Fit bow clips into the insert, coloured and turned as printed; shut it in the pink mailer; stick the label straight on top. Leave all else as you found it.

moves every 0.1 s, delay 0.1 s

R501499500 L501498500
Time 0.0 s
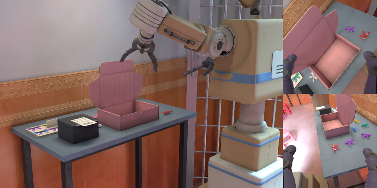C513 R566572658424538448450515585126t500426646i500574647e661577690 L497552604482576562596526495126t500575646i500426647e506499506

R501497500 L502497499
R502493500e502492502 L502493499e501492500
R502488499e505485503 L502487499e501485500
R502482499e505479503 L501482500e502478501
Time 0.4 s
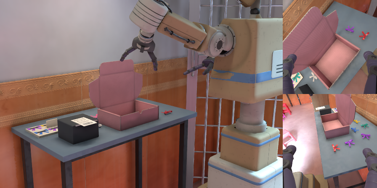C513 R566570658424538448450515585126t500426646i500574647e661576690 L497550603482576562596526495126t500575646i500426647e506498506

R502478500e503476503 L501478500e502475501
R501474500e501474504 L501474499e503473500
R501473500e501473504 L502472499e503472500
R501475500e501475503 L502474500e502474501
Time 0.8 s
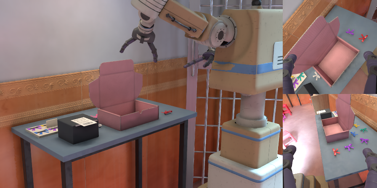C513 R566560658424538448450515585126t500426646i500574647e662565692 L497540603482576562596526495126t500575646i500426647e507488505

R501476500e501476502 L502476500e501475501
R502478500e502477501 L502478500e501477500
R502479500e502478500 L501479499e501477500
R502479500e501478500 L501479499e501477501
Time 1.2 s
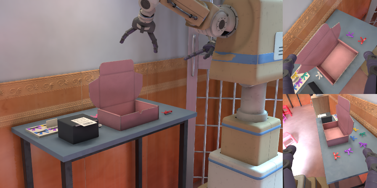C513 R566550658424538448450515585126t500426646i500574647e663555693 L497530604482576562596526495126t500575646i500426647e508478505

R501477500e501477501 L502477500e501477501
R501478500e501477501 L502477500e500477501
R502479499e501479500 L502478500e500478501
R502478499e501478501 L501477499e501477501
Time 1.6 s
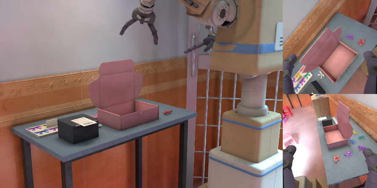C513 R566542658424538448450515585126t500426646i500574647e663545693 L497522604482576562596526495126t500575646i500426647e508468505

R501479500e501478501 L501479499e500478501
R501480500e501479500 L502480500e500478501
R502478500e501479501 L502479500e500477501
R502479500e501479501 L501479499e500478501
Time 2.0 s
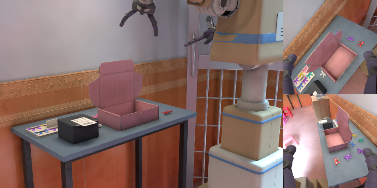C513 R566533658424538448450515585126t500426646i500574647e664536693 L497513604482576562596526495126t500575646i500426647e509459505

R502478500e501478501 L501478499e500478501
R501479500e501478501 L502479499e500478501
R501478500e501477501 L502478500e500477501
R502481499e502479500 L502480500e499479502
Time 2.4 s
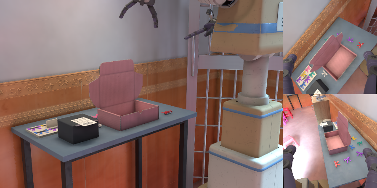C513 R566524658424538448450515585126t500426646i500574647e664527694 L497504603482576562596526495126t500575646i500426647e509449505

R502486499e503483499 L502485500e498483502
R501491500e502489499 L502491499e499489501
R501496500e501496500
hold
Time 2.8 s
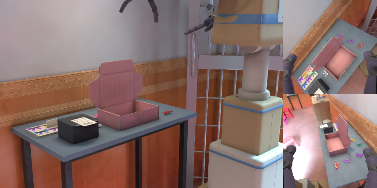C513 R566519658423538448450515585126t500426646i500574647e666519693 L497500604482576562596526495126t500575646i500426647e508442505

hold
hold
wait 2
R501500499502499501500
R501503498506497502500
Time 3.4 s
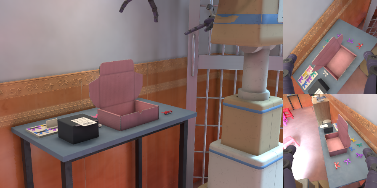C513 R566520658423538448450515585126t500426646i500574647e666519693 L497500604482576562596526495126t500575646i500426647e509442505

R500506497511495503500
R499509497516493505500e495494505
R498513496522490507500e494493506
R498517496526487508500e492492506
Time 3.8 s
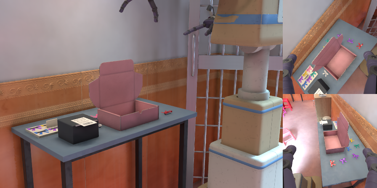C513 R566523657425543449444500583126t500426646i500574647e664518694 L497500603482576562596526495126t500575646i500426647e509442505

R498521496530484508500e491491506
R500523498533482509500e490489507
R501526499537478510500e490488507
R503529502539475509500e489487507
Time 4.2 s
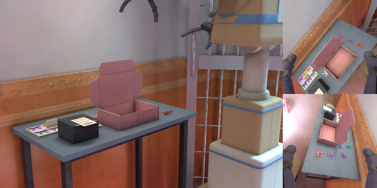C513 R564532656430555454430460559126t500426646i500574647e661515697 L497500603482576562596526495126t500575646i500426647e509442505

R505531505542471508500e488487507
R501499500500500500500
hold
hold
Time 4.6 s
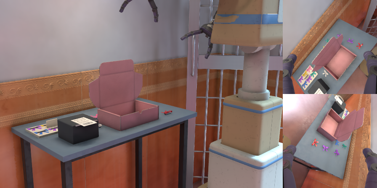C513 R565538656434562458425444534126t500426646i500574647e659512698 L497500603482576562596526495126t500575646i500426647e509442505

hold
hold
R502498500
L501499499500499500500
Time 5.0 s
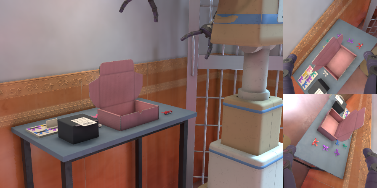C513 R565539656434563458425444534126t500426646i500574647e659512698 L497500603482576562596526495126t500575646i500426647e509442505

L498501499502495497500
L494504498504489493500
L489508496505483488500e496513496
L486513494507477483500e496518495
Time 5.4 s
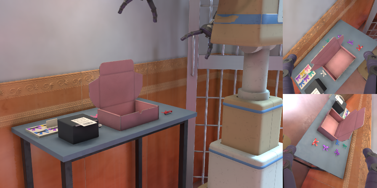C513 R565539656434563458425444534126t500426646i500574647e659512698 L495501603481575563598521504126t500575646i500426647e508445504

L485519494509472479500e495524495
L486526495509467475500e491531497
L488533496509464471500e489538501
L492540499509462468500e489541504
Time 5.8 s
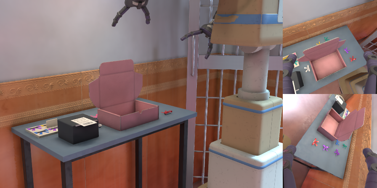C513 R565539656434563458425444534126t500426646i500574647e659512698 L489509601479574564590488543126t500575646i500426647e505456502

L499547502508461466500e489542509
L508552506506461465500e487546516
L517555511504461465500e487547524
L524553516501464468500e486543531
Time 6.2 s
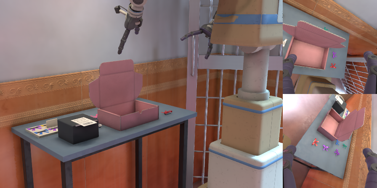C513 R565539656434563458425444534126t500426646i500574647e659512698 L487530603482577561536447577126t500575646i500426647e501473506

L530553518498466470500e487539538
L534549518496469474500e489534543
L536544517494471479500e489527546
L534538514494474484500e492519547
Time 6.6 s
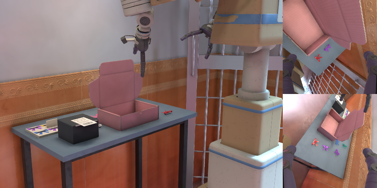C513 R565539656434563458425444534126t500426646i500574647e659512698 L499553610489584552470447579126t500575646i500426647e495490521

L530533512494476489500e494514548
L525527508494480493500e496509545
L519521506495483497500e498505543
L513517504496485500500e499502539
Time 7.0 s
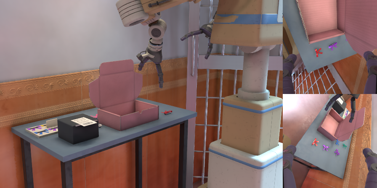C513 R565539656434563458425444534126t500426646i500574647e659512698 L511568615489590541436462567126t500575646i500426647e493496540

L507512503498488502500e500498532
L504508502499490502500e501497527
L502504501499493502500e502498521
L502502500499495502500e500498515
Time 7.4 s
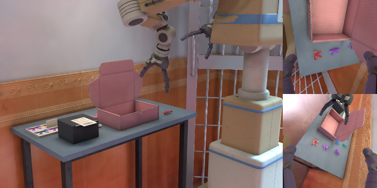C513 R565539656434562458425444534126t500426646i500574647e659513698 L514575617480591535425463555126t500575646i500426647e493496553

hold
hold
L501499500
hold
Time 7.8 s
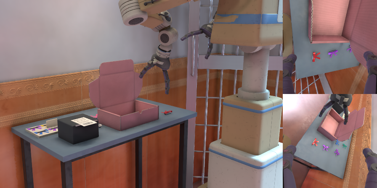C513 R565539656434562458425444534126t500426646i500574647e659512698 L514575617477591534423462552126t500575646i500426647e493496557

hold
hold
hold
L502497499
hold
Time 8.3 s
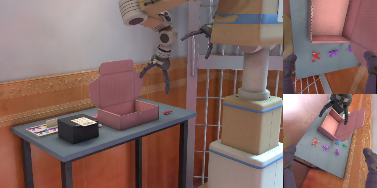C513 R565539656434562458425444534126t500426646i500574647e659512698 L514576617477591533423462552126t500575646i500426647e493496558

L502498499
hold
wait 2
R501500499502499501500
R501503500506496502500
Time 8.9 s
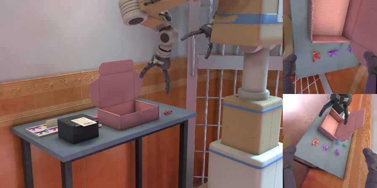C513 R565539656434563458425443534126t500426646i500574647e659512698 L514575617477591534423462552126t500575646i500426647e493496558

R502508501511492502500
R503513502518487503500e495493504
R503517504525483505500e493489506
R504521508530479505500e493489506
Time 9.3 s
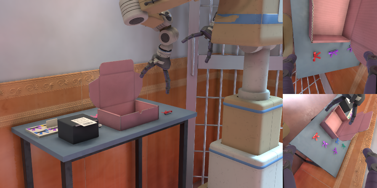C513 R566543657437568462424435510126t500426646i500574647e658511699 L515575617477591534423462552126t500575646i500426647e493496558

R506525511534474504500e491488506
R509527514537469504500e490486506
R512527518539466502500e490485506
R514525522540464500500e490484506
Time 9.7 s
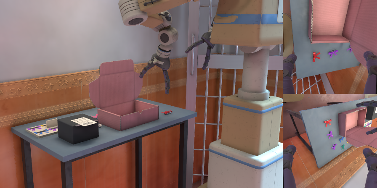C513 R568555663445580476437442449126t500426646i500574647e655506701 L514575617477591533423462552126t500575646i500426647e493496558

R515524526541462499500e491483506
R515522529539462497500e492484505
R516519532537463494500e492485505
R516515531533467492500e492486504
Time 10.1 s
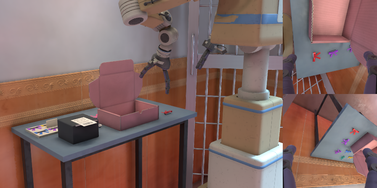C513 R575566675455589499480488403126t500426646i500574647e652500704 L514575617477591534423462552126t500575646i500426647e493496558

R516511529529470491500e493487503
R513507525524475492500e495489503
R511505521519480493500e496491502
R508502515513486494500
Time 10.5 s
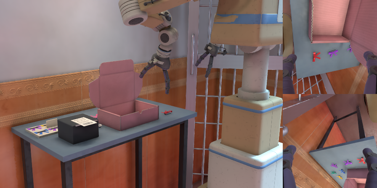C513 R580571688462591518523528407126t500426646i500574647e650494705 L514575617477591533423462552126t500575646i500426647e493496558

R505500508507492497500
hold
hold
hold
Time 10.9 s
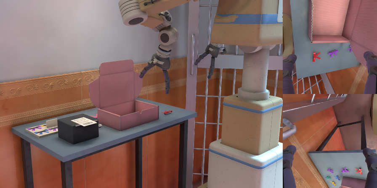C513 R582572691464590522533535412126t500426646i500574647e650493706 L514575617477591534423462552126t500575646i500426647e493496558

R501499499
B500500499
B500503493
B500507483
B500511471
B500515460
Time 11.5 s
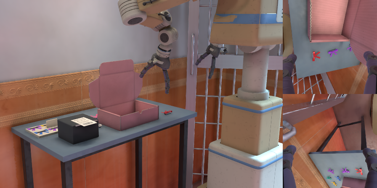C513 R584572691464591523531535412126t500426646i500574647e652493704 L514575619478591534425462554126t500575646i500426647e491496560

B500519450
B500522441
B501525433
B501526429
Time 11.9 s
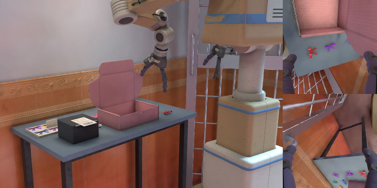C513 R593572690468591528518535408126t500426646i500574647e662493693 L513575628483591537433462564126t500575646i500426647e482496573

B501529424
B501529422
L501498499 B501530419
B501529423
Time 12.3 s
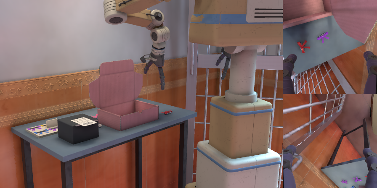C513 R606572686475591534497535406126t500426646i500574647e675493673 L515575644492591540449462577126t500575646i500426647e473496597

B501529425
B501527430
B500524436
B500520445
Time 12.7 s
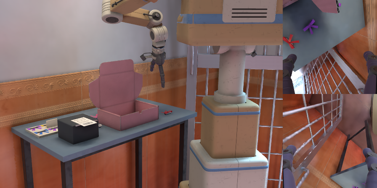C513 R618572679483590539476535409126t500426646i500574647e682493652 L520575658501591540467462587126t500575646i500426647e468496622

B500517453
B500513465
B500509477
B500505487
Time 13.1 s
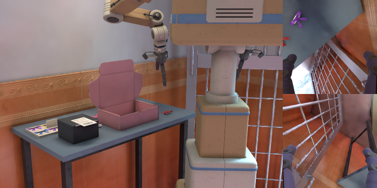C513 R625572673489590541464535413126t500426646i500574647e685493637 L525575666507591540480462590126t500575646i500426647e469496638

hold
hold
hold
hold
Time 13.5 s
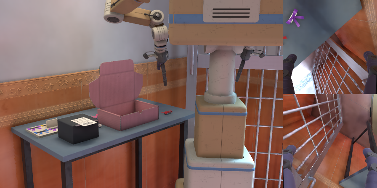C513 R626572672490591541462535414126t500426646i500574647e685493635 L526575667507591540482462591126t500575646i500426647e469496640

hold
Rt500507500i500493500 L504498503501497499500t500493500i500507500
Rt500512500i500488500 L509497508502493497500t500488500i500512500
Rt500511500i500489500 L517495515505488493500t500489500i500512500
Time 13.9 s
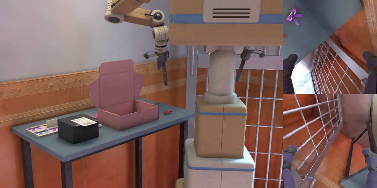C513 R626572672490591541462535414123t500430646i500570647e685493635 L527575669507591541479461590124t500570646i500430647e470496640

Rt500509499i500490499 L524494522507483490500t500491500i500511500
Rt500507500i500489500 L528494526507480488500t500493500i500511500
Rt500506500i500489500 L528493526507480487500t500495500i500511500
Rt500506500i500488500 L528493526507480487500t500495500i500511500
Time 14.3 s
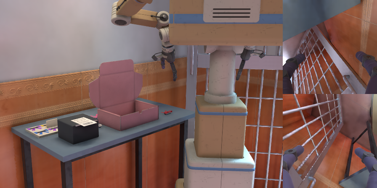C513 R626572672490591541462535414097t500442646i500555647e685493635 L537573679509586550452459578097t500558646i500445647e477499644

Rt500506500i500489500 L528493525507481486500t500494500i500511500
Rt500507500i500489500 L528493525507482485500t500493500i500511500
Rt500508500i500488500 L527493526508482485500t500492500i500511500
Rt500508500i500488500 L527493526508482484500t500492500i500512500
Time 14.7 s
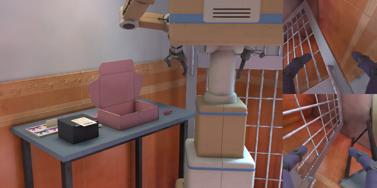C513 R626572672490591541462535414076t500450646i500542647e685493635 L549571691510579561424466556076t500551646i500458647e485503645

Rt500508500i500488500 L527493526507483484500t500492500i500510500
Rt500508500i500488500 L527493526507484483500t500492500i500505500
Rt500509500i500495500 L526494525507485483500t500492500i500504500
Rt500512500i500495500 L525494523507486483500t500489500
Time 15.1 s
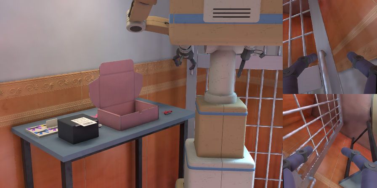C513 R626572672490591541462535414052t500460646i500528647e685493635 L561569703511570571407482532056t500541646i500468647e493506646

Rt500512500 L521494520506489485500t500493499i500513497
Rt500503499i500493498 L515495514505493489500i500501500
Rt500511497i500481494 L508496508503496494500t500498500
Rt500504499i500496499 L504497503502498497500
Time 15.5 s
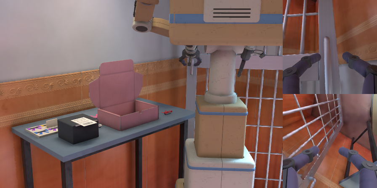C513 R626572672490591541462535414036t500471646i500523646e685493635 L569567711512562577401498516042t500532646i500474646e501506648

Rt500510498i500490497 Li500497500
Rt500498502i500510503
hold
hold
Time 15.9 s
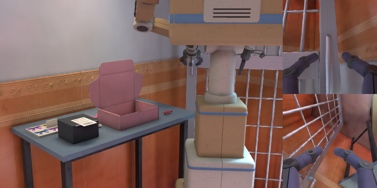C513 R626572672490591541462535414024t500477645i500518645e685493635 L569567712512561578401500515045t500531646i500470647e502506648

Ri500505501
R499498498 L499499499
R499497498 L498499499
R499497498
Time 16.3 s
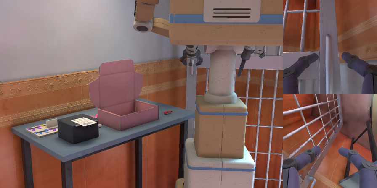C513 R626572672490591541462535414033t500474646i500525646e685493635 L569567712512561578401500515045t500531646i500469647e502506648

hold
hold
hold
L501499505t500495500i500505500e506496503
L502499512
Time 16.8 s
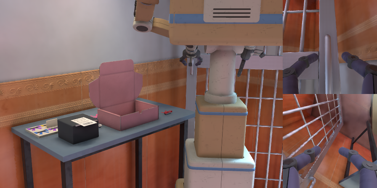C513 R626571672490590541462535414034t500474646i500525647e685492635 L569567712512561578401500515045t500531646i500470647e502506648

L503498515t500494500i500505500
L503498516t500495500i500505500
L503498514t500495500i500505500
L502498510t500494500i500505500
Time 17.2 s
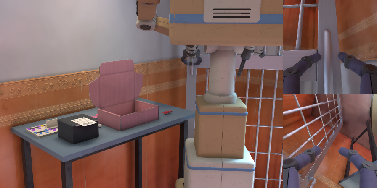C513 R626571672490591541462535414034t500474646i500525647e685493635 L571567719512561578401500515031t500524646i500476647e505505649

L500498505t500495500i500505500
Lt500495500i500505500
Lt500495500i500505500
Lt500495500i500505500
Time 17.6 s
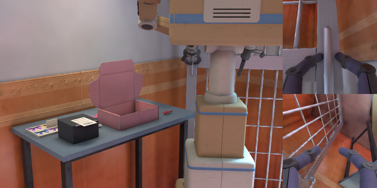C513 R626571672490590541462535414034t500474646i500525647e685493635 L571567721512561578401500515019t500517646i500481647e507504650

Lt500495500i500505500
Lt500495500i500505500
Lt500495500i500505500
Lt500495500i500500499
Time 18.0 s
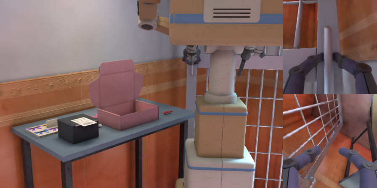C513 R626571672490591541462535414034t500474646i500525647e685493635 L571567721512561578401500515008t500511646i500486647e507504650

Lt500494500i500499500
Lt500492496i500514494
L500499498t500487493i500524490
L500499496i500524489
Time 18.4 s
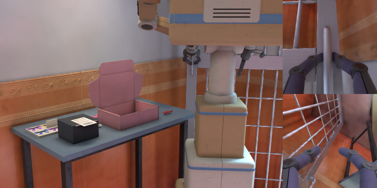C513 R626571672490591541462535414034t500474646i500525647e685493635 L571567722512561578401500515002t500507646i500488646e507504650

L500498493500499500500t500487492i500523488
L499498490t500485492i500522488
L498498489500499500500t500488494i500518491
L498499488500498500500t500485492i500522488
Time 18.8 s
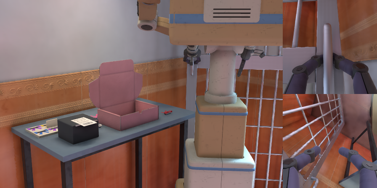C513 R626571672490590541462535414034t500474646i500525647e685493635 L571567719511561578401500514000t500504644i500494645e507505649

L499499488t500504502i500501502
L499498492
Li500502501
Lt500490496i500513494
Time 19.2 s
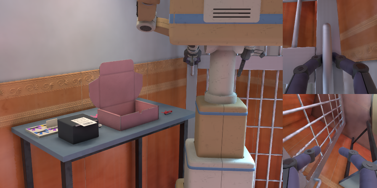C513 R626571672490590541462535414034t500474646i500525647e685493635 L571567715510561578401500513000t500508646i500493647e506506649

Lt500480490i500525485
Lt500488493i500516489
L500498498t500510499i500493498
L501498498t500527501i500471501
Lt500532501i500466502
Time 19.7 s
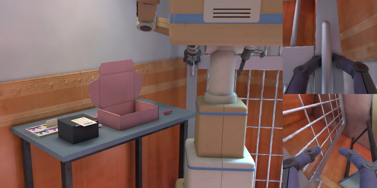C513 R626571672490591541462535414034t500474646i500525647e685493635 L571567716510561578401500513000t500507645i500494645e506506649

L500499499t500525501
L500499499
L501499499i500494500
hold
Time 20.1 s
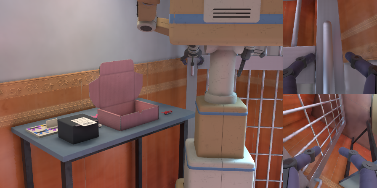C513 R626571672490591541462535414034t500474646i500525647e685493635 L571567715510561578401500513060t500539646i500463647e506506649

L500498497
L499498496
L498499492
L498499487
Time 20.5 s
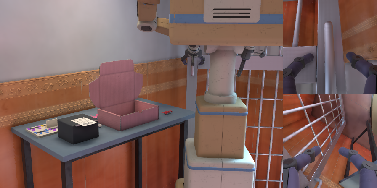C513 R626571672490591541462535414034t500474646i500525647e685493635 L572567715510561578401500513063t500540646i500460647e506506649

L497498481
L496498475
L493500475499501502500
L492503478496503505500
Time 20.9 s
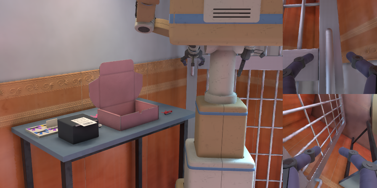C513 R626571672490591541462535414034t500474646i500525647e685493635 L571567708510562578401500513063t500540646i500460647e503508648

L485507479488507507500
L474511477479511509500e485528478
L460514478476515510500e486521481
L448517482477518510500
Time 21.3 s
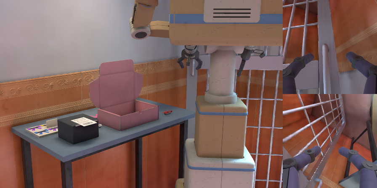C513 R626571672489591541462535414034t500474646i500525647e685493635 L564570698511575565403493524063t500540646i500460647e497515641

L441519484482520511500
L440520483491521514500
L442520481498523516500
L442520482501523517500
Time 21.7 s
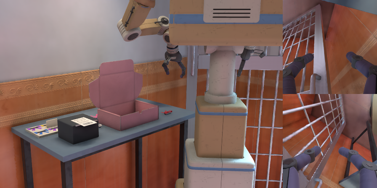C513 R626571672490591541462535414034t500474646i500525647e685493635 L541579690512590543415486552063t500540646i500460647e483515637

L442520482501523517500
L444520481500523517500
L446520482496522520500
L447518486488519524500
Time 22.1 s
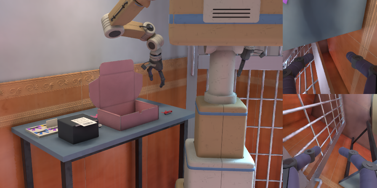C513 R626571672490591541462535414034t500474646i500525647e685493635 L516588683503591541443468576063t500540646i500460647e466511628

L454516490480514526500
L462515488473511526500e542495539
L470515483471508524500e551492542
L478514477474505519500e551495533
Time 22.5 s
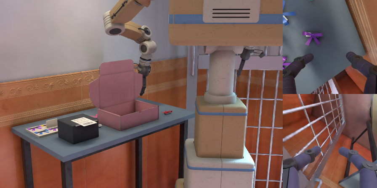C513 R626571672490591541462535414034t500474646i500525647e685493635 L495597677478596517475477594063t500540646i500460647e472508635

L485515478480504514500e545500522
L494514488491502507500e530503511
L498511496497500503500e520503506
hold
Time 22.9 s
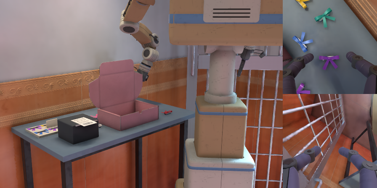C513 R626571672490591541462535414034t500474646i500525647e685493635 L487604669459591493483500599063t500540646i500460647e487508644

hold
hold
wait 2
L501498498
L502498498
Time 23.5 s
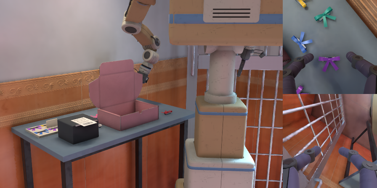C513 R626571672490591541462535414034t500474646i500525647e685493635 L487606669459591493483500599063t500540646i500460647e489508644

hold
hold
hold
L502505499
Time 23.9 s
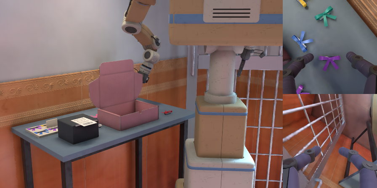C513 R626571672490591541462535414034t500474646i500525647e685493635 L488606669459591493483500599063t500540646i500460647e489508644

L504512499
L503515498
L503515498
L501510499
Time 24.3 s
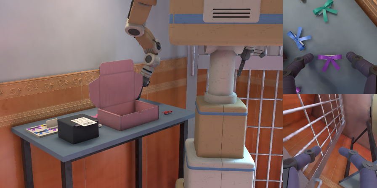C513 R626571672490591541462535414034t500474646i500525647e685493635 L489611669458591492483500598063t500540646i500460647e493511644

L500506498
L500502499
hold
hold
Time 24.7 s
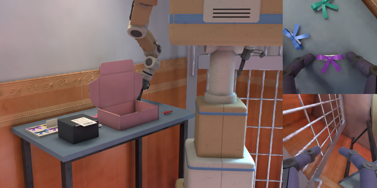C513 R626571672490591541462535414034t500474646i500525647e685493635 L489614669458591493483500599064t500540646i500460647e496513643

hold
Lt500495500i500505500
hold
Lt500495500
Lt500495500i500505500
Lt500495500i500505500
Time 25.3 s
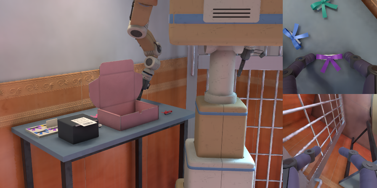C513 R626571672490591541462535414034t500474646i500525647e685493635 L489614669459591493483500599055t500535646i500464647e496513643

Lt500495500i500505500
Lt500495500i500505500
Lt500498500i500501500
Lt500496499i500507499
Lt500492498i500513497
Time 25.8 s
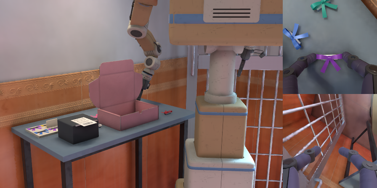C513 R626571672490591541462535414034t500474646i500525647e685493635 L489614669458591493483500599047t500531646i500467647e496513643

Lt500488497i500518496
Li500517496
Lt500488497i500518496
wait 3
L500489498
L499479499
L493469502504503496500
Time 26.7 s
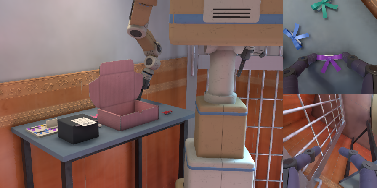C513 R626571672490591541462535414034t500474646i500525647e685493635 L489612669458591493483500599044t500530646i500469646e495512644

L488460505509506491500
L483457503512508488500
L479457498516510487500
L476458491520511486500
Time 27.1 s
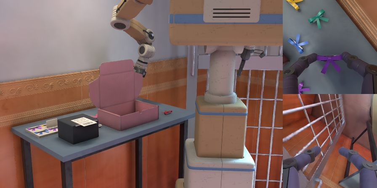C513 R626571672490591541462535414034t500474646i500525647e685493635 L485598671468595506490490599044t500530646i500469646e472501640

L471460479517511489500
L464463467511511496500
L462473459503511503500
L460483455496510508500
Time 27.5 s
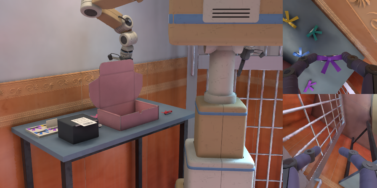C513 R626571672490591541462535414034t500474646i500525647e685493635 L473581664484594531503469595044t500530646i500469646e445487614

L458489453492510510500
L457493452490511511500
L457494451489511510500
L459494451489510509500
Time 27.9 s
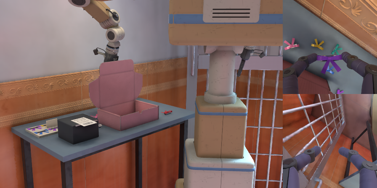C513 R626571672490591541462535414034t500474646i500525647e685493635 L455576644476594526522479595044t500530646i500469646e438477596

L460494451488510508500
L461495451488511508500e500481471
L462496451488511507500e502483471
L463498449488511506500
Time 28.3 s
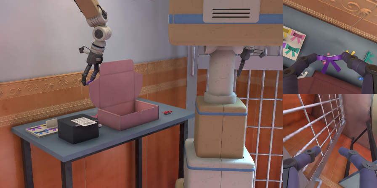C513 R626571672490591541462535414034t500474646i500525647e685493635 L436575623468594514538499592044t500530646i500469646e437467582

L464502447488510505500
L465505445489510504500
L467513447491510502500
L470523452494509499500
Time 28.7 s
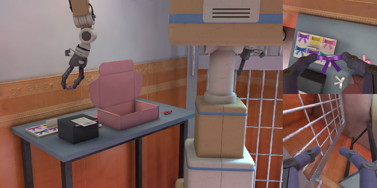C513 R626571672490591541462535414034t500474646i500525647e685493635 L420576601462593504551518584044t500530646i500469646e438460573

L475538458499509492500
L481548467506510487500e493541536
L488549479509510487500
L498546488508509489500e507572533
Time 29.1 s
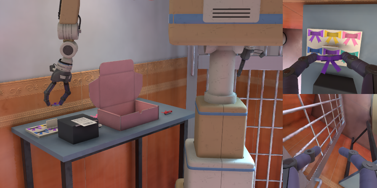C513 R626571672490591541462535414034t500474646i500525647e685493635 L409592583472596507564513576044t500530646i500469646e437469581

L504537495506506492500e511560514
L507525494e509537500
L503511499e504516498
L501503500
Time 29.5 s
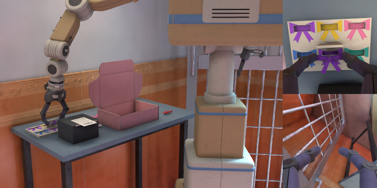C513 R626571672490591541462535414034t500474646i500525647e685493635 L409608580486598516572499570044t500530646i500469646e440492589

hold
hold
hold
L500498499
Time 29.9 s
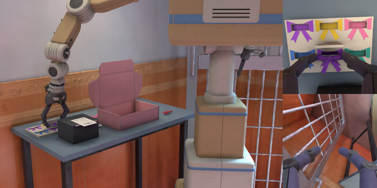C513 R626571672490591541462535414034t500474646i500525647e685493635 L409609580485597516571499570044t500530646i500469646e440494589

hold
L500500501499501500500
L499502503498502499500
L500503503
L501502500e501501498
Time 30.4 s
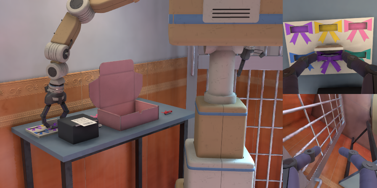C513 R626571672490591541462535414034t500474646i500525647e685493635 L409610581486598515573500569044t500530646i500469647e440494589

L500501499e500501495
L499499500
L500499500501500501500
L501500499503500503500
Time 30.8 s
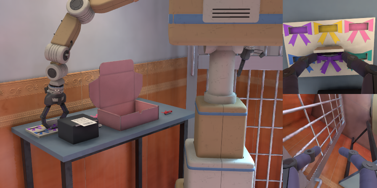C513 R626571672490591541462535414034t500474646i500525647e685493635 L408611581486598515573500569044t500530646i500469646e440494588

L504501497507500507500
L504500496509500509500e503508489
L503499496506500506500
hold
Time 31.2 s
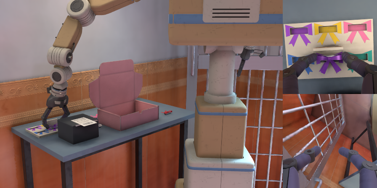C513 R626571672490591541462535414034t500474646i500525647e685493635 L409612581477594524573500569044t500530646i500469647e441497586

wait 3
Lt500492498i500511497
Lt500498500i500503500
Lt500502500i500499500
Lt500504500i500497500
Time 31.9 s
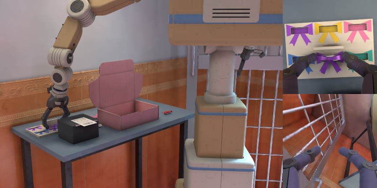C513 R626571672490591541462535414034t500474646i500525647e685493635 L409612581476594525573500569045t500530646i500468647e441497585

Lt500507500i500494500
Lt500510500i500490500
Lt500510500i500490500
Lt500508500i500492500
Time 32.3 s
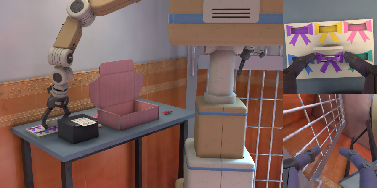C513 R626571672490591541462535414034t500474646i500525647e685493635 L409612581476594525573500569057t500537646i500463647e441497585

Lt500502500i500494500
Lt500498500i500499500
L501498499i500503500
Li500504500
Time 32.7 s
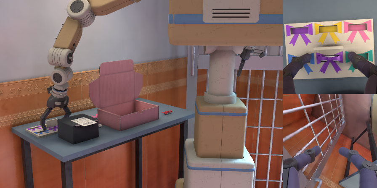C513 R626571672490591541462535414034t500474646i500525647e685493635 L409612581476594525573500569070t500542646i500456647e441498585

hold
Li500502500
L501496499
L501488499
L500475501499496500500
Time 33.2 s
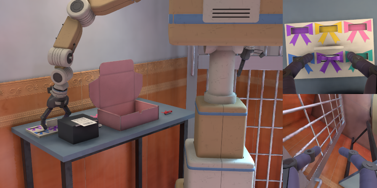C513 R626571672490591541462535414034t500474646i500525647e685493635 L409611581476594525573500569065t500541646i500459647e441497585

L499457505497486501500
L501451507496480500500
L504467504497486499500
L503488501
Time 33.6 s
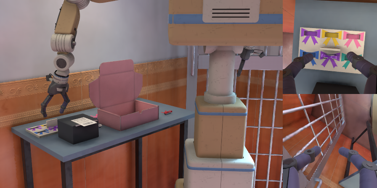C513 R626571672490591541462535414034t500474646i500525647e685493635 L409596583472594517560504580065t500541646i500460647e437477587

hold
hold
hold
L506480511499486504500t500498500i500502500
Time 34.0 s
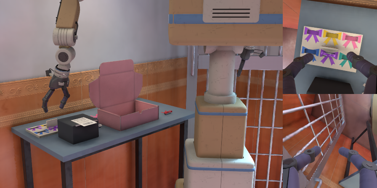C513 R626571672490591541462535414034t500474646i500525647e685493635 L409594583472595515556504582065t500541646i500460647e437474587

L512462524498472507500t500488500i500512500
L520460535503466506500
L523471540511466503500t500488500i500512500
L523481543516466500500t500488500i500512500
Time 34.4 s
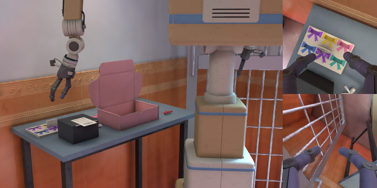C513 R626571672490591541462535414034t500474646i500525647e685493635 L413583591462593505527506596048t500532646i500468647e437461585

L523489542519466497500t500488500i500512500
L524495541520466495500t500497499i500504499
L524498541520466493500t500494498i500510497
L524499540519467492500t500498499i500503499
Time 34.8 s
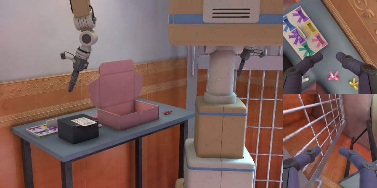C513 R626571672490591541462535414034t500474646i500525647e685493635 L423578610462592510477481595023t500520646i500480647e437460584

L526500539519466492500t500494499i500508498
L527500537519466491500t500492498i500511497
L528499536519466490500t500500501i500500501
L528499536518466489500t500500501i500501501
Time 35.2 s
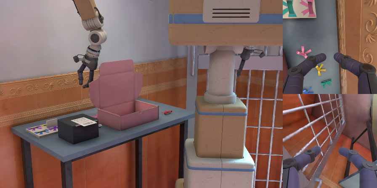C513 R626571672490591541462535414034t500474646i500525647e685493635 L434578627467593518432464564010t500514644i500487644e437467588

L529500537517466488500t500505502i500494503
L529501538516467486500
L530504539514466485500t500502501
L530510534507466483500
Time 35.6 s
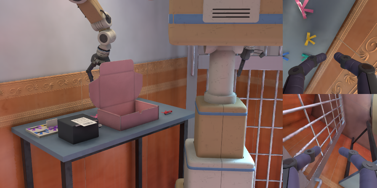C513 R626571672490591541462535414034t500474646i500525647e685493635 L446579644473593526406469514015t500517646i500485646e437475594

L529517529500468481500
L527527521493469480500
L524534512488470482500e520531536
L518537503488473487500
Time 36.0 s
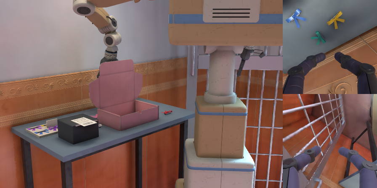C513 R626571672490591541462535414034t500474646i500525647e685493635 L459587657488598517406494467016t500517646i500484647e442488606

L513538499490477491500
L507531496494486495500
L502519497498494498500
L500507498
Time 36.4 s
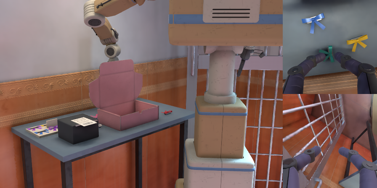C513 R626571672490591541462535414034t500474646i500525647e685493635 L465603657500600500421500439016t500517646i500484647e450500616

hold
L501499499
hold
L501499499
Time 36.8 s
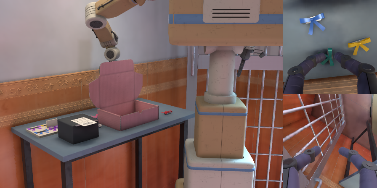C513 R626571672490591541462535414034t500474646i500525647e685493635 L464606657500600500422501438016t500517646i500484647e451501617

L500504499500499501500
L500511499
L501514499
L501514499
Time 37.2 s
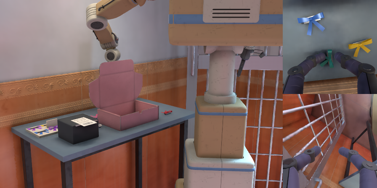C513 R626571672490591541462535414034t500474646i500525647e685493635 L464608657500600500422500437016t500517646i500484647e452503617

L501510498
L500505498
L500501499
hold
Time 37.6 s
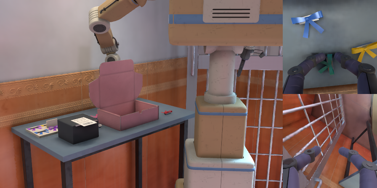C513 R626571672490591541462535414034t500474646i500525647e685493635 L464613657500600500422500437016t500517646i500484647e454506618

hold
L501498499
Lt500494500i500505500
hold
Lt500494500i500505500
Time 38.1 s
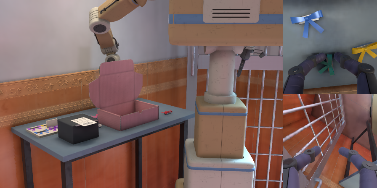C513 R626571672490591541462535414034t500474646i500525647e685493635 L464614657500600500422500437012t500514646i500486647e455506618

Lt500494500i500506500
Lt500497499i500504499
Lt500495497i500509496
Lt500493496i500513494
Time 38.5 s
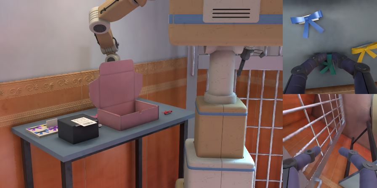C513 R626571672490591541462535414034t500474646i500525647e685493635 L464614657500600500422500437006t500511647i500488648e455506618

hold
Lt500495498i500508497
hold
hold
L501489499
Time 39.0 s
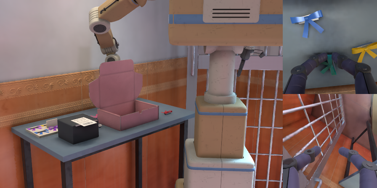C513 R626571672490591541462535414034t500474646i500525647e685493635 L464614657500600500422500437005t500510646i500489647e455506618

L499479498500501501500
L488466492504508504500
L474459485509516509500
L461466478513522516500t500494498i500509496
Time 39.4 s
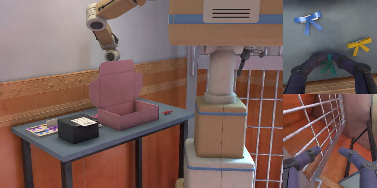C513 R626571672490591541462535414034t500474646i500525647e685493635 L462606656497600502420499441005t500510646i500489647e450500615

L453477473513525522500t500493497i500511495
L449484467505528522500t500492497i500512495
L450488463495530518500t500491496i500514494
L453492459489530515500t500490496i500515493
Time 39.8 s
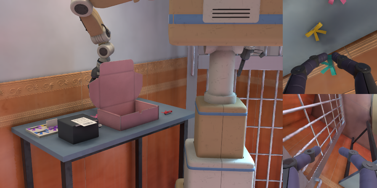C513 R626571672490591541462535414034t500474646i500525647e685493635 L442595646475594521406481472004t500510646i500489647e440486599

L454494454485531514500t500489495i500517492
L461497450483531512500
L469498444481531510500
L482500441480530505500
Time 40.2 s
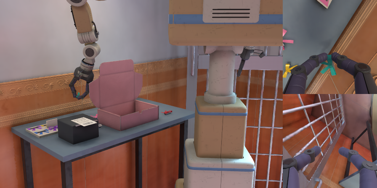C513 R626571672490591541462535414034t500474646i500525647e685493635 L422593627464592516410461521004t500510646i500489647e437476592

L491502437479529499500
L495504438478527489500
L497507445479523481500
L497520457484519481500
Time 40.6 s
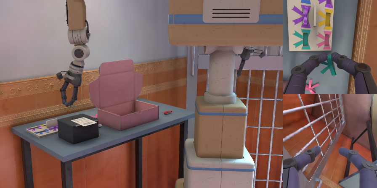C513 R626571672490591541462535414034t500474646i500525647e685493635 L417595601471596503429476566004t500510646i500489647e437471589

L498531471490515485500
L500528486495509492500
L502518495
L502508498t500491496i500515493
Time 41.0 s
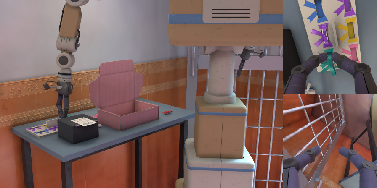C513 R626571672490591541462535414034t500474646i500525647e685493635 L416605588491599490443503582004t500510646i500489647e438481590

L501502499500500500500t500495498i500510496
Lt500496499i500508497
hold
Lt500495498
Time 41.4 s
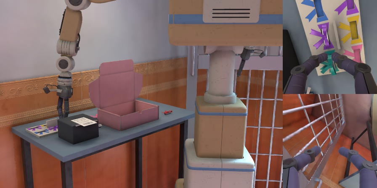C513 R626571672490591541462535414034t500474646i500525647e685493635 L416608587491599490444504583005t500510646i500489647e438484591

hold
L502499499
L502502500
L502503500501501500500
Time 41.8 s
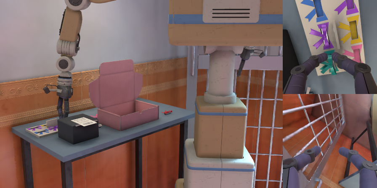C513 R626571672490591541462535414034t500474646i500525647e685493635 L416608588491599490444503583005t500511646i500489647e438484591

L501503499
L501502499
L503501501
L503500501
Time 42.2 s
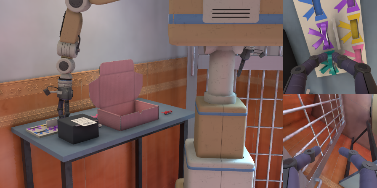C513 R626571672490591541462535414034t500474646i500525647e685493635 L416610588491599491445503583005t500511646i500489647e438486591

L502501500
L500502499502500498500
L498502497505500495500
L498500496505500495500
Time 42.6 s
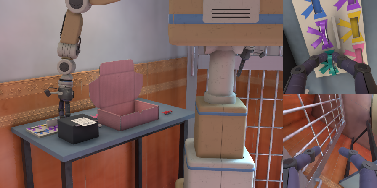C513 R626571672490591541462535414034t500474646i500525647e685493635 L417611588493599492445503583005t500511646i500489647e439487591

hold
hold
hold
Lt500497499i500504498
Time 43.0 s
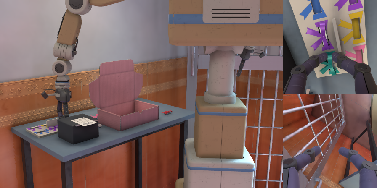C513 R626571672490591541462535414034t500474646i500525647e685493635 L416612588497600496445502583005t500510646i500489647e439488590

Lt500499500i500501500
Lt500502500i500498500
Lt500505500i500496500
Lt500507500i500495500
Li500496500
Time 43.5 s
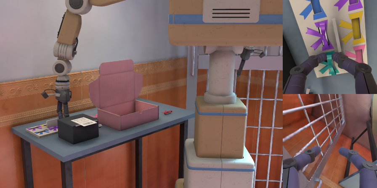C513 R626571672490591541462535414034t500474646i500525647e685493635 L416612588497600496445502583009t500513646i500487647e439488590

Lt500503500
hold
L501494499
L501486499
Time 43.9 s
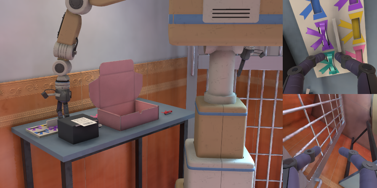C513 R626571672490591541462535414034t500474646i500525647e685493635 L416612588497600496445502583018t500518646i500483647e439488590

L501474507500499502500t500499500
L502462520498498507500
L508461534498498511500
L518470546500498515500
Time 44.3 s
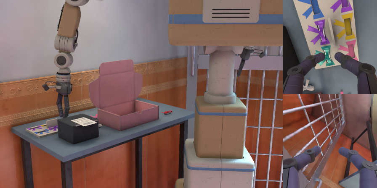C513 R626571672490591541462535414034t500474646i500525647e685493635 L416602592492600495443500582017t500517646i500483647e437477590

L525483552502498514500
L530492553502498508500
L534497552501497503500
L537497549499497501500
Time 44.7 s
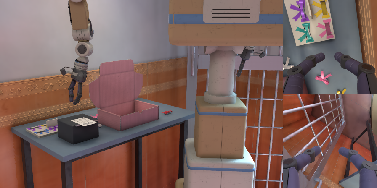C513 R626571672490591541462535414034t500474646i500525647e685493635 L425593613476597496442489581017t500517646i500483647e437475592

L540492547498497500500e509529528
L541485544498498498500
L542479542500498497500i500501500
L542477538502497495500
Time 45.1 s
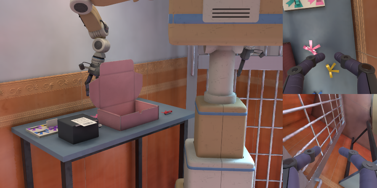C513 R626571672490591541462535414034t500474646i500525647e685493635 L442590634476597494439490578017t500517646i500483647e440486602

L543480539504497494500
L544489541504497494500e517511534
L543496542503497496500e521506541
L544498544503498497500e527503546
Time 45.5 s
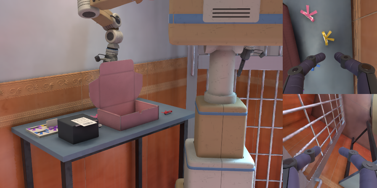C513 R626571672490591541462535414034t500474646i500525647e685493635 L460584651484599498435492575016t500517646i500484647e445490613

L543504540500498498500e534500549
L543514535495497500500e547503553
L535521522490496504500e559508553
L523525501485497509500e565513544
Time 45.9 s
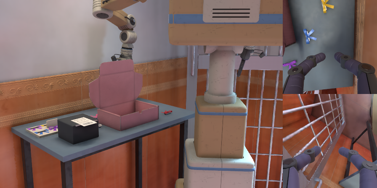C513 R626571672490591541462535414034t500474646i500525647e685493635 L478587669487599495432495573016t500517646i500484647e460491635

L513527487482498512500e573520534
L512527480483498513500e578525523
L513526475488499512500e569529509
L511523475492500510500
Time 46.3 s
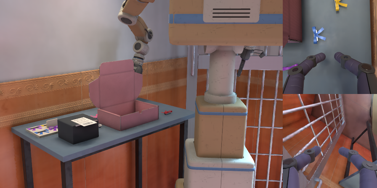C513 R626571672490591541462535414034t500474646i500525647e685493635 L485599665473592471429502570016t500517646i500484647e490499649

L505518480
L500511488
L498504494
hold
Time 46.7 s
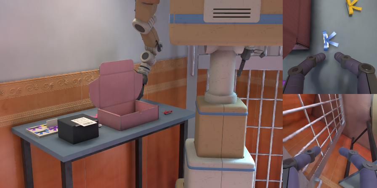C513 R626571672490590541462535414034t500474646i500525647e685493635 L488607658465587464429500570016t500517646i500484647e503508647

hold
hold
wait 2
L499497497
hold
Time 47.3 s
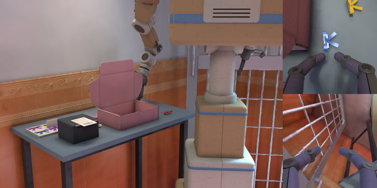C513 R626571672490591541462535414034t500474646i500525647e685493635 L488607658465587464429500570016t500517646i500484647e503508647

hold
hold
L499503494500501501500
L499508489
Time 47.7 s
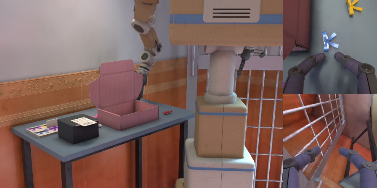C513 R626571672490591541462535414034t500474646i500525647e685493635 L487607658465587464429500570016t500517646i500484647e502508647

L499511488500501500500
L498511489
L498508491500501500500
L499504494
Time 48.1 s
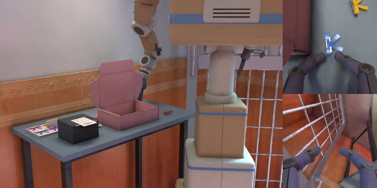C513 R626571672490591541462535414034t500474646i500525647e685493635 L487612654464586465430500571016t500517646i500484647e502511645

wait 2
L500498498
hold
Lt500495500i500506500
hold
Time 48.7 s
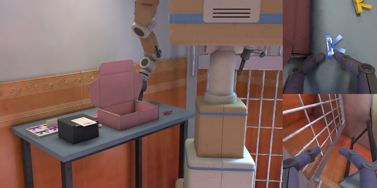C513 R626571672490591541462535414034t500474646i500525647e685493635 L486614653464586465430500572016t500517646i500484647e503512645

Lt500494500i500506500
Lt500495500i500506500
Lt500498499i500504498
Lt500495497i500510495
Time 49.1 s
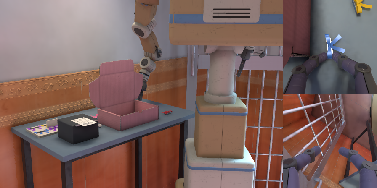C513 R626571672490591541462535414034t500474646i500525647e685493635 L487614653464586465430500572006t500511647i500489648e503512645

Lt500491495i500516492
Lt500488494i500516492
Lt500489495i500515493
hold
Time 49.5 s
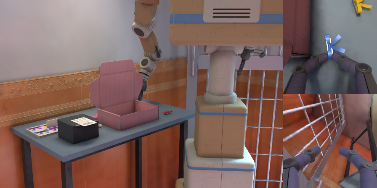C513 R626571672490591541462535414034t500474646i500525647e685493635 L486614653464586465430500572004t500511646i500491646e503512645

hold
L501490503
L504481509
L515469520502498500500
L527461527505495500500e510471516
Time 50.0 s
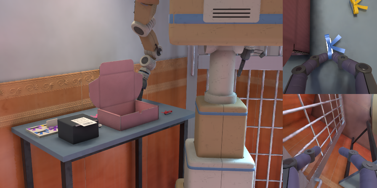C513 R626571672490591541462535414034t500474646i500525647e685493635 L487610655464586465430500572004t500511646i500491646e502510646

L538460529512487500500e503463518
L544468523518480500500e495464513
L543474511523474498500e479469508
L538479498525470496500e466478500
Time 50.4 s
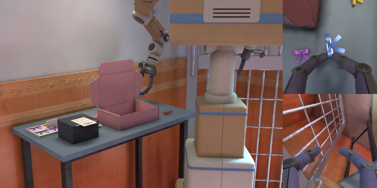C513 R626571672490591541462535414034t500474646i500525647e685493635 L502596668469592474419489558004t500511646i500491646e502496653

L531484486524467493500e462490494
L525488478523467490500
L519491474521467488500
L516494471520467487500
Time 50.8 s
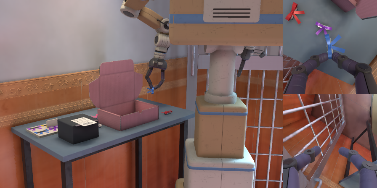C513 R626571672490591541462535414034t500474646i500525647e685493635 L517589664484599498402485510004t500511646i500491646e486490651

L513496469518467485500
L512496469517468483500
L510496471515471483500
L510497474512476484500
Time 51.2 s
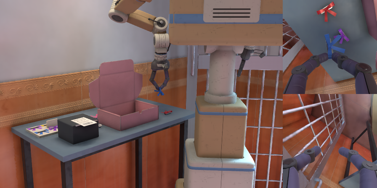C513 R626571672490591541462535414034t500474646i500525647e685493635 L523587652501597523408510462004t500511646i500491646e474496643

L507497480508483488500
L504497486505489493500
hold
L502499498501499499500
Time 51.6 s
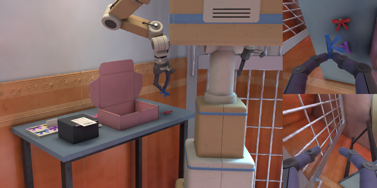C513 R626571672490591541462535414034t500474646i500525647e685493635 L526586644509593536425531441004t500511646i500491646e468503636

hold
hold
hold
B496503500
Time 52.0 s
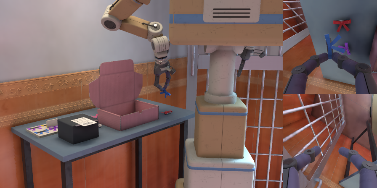C513 R626571672490591541462535414034t500474646i500525647e685493635 L526586644510592537426532441004t500511646i500491646e468503635

B490509500
L499498497 B482516500
B475521500
B469527500
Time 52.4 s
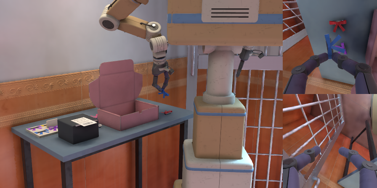C513 R623572669489591541462534414034t500474646i500525647e681493631 L523586641510592537426532441004t500511646i500491646e464503631

B464531500
B459535500
B456538499
B455539499
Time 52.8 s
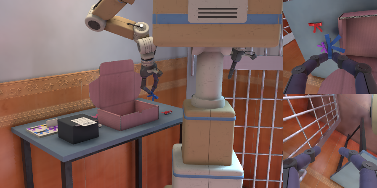C513 R608572654489591541462535414034t500474646i500525647e667493617 L509586626510592537426532441004t500511646i500491646e450503617

B453540500
B455539500
B457538500
B461534500
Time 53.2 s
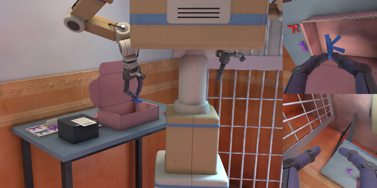C513 R590571635490590541462535414034t500474646i500525647e648493598 L490586608510592537426532441004t500511646i500491646e431503599

B464530500
B470526500
B476521500
B484514500
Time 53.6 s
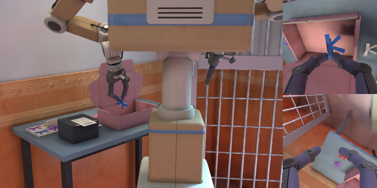C513 R575571621490591541462535414034t500474646i500525647e634493584 L476586593510592537426532441004t500511646i500491646e417503584

B491508500
hold
hold
hold
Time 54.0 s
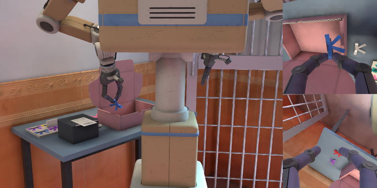C513 R571571617490591541462535414034t500474646i500525647e630493580 L471586589510592537426532441004t500511646i500491646e413503580

hold
hold
hold
hold
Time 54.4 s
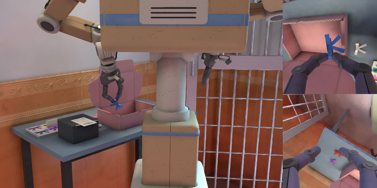C513 R571571617490590541462535414034t500474646i500525647e630493580 L471586589510592537426532441004t500511646i500491646e413503580

hold
L493498494499498499500
L484497488497494498500
L469496480490487498500
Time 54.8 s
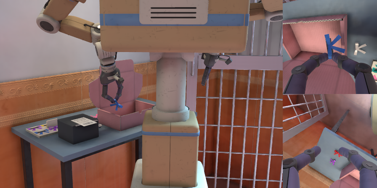C513 R571571617490591541462535414034t500474646i500525647e630493580 L470586589510592537427532440004t500511646i500491646e411503579

L457495475482481499500
L452496476478477501500
L450498478478473503500
L446499480485469503500
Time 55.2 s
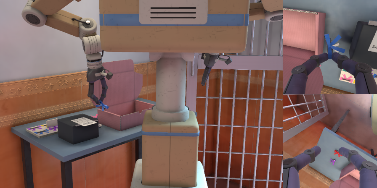C513 R571571617490591541462535414034t500474646i500525647e630493580 L454585579505598518445517418004t500511646i500491646e400495572

L444501481495467503500
L443503482505467505500
L445503485512468508500
L454503490516473511500
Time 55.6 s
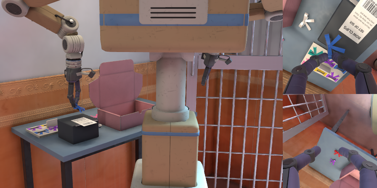C513 R571571617490591541462535414034t500474646i500525647e630493580 L430586571495600508489507401004t500511646i500491646e388486555

L460504491518476512500
L459506491511478500500
L452508491505479482500
L456514495502482469500
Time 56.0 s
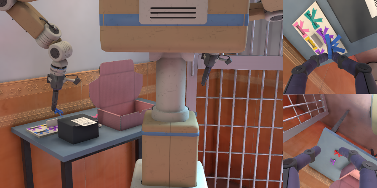C513 R571571617490591541462535414034t500474646i500525647e630493580 L410589567479595522524527407004t500511646i500491646e383480540

L465521496501485465500
L476529497499487468500
L485534498498489473500
L495529499498493483500
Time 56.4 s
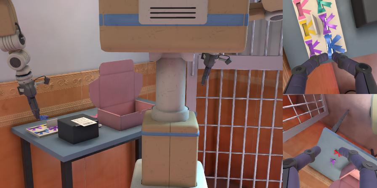C513 R571571617490591541462535414034t500474646i500525647e630493580 L395598566518596522555509417004t500511646i500491646e382476535

L500519498
L502509498
hold
L501499499
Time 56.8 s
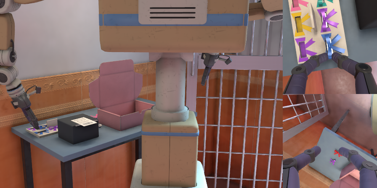C513 R571571617490591541462535414034t500474646i500525647e630493580 L394608565531593522560498420004t500511646i500491646e384487541

L501499499500500500500
hold
hold
L501501501
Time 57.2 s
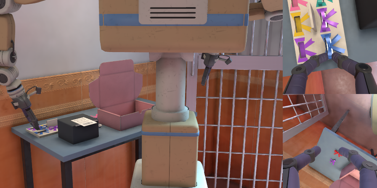C513 R571571617490591541462535414034t500474646i500525647e630493580 L394608565531593522560498420004t500511646i500491646e384487541

L502503502500499500500
L502504502
L501502501
L501501500
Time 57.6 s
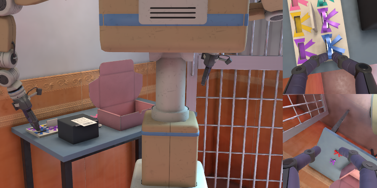C513 R571571617490591541462535414034t500474646i500525647e630493580 L394610566531593522561498421004t500511646i500491646e385489542

L503501501
L503501500
L501501500501500499500
L499502499503500497500
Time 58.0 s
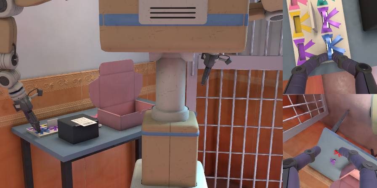C513 R571571617490591541462535414034t500474646i500525647e630493580 L395611567531593522561498421004t500511645i500491646e385490543

L498502497505500495500
L499501496505500496500
hold
L501499498
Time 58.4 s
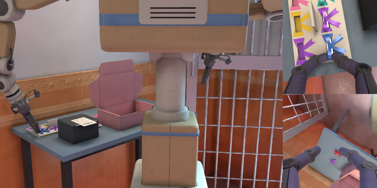C513 R571571617490591541462535414034t500474646i500525647e630493580 L394612566536589527561499421004t500511645i500491646e386494542

hold
hold
hold
hold
L501492499
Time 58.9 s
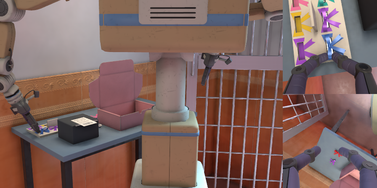C513 R571571617490591541462535414034t500474646i500525647e630493580 L394612566536589527561499421004t500511645i500491646e386494542

L501483499500501501500
L502475502503510507500
L505471505506523514500
L509475509507530520500
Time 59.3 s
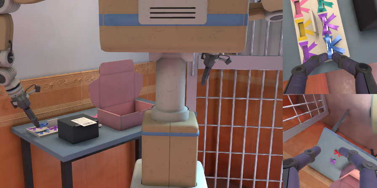C513 R571571617490591541462535414034t500474646i500525647e630493580 L394605567532591526553506415004t500511645i500491646e384487540

L511483512506532523500
L512490515505532524500
L512494516504532524500
L512496516502533524500
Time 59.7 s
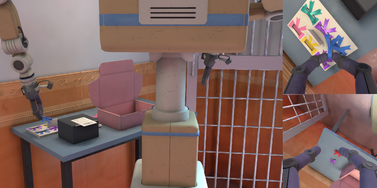C513 R571571617490591541462535414034t500474646i500525647e630493580 L398599573512596524504524403004t500511645i500491646e382478537

L512497514501532524500
L512497514501533523500
L511498513499534522500e505513519
L511498513498534521500e507514521
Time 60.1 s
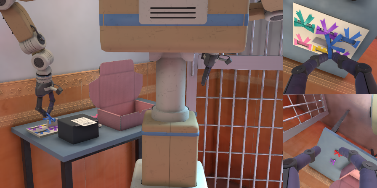C513 R571571617490591541462535414034t500474646i500525647e630493580 L403598579491596525450517415004t500511645i500491646e384482542

L511497514498534519500e507511521
L510498512496534517500e508512518
L510497514495535517500e507510517
L510497513494535515500
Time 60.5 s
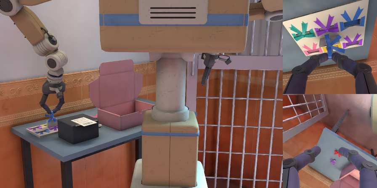C513 R571571617490591541462535414034t500474646i500525647e630493580 L407598585478593529413495451004t500511645i500491646e386486550

L510498512494535513500
L509498512493535511500
L509497513493536510500
L510497514492536509500
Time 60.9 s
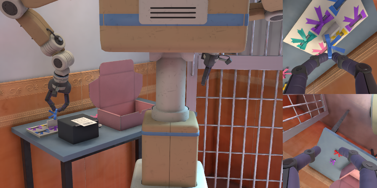C513 R571571617490591541462535414034t500474646i500525647e630493580 L410597591477592532403475502004t500511645i500491646e388489555

L509497513492537508500
L509497513492536507500e504495512
L509497513491536506500
L509497514490536505500
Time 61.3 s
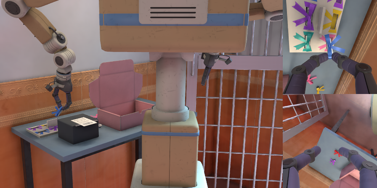C513 R571571617490591541462535414034t500474646i500525647e630493580 L414597598484593532422468554004t500511645i500491646e390488558

L509497514490536504500
L509497515490536503500
L510497515490537503500
L510497516490536502500
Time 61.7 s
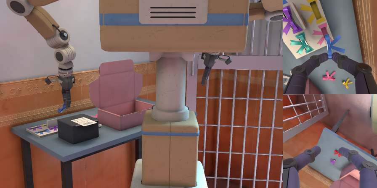C513 R571571617490591541462535414034t500474646i500525647e630493580 L418596604494597523464476590004t500511645i500491646e392486564

L511496516489536502500
L512496517489536502500e522496532
L512496519490536501500
L511496519492534501500e524501527
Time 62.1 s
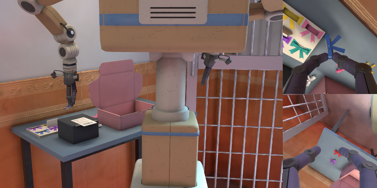C513 R571571617490591541462535414034t500474646i500525647e630493580 L423596612500600509517491598004t500511645i500491646e398485574

L511497516494530502500e523504522
L510497512496523502500
L507497508498515501500
L504498504499507501500
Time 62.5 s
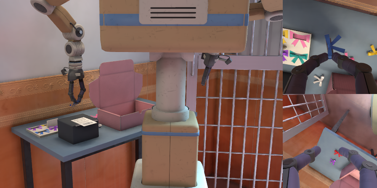C513 R571571617490591541462535414034t500474646i500525647e630493580 L427595618500600500554500584004t500511645i500491646e407485583

hold
hold
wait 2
Lt500489495i500514494
L501499500
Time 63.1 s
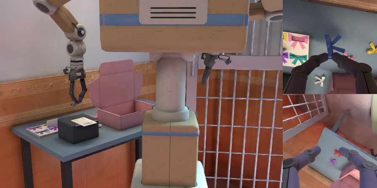C513 R571571617490591541462535414034t500474646i500525647e630493580 L427595619500600500557500582004t500511645i500491646e409485585

hold
hold
hold
B501499500
B507494500
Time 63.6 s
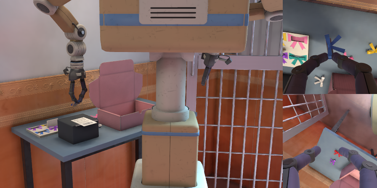C513 R571571617490591541462535414034t500474646i500525647e630493580 L427595619500600500557500582004t500511645i500490646e410485585

B516486500
L503498500500501500500 B525478500
L504498501 B531472500
L502498500500500500500 B535469500
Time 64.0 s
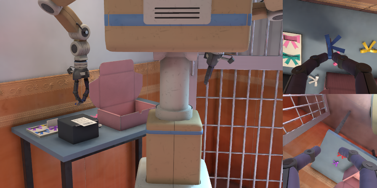C513 R577571623490591541462535414034t500474646i500525647e636493585 L433595624500600500557500582004t500511645i500490646e416485591

B535468500
B534470500
B529475500
B522481500
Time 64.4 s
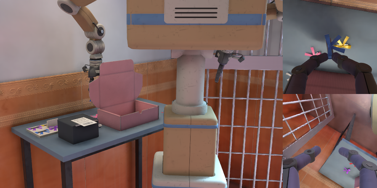C513 R592572637490591541462534414034t500474646i500525647e650493599 L448595639500600500557500582004t500511645i500490646e429485604

L499499498 B513488500
hold
hold
hold
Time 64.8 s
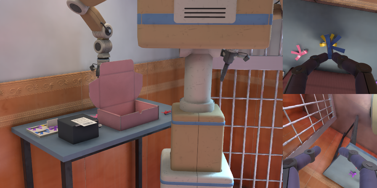C513 R598572643489591541462535414034t500474646i500525647e656493605 L454595645500600500557500582004t500511645i500490646e435485610

hold
hold
hold
hold
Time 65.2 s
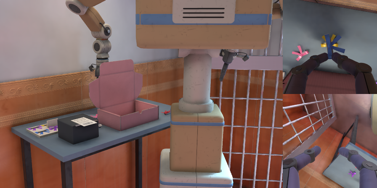C513 R597571642490591541462535414034t500474646i500525647e656493605 L453595644500600500557500582004t500511645i500490646e435485610

hold
hold
hold
L501503499t500494498i500508497
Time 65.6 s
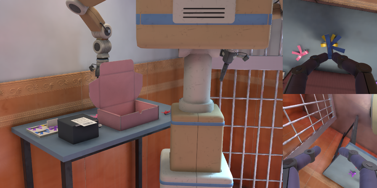C513 R597571642490591541462535414034t500474646i500525647e656493605 L453595644500600500557500582004t500511645i500490646e435485610

L502509498501500500500t500499500i500501500
L502517498t500502500i500498500
L501522498500500500500t500504500i500496500
L500517498t500509499i500490499
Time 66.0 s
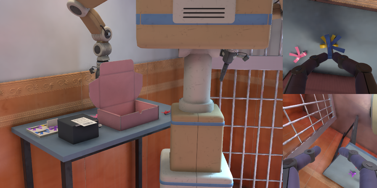C513 R597571642490591541462535414034t500474646i500525647e656493605 L454600644500600500557500582006t500512646i500489647e437488611

L501510499t500522500i500478500
Lt500525500i500474500
hold
hold
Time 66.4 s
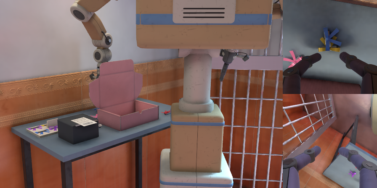C513 R597571642490591541462535414034t500474646i500525647e656493605 L454606644500600500557500582044t500532646i500471647e439493611

hold
hold
hold
L500499499500494500500t500488500i500512500
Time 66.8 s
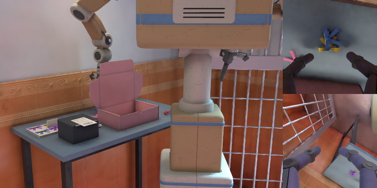C513 R597571642490591541462535414034t500474646i500525647e656493605 L454606644500600500557500582063t500540646i500460647e439492611

L500498499500485500500
L500498498500474500500t500488500i500512500
L500497499500466500500t500488500i500512500
L499497499499462500500t500488500i500512500
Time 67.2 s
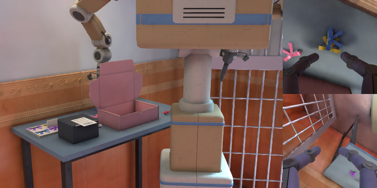C513 R597571642490591541462535414034t500474646i500525647e656493605 L454606644501600500532500595039t500528646i500472647e439493610

L499497499499461499500t500499500i500503500
L499498498500461499500t500495499i500509498
L499498499500461500500t500499500i500502500
L500498499499460500500t500493499i500508498
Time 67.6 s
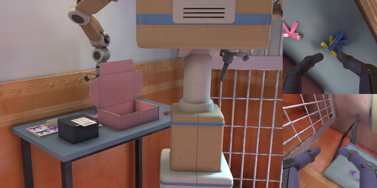C513 R597571642490591541462535414034t500474646i500525647e656493605 L453605644502600500475501597022t500520646i500482646e437496608

L500497499499461500500t500498501i500501501
L499497499499461500500t500498499i500504499
L499497499499460500500t500501501i500498501
L500497499499461499500i500499500
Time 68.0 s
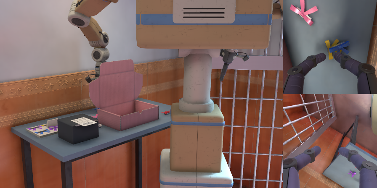C513 R597571642490591541462535414034t500474646i500525647e656493605 L452605644502600499426502567014t500516645i500485646e436498606

L500498498499461499500t500500501i500499501
L500498499499461500500e502503500
L499497499498461500500
L500497499498461500500
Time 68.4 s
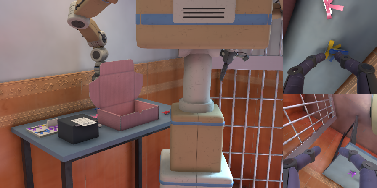C513 R597571642490591541462535414034t500474646i500525647e656493605 L452604644503600499401504515016t500516646i500484647e436500604

L500498499499461500500
L500498499499461500500
L499497498498461500500
L499497499498461500500
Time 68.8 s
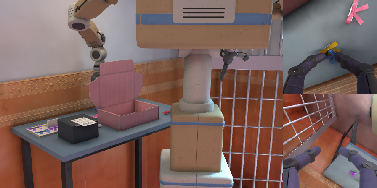C513 R597571642490591541462535414034t500474646i500525647e656493605 L451604644504600499409504458015t500516646i500484647e435502603

L500498499498463500500
L500498498499472500500
L500498499499483500500
L501498499500492500500
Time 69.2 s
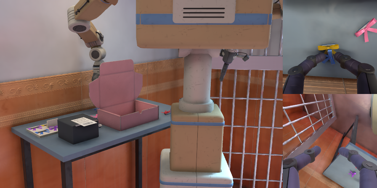C513 R597571642490591541462535414034t500474646i500525647e656493605 L451604644505600499438502421015t500516646i500484647e435504602

hold
L501498498500500500500
hold
hold
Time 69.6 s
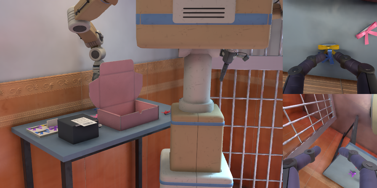C513 R597571642490591541462535414034t500474646i500525647e656493605 L451604644506600499442502419015t500516646i500484647e435504601

L501504499
L501509499501499500500
L501512498
L500511499
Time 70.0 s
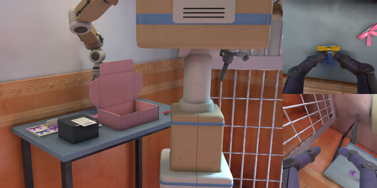C513 R597571642490591541462535414034t500474646i500525647e656493605 L451607644506600499443503418015t500516646i500484647e436506602

L501508499
L502504498
hold
hold
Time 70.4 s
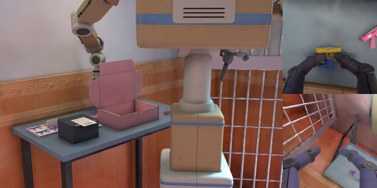C513 R597571642490591541462535414034t500474646i500525647e656493605 L451610644506600499442503418015t500516646i500484647e439508602

Lt500495500i500505500
hold
L501499500t500494500i500501500
Lt500494499
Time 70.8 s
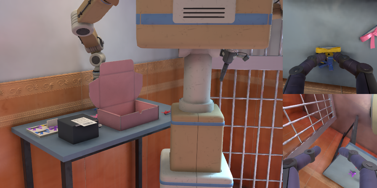C513 R597571642490591541462535414034t500474646i500525647e656493605 L451610644506600499442503418012t500513647i500485648e439508602

Lt500494500
Lt500495500
Lt500498499i500506498
Lt500496497i500514495
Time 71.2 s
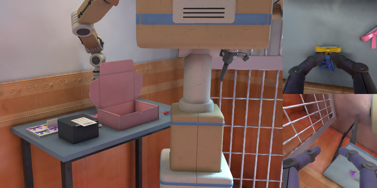C513 R597571642490591541462535414034t500474646i500525647e656493605 L451611644506600499442503418007t500508647i500484647e439508602

Lt500492495i500519492
Lt500490495
Lt500489495
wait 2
L501489498
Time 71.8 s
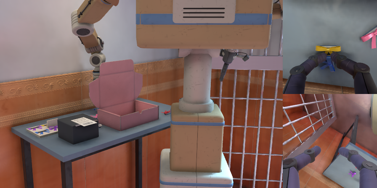C513 R597571642490591541462535414034t500474646i500525647e656493605 L451611644506600499443503418004t500509646i500488646e439508602

L498479497501502500500
L484469492507511503500
L469466486513520506500
L460475478517526510500
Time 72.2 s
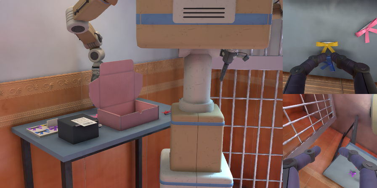C513 R597571643490591541462535414034t500474646i500525647e656493605 L448603643504600503437505423004t500509646i500488646e431503598

L457486471518530514500
L460492461513532517500
L465493453506532517500
L475494445498529515500
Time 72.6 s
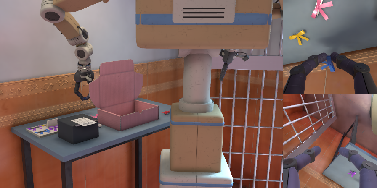C513 R597571642490591541462535414034t500474646i500525647e656493605 L430596632491596527410504457004t500509646i500488646e414491577

L484494438493527514500
L487494434489527515500
L486496436487528515500
L481498438483530516500
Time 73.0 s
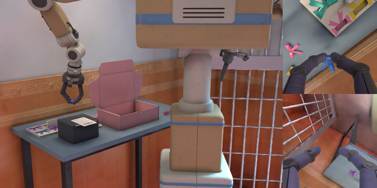C513 R597571642490591541462535414034t500474646i500525647e656493605 L421594607481595525402481498004t500509646i500488646e409481566

L474499442481532515500
L464501449481533508500
L458502456482531499500
L459504462486528485500
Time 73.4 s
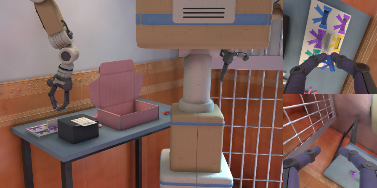C513 R597571642490591541462535414034t500474646i500525647e656493605 L409594582471595512417469547004t500509646i500488646e408475561

L466506469491522474500
L477516477496518474500
L487528483499515478500
L496527490500509488500
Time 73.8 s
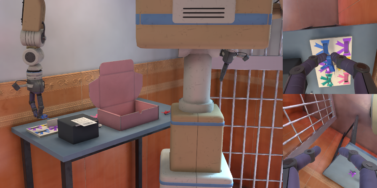C513 R597571642490591541462535414034t500474646i500525647e656493605 L395599569502600503436499576004t500509646i500488646e408474560

L500518496501504496500
L501508499
hold
hold
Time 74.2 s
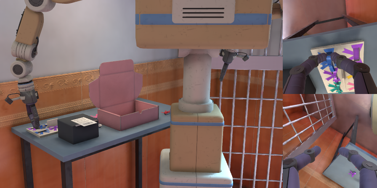C513 R597571642490591541462535414034t500474646i500525647e656493605 L394608567514599503443506582004t500509646i500488646e410486561

hold
hold
hold
L501498500
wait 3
L501502499500500499500
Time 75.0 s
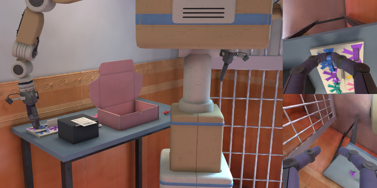C513 R597571642490591541462535414034t500474646i500525647e656493605 L394608567514599503443505582004t500509646i500488646e410486561

L502505499500500498500
L502504499
L501502499
L501501500t500489494i500515494
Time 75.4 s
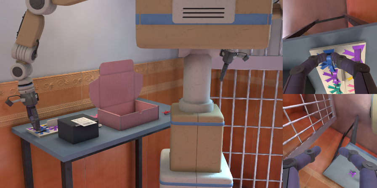C513 R597571642490591541462535414034t500474646i500525647e656493605 L394610567516599503443507582004t500509646i500488646e410488562

L503501500
L503501500501500499500
L501502499
L499502499504500497500
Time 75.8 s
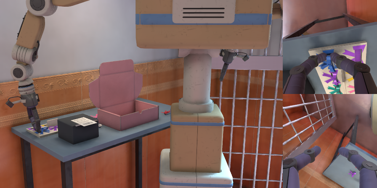C513 R597571642490591541462535414034t500474646i500525647e656493605 L394611567516599503443507582004t500508645i500488646e410490562

L498500497505500495500
L499499496504500496500
hold
hold
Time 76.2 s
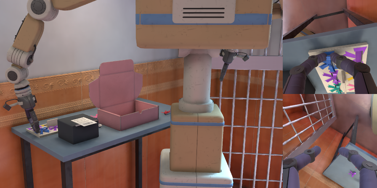C513 R597571642490591541462535414034t500474646i500525647e656493605 L394612567521597508443505582004t500508645i500488647e412494560

hold
hold
Lt500492497i500512495
Lt500497499i500504499
Lt500501500i500499500
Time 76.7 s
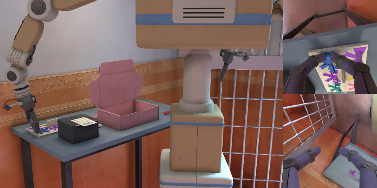C513 R597571642490591541462535414034t500474646i500525647e656493605 L394612567521597509443505582004t500508645i500487647e412494560

Lt500503500i500497500
Lt500505500i500496500
hold
hold
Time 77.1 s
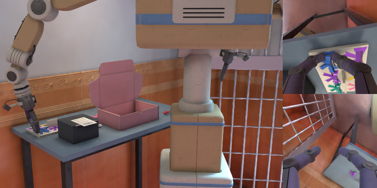C513 R597571642490591541462535414034t500474646i500525647e656493605 L394612567521597509443505582009t500510645i500484647e412494560

Lt500503501
L501498500i500499500
L501490500t500503501
L502480501500501501500i500501500
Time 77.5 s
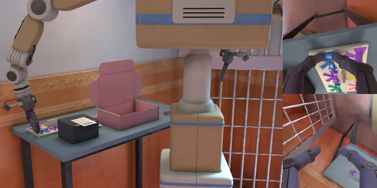C513 R597571642490591541462535414034t500474646i500525647e656493605 L394612567521597509443505582013t500512645i500483647e412494560

L509468509500505507500t500502500
L517461517501510512500t500502500
L516468514501509510500
L508485505500504504500
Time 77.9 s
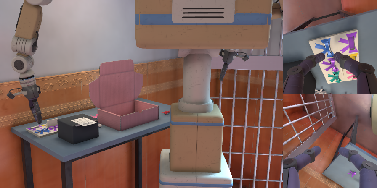C513 R597571642490591541462535414034t500474646i500525647e656493605 L396600571512599508449499586016t500515646i500483647e408477560

hold
Lt500501501
hold
Lt500501500
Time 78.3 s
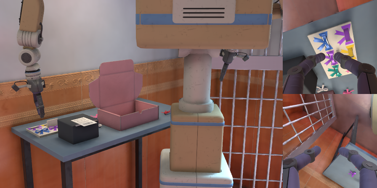C513 R597571642490591541462535414034t500474646i500525647e656493605 L398597572509599508452497588016t500516646i500483647e408473560

L502498499
L502498499
L502499499
hold
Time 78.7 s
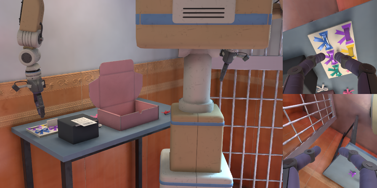C513 R597571642490591541462535414034t500474646i500525647e656493605 L398597572509599508452497588017t500517646i500483647e408473560

hold
hold
L518495520501508511500t500509500i500490500
L535491540503517520500t500521500i500479500
L543487550503522518500t500521500i500478500
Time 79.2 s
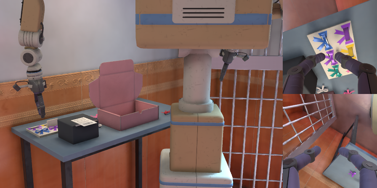C513 R597571642490591541462535414034t500474646i500525647e656493605 L401597575504600508455494589021t500519646i500482647e408472560

L541489550502523510500
L539492549501524505500t500506500
L539495549501525503500
L539499549501525503500
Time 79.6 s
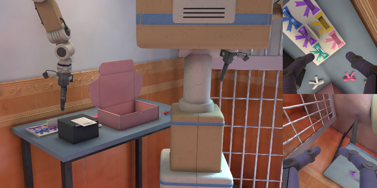C513 R597571642490591541462535414034t500474646i500525647e656493605 L418593597489598514490485598062t500540646i500461647e408476563

L539501549500525503500
L540504550499525502500
L540507550497524500500
L539510550492522498500e531533551
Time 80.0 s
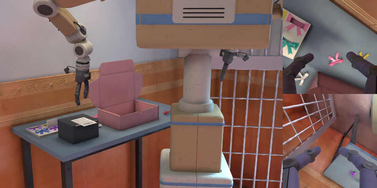C513 R597571642490591541462535414034t500474646i500525647e656493605 L434594619492598517527486595064t500540646i500460647e413490574

L537510549488520496500
L533512543488516497500
L527515531491512499500
L515516516496507500500
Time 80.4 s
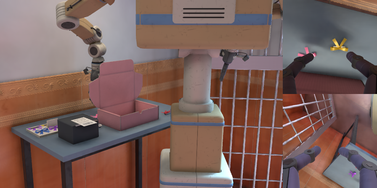C513 R597571643490591541462535414034t500474646i500525647e656493605 L450599640500600504554497584064t500541646i500460647e428502596

L505514505
L500508498
hold
L500499499
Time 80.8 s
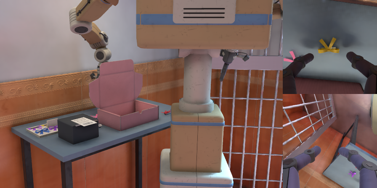C513 R597571642490590541462535414034t500474646i500525647e656493605 L454605644500600500559500581064t500541646i500460647e437506602

hold
L501499499
L501505498
L502511496499501500500
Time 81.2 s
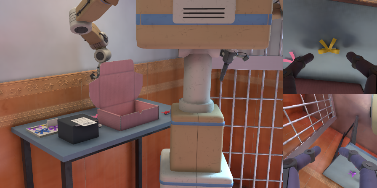C513 R597571642490591541462535414034t500474646i500525647e656493605 L454606644500600500559500581064t500541646i500460647e437506602

L502514496
L502513497
L501509498
L500505499
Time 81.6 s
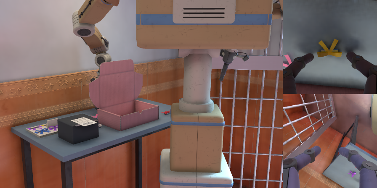C513 R597571642490591541462535414034t500474646i500525647e656493605 L454612643500600499560501580064t500541646i500460647e440509603

L501502499
hold
hold
hold
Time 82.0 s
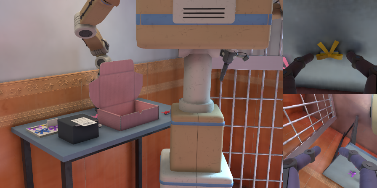C513 R597571642490591541462535414034t500474646i500525647e656493605 L454614643500600499560500580064t500541646i500460647e441510603

hold
hold
L500498498
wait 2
L500498499
hold
Lt500495500i500505500
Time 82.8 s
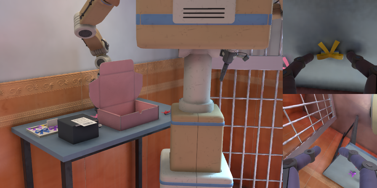C513 R597571642490591541462535414034t500474646i500525647e656493605 L454614643500600499560500580064t500541646i500460647e441510603

hold
Lt500495500i500505500
Lt500495500i500505500
Lt500495500i500505500
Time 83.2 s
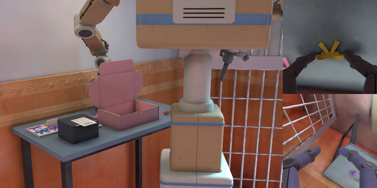C513 R597571642490591541462535414034t500474646i500525647e656493605 L454614643500600499560500580055t500536646i500464647e441510603

Lt500495500i500505500
Lt500495500i500506500
Lt500497499i500505499
Lt500493498i500511497
Lt500489497i500517495
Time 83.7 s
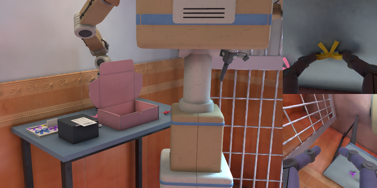C513 R597571642490591541462535414034t500474646i500525647e656493605 L454614643500600499560500580047t500532646i500468647e441510603

Li500517495
Lt500488497i500517496
hold
hold
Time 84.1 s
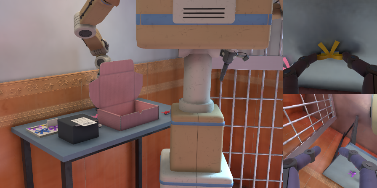C513 R597571642490591541462535414034t500474646i500525647e656493605 L454614643500600499560500580045t500531646i500470646e441510603

L501488499
L499478498501498501500
L490467496506486502500
L480461493512474503500
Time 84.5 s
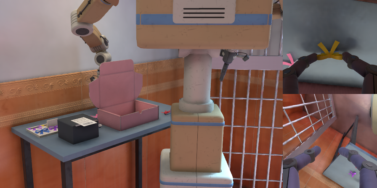C513 R597571642490591541462535414034t500474646i500525647e656493605 L454608643499600501557500582045t500531646i500470646e438508602

L470468492517468503500
L466481492520467503500
L466488490519466502500
L467490487518465500500
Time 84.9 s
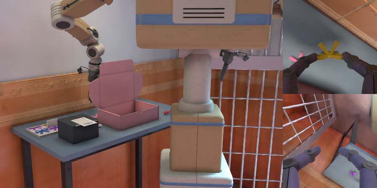C513 R597571642490591541462535414034t500474646i500525647e656493605 L440597641489597524515478596045t500531646i500470646e422501587

L470491482514464497500
L474493477510465494500
L476496474508464493500
L478498474507464492500
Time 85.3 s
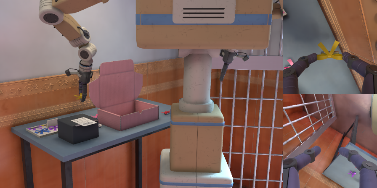C513 R597571642490591541462535414034t500474646i500525647e656493605 L427594633479592532464462585045t500531646i500470646e415495576

L479499473507463492500
L480499473507463492500
L481499472508463492500
L481500471508463492500
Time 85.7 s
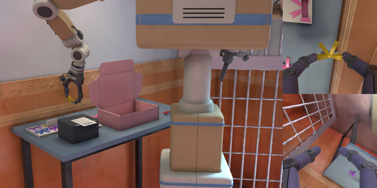C513 R597571642490591541462535414034t500474646i500525647e656493605 L418594622473592529421462548045t500531646i500470646e412490570

L483500471507464492500
L483501470506464492500
L481500468505463490500
L480501468504463487500
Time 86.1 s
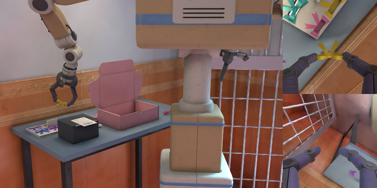C513 R597571642490591541462535414034t500474646i500525647e656493605 L410595609470593523405470496045t500531646i500470646e410484566

L480503467504464485500
L479507467504465485500
L484518472505468487500
L490529478505472490500
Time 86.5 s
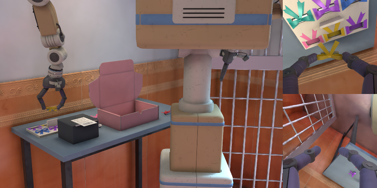C513 R597571642490591541462535414034t500474646i500525647e656493605 L401598596481597515416491447045t500531646i500470646e409478563

L497527488503483494500
L500518496501493498500
L501508498
L501502499
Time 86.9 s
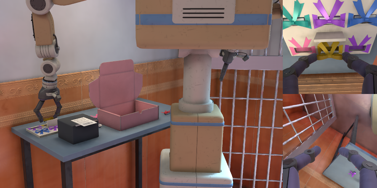C513 R597571642490591541462535414034t500474646i500525647e656493605 L399609592485598515429500430045t500531646i500470646e410486563

hold
hold
L501501498
L501503498500500499500
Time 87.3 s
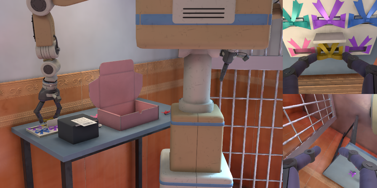C513 R597571642490591541462535414034t500474646i500525647e656493605 L399609592485598515429500430045t500531646i500470646e410487563

L501503498
L501502498
L502500498
L502499498
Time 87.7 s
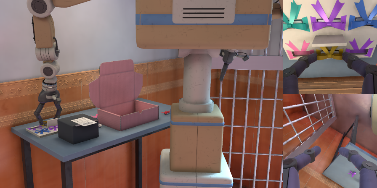C513 R597571642490591541462535414034t500474646i500525647e656493605 L399611591486598515429500430045t500531646i500470646e410489563

L502499498499500500500
L501500499498500498500
L499500501495500495500
L498499502493500493500
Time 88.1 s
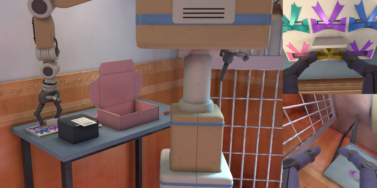C513 R597571642490591541462535414034t500474646i500525647e656493605 L400612591488598512429500430045t500531646i500470646e410489563

L499498501494500494500
L500498500
hold
hold
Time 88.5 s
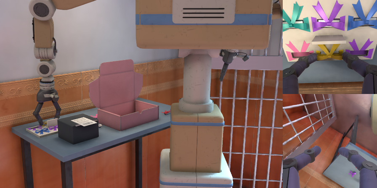C513 R597571642490591541462535414034t500474646i500525647e656493605 L399612592495600506429500430045t500531646i500470646e411491565

Lt500491498i500513497
Lt500497499i500504499
Lt500501500i500499500
Lt500503500i500497500
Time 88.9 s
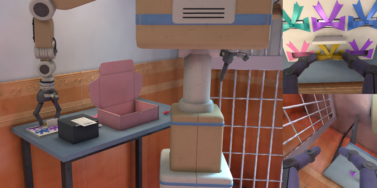C513 R597571642490591541462535414034t500474646i500525647e656493605 L399612592495600506429500430046t500532646i500469646e411491565

Lt500505500i500495500
Lt500509500i500491500
Lt500507500i500493500
Lt500504500
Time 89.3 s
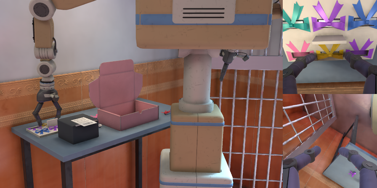C513 R597571642490591541462535414034t500474646i500525647e656493605 L399612592495600506429500430060t500539646i500462647e411491565

L501497499i500499500
L501490499
L502480501501501501500
L509468511502506507500
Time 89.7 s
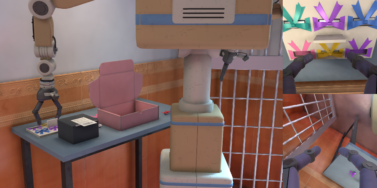C513 R597571642490591541462535414034t500474646i500525647e656493605 L399609592494600506429500430064t500541646i500460646e411489564

L516461519503510511500
L512473514502508508500
L505489505
L501498501
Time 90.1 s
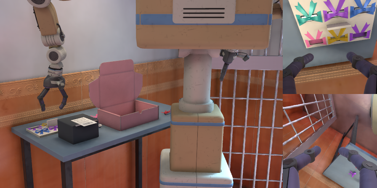C513 R597571642490591541462535414034t500474646i500525647e656493605 L404597598484598510422494438064t500541646i500460646e409479564

L500499499500500500500
L503498502501501502500t500494500i500506500
L517498520505509510500t500488500i500512500
L532497540510517517500t500488500i500512500
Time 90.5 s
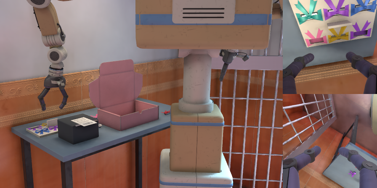C513 R597571642490591541462535414034t500474646i500525647e656493605 L404597599481598511421492439058t500538646i500463647e409479564

L538495549509522515500t500488500i500512500
L538494550505523508500t500488500i500512500
L540496547498524500500t500492500e511523521
L544498543491524495500t500497499i500506498e515524530
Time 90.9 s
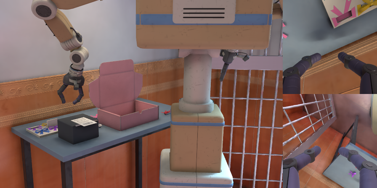C513 R597571642490591541462535414034t500474646i500525647e656493605 L419596620473592528408483466028t500522646i500477647e411490568

L548501529481521490500t500496500i500504500e521526539
L549505511474517487500t500497499i500504499
L545509498475514488500t500493498i500509497
L538514490481511491500t500499500i500501500
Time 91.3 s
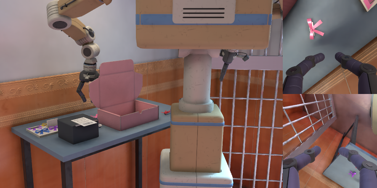C513 R597571642490591541462535414034t500474646i500525647e656493605 L440598630493600507400493498018t500517645i500483646e420500583

L523516490489507495500t500497500i500505499
L509515494t500501501i500499501
L502508497t500496499i500506498
L501502498t500502501i500497502
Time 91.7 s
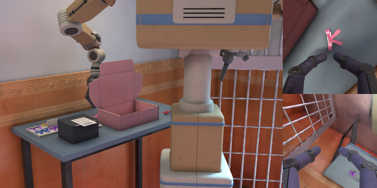C513 R597571642490591541462535414034t500474646i500525647e656493605 L448605627500600493400500507011t500515645i500487645e428507591

Li500496502
hold
L500500499
L500505498
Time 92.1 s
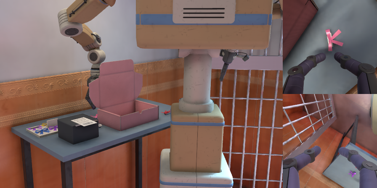C513 R597571642490591541462535414034t500474646i500525647e656493605 L448605627499600493400500507016t500516646i500484647e428507591

L500511497500499500500
L500514496
L500513497
L501509498
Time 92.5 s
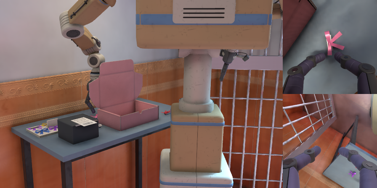C513 R597571642490591541462535414034t500474646i500525647e656493605 L448611626500600493400500506016t500517646i500484647e430509591

L501505499
hold
hold
hold
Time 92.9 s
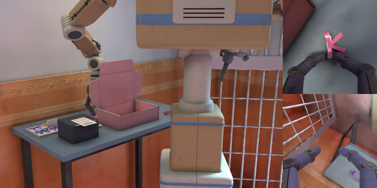C513 R597571642490591541462535414034t500474646i500525647e656493605 L448613626500600493400500506016t500517646i500484647e431511591

L501499498t500495500i500505500
hold
L501498499t500495500i500505500
Lt500495500i500505500
Lt500495500i500505500
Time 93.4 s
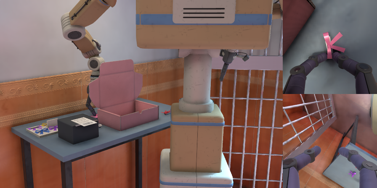C513 R597571642490591541462535414034t500474646i500525647e656493605 L448613626500600493400500506007t500512646i500488647e431511591

Lt500498499i500505498
Lt500494497i500511495
Lt500490494i500517491
hold
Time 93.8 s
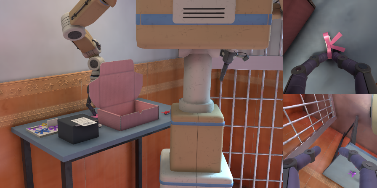C513 R597571642490591541462535414034t500474646i500525647e656493605 L448613626500600493400500506005t500511646i500490647e431511591

Lt500489495i500516493
hold
hold
L500490499
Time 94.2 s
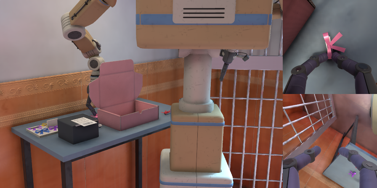C513 R597571642490591541462535414034t500474646i500525647e656493605 L448613626500600493400500506004t500510645i500490646e431511591

L497480500501499501500
L485468501507498503500
L471460501514496506500
L459468499521490510500
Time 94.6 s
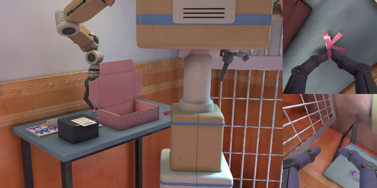C513 R597571643490591541462535414034t500474646i500525647e656493605 L443604627496600500400496504004t500510646i500490646e426507588

L454481497525483511500
L457487494523475509500
L463490490519470504500
L468493487514467499500
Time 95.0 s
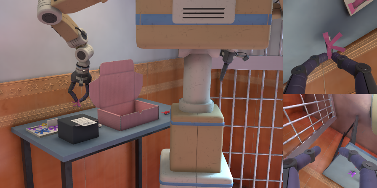C513 R597571642490591541462535414034t500474646i500525647e656493605 L424596626478594527405486472004t500510646i500490646e414495573

L474495484509466495500
L479496481506465491500
L483497479503465489500
L487498478500465488500
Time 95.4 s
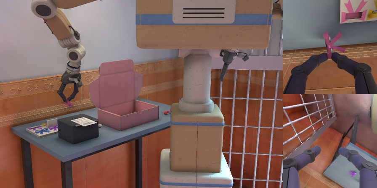C513 R597571642490591541462535414034t500474646i500525647e656493605 L413594620473593526430500428004t500510646i500490646e411489568

L491499478499466487500
L492499478498465487500
L493499479497466488500
L494501478496465489500
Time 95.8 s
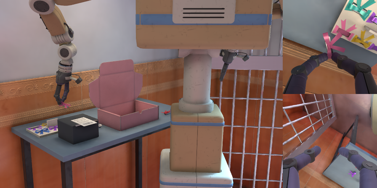C513 R597571642490591541462535414034t500474646i500525647e656493605 L409595611481597512475507403004t500510646i500490646e410485567

L494504479496464490500
L495509482497464492500
L496514484497465494500
L498518488498468496500
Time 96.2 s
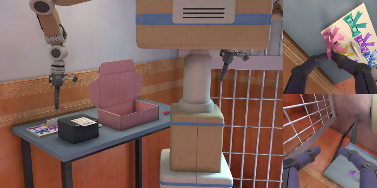C513 R597571642490591541462535414034t500474646i500525647e656493605 L406598602492600500528502404004t500510646i500490646e410485567

L499518493500472498500
L500517496500482499500
L501514498500493500500
L501508499e504508505
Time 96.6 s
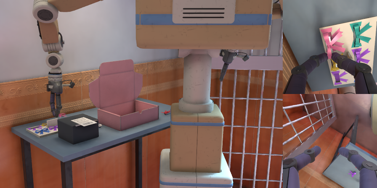C513 R597571642490591541462535414034t500474646i500525647e656493605 L406607600496600496559499419004t500510646i500490646e412493567

hold
hold
hold
L502501498500500500500
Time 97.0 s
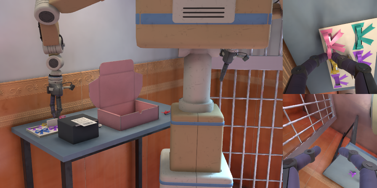C513 R597571642490591541462535414034t500474646i500525647e656493605 L406608600496600496559499419004t500510646i500490646e413494568

L503504498499500499500
L502504498
L501502499
L502501500
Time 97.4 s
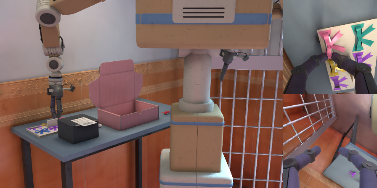C513 R597571642490591541462535414034t500474646i500525647e656493605 L406610599497600495559498419004t500510646i500490646e414496569

L503501501
L502500500501500499500
L501501499
L499501497503500497500
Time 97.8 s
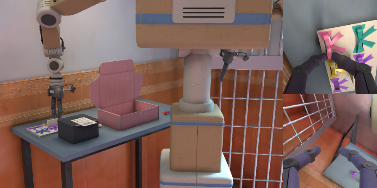C513 R597571642490591541462535414034t500474646i500525647e656493605 L407611600498600496559498419004t500510646i500490646e414497569

L499500497505500495500
L499499497504500496500
hold
hold
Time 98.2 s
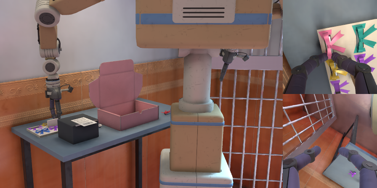C513 R597571642490591541462535414034t500474646i500525647e656493605 L406612599503600501559499419004t500510646i500490646e413496568

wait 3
L501499499
hold
hold
Lt500495498i500508497
Lt500500499i500501500
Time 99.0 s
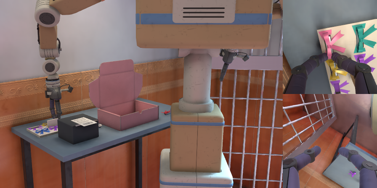C513 R597571642490591541462535414034t500474646i500525647e656493605 L406612599503600501559499419004t500510646i500490646e413496567

Lt500502500i500498500
Lt500504500i500495500
Lt500504500i500495500
hold
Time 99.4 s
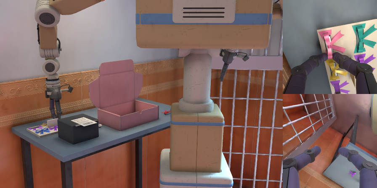C513 R597571642490591541462535414034t500474646i500525647e656493605 L406612599503600501559499419008t500513646i500489646e413496567

Li500496501
Li500496501
L501494499t500501500i500496501
L501485499i500496501
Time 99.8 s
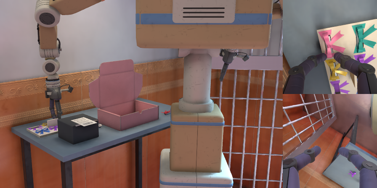C513 R597571642490591541462535414034t500474646i500525647e656493605 L406612599503600501559499419013t500516646i500486646e413496567

L504474493503503503500i500499500
L511464484508509508500
L521461476511514512500
L533470475513514514500
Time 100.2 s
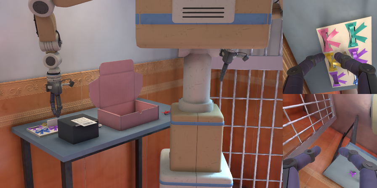C513 R597571642490591541462535414034t500474646i500525647e656493605 L408602596497600506553506416017t500517646i500483647e409484564

L541480477515514515500
L546483479514513513500
L551484479510513508500
L556486481508515503500
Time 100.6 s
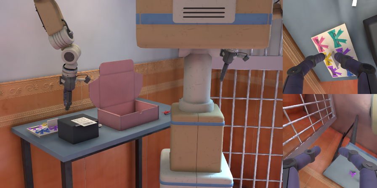C513 R597571642490591541462535414034t500474646i500525647e656493605 L423592588480594527531532411017t500517646i500483646e408475562

L558494488506518499500
L561502496504519496500
L559507510499519492500
L555507519494518490500e501505520
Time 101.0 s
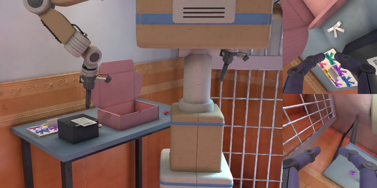C513 R597571642490591541462535414034t500474646i500525647e656493605 L447589583489592538510539409017t500517646i500483646e411491554

L543503519490515492500
L532500514489511494500
L525498511488508496500e504505530
L526498511489508497500e512515537
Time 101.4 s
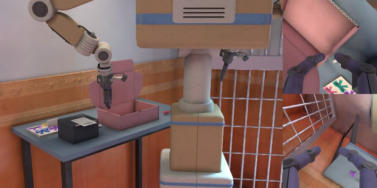C513 R597571643490591541462535414034t500474646i500525647e656493605 L467592590507596528494528404017t500517646i500483646e412493562

L535497516495510499500
L549497520502512499500
L546498519509510498500
L537498517513508496500
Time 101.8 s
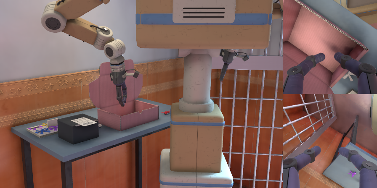C513 R597571642490591541462535414034t500474646i500525647e656493605 L483591597513597520480523405017t500517646i500483646e419504577

L528498515514506495500
L528497527512507498500e513516506
L531496542508510503500e529513545
L533497555503512506500e544508568
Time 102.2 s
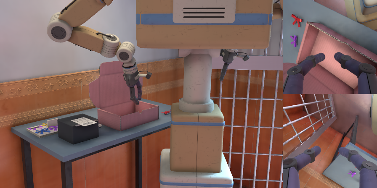C513 R597571642490590541462535414034t500474646i500525647e656493605 L498590605521591535472540413017t500517646i500483646e424512575

L527500558498511509500e552502566
L522505553492509511500e557498558
L519509544485508512500e561489555
L518512541480507513500e569478554
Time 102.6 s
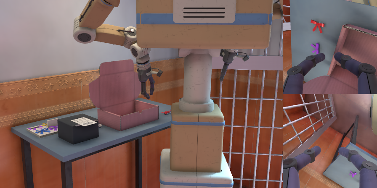C513 R597571643490591541462535414034t500474646i500525647e656493605 L510591629517594531454535419017t500517646i500483646e444514601

L514515536482506512500e567478540
L511518530487504508500e560488523
L509521524490504506500
L504519514
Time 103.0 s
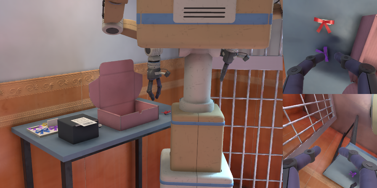C513 R597572642490591541462535414034t500474646i500525647e656493605 L517599644503600505443506418017t500517646i500483646e471507618

L500515506499501501500
L497509500
L498503499
hold
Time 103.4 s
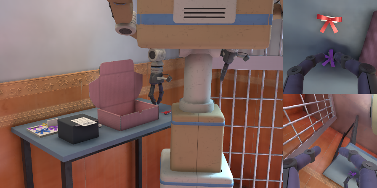C513 R597571642490590541462535414034t500474646i500525647e656493605 L518605648500600500440500420017t500517646i500483646e483508618

hold
hold
hold
L498498498
L497498498
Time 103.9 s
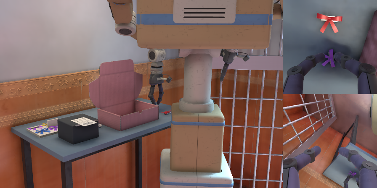C513 R597571642490591541462535414034t500474646i500525647e656493605 L518606648500600500440500420017t500517646i500483646e483508618

hold
hold
hold
L498505498
L497512498499499500500
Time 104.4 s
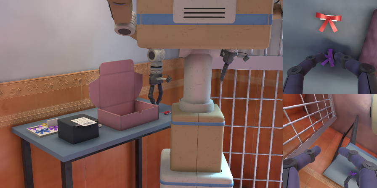C513 R597571642490591541462535414034t500474646i500525647e656493605 L517606648500600500440500420017t500517646i500483646e482508618

L498514498
L499513498
L499509498
L499505498
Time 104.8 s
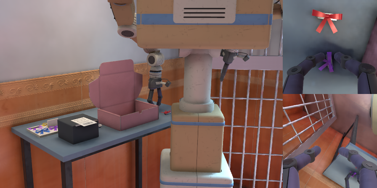C513 R597571642490591541462535414034t500474646i500525647e656493605 L517612648500600499441499419017t500517646i500483646e486511616

hold
hold
hold
Lt500496500i500505500
hold
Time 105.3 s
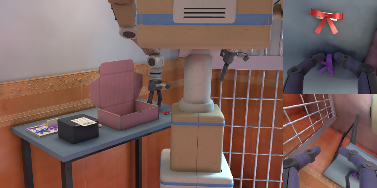C513 R597571642490591541462535414034t500474646i500525647e656493605 L517614648500600499441500419017t500517646i500483646e487512616

Lt500496500i500505500
Lt500496500i500505500
Lt500496500i500505500
L499499498t500499499i500504498
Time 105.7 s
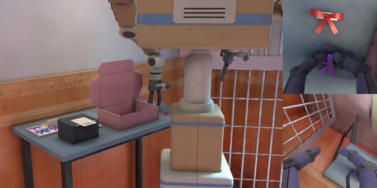C513 R597571642490591541462535414034t500474646i500525647e656493605 L517614648500600499441500419008t500512646i500488647e487512616

L499499498t500496498i500509496
Lt500492496i500514493
hold
Lt500493497i500510496
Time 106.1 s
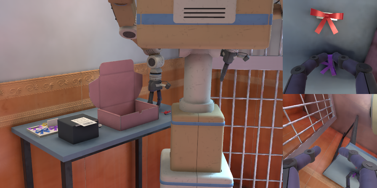C513 R597571642490591541462535414034t500474646i500525647e656493605 L517614648500600499441500419005t500511645i500490646e488512615

Lt500496499i500505498
hold
hold
L499489498i500506498
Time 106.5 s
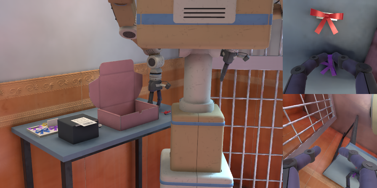C513 R597571642490591541462535414034t500474646i500525647e656493605 L517614648500600499441500419005t500511646i500490646e488512615

L499479498501500500500
L500470495505503498500
L500464492509506497500t500495498i500508497
L500460491512507496500t500494498i500510496
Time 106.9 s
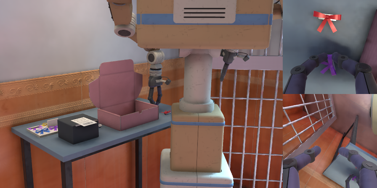C513 R598571642490591541462535414034t500474646i500525647e656493605 L517607647501600502440502420005t500511646i500489646e479509617

L496463484515509496500t500493497i500512495
L489469474519511495500t500492496i500513494
L483473465521512495500t500491496i500515493
L473480459515513500500
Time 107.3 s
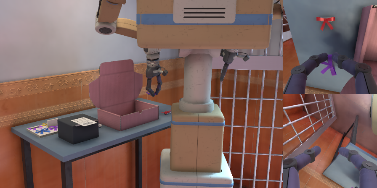C513 R597571642490591541462535414034t500474646i500525647e656493605 L515591641509597525430524432004t500510645i500490646e458507614

L461488453509515506500t500491496
L455495453503517510500
L454499455498518512500
L455501458487519513500e478482492
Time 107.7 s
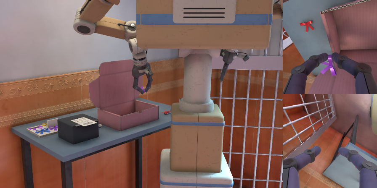C513 R597571642490591541462535414034t500474646i500525647e656493605 L500585624511592537416528453004t500510645i500490646e439506604

L456501460476519512500
L454501460474520510500
L453502458479521505500
L451502455487522502500
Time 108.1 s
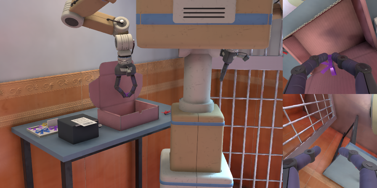C513 R597571643490591541462535414034t500474646i500525647e656493605 L481586606502599510403505476004t500510645i500490646e429498599

L450502454494523500500
L449500456498524500500
L447499460500524500500
L444498467502524503500
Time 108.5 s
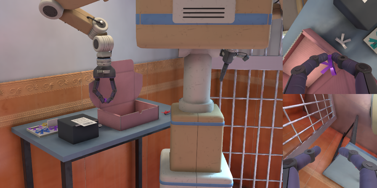C513 R597571642490591541462535414034t500474646i500525647e656493605 L459587587502600497400502508004t500510645i500490646e413488578

L442497475504523508500
L445498484506521519500
L449500492507519528500
L448500497503518525500
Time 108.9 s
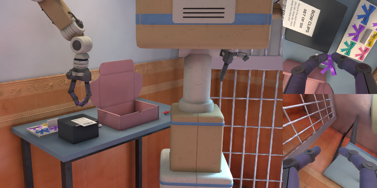C513 R597571642490591541462535414034t500474646i500525647e656493605 L434587576488599504409487540004t500510645i500490646e408474560

L444501500498518517500
L439502502494518509500t500492496i500514494
L437504503491517502500t500491496i500515493
L439511503487516492500
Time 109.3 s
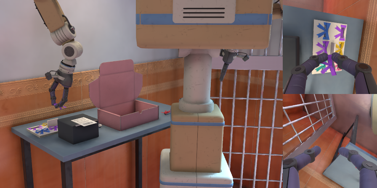C513 R597571642490591541462535414034t500474646i500525647e656493605 L409588576464593509429466562004t500510645i500490646e408471558

L444519503484514483500
L458528503485511481500
L475536502488508484500
L490533500493505491500
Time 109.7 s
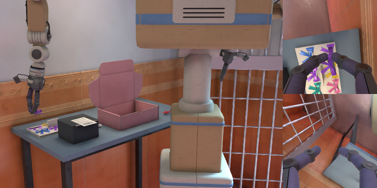C513 R597571642490591541462535414034t500474646i500525647e656493605 L386597578484599495441494580004t500510645i500490646e408476562

L498522499497503497500
L501510498i500514494
L501503498t500495498i500509496
Lt500497499i500506498
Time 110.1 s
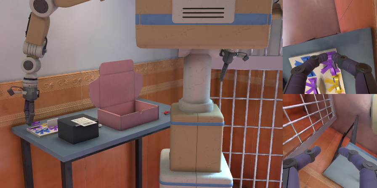C513 R597571642490591541462535414034t500474646i500525647e656493605 L384608578492599489445505583004t500510645i500490646e411489569

hold
hold
hold
L502498500
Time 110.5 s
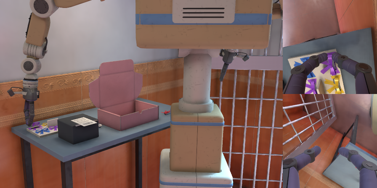C513 R597571642490591541462535414034t500474646i500525647e656493605 L383609578492599489445504583005t500511645i500489646e411489569

hold
L502498500
hold
hold
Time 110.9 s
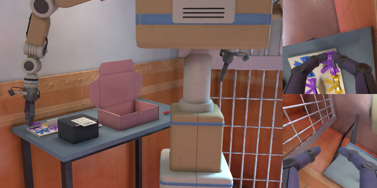C513 R597571642490591541462535414034t500474646i500525647e656493605 L384608578491599489445504583005t500511645i500489646e411489569

hold
L502500500500499499500
L502503502499499498500
L502504501
L502502500
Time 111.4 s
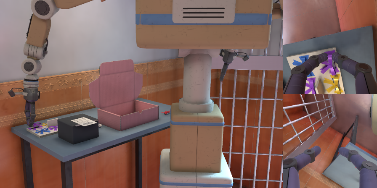C513 R597571642490591541462535414034t500474646i500525647e656493605 L384610579493599488444506583005t500511645i500489646e412490570

L502501500
L502501500
L502501500501500499500
L501501499502500498500
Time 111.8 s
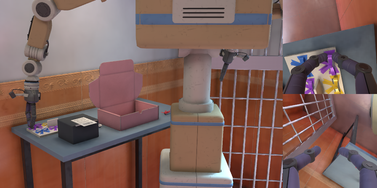C513 R597571642490591541462535414034t500474646i500525647e656493605 L385611579494599488444506583005t500511645i500489646e413492571

L500501498504499497500
L498500497505499495500
L499499497t500496498i500508497
L500499498502501499500t500495498i500509496
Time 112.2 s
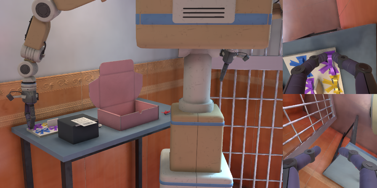C513 R597571642490591541462535414034t500474646i500525647e656493605 L384612579499600494444505583005t500511645i500489646e413493569

Lt500496498i500508497
L501498499500500500500t500496499i500507498
hold
L501499499
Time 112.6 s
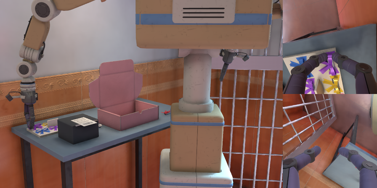C513 R597571642490591541462535414034t500474646i500525647e656493605 L384612579500600494444505583005t500511645i500489647e412493569

Lt500497499i500505498
Lt500499499i500502499
Lt500501500i500499500
Lt500504500i500497500
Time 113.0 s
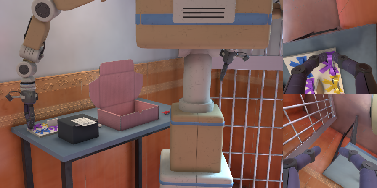C513 R597571642490591541462535414034t500474646i500525647e656493605 L384612579500600494444505583006t500511645i500489647e413493569

Lt500505500i500496500
Li500496500
hold
hold
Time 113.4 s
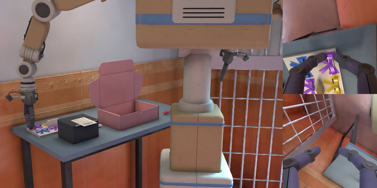C513 R597571642490591541462535414034t500474646i500525647e656493605 L384612579500600494444505583013t500515645i500486647e413493569

L501497499i500498500
L501490499i500498500
L503481499501500500500i500498500
L511470500508497501500t500500501i500499500
L519463502514494502500t500501501
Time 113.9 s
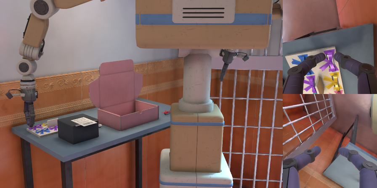C513 R597571642490591541462535414034t500474646i500525647e656493605 L384608579500600495444504583016t500516645i500484647e411489568

L516472502511495501500
L507489501505498500500
hold
hold
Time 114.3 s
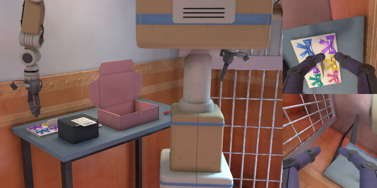C513 R597571642490591541462535414034t500474646i500525647e656493605 L390598580497600508440492579017t500517646i500483647e408476561

hold
hold
L502498498
hold
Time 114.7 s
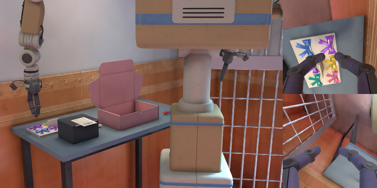C513 R597571642490591541462535414034t500474646i500525647e656493605 L389599580498600509440492579017t500517646i500483647e408476561

hold
hold
L515499503505497492500t500509500i500492500
L529499507511494484500
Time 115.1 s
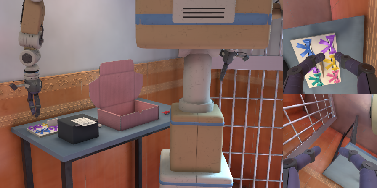C513 R597571642490591541462535414034t500474646i500525647e656493605 L390599580499600510439492579017t500517646i500483647e408476561

L531499507513494480500
L526499505511496479500
L520499504508498484500
L516498503505499490500
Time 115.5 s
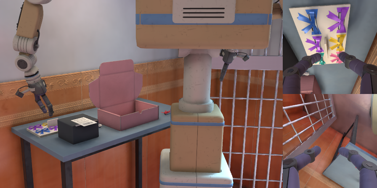C513 R597571642490591541462535414034t500474646i500525647e656493605 L403599584525593526432498573033t500526646i500476647e408479561

L510498501503499496500
hold
hold
hold
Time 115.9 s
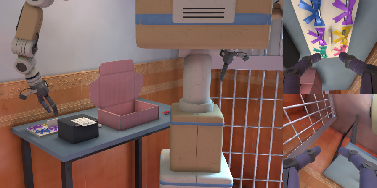C513 R597571642490591541462535414034t500474646i500525647e656493605 L406599584530591529431500572034t500526646i500475647e409482561

hold
hold
L500499500
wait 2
L501498499
hold
L501499499
L501506499500500499500
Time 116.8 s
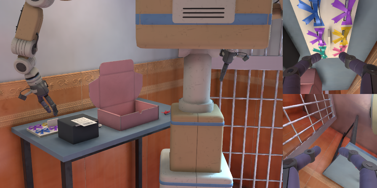C513 R597571642490591541462535414034t500474646i500525647e656493605 L406599585530591529431500572034t500526646i500475647e409482561

L501514498
L502518497
L501517498
L501512499
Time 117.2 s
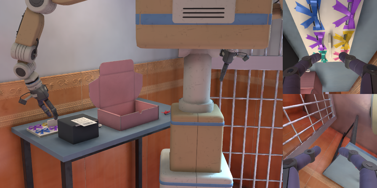C513 R597571642490591541462535414034t500474646i500525647e656493605 L406604584531590529431501573034t500526646i500475647e410488562

L501507499
hold
hold
hold
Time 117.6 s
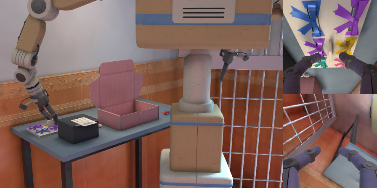C513 R597571642490591541462535414034t500474646i500525647e656493605 L406608584531591529431500573034t500526646i500475647e412493562

Lt500495500i500505500
hold
Lt500495500i500505500
Lt500495500i500505500
Lt500495500i500505500
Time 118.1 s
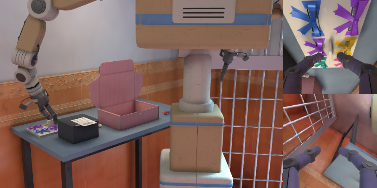C513 R597571642490591541462535414034t500474646i500525647e656493605 L406608584531591529431500573025t500521646i500480647e411493562

Lt500495500i500505500
Lt500495500i500505500
Lt500495500i500505500
Lt500495500i500505500
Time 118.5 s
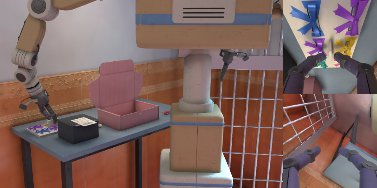C513 R597571642490591541462535414034t500474646i500525647e656493605 L406608584531591529431500573013t500515646i500485647e411493562

Lt500495500i500505500
Lt500495500i500505500
Lt500495500i500505500
Lt500497499i500505498
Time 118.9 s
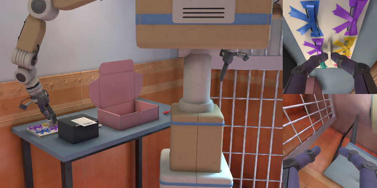C513 R597571642490591541462535414034t500474646i500525647e656493605 L406608584531591529431500573003t500509646i500490647e411493562

Lt500492496i500513494
Lt500487492i500521488
Lt500485492i500522488
Lt500485492i500523488
L501494499t500485493
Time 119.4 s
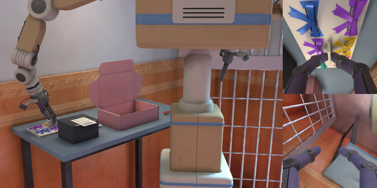C513 R597571642490591541462535414034t500474646i500525647e656493605 L406608584531591529431500573000t500508646i500492646e411493562

L501487499
L502474504
L504459512500499500500
L511455522
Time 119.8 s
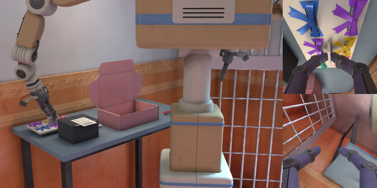C513 R597571642490591541462535414034t500474646i500525647e656493605 L406603585531591529431500572000t500507646i500492646e410487562

L520461531500499500500
L527466537500500500500
L531469538500502501500
L533471537500503501500
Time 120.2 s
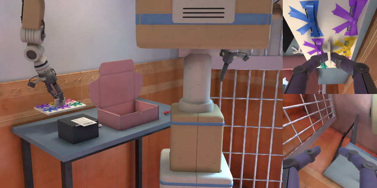C513 R597571642490591541462535414034t500474646i500525647e656493605 L413587598529591530430499571000t500507646i500492646e408470558

L534472535500503501500
L535472534501503501500
L535472534501504502500
L535472534501504502500
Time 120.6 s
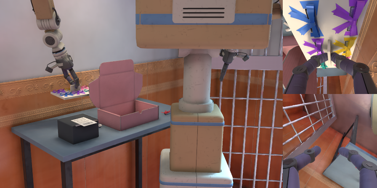C513 R597571642490591541462535414034t500474646i500525647e656493605 L428575614529591529433497574000t500507646i500492646e408466558

L535471535501503501500
L534472535501503501500
L535472535501504502500
L535472535501504502500
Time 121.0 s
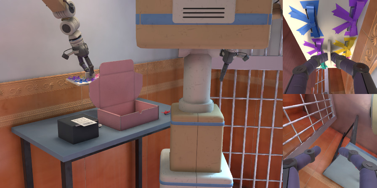C513 R597571642490591541462535414034t500474646i500525647e656493605 L442564629528592529437495577000t500507646i500492646e408470563

L535473534501504502500
L536473533501504502500
L537472531500504502500e519514548
L540471530500504502500e522503549
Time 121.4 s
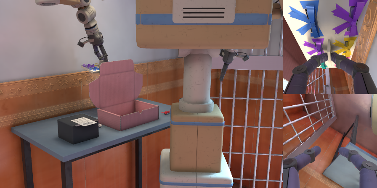C513 R597571642490591541462535414034t500474646i500525647e656493605 L457552644527592529442492581000t500507646i500492646e412480578

L541471527501504502500e525494548
L544472522501504503500e526485544
L547475516501503503500e528478541
L551479510501504502500e530476538
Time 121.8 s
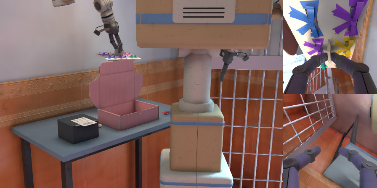C513 R597571642490591541462535414034t500474646i500525647e656493605 L475541656526593528447490584000t500507646i500492646e422478598

L555485504502505502500e532478533
L555494497502505502500e533480529
L556503492503506502500e535483527
L553512487503506502500e535493524
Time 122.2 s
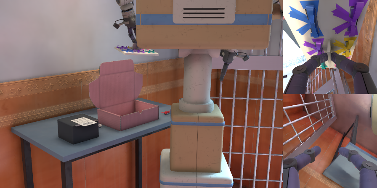C513 R597571642490591541462535414034t500474646i500525647e656493605 L497535659524593528453486587000t500507646i500492646e435469612

L550518485503505501500
L547525482503504501500
L544527482503503500500
L543531479503503499500
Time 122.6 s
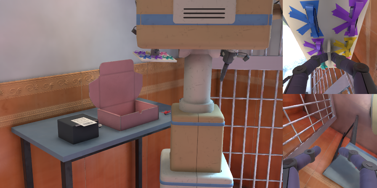C513 R597571642490591541462535414034t500474646i500525647e656493605 L518543654523592530460481590000t500507646i500492646e451469622

L542532478503502499500
L538529479503501499500
L534525480
L527520483
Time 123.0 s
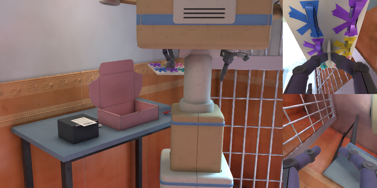C513 R597571642490591541462535414034t500474646i500525647e656493605 L536557646525591533463477590000t500507646i500492646e468479626

L518512489501501500500
L509506494
L502501497501500499500
hold
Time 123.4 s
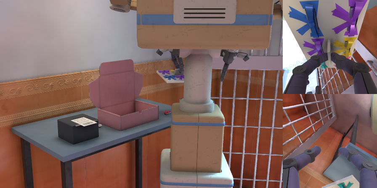C513 R598571642490591541462535414034t500474646i500525647e656493605 L545564641525591534463476590000t500507646i500492646e477485627

L499498499
hold
hold
hold
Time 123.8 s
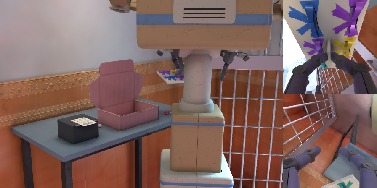C513 R597571642490591541462535414034t500474646i500525647e656493605 L545564641526590535463476590000t500507646i500492646e477485627

L498499498
hold
L499498499
hold
hold
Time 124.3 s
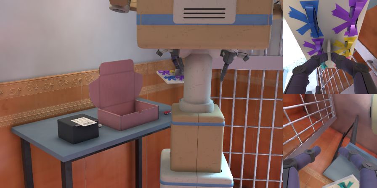C513 R597571642490591541462535414034t500474646i500525647e656493605 L545564641526590535463476590000t500507646i500492646e477485627

hold
B499500506
B498499516
B496499527
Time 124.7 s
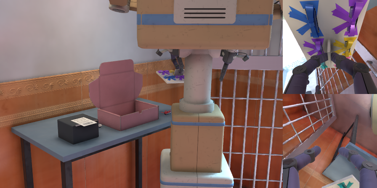C513 R596571643489591541463535414034t500474646i500525647e655493606 L544564641525590535462476589000t500507646i500492646e476485626

B494498538
B493498548
B492497557
B490497564
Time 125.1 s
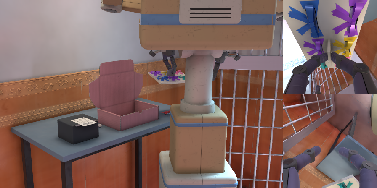C513 R585571645484590540473535410034t500474646i500525647e649493614 L533564636521590538451476584000t500507646i500492646e469485615

B489496572
B489496576
B488496577
L500499499 B488496581
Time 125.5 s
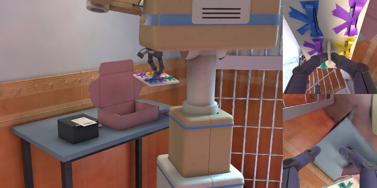C513 R564571645476591535493535406034t500474646i500525647e634493628 L515564626512590542434476572000t500507646i500492646e457485593

B488496581
B488496577
B489496573
B490496568
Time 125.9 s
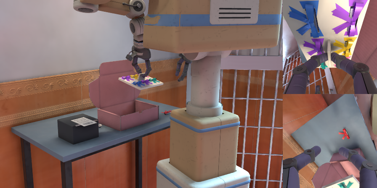C513 R542571640469591529515535407034t500474646i500525647e614493641 L499564610503590543420476554000t500507646i500492646e450485564

B491497563
B492497553
B493498544
B495498534
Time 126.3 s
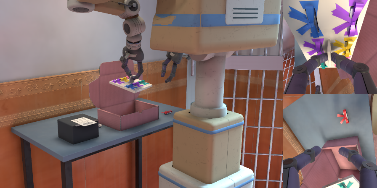C513 R526571634464591523531535412034t500474646i500525647e596493647 L489564596495590543411476539000t500507646i500492646e450485541

B497499523
B498499511
hold
hold
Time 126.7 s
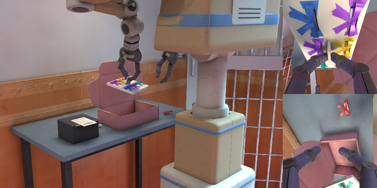C513 R522571631463591521536535414034t500474646i500525647e589493648 L487564592492590543409476534000t500507646i500492646e451485532

hold
hold
hold
R500502499e502509499 L501502499e500510498
R500509499e504523497 L501509499e500525495
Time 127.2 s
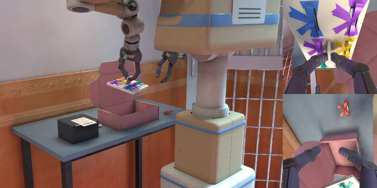C513 R522571631463591521536535413034t500474646i500525647e589493648 L487564592492590543409476534000t500507646i500492646e451485532

R501517499e505533496 L500518498e500536494
R501521499e505537495 L500522498e501539494
R501521498e504536495 L500521499e502538495
R500516499e502530496 L500515499e502531497
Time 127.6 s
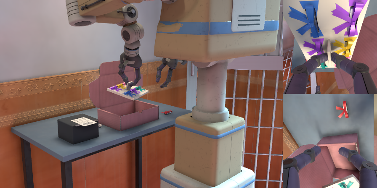C513 R522579631463591520536534413034t500474646i500525647e591506647 L487571592493590542409476534000t500507646i500492646e451498530

R500507499e501520497 L500507498e501521498
Re500509498 Le501510499
hold
hold
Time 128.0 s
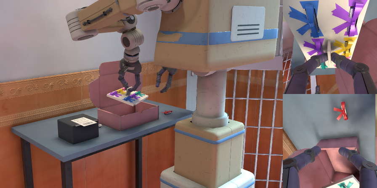C513 R522583631463590521536535413034t500474646i500525647e592515645 L487575592492590543409476534000t500507646i500492646e452508529

L501499499
hold
R497493502499499500500 L500502504499502499500e498498499
R493486508497498499500e497481507 L499505510498506497500e497493500
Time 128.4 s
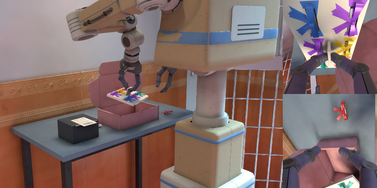C513 R522583631463591520537534413034t500474646i500525647e592515645 L487576592493590542409476535000t500507646i500492646e452508529

R485473518497496499500e491462512 L496511520496514493500e497494499
R477460527498493498500e487449513 L494517530494522489500e502497504
R473454532491491498500e490453509 L493518533495525487500
R474454533482489498500e488465503 L493516530498523487500
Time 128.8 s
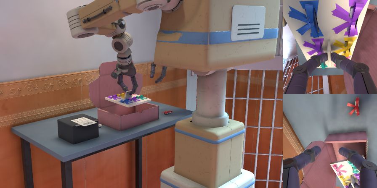C513 R514571640464592513544530415034t500474646i500525647e589501650 L486582602512593535418490556000t500507646i500492646e452506530

R478462529478489499500e481471498 L496511522500516491500
R482474521478491500500e470472492 L498506514501509495500
R487486515484494500500e467480487 L500503506501505497500
R493498507492497501500e478492490 L500499501
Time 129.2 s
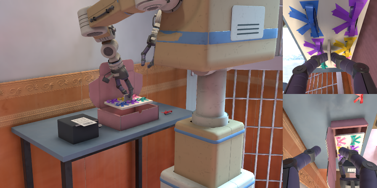C513 R505557651466592480556503417034t500474646i500525647e582487649 L484587611530591529431500572000t500507646i500492646e459505538

R499507500
L501497499
hold
hold
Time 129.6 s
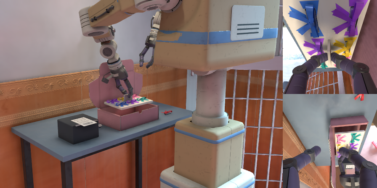C513 R504559652465591475558500418034t500474646i500525647e577485647 L484587611531590529432500573000t500507646i500492646e460505539

hold
hold
hold
R501499497 L500498496
hold
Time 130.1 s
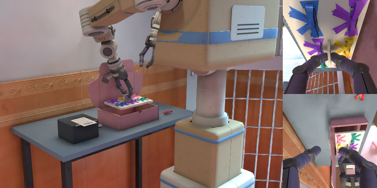C513 R504559652465591476558500418034t500474646i500525647e577485647 L484587612531590529432500573000t500507646i500492646e460505539

hold
hold
L502504497
L503511496
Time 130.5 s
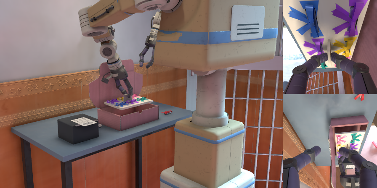C513 R504559652465591476558500418034t500474646i500525647e577485647 L484587611531590529432500573000t500507646i500492646e460505539

L503519497
L502525498
L501527498
L500527497
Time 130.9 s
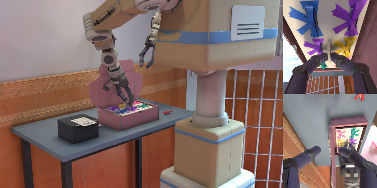C513 R504559652465591476558500418034t500474646i500525647e577485647 L485597611531590529432500573000t500507646i500492646e463509540

L500523498
L500517499
L501511498
L501505497
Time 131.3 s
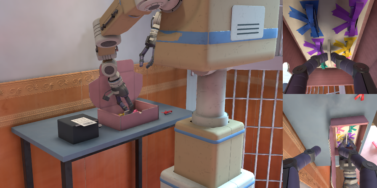C513 R504559652465591476558500418034t500474646i500525647e577485647 L485607611531590529432500573000t500507646i500492646e471514543

hold
L501499497
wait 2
Lt500489495i500517492
Lt500496499i500506498
Lt500501500i500499500
Lt500503500i500497500
Lt500505500i500495500
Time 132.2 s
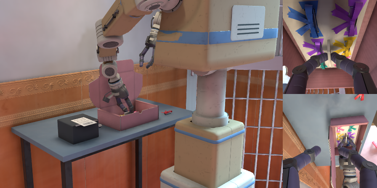C513 R504559652465591476558500418034t500474646i500525647e577485647 L485608611531590529432500573001t500508646i500491647e473515543

Lt500518500i500483500
Lt500516500i500485500
Lt500511500i500490500
L501497497500499500500t500503500
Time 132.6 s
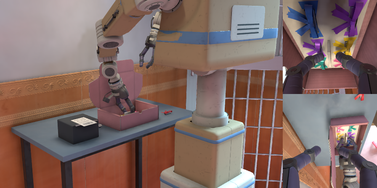C513 R504559652465591476558500418034t500474646i500525647e577485647 L485608611531590529432500573028t500523646i500478647e473515543

hold
L501498497500500500500
L501497497
L501495497
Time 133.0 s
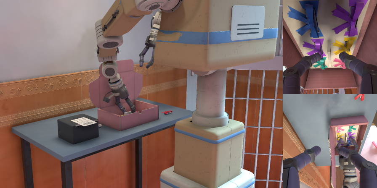C513 R504559652465591476558500418034t500474646i500525647e577485647 L485608611531591529431500572034t500526646i500475647e473515543

L501488496
L501480496
L502469494
L503462494
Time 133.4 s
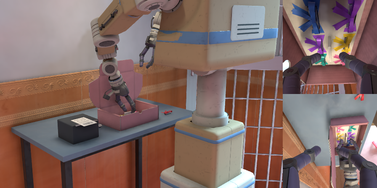C513 R504559652465591476558500418034t500474646i500525647e577485647 L485604611531591529431500573034t500526646i500475647e468514541

L503466495
L500471495500500501500
L489469485502497508500
L477464473505494517500
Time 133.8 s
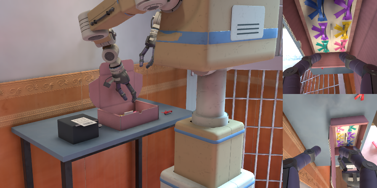C513 R504559652465591476558500418034t500474646i500525647e577485647 L485590609530591530431499572034t500526646i500475647e459508537

L466470461507491525500
L460479455507490529500
L457483455504491521500
L454482457499493509500
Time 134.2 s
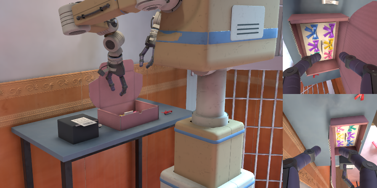C513 R504559652465591476558500418034t500474646i500525647e577485647 L471578595495592540428469562034t500526646i500475647e446503523

L450478468495496491500
L450472485494499476500
L460468508496501471500
L475471525498502474500
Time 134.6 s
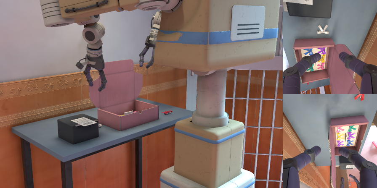C513 R504559652465591476558500418034t500474646i500525647e577485647 L450569582501593536422478558034t500526646i500475647e437495507

L488477527500501484500
L497485518500500493500
L500492507
L501497501
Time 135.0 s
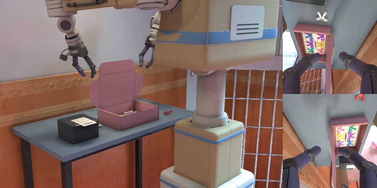C513 R504559652466591476558500418034t500474646i500525647e577485647 L444560592525591534420500560034t500526646i500475647e439489516

hold
hold
hold
hold
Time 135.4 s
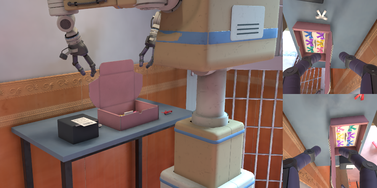C513 R504559652466591476558500418034t500474646i500525647e577485647 L443559592525591534420500560034t500526646i500475647e440489517

L502499499
L503499499
hold
hold
L501499499
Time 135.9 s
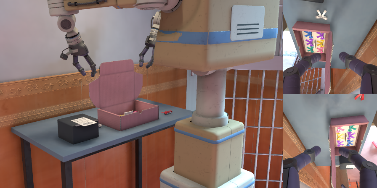C513 R504559652465591476558500418034t500474646i500525647e577485647 L444559593525591534420500560034t500526646i500475647e440489517

hold
R501500498t500506500i500495500 L502500500t500494500i500505500
R499503496 L502503501
R496508495t500506500i500495500 L503508503t500494500i500505500
R494512494t500506500i500495500 L504512505t500494500i500506500
R494514494t500506500i500495500 L504514505t500495500i500505500
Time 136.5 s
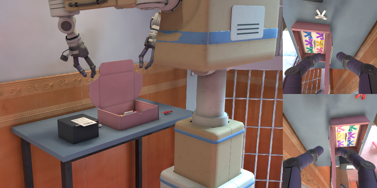C513 R502561651465591476558500418024t500480646i500521647e576486647 L444562594525591534420500560024t500520646i500479647e440490518

R494515493t500506500i500495500 L504516505t500494500i500505500
R494515493t500506500i500495500 L505515506501499500500t500494500i500506500
R494515494t500506500i500495500 L505514505t500495500i500506500
R496513494t500506500i500495500 L505512504t500494500i500506500
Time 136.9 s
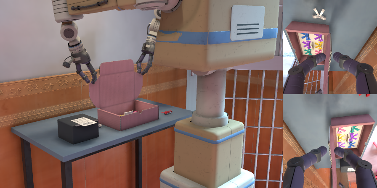C513 R499568649466591475558500418011t500487646i500515647e572490644 L445569597525590534420500559011t500513646i500485647e443494522

R498509495t500506500i500495500 L504508502t500494500i500506500
R500503497i500495500 L503504500t500494500i500506500
R502500498t500501500i500499500 Lt500499499i500502499
Rt500506497i500491496 Lt500494497i500509496
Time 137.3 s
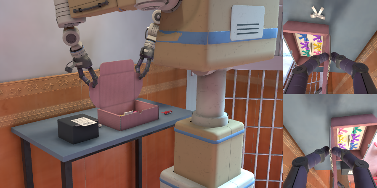C513 R497573648466591476558500418001t500494647i500511647e569493642 L446573598525590535419500559000t500507647i500491647e444496523

Rt500512494i500483492 L502499499t500489494i500517491
Rt500515491i500478488 L502499499t500484492i500522488
Ri500479489 Lt500485492
Rt500514492i500478489
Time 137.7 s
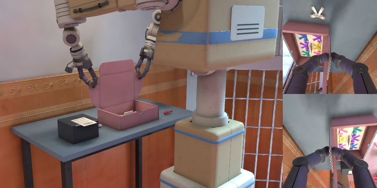C513 R497573648466591476558500418000t500495645i500509646e569493642 L446573598525590535419500559000t500506646i500492646e444496523

Rt500514493
Lt500486493
R503498499
L501498498
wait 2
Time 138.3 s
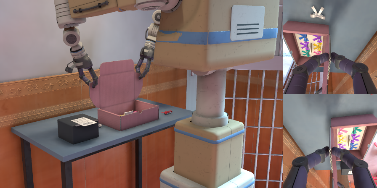C513 R497573648465591476558500418000t500495646i500509646e569493642 L446573598525590535419500559000t500506646i500492646e444496523

R503498498501503500500 L502498497499497501500
R504498497501507499500 L503498497499493501500
R505499496500514499500 L505498496499486501500
R505499495500520499500 L506498495499480500500
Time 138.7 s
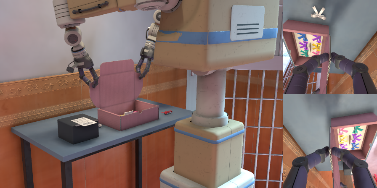C513 R498573648465591479552500414000t500495646i500509646e571493643 L447573598522591535415500553000t500506646i500492646e443497522

R505498494501522500500 L507498495500478500500
R505498493500523501500 L507498495501477500500
R505498493500523501500 L507498496501477500500
R504499493500523501500 L508498497501477500500
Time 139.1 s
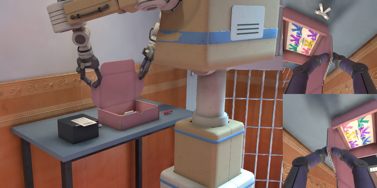C513 R499573646460591492521501402000t500495646i500509646e580497647 L449573596509591540403500523000t500507646i500492646e441501515

R503499492499522501500 L509498498500477500500e502503502
R502499490499523500500 L510499498500477499500
R501498490500523500500 L510498499501477500500
R500498489500523501500 L510498499501477500500
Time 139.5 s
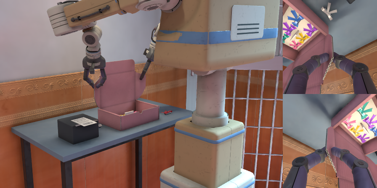C513 R500573644459591506488501401000t500494646i500509646e582501647 L452573595496591541401500490000t500507646i500492646e441503514

R500499488499523501500 L511498500501477499500
R500499488499523501500 L512499501501477499500e509499519
R499499487498523502500 L513499502502477498500e509492521
R498500485498523503500e483500491 L514499502503477498500e509489522
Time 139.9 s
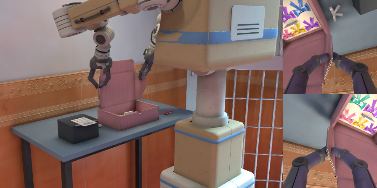C513 R500573640461590518456499410000t500494646i500508646e578503645 L455573595483590539410501457000t500507646i500492646e444505519

R499502481497523506500t500516492i500480490e486499492 L519501501506477496500e509491519
R501505477496520509500 L522504499509480496500e507495513
R508511476497513512500 L523510492512487497500e502504500
R515517476499505514500 L524515484514494499500
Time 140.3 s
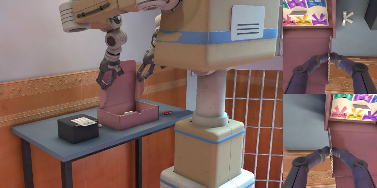C513 R500574633459587527431489428000t500495646i500509646e574505642 L462575596474587542427511433000t500506646i500493646e447501526

R517520479502500514500 L520518482514500502500
R516522482503499513500 L518520484514502503500
R513521486504498512500 L514519487512502504500
R510518490504498510500 L510515490510502504500
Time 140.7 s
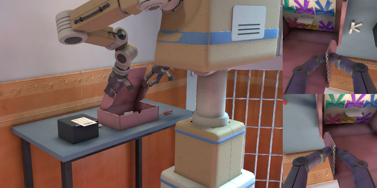C513 R506582625443576530433478429000t500496645i500509646e586516643 L470582589471576558428523435000t500506645i500492646e445510517

R507514494504498508500 L508511493509502503500
R506512495504497508500e495493502 L506510494508502503500e503483520
R506512496504497508500e489497498 L506509495508502503500e509495520
R506512498504498509500e484503493 L505509495509502503500e513514511
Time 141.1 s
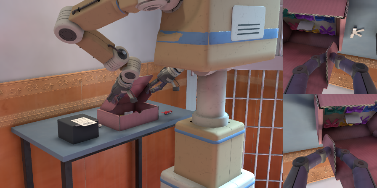C513 R509587622433567533437474426000t500496645i500510646e591515645 L472588586468567567425525440000t500506645i500492646e445507518

R506514498505498510500e482513486 L505511495510502503500e517542493
R506516497507498511500t500512494i500478489e485525480 L502514494512501505500e523557481
R505516497508498511500e493533475 L500514492513500507500e527552483
R504512497507498510500e501530478 L501510494511500507500e524536489
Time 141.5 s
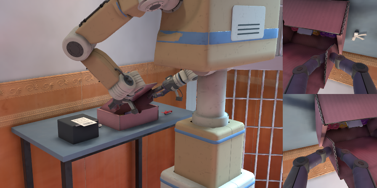C513 R512593621424555536443471423000t500496645i500510647e584520640 L473593584466555576422528445000t500506645i500492646e452521517

R503508498506499507500e504523484 L503507497508500505500e517523492
R502504498 Le508512495
Ri500477488
hold
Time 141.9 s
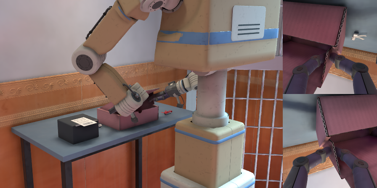C513 R512596621420546539445471422000t500496645i500510647e585529633 L474596583463546581420528448000t500506645i500492647e459532514

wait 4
L501499500
hold
L501498500
hold
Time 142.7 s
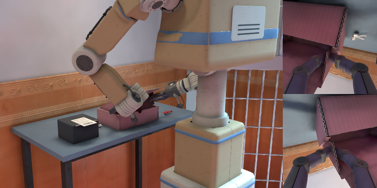C513 R512596621420546539445471422000t500496645i500510647e585530633 L474596583463545581420529447000t500506645i500492647e459533514

R501499499500500500500
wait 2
Ri500476487
hold
Rt500506497i500486494
R500499499501498499500t500501500i500499500
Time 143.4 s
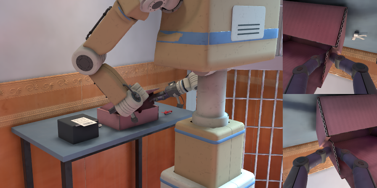C513 R512596621420546539445471422000t500496645i500510647e585530633 L474596584463545581420529447000t500506645i500492647e459533514

Rt500498500i500502500e506499504
R501499498t500496500i500504500 Li500523488
R502499496t500488500i500508499e508503500
R505498494500499500500t500476500i500520499e508505499
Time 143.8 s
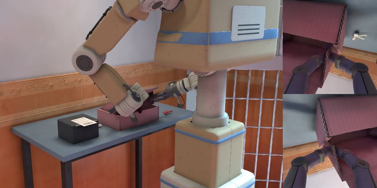C513 R513596621420547538445472421004t500493645i500514647e587530633 L474596584463545581420529447000t500506645i500492647e459533514

R510497491t500468500i500529499e510508497
R514497487501500501500t500466500i500532500e514514492
R517496492503498501500i500521500e520511495
R522497506507495497500e527501506
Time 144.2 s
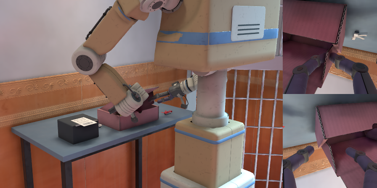C513 R517596617420547538446472421071t500456646i500544647e591534631 L474596584463545581420529447000t500506645i500492647e459533514

R523496519512491492500e532489518
R519493526518486488500e534478525
R512491526521481485500e532472526
R501489523523479483500e525470523
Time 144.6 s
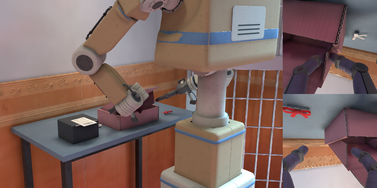C513 R526594625421551535458496410083t500449646i500550647e604531637 L474596584463545581420529447000t500506645i500492647e459533514

R492487519523478484500e517472518
R487486517522477484500e508472516
R486487515522476485500e501471516
R485487515522476486500e496472514
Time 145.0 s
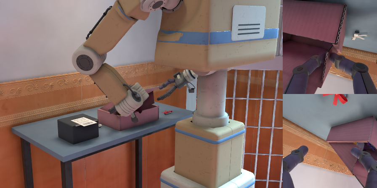C513 R522589633424558528492534406084t500449646i500550647e612519645 L474596584463545581420529447000t500506645i500492647e459532514

R484487515521476486500e490471513
R484487516521475486500e485469512
R485487515521474487500e482470510
R485487515520474488500e481470508
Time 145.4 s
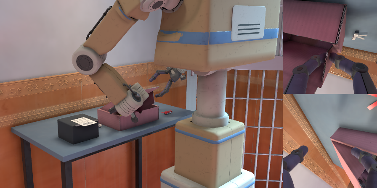C513 R515584640427565520532559426084t500449646i500550647e608507650 L474596584463545581420529447000t500506645i500492647e459533514

R485487515520474489500e478473505
R484487513520473490500e478474503 Lt500488494i500524487
R483489510519472490500e479479501
R480491505519471491500e476488498
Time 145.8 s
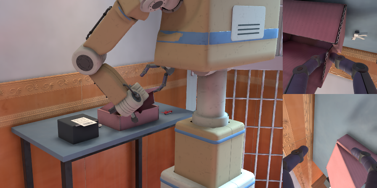C513 R508579646431571512564568466084t500449646i500550647e601496653 L474596584463546581420529447000t500506645i500492647e459533514

R478494497519471492500
R475497488518471493500
R472500481518470494500
R471502476517471495500e464499487
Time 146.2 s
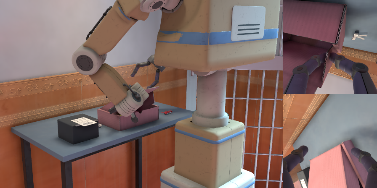C513 R498578644436577504576563515084t500449646i500550647e589490651 L474596584463546581420529447000t500506645i500492647e459533514

R470503473517470496500e463502484
R470503472516470496500
R470503473516469497500e463503478
R469504472515468498500e464507475
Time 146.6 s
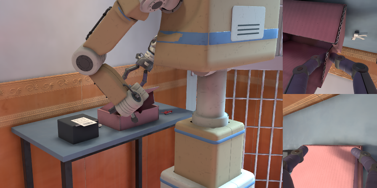C513 R485580633441581495562549561084t500449646i500550647e573490645 L474596584463546581420529447000t500506645i500492647e459533514

R470508471514470499500e462507470
R469513468512474500500e464515465
R472521467509480501500e471527464
R483529474e480531468
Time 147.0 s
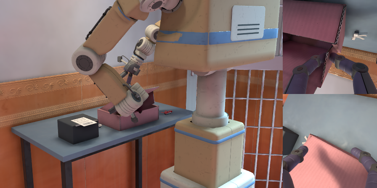C513 R471585620446583487530533589084t500449646i500550647e557493632 L474596584463546581420529447000t500506645i500492647e459533514

R492529482e488528474
R499521491e495521484
R503512497
R503504500
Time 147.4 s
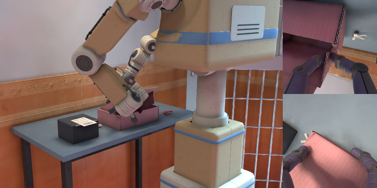C513 R468596614447583486526532591084t500449646i500550647e552504622 L473596584463545581420529447000t500506645i500492647e459533514

R502501499501500500500
Rt500501501
Rt500502501
R503501499 Lt500493497i500514493
Lt500499500i500501500
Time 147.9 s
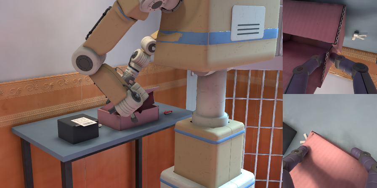C513 R467597614446583486526532591084t500449646i500550647e552505621 L474596584463546581420529447000t500506645i500491647e459533514

Lt500502500i500498500
Rt500502500 Lt500504500i500496500
Lt500510500i500492499
Lt500518500i500486500
Rt500502500 Li500489500
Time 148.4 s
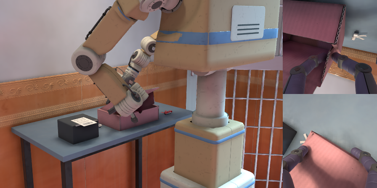C513 R467597614446583486526532591084t500449646i500550647e552505621 L473596584463546581420529448011t500513646i500486647e459533514

Rt500503500 Lt500508500
Lt500501500i500498500
Lt500498500
L503498497
L507498493499500500500
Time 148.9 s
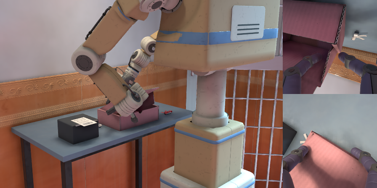C513 R467597614446583486526532591084t500449646i500550647e552505621 L473596584463546581420529448031t500524646i500477647e459533514

L512498489499500499500e502509486
L515497485500500500500e506519470
L508496481501501502500e504519460
L493497479501504505500e494507460
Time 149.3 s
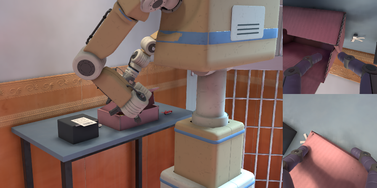C513 R467597614446583486526532591084t500449646i500550647e552505621 L477596579464547581420529447030t500523646i500477647e461537507

L481497474499508508500e482493458
Rt500503501 L474495467497512512500e474481452
L477491466495517515500e473474450
L491486475492521516500e476470455
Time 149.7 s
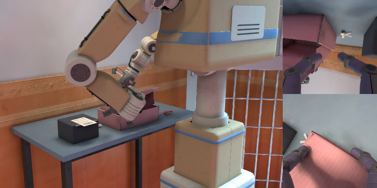C513 R467597614446583486526532591084t500449646i500550647e552505621 L471594568467545583412518456030t500523646i500477647e455536489

L505481486491524516500e480470463
Rt500502500 L514478495492526516500e485472471
L518477498494527516500e488473478
L520477499496527517500
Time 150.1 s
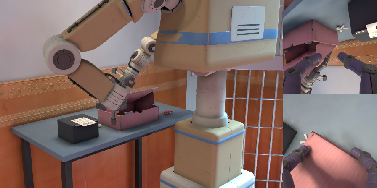C513 R467597614446583486526532591083t500450647i500550647e552505622 L471588561484549586401492487030t500523646i500477647e447524472

L522479501498526518500
Rt500502500 L525481506502526520500
L527485512507524523500
L532488519512521527500
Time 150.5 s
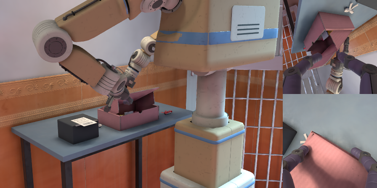C513 R467597614446583486526532591083t500450646i500550647e552505621 L480579562504550587409466524030t500523646i500477647e443516469

L535491525516517530500
Rt500501500 L537494529518513533500e521540532
L536496531519510535500
L535497532520508536500
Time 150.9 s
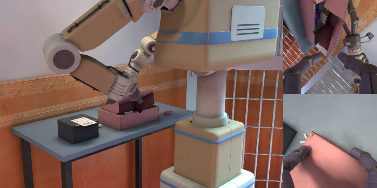C513 R467597614446583487526532591083t500450646i500550647e552505621 L494575572509534594441426533030t500523646i500477647e448527478

L527500531520505534500
L515506531519503531500
L502509525515501522500
L496509517510500513500
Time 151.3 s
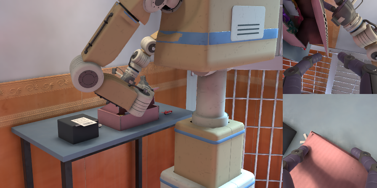C513 R467597614446583487526532591084t500449646i500550647e552505621 L504575586507509599487401510030t500523646i500477647e462542490

L495506509506500507500
R503500499 L497502503
hold
hold
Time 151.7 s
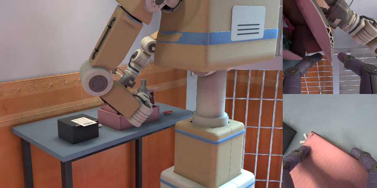C513 R467597614446583487526532591083t500449646i500550647e552505621 L502578591506499600500400499030t500523646i500477647e467545494

Rt500502500
R504500499500501499500 Lt500496500i500506500
R505500499500503499500 L501499501501499501500
R505500499500504500500 L501500502502499502500t500496501i500506500
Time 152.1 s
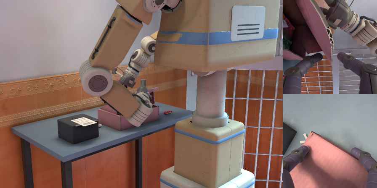C513 R468597613446583487528532591083t500450646i500550647e552505621 L502578591506500600500400500025t500521646i500479647e467545494

R504500499501503500500 L502500503502500502500t500496500i500506499
L502499503502500502500t500495500i500506500
Rt500501500 Lt500494500i500505500
L501499501501500501500t500495500i500505500
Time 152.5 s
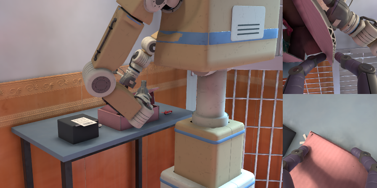C513 R468597613446583489530532590083t500450646i500550647e552505622 L502578592506497600503400497013t500516646i500486647e469546495

Lt500495500i500505500
Lt500495500i500505500
Lt500495500i500500499
Lt500496498i500507497
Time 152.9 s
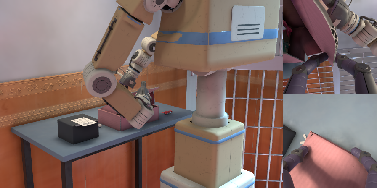C513 R468597613446583489530532590083t500450646i500550647e552505622 L502578592506496600503400496004t500510647i500490647e469546495

Lt500486492i500523487
Lt500477485i500537476
Lt500473482i500542470
Lt500474484
Li500540471
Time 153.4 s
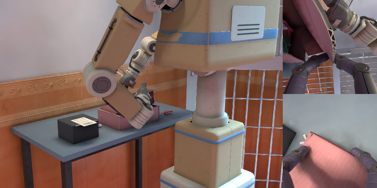C513 R468597613446583489530532590084t500449646i500550647e552505622 L502579592506497600503400496000t500507644i500491646e469546495

hold
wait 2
Rt500502501
hold
hold
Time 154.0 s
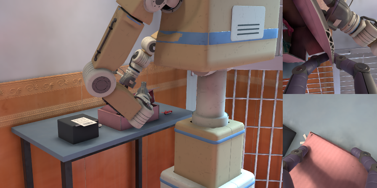C513 R468597613445583489530532590084t500449646i500550647e552505622 L502579592506497600503400497000t500507644i500492646e469546495

L502501500504501504500
Rt500503500 L502506499508502508500
L500509500511504511500
L498510501512506513500
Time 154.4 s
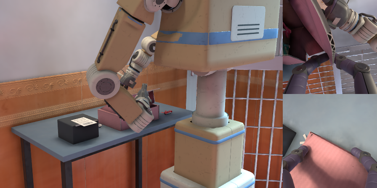C513 R468597613446583489530532590084t500449646i500550647e552505622 L503580592509490599510401490000t500507645i500492646e471547496

L496511502511506514500
L496511503509505513500
L495511503506503508500
L495511503
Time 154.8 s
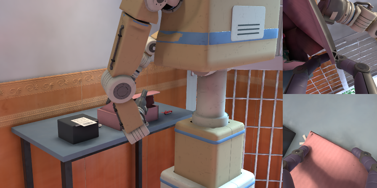C513 R468597614445583489530532590084t500451646i500551647e552505622 L503585593521478595525407474000t500508645i500494645e483552499

L495510504t500473483i500536473
Rt500504500i500493500 L495510503500497500500
Rt500507500i500487500 L494510503
Rt500509500i500484500 L494509503
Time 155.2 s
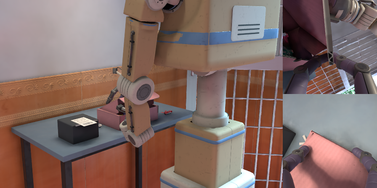C513 R467597614445583489530532590083t500452646i500552647e552505622 L502589594520477595526408472000t500508645i500495645e496554503

Rt500507500i500485500 L495505502498498498500
Rt500505500i500488500 L497500502496497497500
Rt500502500i500491500 L499494502495497496500
Rt500499500i500494500 L501489500495497493500e466496491
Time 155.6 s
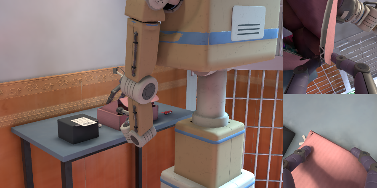C513 R468597614445583489530532590077t500455646i500549647e552505622 L502591594517479596525406475000t500507644i500494645e499554504

Rt500498500i500495499 L503489496494496491500e455492490
Rt500497500i500496499 L503490493493496492500e458490493
Ri500497499 L503493494494497494500
Rt500498500i500499500 L501496497497499497500
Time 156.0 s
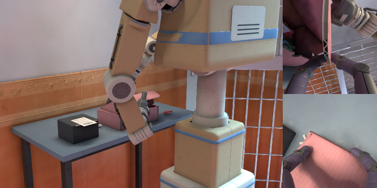C513 R468597614445583489530532590078t500453646i500548647e552505622 L503587592511486598515402484000t500507644i500494645e483552500

Rt500498500
hold
hold
Ri500501500 Lt500487493i500521489
Rt500498500 Lt500499500i500501500
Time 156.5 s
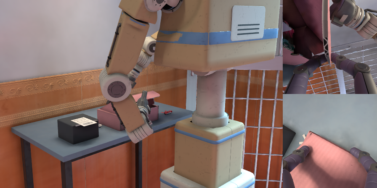C513 R468597614445583489530532590079t500452646i500548647e552505622 L503587592510487599513402486000t500507644i500494645e480551500

Lt500502500i500498500
Lt500503500i500496500
Lt500507500i500491500
Lt500508500
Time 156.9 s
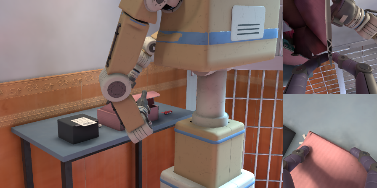C513 R468597614446583489530532590080t500452646i500548647e552505622 L502587592510487599513402486003t500511645i500491646e480551500

Lt500508501i500493501
Lt500506501
L504497498497499497500t500504501
L507495495493497493500t500499500
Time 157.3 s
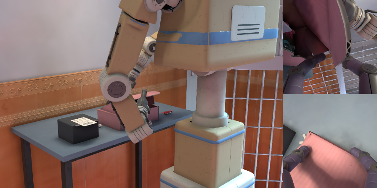C513 R468597613446583489530532590081t500451646i500548647e552505622 L502587592510488599513402486020t500521646i500484646e480551500

L510493491487496487500t500496500e477492487
L512492489481496480500e471488485
L513490488475496476500e469484489
L513490489472496474500e470482495
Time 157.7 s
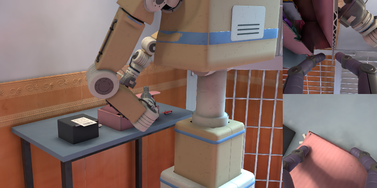C513 R468597613446583489531532590081t500450646i500549647e552505622 L506585588503509600490401509018t500518646i500483647e471547495

L512490491471496473500e470479501
L508490495471497474500
L504491498477498480500
L501495499489499491500
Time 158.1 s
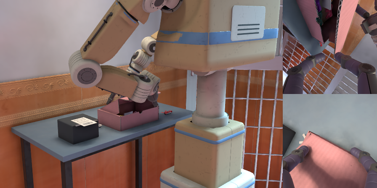C513 R468597613446583489531532590082t500450646i500549647e552505622 L510582585509548588454424546017t500517646i500483647e459539495

L501498499497500498500
hold
hold
hold
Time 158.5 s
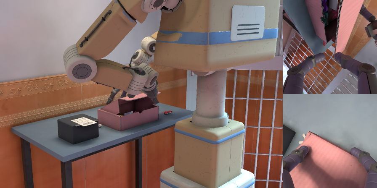C513 R468597613446583489531532590082t500450646i500549647e552505622 L510582585510552585450429550017t500517646i500483647e455535497

hold
L502500500
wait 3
Lt500495500i500505500
hold
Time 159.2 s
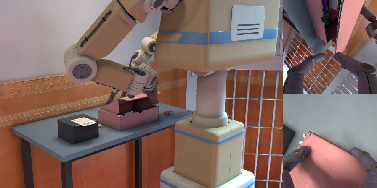C513 R468597613446583489531532590082t500450646i500549647e552505622 L510582585511552585450429550017t500517646i500483647e455535497

Lt500495500i500505500
Lt500495500i500505500
Lt500495500i500505500
Lt500495500i500505500
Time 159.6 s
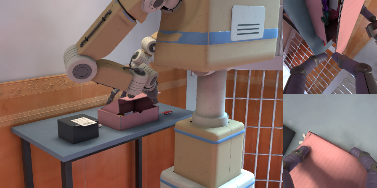C513 R468597613446583489531532590082t500450646i500549647e552505622 L510582585511552585450429550006t500511646i500489647e455535497

Lt500495500i500505500
Lt500497499i500505498
L500499501500499500500t500487493i500519490
R502499499500501500500 L498499503t500483491i500525486
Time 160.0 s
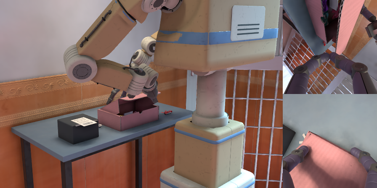C513 R468597613446583489531532590082t500450646i500549647e552505622 L510582585510552585450429550000t500506646i500493647e455535497

L496498505500499500500t500491496i500514494
L495498506t500498499i500504498
L495499506500499501500
L494499506t500499499i500504498
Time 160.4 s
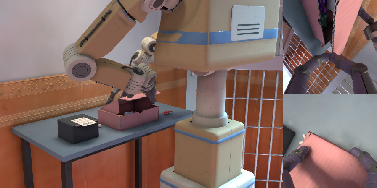C513 R468597613446583489531532589082t500450646i500549647e552505622 L508582587510552585450429549000t500505645i500493647e454534498

L494499506
L494500505t500490494i500520489
L495502504501500501500t500480487i500534477
L495505503502500502500t500476483i500540469
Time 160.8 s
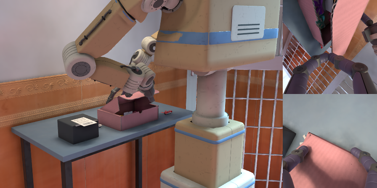C513 R468597614445583489531532589083t500450646i500549647e552505622 L506582589509552585450429549000t500503644i500492646e453533499

L494510503503499504500t500483488i500533477
L494514504505499505500t500490493i500525485
L493516506505499505500t500497497i500516492
L491516507504499504500t500503501i500506498
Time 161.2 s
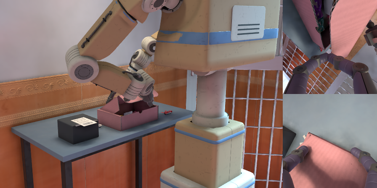C513 R468597614445583489532533589083t500450646i500549647e552505622 L505587591507548588454424545000t500502642i500493646e456535498

L490513508502499503500t500506502i500501500
R504502498502500498500 L491510508t500509503i500497502
R504502498503500497500 L491507507
R504503498504499497500 L492505507t500508502
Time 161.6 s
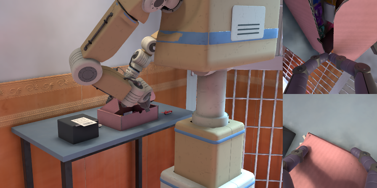C513 R468597614446583490532532589083t500449646i500549647e552505622 L502593594506546589456421543000t500506643i500491647e458537499

R504503497504499497500 L492504507t500506502i500501500
R504504497504499497500e497505493 L494502506t500506503i500502500
Re498507493 L495500505t500509503i500500499e498497506
R504504497503499498500 L497499503t500498498i500516491e498497505
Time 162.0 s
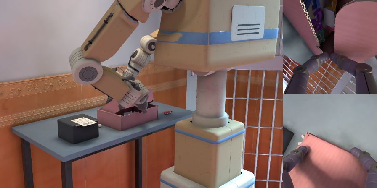C513 R468597614447585492532529590084t500448645i500549647e551505621 L499595596505546589456421543001t500508643i500491648e458537500

Lt500486491i500531479
Lt500478486i500538471
Lt500482490i500531477
Lt500489494i500523485
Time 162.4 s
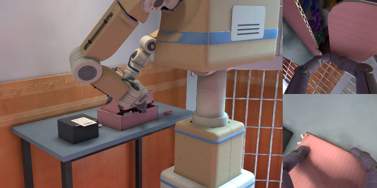C513 R468597614447585493532528591084t500448645i500549647e551505621 L499595596505546589456421543000t500507641i500497644e458537502

Lt500496498i500515492
Lt500503500i500506497
Lt500509503i500497502
Li500496502
Lt500503501i500503498
Lt500490495i500521486
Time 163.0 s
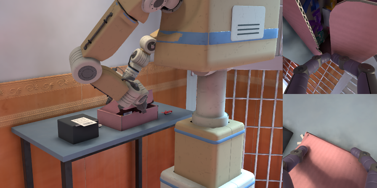C513 R468597614447585493532528591084t500448645i500549647e551505621 L499595596505546589456421543000t500510642i500494645e458537501

Lt500480489i500534474
Lt500482490i500529478
Lt500490495i500521486
L500499500t500497498i500513493
Lt500503501i500504498
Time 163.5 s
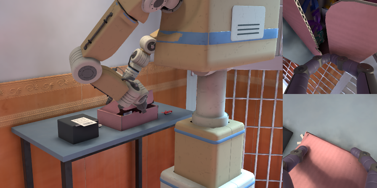C513 R468597614448585493532527591084t500448645i500549647e551505621 L499595596505546589456421543000t500508640i500497643e458537502

Lt500509504i500495503
Lt500509504i500495503
Lt500504501i500502499
Lt500491495i500521487
Lt500480488i500534473
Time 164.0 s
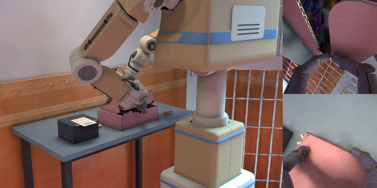C513 R468597614448585493532527591084t500448645i500549647e551505621 L499595596505546589456421543001t500511641i500494645e458537501

Lt500481489
Lt500487494i500523484
Lt500494498i500515491
Lt500501501i500507497
Lt500507503i500498502
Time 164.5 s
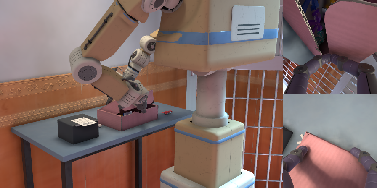C513 R468597614448585493532527591084t500448645i500549647e551505621 L499595596505546589456421543000t500508639i500497643e458537502

Lt500510503i500494503
R503503498503498498500 L500501500
R503504498505497497500 L500504500t500496498i500513492
R504505497506497497500 L501506500t500483492i500530479
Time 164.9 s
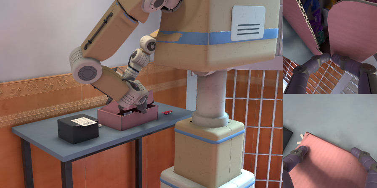C513 R468597614448585493531527591084t500448645i500549647e551505621 L499596596505546589456421543002t500512641i500493645e458537501

R504506497506498497500 L501505500t500479489i500534473
R504506497506498497500 L501503499t500485493i500527481
R504506497506498497500 L503500497t500492497i500520488
R504506497507498498500 L508497492t500499500i500511494
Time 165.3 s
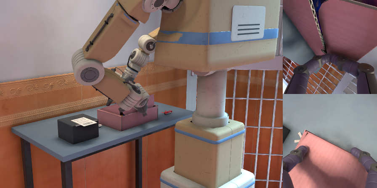C513 R468597613450586496529521593085t500448645i500549647e549505618 L499598596505546589456421543000t500506639i500497643e460538501

R504506497507499498500e498507491 L513492487t500505502i500503499
R504505498507499497500 L513483482t500510503i500494503
R503505498508499497500 L508476480
R503505498508499497500 L502477483t500504502i500496502
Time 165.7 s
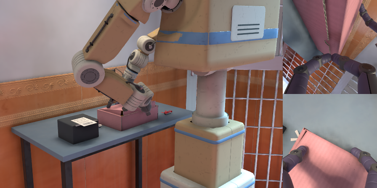C513 R468599613452587501528514595085t500447645i500549647e549506616 L503595591505546589456421543000t500512641i500496644e460539498

R503504498507500498500 L499481487t500488496i500516491
R504503499505500498500 L500489494t500476489i500532478
R504504500e499507493 L501496499t500474486i500535473
R504504500503500498500e499508493 Lt500481490i500526481
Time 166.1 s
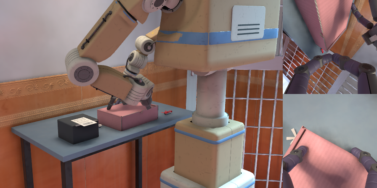C513 R468599613453588507528507596085t500448645i500550647e547506613 L503588585505546589456421543000t500510641i500499642e456537494

Lt500488494i500519488
R504504499503500499500 Lt500495497i500510494
Lt500501500i500501500
Lt500507502i500493503
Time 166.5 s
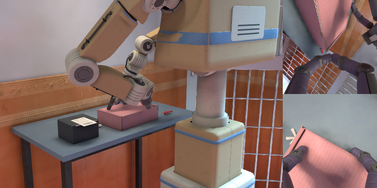C513 R468599613453588508528506596085t500447645i500550647e547507614 L503588585505546589456421543000t500510642i500499642e456537494

hold
Lt500503501i500497502
Lt500488495i500516491
Lt500476488i500532478
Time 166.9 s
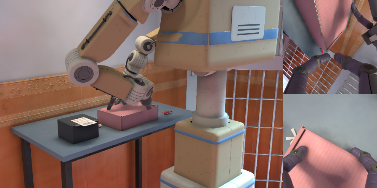C513 R468599613453588508528506596085t500448645i500550647e547507614 L503588585505546589456421543006t500516643i500493645e456537494

Lt500475486i500533474
Lt500482490i500526481
Lt500489494i500519488
Lt500495498i500510495
Lt500502501i500501500
Lt500507502i500493503
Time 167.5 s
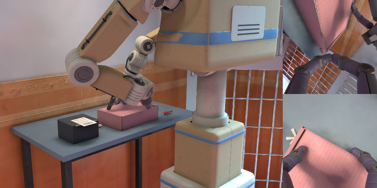C513 R468599613453588508528506596085t500448645i500550647e547507614 L503588585505546589456421543000t500510642i500499643e456537494

Lt500506502i500493503
hold
Lt500489496i500515492
Lt500477489i500531479
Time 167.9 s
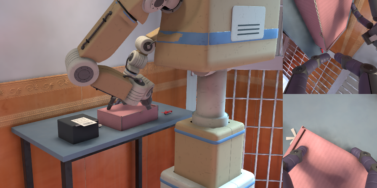C513 R468599613453588508528506596085t500448645i500550647e547507614 L503588585505546589456421543007t500516644i500493645e456537494

Lt500474485i500535473
Lt500481489i500526481
Lt500488493i500518488
Lt500495497i500510494
Lt500501500i500501500
Lt500506503i500493504
Lt500506502
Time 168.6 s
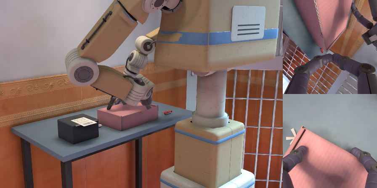C513 R468599613453588508528506596085t500448645i500550647e547507614 L503588585505546589456421543000t500512642i500499642e456537494

hold
Lt500489495i500514491
Lt500477488i500530478
Lt500474486i500534474
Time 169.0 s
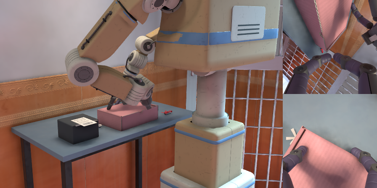C513 R468599613453588508528506596085t500448645i500550647e547507614 L503588585505546589456421543000t500511642i500499642e456537494

Lt500482491i500524483
Lt500489495i500516490
Lt500496498i500508496
Lt500503501i500499501
Lt500507502i500493504
hold
Lt500500501i500499501
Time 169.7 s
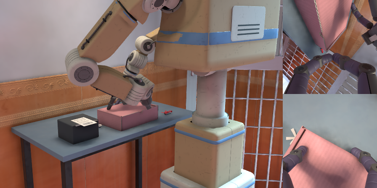C513 R468599613453588508528506596085t500448645i500550647e547507614 L503588585505546589456421543000t500513643i500497643e456537494

Lt500486494i500519489
Lt500475487i500533476
Lt500476486i500532475
Lt500482490i500524482
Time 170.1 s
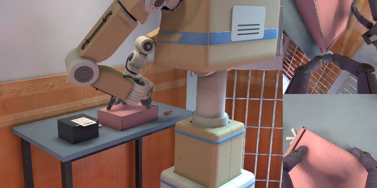C513 R468599613453588508528506596085t500448645i500550647e547507614 L503588585505546589456421543000t500510642i500500642e456537494

Lt500489495i500516490
Lt500496498i500508496
Lt500502501i500499501
Lt500506502i500493503
Li500493503
Lt500501500i500499500
Lt500486494i500518490
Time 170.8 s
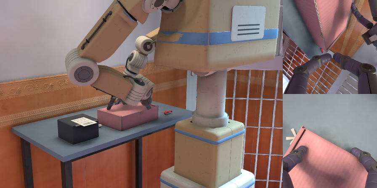C513 R468599613453588508528506596085t500448645i500550647e547507614 L503588585505546589456421543004t500515644i500494644e456537494

Rt500508501i500495500 Lt500479490i500528482
R503499500t500518500i500480498 L501497500t500487495i500516490
R502493501t500530497i500463493 L501494500t500501500i500496500
R502488502t500538493i500451486 L500484499500503502500t500511503i500481505e490489503
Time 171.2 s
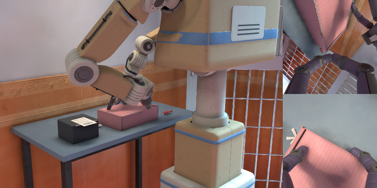C513 R468599613453588508528506596080t500450646i500547647e547506614 L503587585505546589456421543000t500510642i500499642e456537494

R501484500501501500500t500534489i500457482 L499475498499507505500t500513503i500479505
R502487500497508501500t500528490i500469486 L490474490498513508500t500510503i500484504
R502492500494513501500t500519494i500482494 L483480485498515509500t500503501i500493501
Rt500491507i500517512 L488491489499509505500i500499500
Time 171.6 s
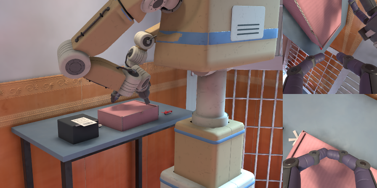C513 R469594613454588510532506594000t500490638i500501634e547503616 L501579584511547587466419548024t500522645i500481647e449529493

R502498500498502500500t500497503i500504506 L497497496t500498500i500501500
Rt500491504i500516508
R502498500
Lt500499500i500501500
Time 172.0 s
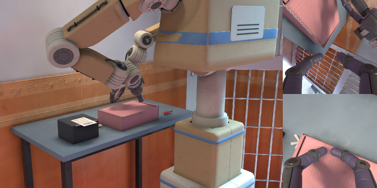C513 R469594613455589509539511592007t500486644i500509643e548503616 L498577581516549586474418551024t500521646i500480647e444522490

Li500501500
R502497500 L501498499i500501500
R502495500 L502495500t500499501i500501500
R502494500497505501500 L502488500500501501500i500501500
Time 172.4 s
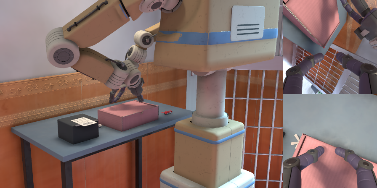C513 R468594613455589509539510592020t500481646i500518646e548503616 L498577581516549586473418551022t500520645i500481647e444522490

R502493500493513502500 L501478499500504503500
R502493500488520502500 L495476492500507505500
R502491500485526502500 L487480480501509506500
R502490500483530503500 L481490470501510507500
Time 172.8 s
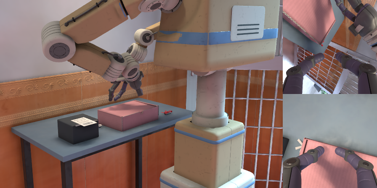C513 R468591613454589508553520582020t500481646i500518646e549503618 L497570580518550585479417553021t500519646i500482647e441517488

R502490499482531503500 L478503465501510506500
R502490500482531502500 L477510464501510505500
R502490501482530502500 L477512464501509505500
R503490501482531502500 L476512463501509506500
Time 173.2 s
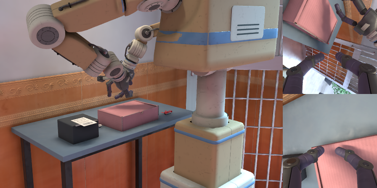C513 R468588613454589506581539544020t500481646i500518646e551505621 L487570566526550583494415553020t500519646i500482647e438506471

R504490500482531502500 L476512463502509506500e510488463
R507491500482531502500 L476512464502509505500
R511492502482531501500 L476513463502509505500
R517494504482531501500 L476512464502509505500
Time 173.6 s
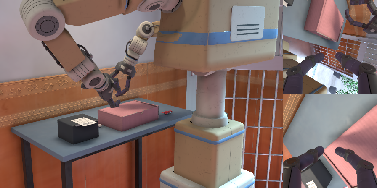C513 R470584613454589503588547493020t500481646i500518646e554508623 L477575550532550580508414551020t500519646i500482647e441500456

R523496505482531501500 L477513464502509505500
R529498506482530501500 L481516470502507504500
R533499507481530500500 L486521478502505503500
R535500507481531500500 L493521488501503502500
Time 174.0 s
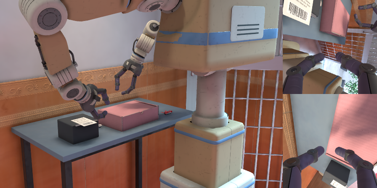C513 R478582615453588501573539444020t500481646i500518646e564514630 L467582535538550578520413546020t500519646i500482647e444497450

R536500507482530500500 L498516496
R536500507482530499500 L501508499
R536500507482530499500 L502502500
R536500508481531499500
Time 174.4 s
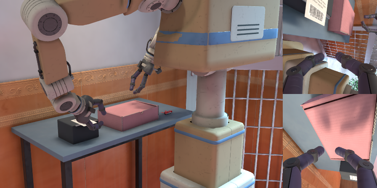C513 R493583618453588498539519410020t500481646i500518646e578522635 L465589532539550577522413545020t500519646i500482647e443501453

R535500507481530499500
R535500507481530498500e531505507
R535500508482530498500e532500508
R536500508482531498500e534499508
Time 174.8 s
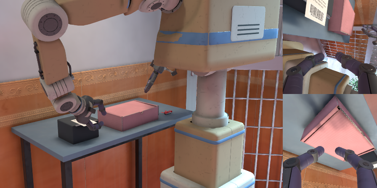C513 R508583621453588495495492400020t500481646i500518646e592527638 L465589532539550577522413545020t500519646i500482647e443501453

R535500507482530498500e534496508
R533500506482528498500e532495507
R530499506484525498500
R524499505487520498500
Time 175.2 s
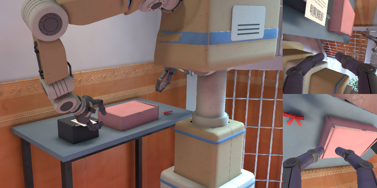C513 R522583625452588493453468417020t500481646i500518646e607526641 L465589532539550577522413545020t500519646i500482647e443501453

R515499503492512499500
R508499501496506500500
hold
hold
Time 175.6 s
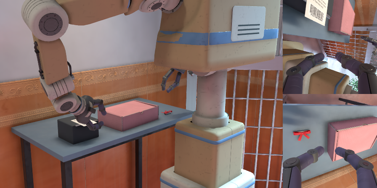C513 R529583626452587492437459434020t500481646i500518646e615525641 L465589532539550577522413545020t500519646i500482647e443501453

R501499500500500500500
hold
B501501501
B507504508
B518509519
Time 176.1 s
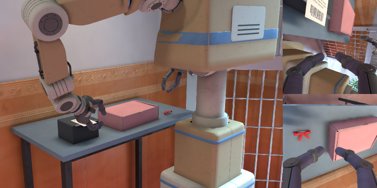C513 R529583626452587491437459434020t500481646i500518646e615525641 L464589532539550577522413545020t500519646i500482647e443501453

B527514530
B532518536
B532517535
B527514529
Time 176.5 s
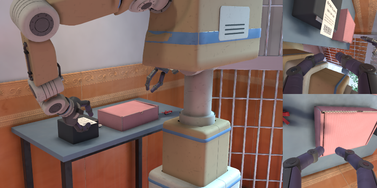C513 R507584627453587487443459429020t500481646i500518646e595525649 L451589528532550580518413547020t500519646i500482647e438501447

B518510520
hold
hold
hold
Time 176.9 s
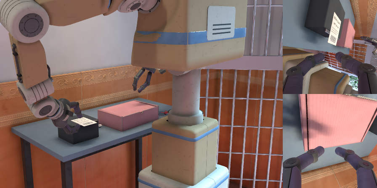C513 R496583626454588485446459426020t500481646i500518646e580525653 L445589524528550582516413547020t500519646i500482647e435501443

hold
hold
hold
hold
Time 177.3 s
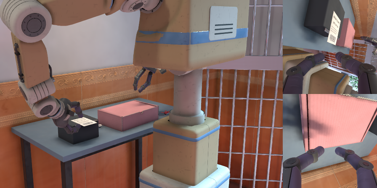C513 R496583626454587485446459426020t500481646i500518646e579525653 L445589524528550582516413547020t500519646i500482647e435501443

hold
hold
hold
L501502507
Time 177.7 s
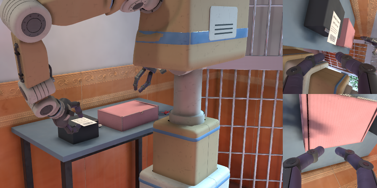C513 R496583626454587485446459426020t500481646i500518646e579525653 L446589524528550582516413547020t500519646i500482647e435501443

L501505514500499500500
L502508519
L503509521500499500500
L503510521
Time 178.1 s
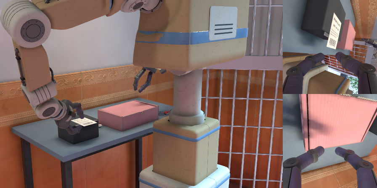C513 R496583626454587485446459426020t500481646i500518646e579525653 L446592531528550582515413547020t500519646i500482647e434504447

L504510521500499501500
L505509518
L506507516
L505505511
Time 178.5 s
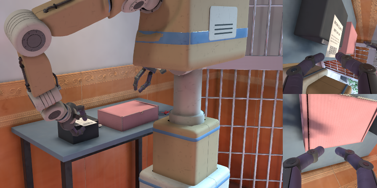C513 R496583626454587485446459426020t500481646i500518646e579525653 L447597539527550583515413547020t500519646i500482647e432510453

L503503506
L502501503
hold
hold
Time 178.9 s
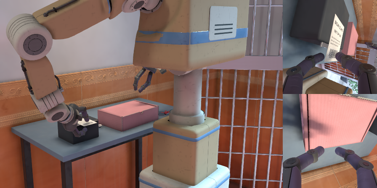C513 R496583626454587485446459426020t500481646i500518646e579525653 L448598542526550583515413548020t500519646i500482647e432513456

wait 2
Lt500494500i500505500
hold
Lt500494500i500505500
Lt500494500i500505500
Lt500494500i500505500
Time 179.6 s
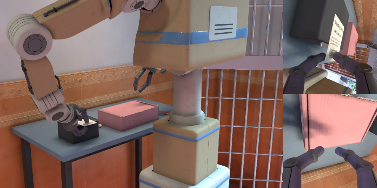C513 R496583626454587485446459426020t500481646i500518646e579525653 L448598542526550582515413548010t500513646i500486647e432513456

Lt500494500i500505500
Lt500495500i500506500
Lt500499499i500506500
Lt500496498i500504498
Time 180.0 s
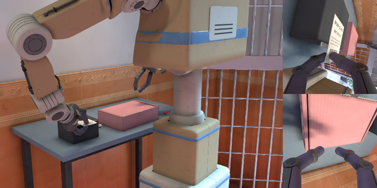C513 R496583626454587485446459426020t500481646i500518646e579525653 L448598542526550583515413548000t500508647i500491647e432513456

Lt500492496i500507496
Lt500490495i500510494
Lt500493497i500507497
Lt500493497i500508496
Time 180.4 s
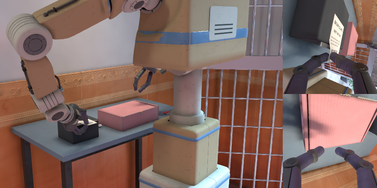C513 R496583626454587485446459426020t500481646i500518646e579525653 L448598542526550583515413548000t500507646i500493646e432513456

Lt500492497i500509496
Li500510495
L501499499
L502496497t500492496i500509496
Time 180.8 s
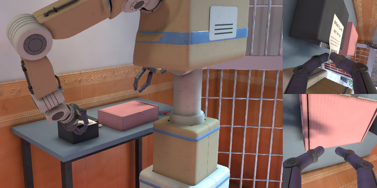C513 R496583626454587485446459426020t500481646i500518646e579525653 L448598542526550583515413547000t500507646i500493646e432513456

L504491496500500499500
L508484492499499497500
L513477491500498495500
L518478501500498494500
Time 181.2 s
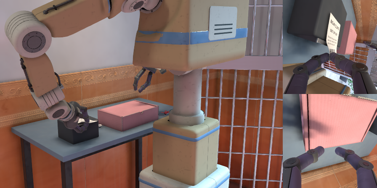C513 R496583627454587485446459426020t500481646i500518646e579525653 L449595540527550582513413548000t500506646i500494646e432510453

L522481514500498493500
L523488525500499494500
L523493530500499496500
L523495532500499497500e494512524
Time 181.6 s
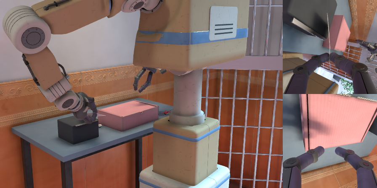C513 R496583626454587485446459426020t500481646i500518646e579525653 L458588545529548583504413549000t500506646i500494646e432509453

L524495532500499497500
L523495531500499497500
L523496532499499497500
L523495532499499497500
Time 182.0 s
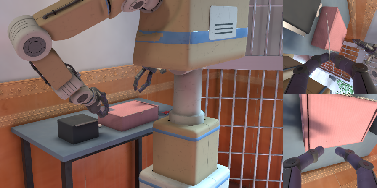C513 R496583626454587485446459426020t500481646i500518646e579525653 L467586559530546583499413549000t500506646i500494646e430515463

L523495531500499497500
L522496531500499497500
L522496531500499497500
L523495530500499497500e503511532
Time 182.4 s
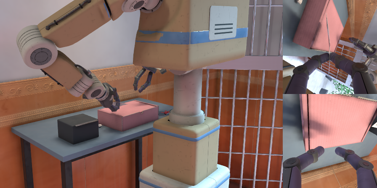C513 R496583627454587485446459426020t500481646i500518646e579525653 L477585573531546583494413549000t500506646i500494646e431521474

L522495530500499498500
L522496531499499498500
L522496532499499496500
L514496530499497491500
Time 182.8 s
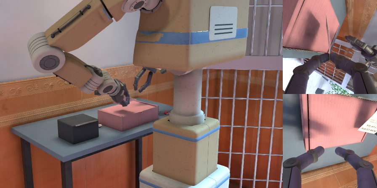C513 R496583627454587485446459426020t500481646i500518646e579525653 L486584586532545584490414550000t500506646i500494646e433526488

L505497528498496486500
L495503522498495482500
L489509515498495481500
L490515507498497487500
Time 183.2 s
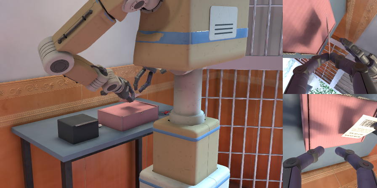C513 R497583627454587485446459426020t500481646i500518646e579525653 L489584599536540584471419551000t500506646i500494646e437530497

L496518502499499495500
L499515500
L501510499
hold
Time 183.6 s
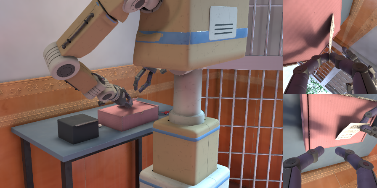C513 R496583627454587485446459426020t500481646i500518646e579525653 L487591601538537585460424552000t500506646i500494646e441533498

hold
L500499498
hold
hold
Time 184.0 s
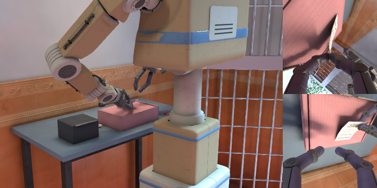C513 R497583627454587485446459426020t500481646i500518646e579525653 L487592601538538585461424551000t500506646i500494646e441534499

hold
hold
L499499498
hold
hold
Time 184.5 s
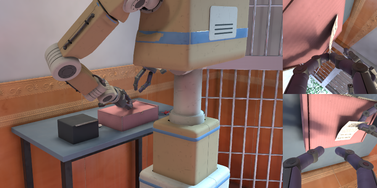C513 R496583627454587485446459426020t500481646i500518646e579525653 L486592601538538585461424551000t500506646i500494646e441534498

L501498499
hold
R497500497501500497500
R492502493501501493500e470494501 L501499500
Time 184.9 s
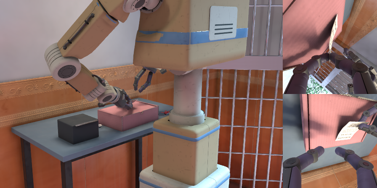C513 R496583627454587485446459426020t500481646i500518646e579525653 L486592601538538585461424551000t500506646i500494646e441534498

R485504489502501487500e447486500 L502499501500499499500
R478507485504501481500e424478492 L503499502500498499500
R474508483505502477500e414472480 L502499501
R474508482506502476500e413465468 L502498500
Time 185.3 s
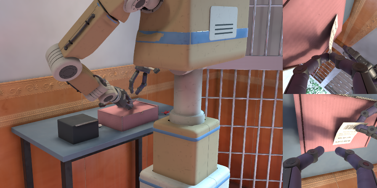C513 R491586623470595488439471426020t500481646i500518646e559520652 L487592602537537585459424551000t500506646i500494646e442535499

R478509483506502479500e425467459 L502498500
R482514484505502483500e441475453
R488515487503501490500e461487460
R495512493502500496500e480496476
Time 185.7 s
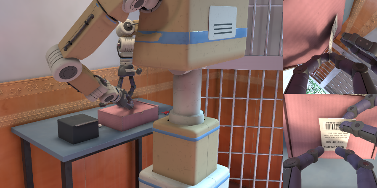C513 R482592616501600495432497427020t500481646i500518646e528508637 L487592602537537585459424551000t500506646i500494646e442535499

R500509496e495500491 L501499500
R502508498e498502496 L501500501
R503507499e499502497 L500500501
R502506499 L499500501
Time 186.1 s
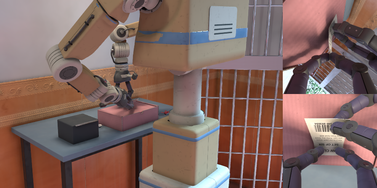C513 R480597614505600497432501427020t500481646i500518646e523507630 L487592602537537585459424551000t500506646i500494646e442535499

R502505499i500501501
R502504500
Ri500501501
Rt500503499i500496499
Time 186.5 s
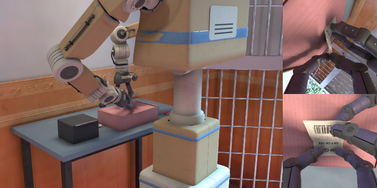C513 R480598614504600497432501427020t500481645i500517646e523507630 L487592602537537585459424551000t500506646i500494646e443535500

Rt500506498i500491497
hold
Rt500505499i500493498 L501499501
Rt500497502i500508503
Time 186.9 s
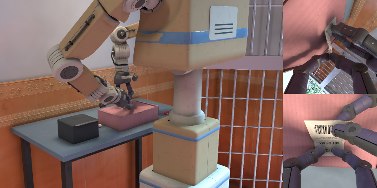C513 R480598614505600498432501427010t500484644i500511644e523507630 L487592602537537585459424551000t500506646i500494646e443535500

Rt500496503 L501499501
Rt500495503
Rt500495503i500507502
Ri500507502
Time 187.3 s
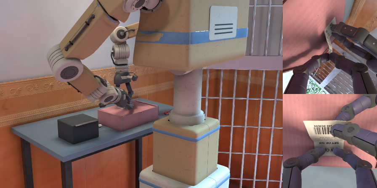C513 R480598614505600498432502427014t500483645i500514645e522507629 L487592603537537585459424551000t500506646i500494646e443535500

Lt500494498i500506498
Rt500495502i500506502 Lt500498499i500502499
Rt500495503i500506503 Lt500501500i500499500
Rt500494503i500506503 Lt500503500i500497500
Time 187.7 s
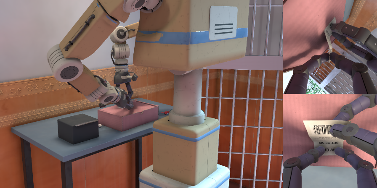C513 R480598614505600498432501427017t500483645i500517645e522507629 L487592603537537585459424551000t500506646i500493646e443535500

Ri500507503 Lt500505500i500495500
Rt500494502 Lt500508500i500493501
Lt500506500i500492501
Rt500494502 Lt500503500i500493501
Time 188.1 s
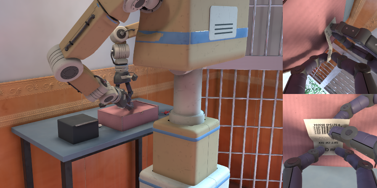C513 R480598614504600498432501427018t500482646i500517646e522507630 L487592603537537585459424551006t500511646i500489646e443535500

Rt500493502i500508502 Li500494501
R503505499500500500500 L502498499
R503505499501500499500 L503498497
Ri500508503 L504498496
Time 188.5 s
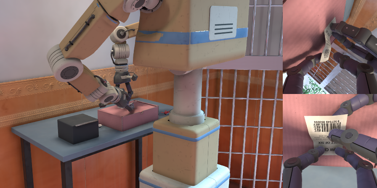C513 R480598614504600498432501427019t500482646i500517646e522507629 L487592603537537585459424551016t500515646i500482647e443535500

R503505500t500493502i500509503 L505497496i500501500
L506496495500500500500i500502499
Ri500510503 L508496493i500503499
Ri500509503 L510495490i500504498
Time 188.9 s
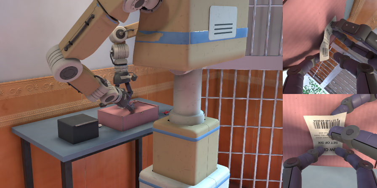C513 R479598614505600499432503427021t500480646i500518646e522507628 L488592602536537585459424550017t500515646i500481648e443535499

Rt500496501 L510494487500500501500
Rt500497501 L509495483499502505500i500503500
L509497479497506510500
Rt500498500 L510500478495510515500
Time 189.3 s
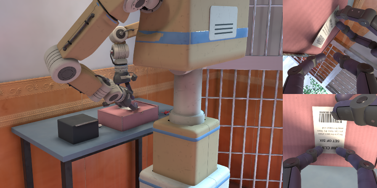C513 R479598614505600499432502426024t500478647i500519646e522507628 L492590596536539585462423551013t500515646i500485646e441535495

L512501480494512519500
Rt500499500 L513504483494515521500e488483515
Ri500507504 L512507487494516520500e490483521
Rt500500501 L509511493494517518500
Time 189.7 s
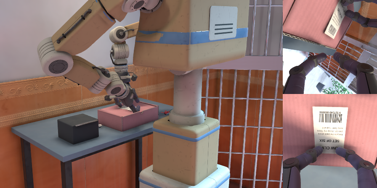C513 R479598613505600499432502427024t500478646i500519646e522507629 L496592587537555575492421561012t500515646i500486647e436529496

Rt500501501 L505515498493517517500
Rt500502500 L501521504493518517500
L498525507494517515500
Rt500502499 L496520507496511509500
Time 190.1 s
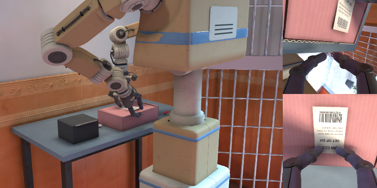C513 R479598613505600498432502426023t500478647i500519647e522507629 L498599585538571560528430565012t500515646i500486647e436523509

Rt500502499 L496513505
Rt500502499 L498505502
Rt500501500
L501499500
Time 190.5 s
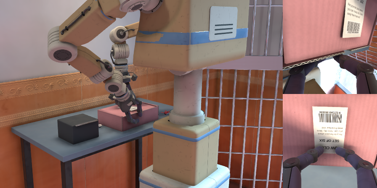C513 R479598613504600498432501426021t500480646i500518647e522507629 L496606587538575553540434564012t500515646i500486647e438523514

hold
Ri500508503
hold
R505506499i500509503
R507505497500499500500
R510506494501498501500
R514506489503498503500e506503507
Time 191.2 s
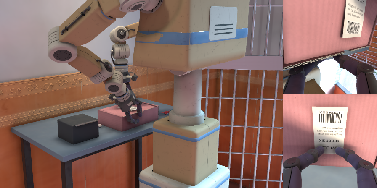C513 R479598613504600498433501426021t500481646i500519646e523507630 L496606587538576554540435564012t500515646i500486647e438523515

R518506486505499504500e505501507
R520506485505500504500e505501506
R520506484505500504500i500508504e502500503
R521507484506500505500e499500499
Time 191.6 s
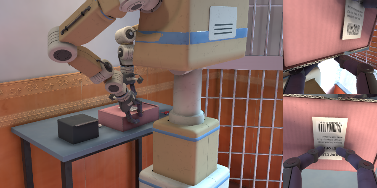C513 R484598609496600504433501426021t500482646i500519646e525506634 L497606587538576553540435564012t500514646i500486647e438523514

R521507484506499505500t500499501e498502496
R519506485505499504500e497503494
R515506488504500503500t500499500e495502492
R512506491503500502500e495501492
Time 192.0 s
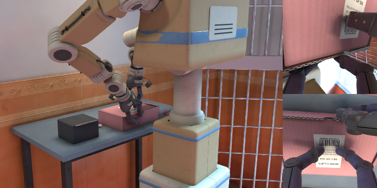C513 R490598604487598512433501426021t500481646i500519647e525505634 L497606587538576553540435564012t500514646i500486647e438523514

R509506494e496500494
R507506496t500499500e498502496
hold
hold
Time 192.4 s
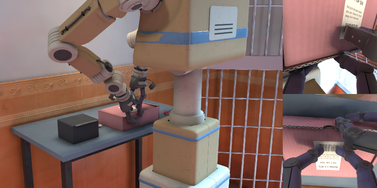C513 R492598602484598515433500426021t500481646i500518647e523504633 L497606587538576553540434564012t500514646i500486647e438523514

hold
hold
Ri500509503
hold
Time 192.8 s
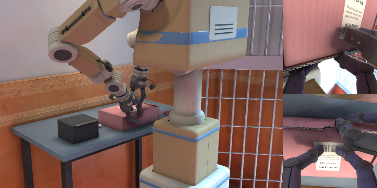C513 R492598601485598514433500426021t500480646i500518647e523504633 L497606587538576553540435564012t500514646i500486647e438523514

hold
R504496500t500497500i500512503e496493497 L501494496t500503500i500498500
R505484501t500484500i500526502e495482501 L502487490t500516500i500486500
R507470507499499502500t500483500i500526499e504476515 L497475482498502500500t500527499i500478500
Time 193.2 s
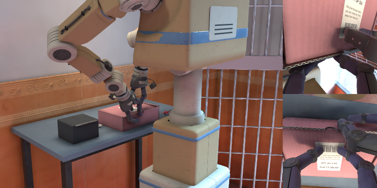C513 R493597602485598515433501426030t500479646i500526649e523503633 L497604586538576554540435564014t500516646i500485647e438522514

R512463515497499505500t500488500i500509498e517473531 L489467475496503501500t500519500i500481500
R519465525494498508500i500498498e536476546 L480464474494503501500t500508500
R524471531492498509500i500493499e554482555 L473465476493504500500t500499500
R526474534491498510500e572491555 L469466478492504500500
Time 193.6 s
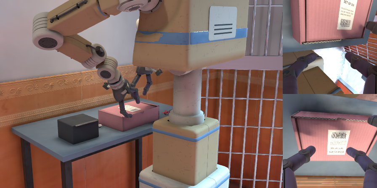C513 R499583609477597508435491424058t500464646i500539647e530492644 L490591576539579548543439567056t500538646i500465647e429512509

R525476534491497510500e584495547 L469467479491504500500
R523477532492497510500e586497533 L472469480492504500500
R520480527493498509500 L476473481493503500500
R514486518495499506500 L483481486495502499500
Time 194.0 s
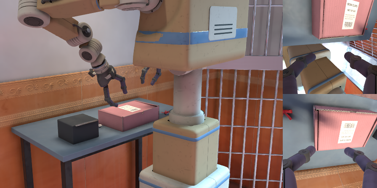C513 R508573623463593495441472424056t500464646i500536647e563489664 L477578568540584537547446570055t500536646i500464647e422495501

R509491512497500503500 L488487491497502499500
R503495505499500501500 L494494495
R501498501
hold
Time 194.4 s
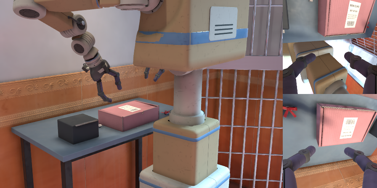C513 R511570628459591492443467425056t500464646i500536647e579488666 L473574565542584533547448571055t500536646i500464647e421489498

hold
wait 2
R499500499 L501499498
hold
hold
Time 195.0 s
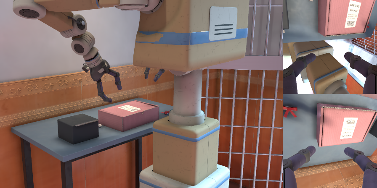C513 R511570628459591492442467425056t500464646i500536647e579488666 L473574564542585533548448571055t500536646i500464647e421489498

hold
hold
hold
hold
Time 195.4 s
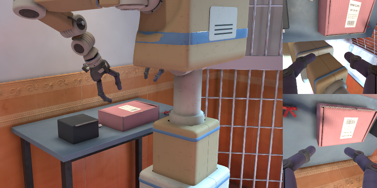C513 R511571628459591492442467425056t500464646i500536647e579489666 L473574564542585533548448571055t500536646i500464647e421489498

hold
hold
hold
hold
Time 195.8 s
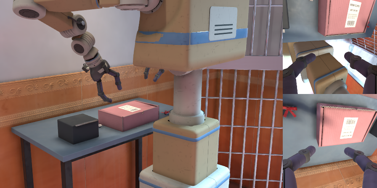C513 R511571628459591492442467425056t500464646i500536647e579489666 L473574564542585533548448571055t500536646i500464647e421489498

done
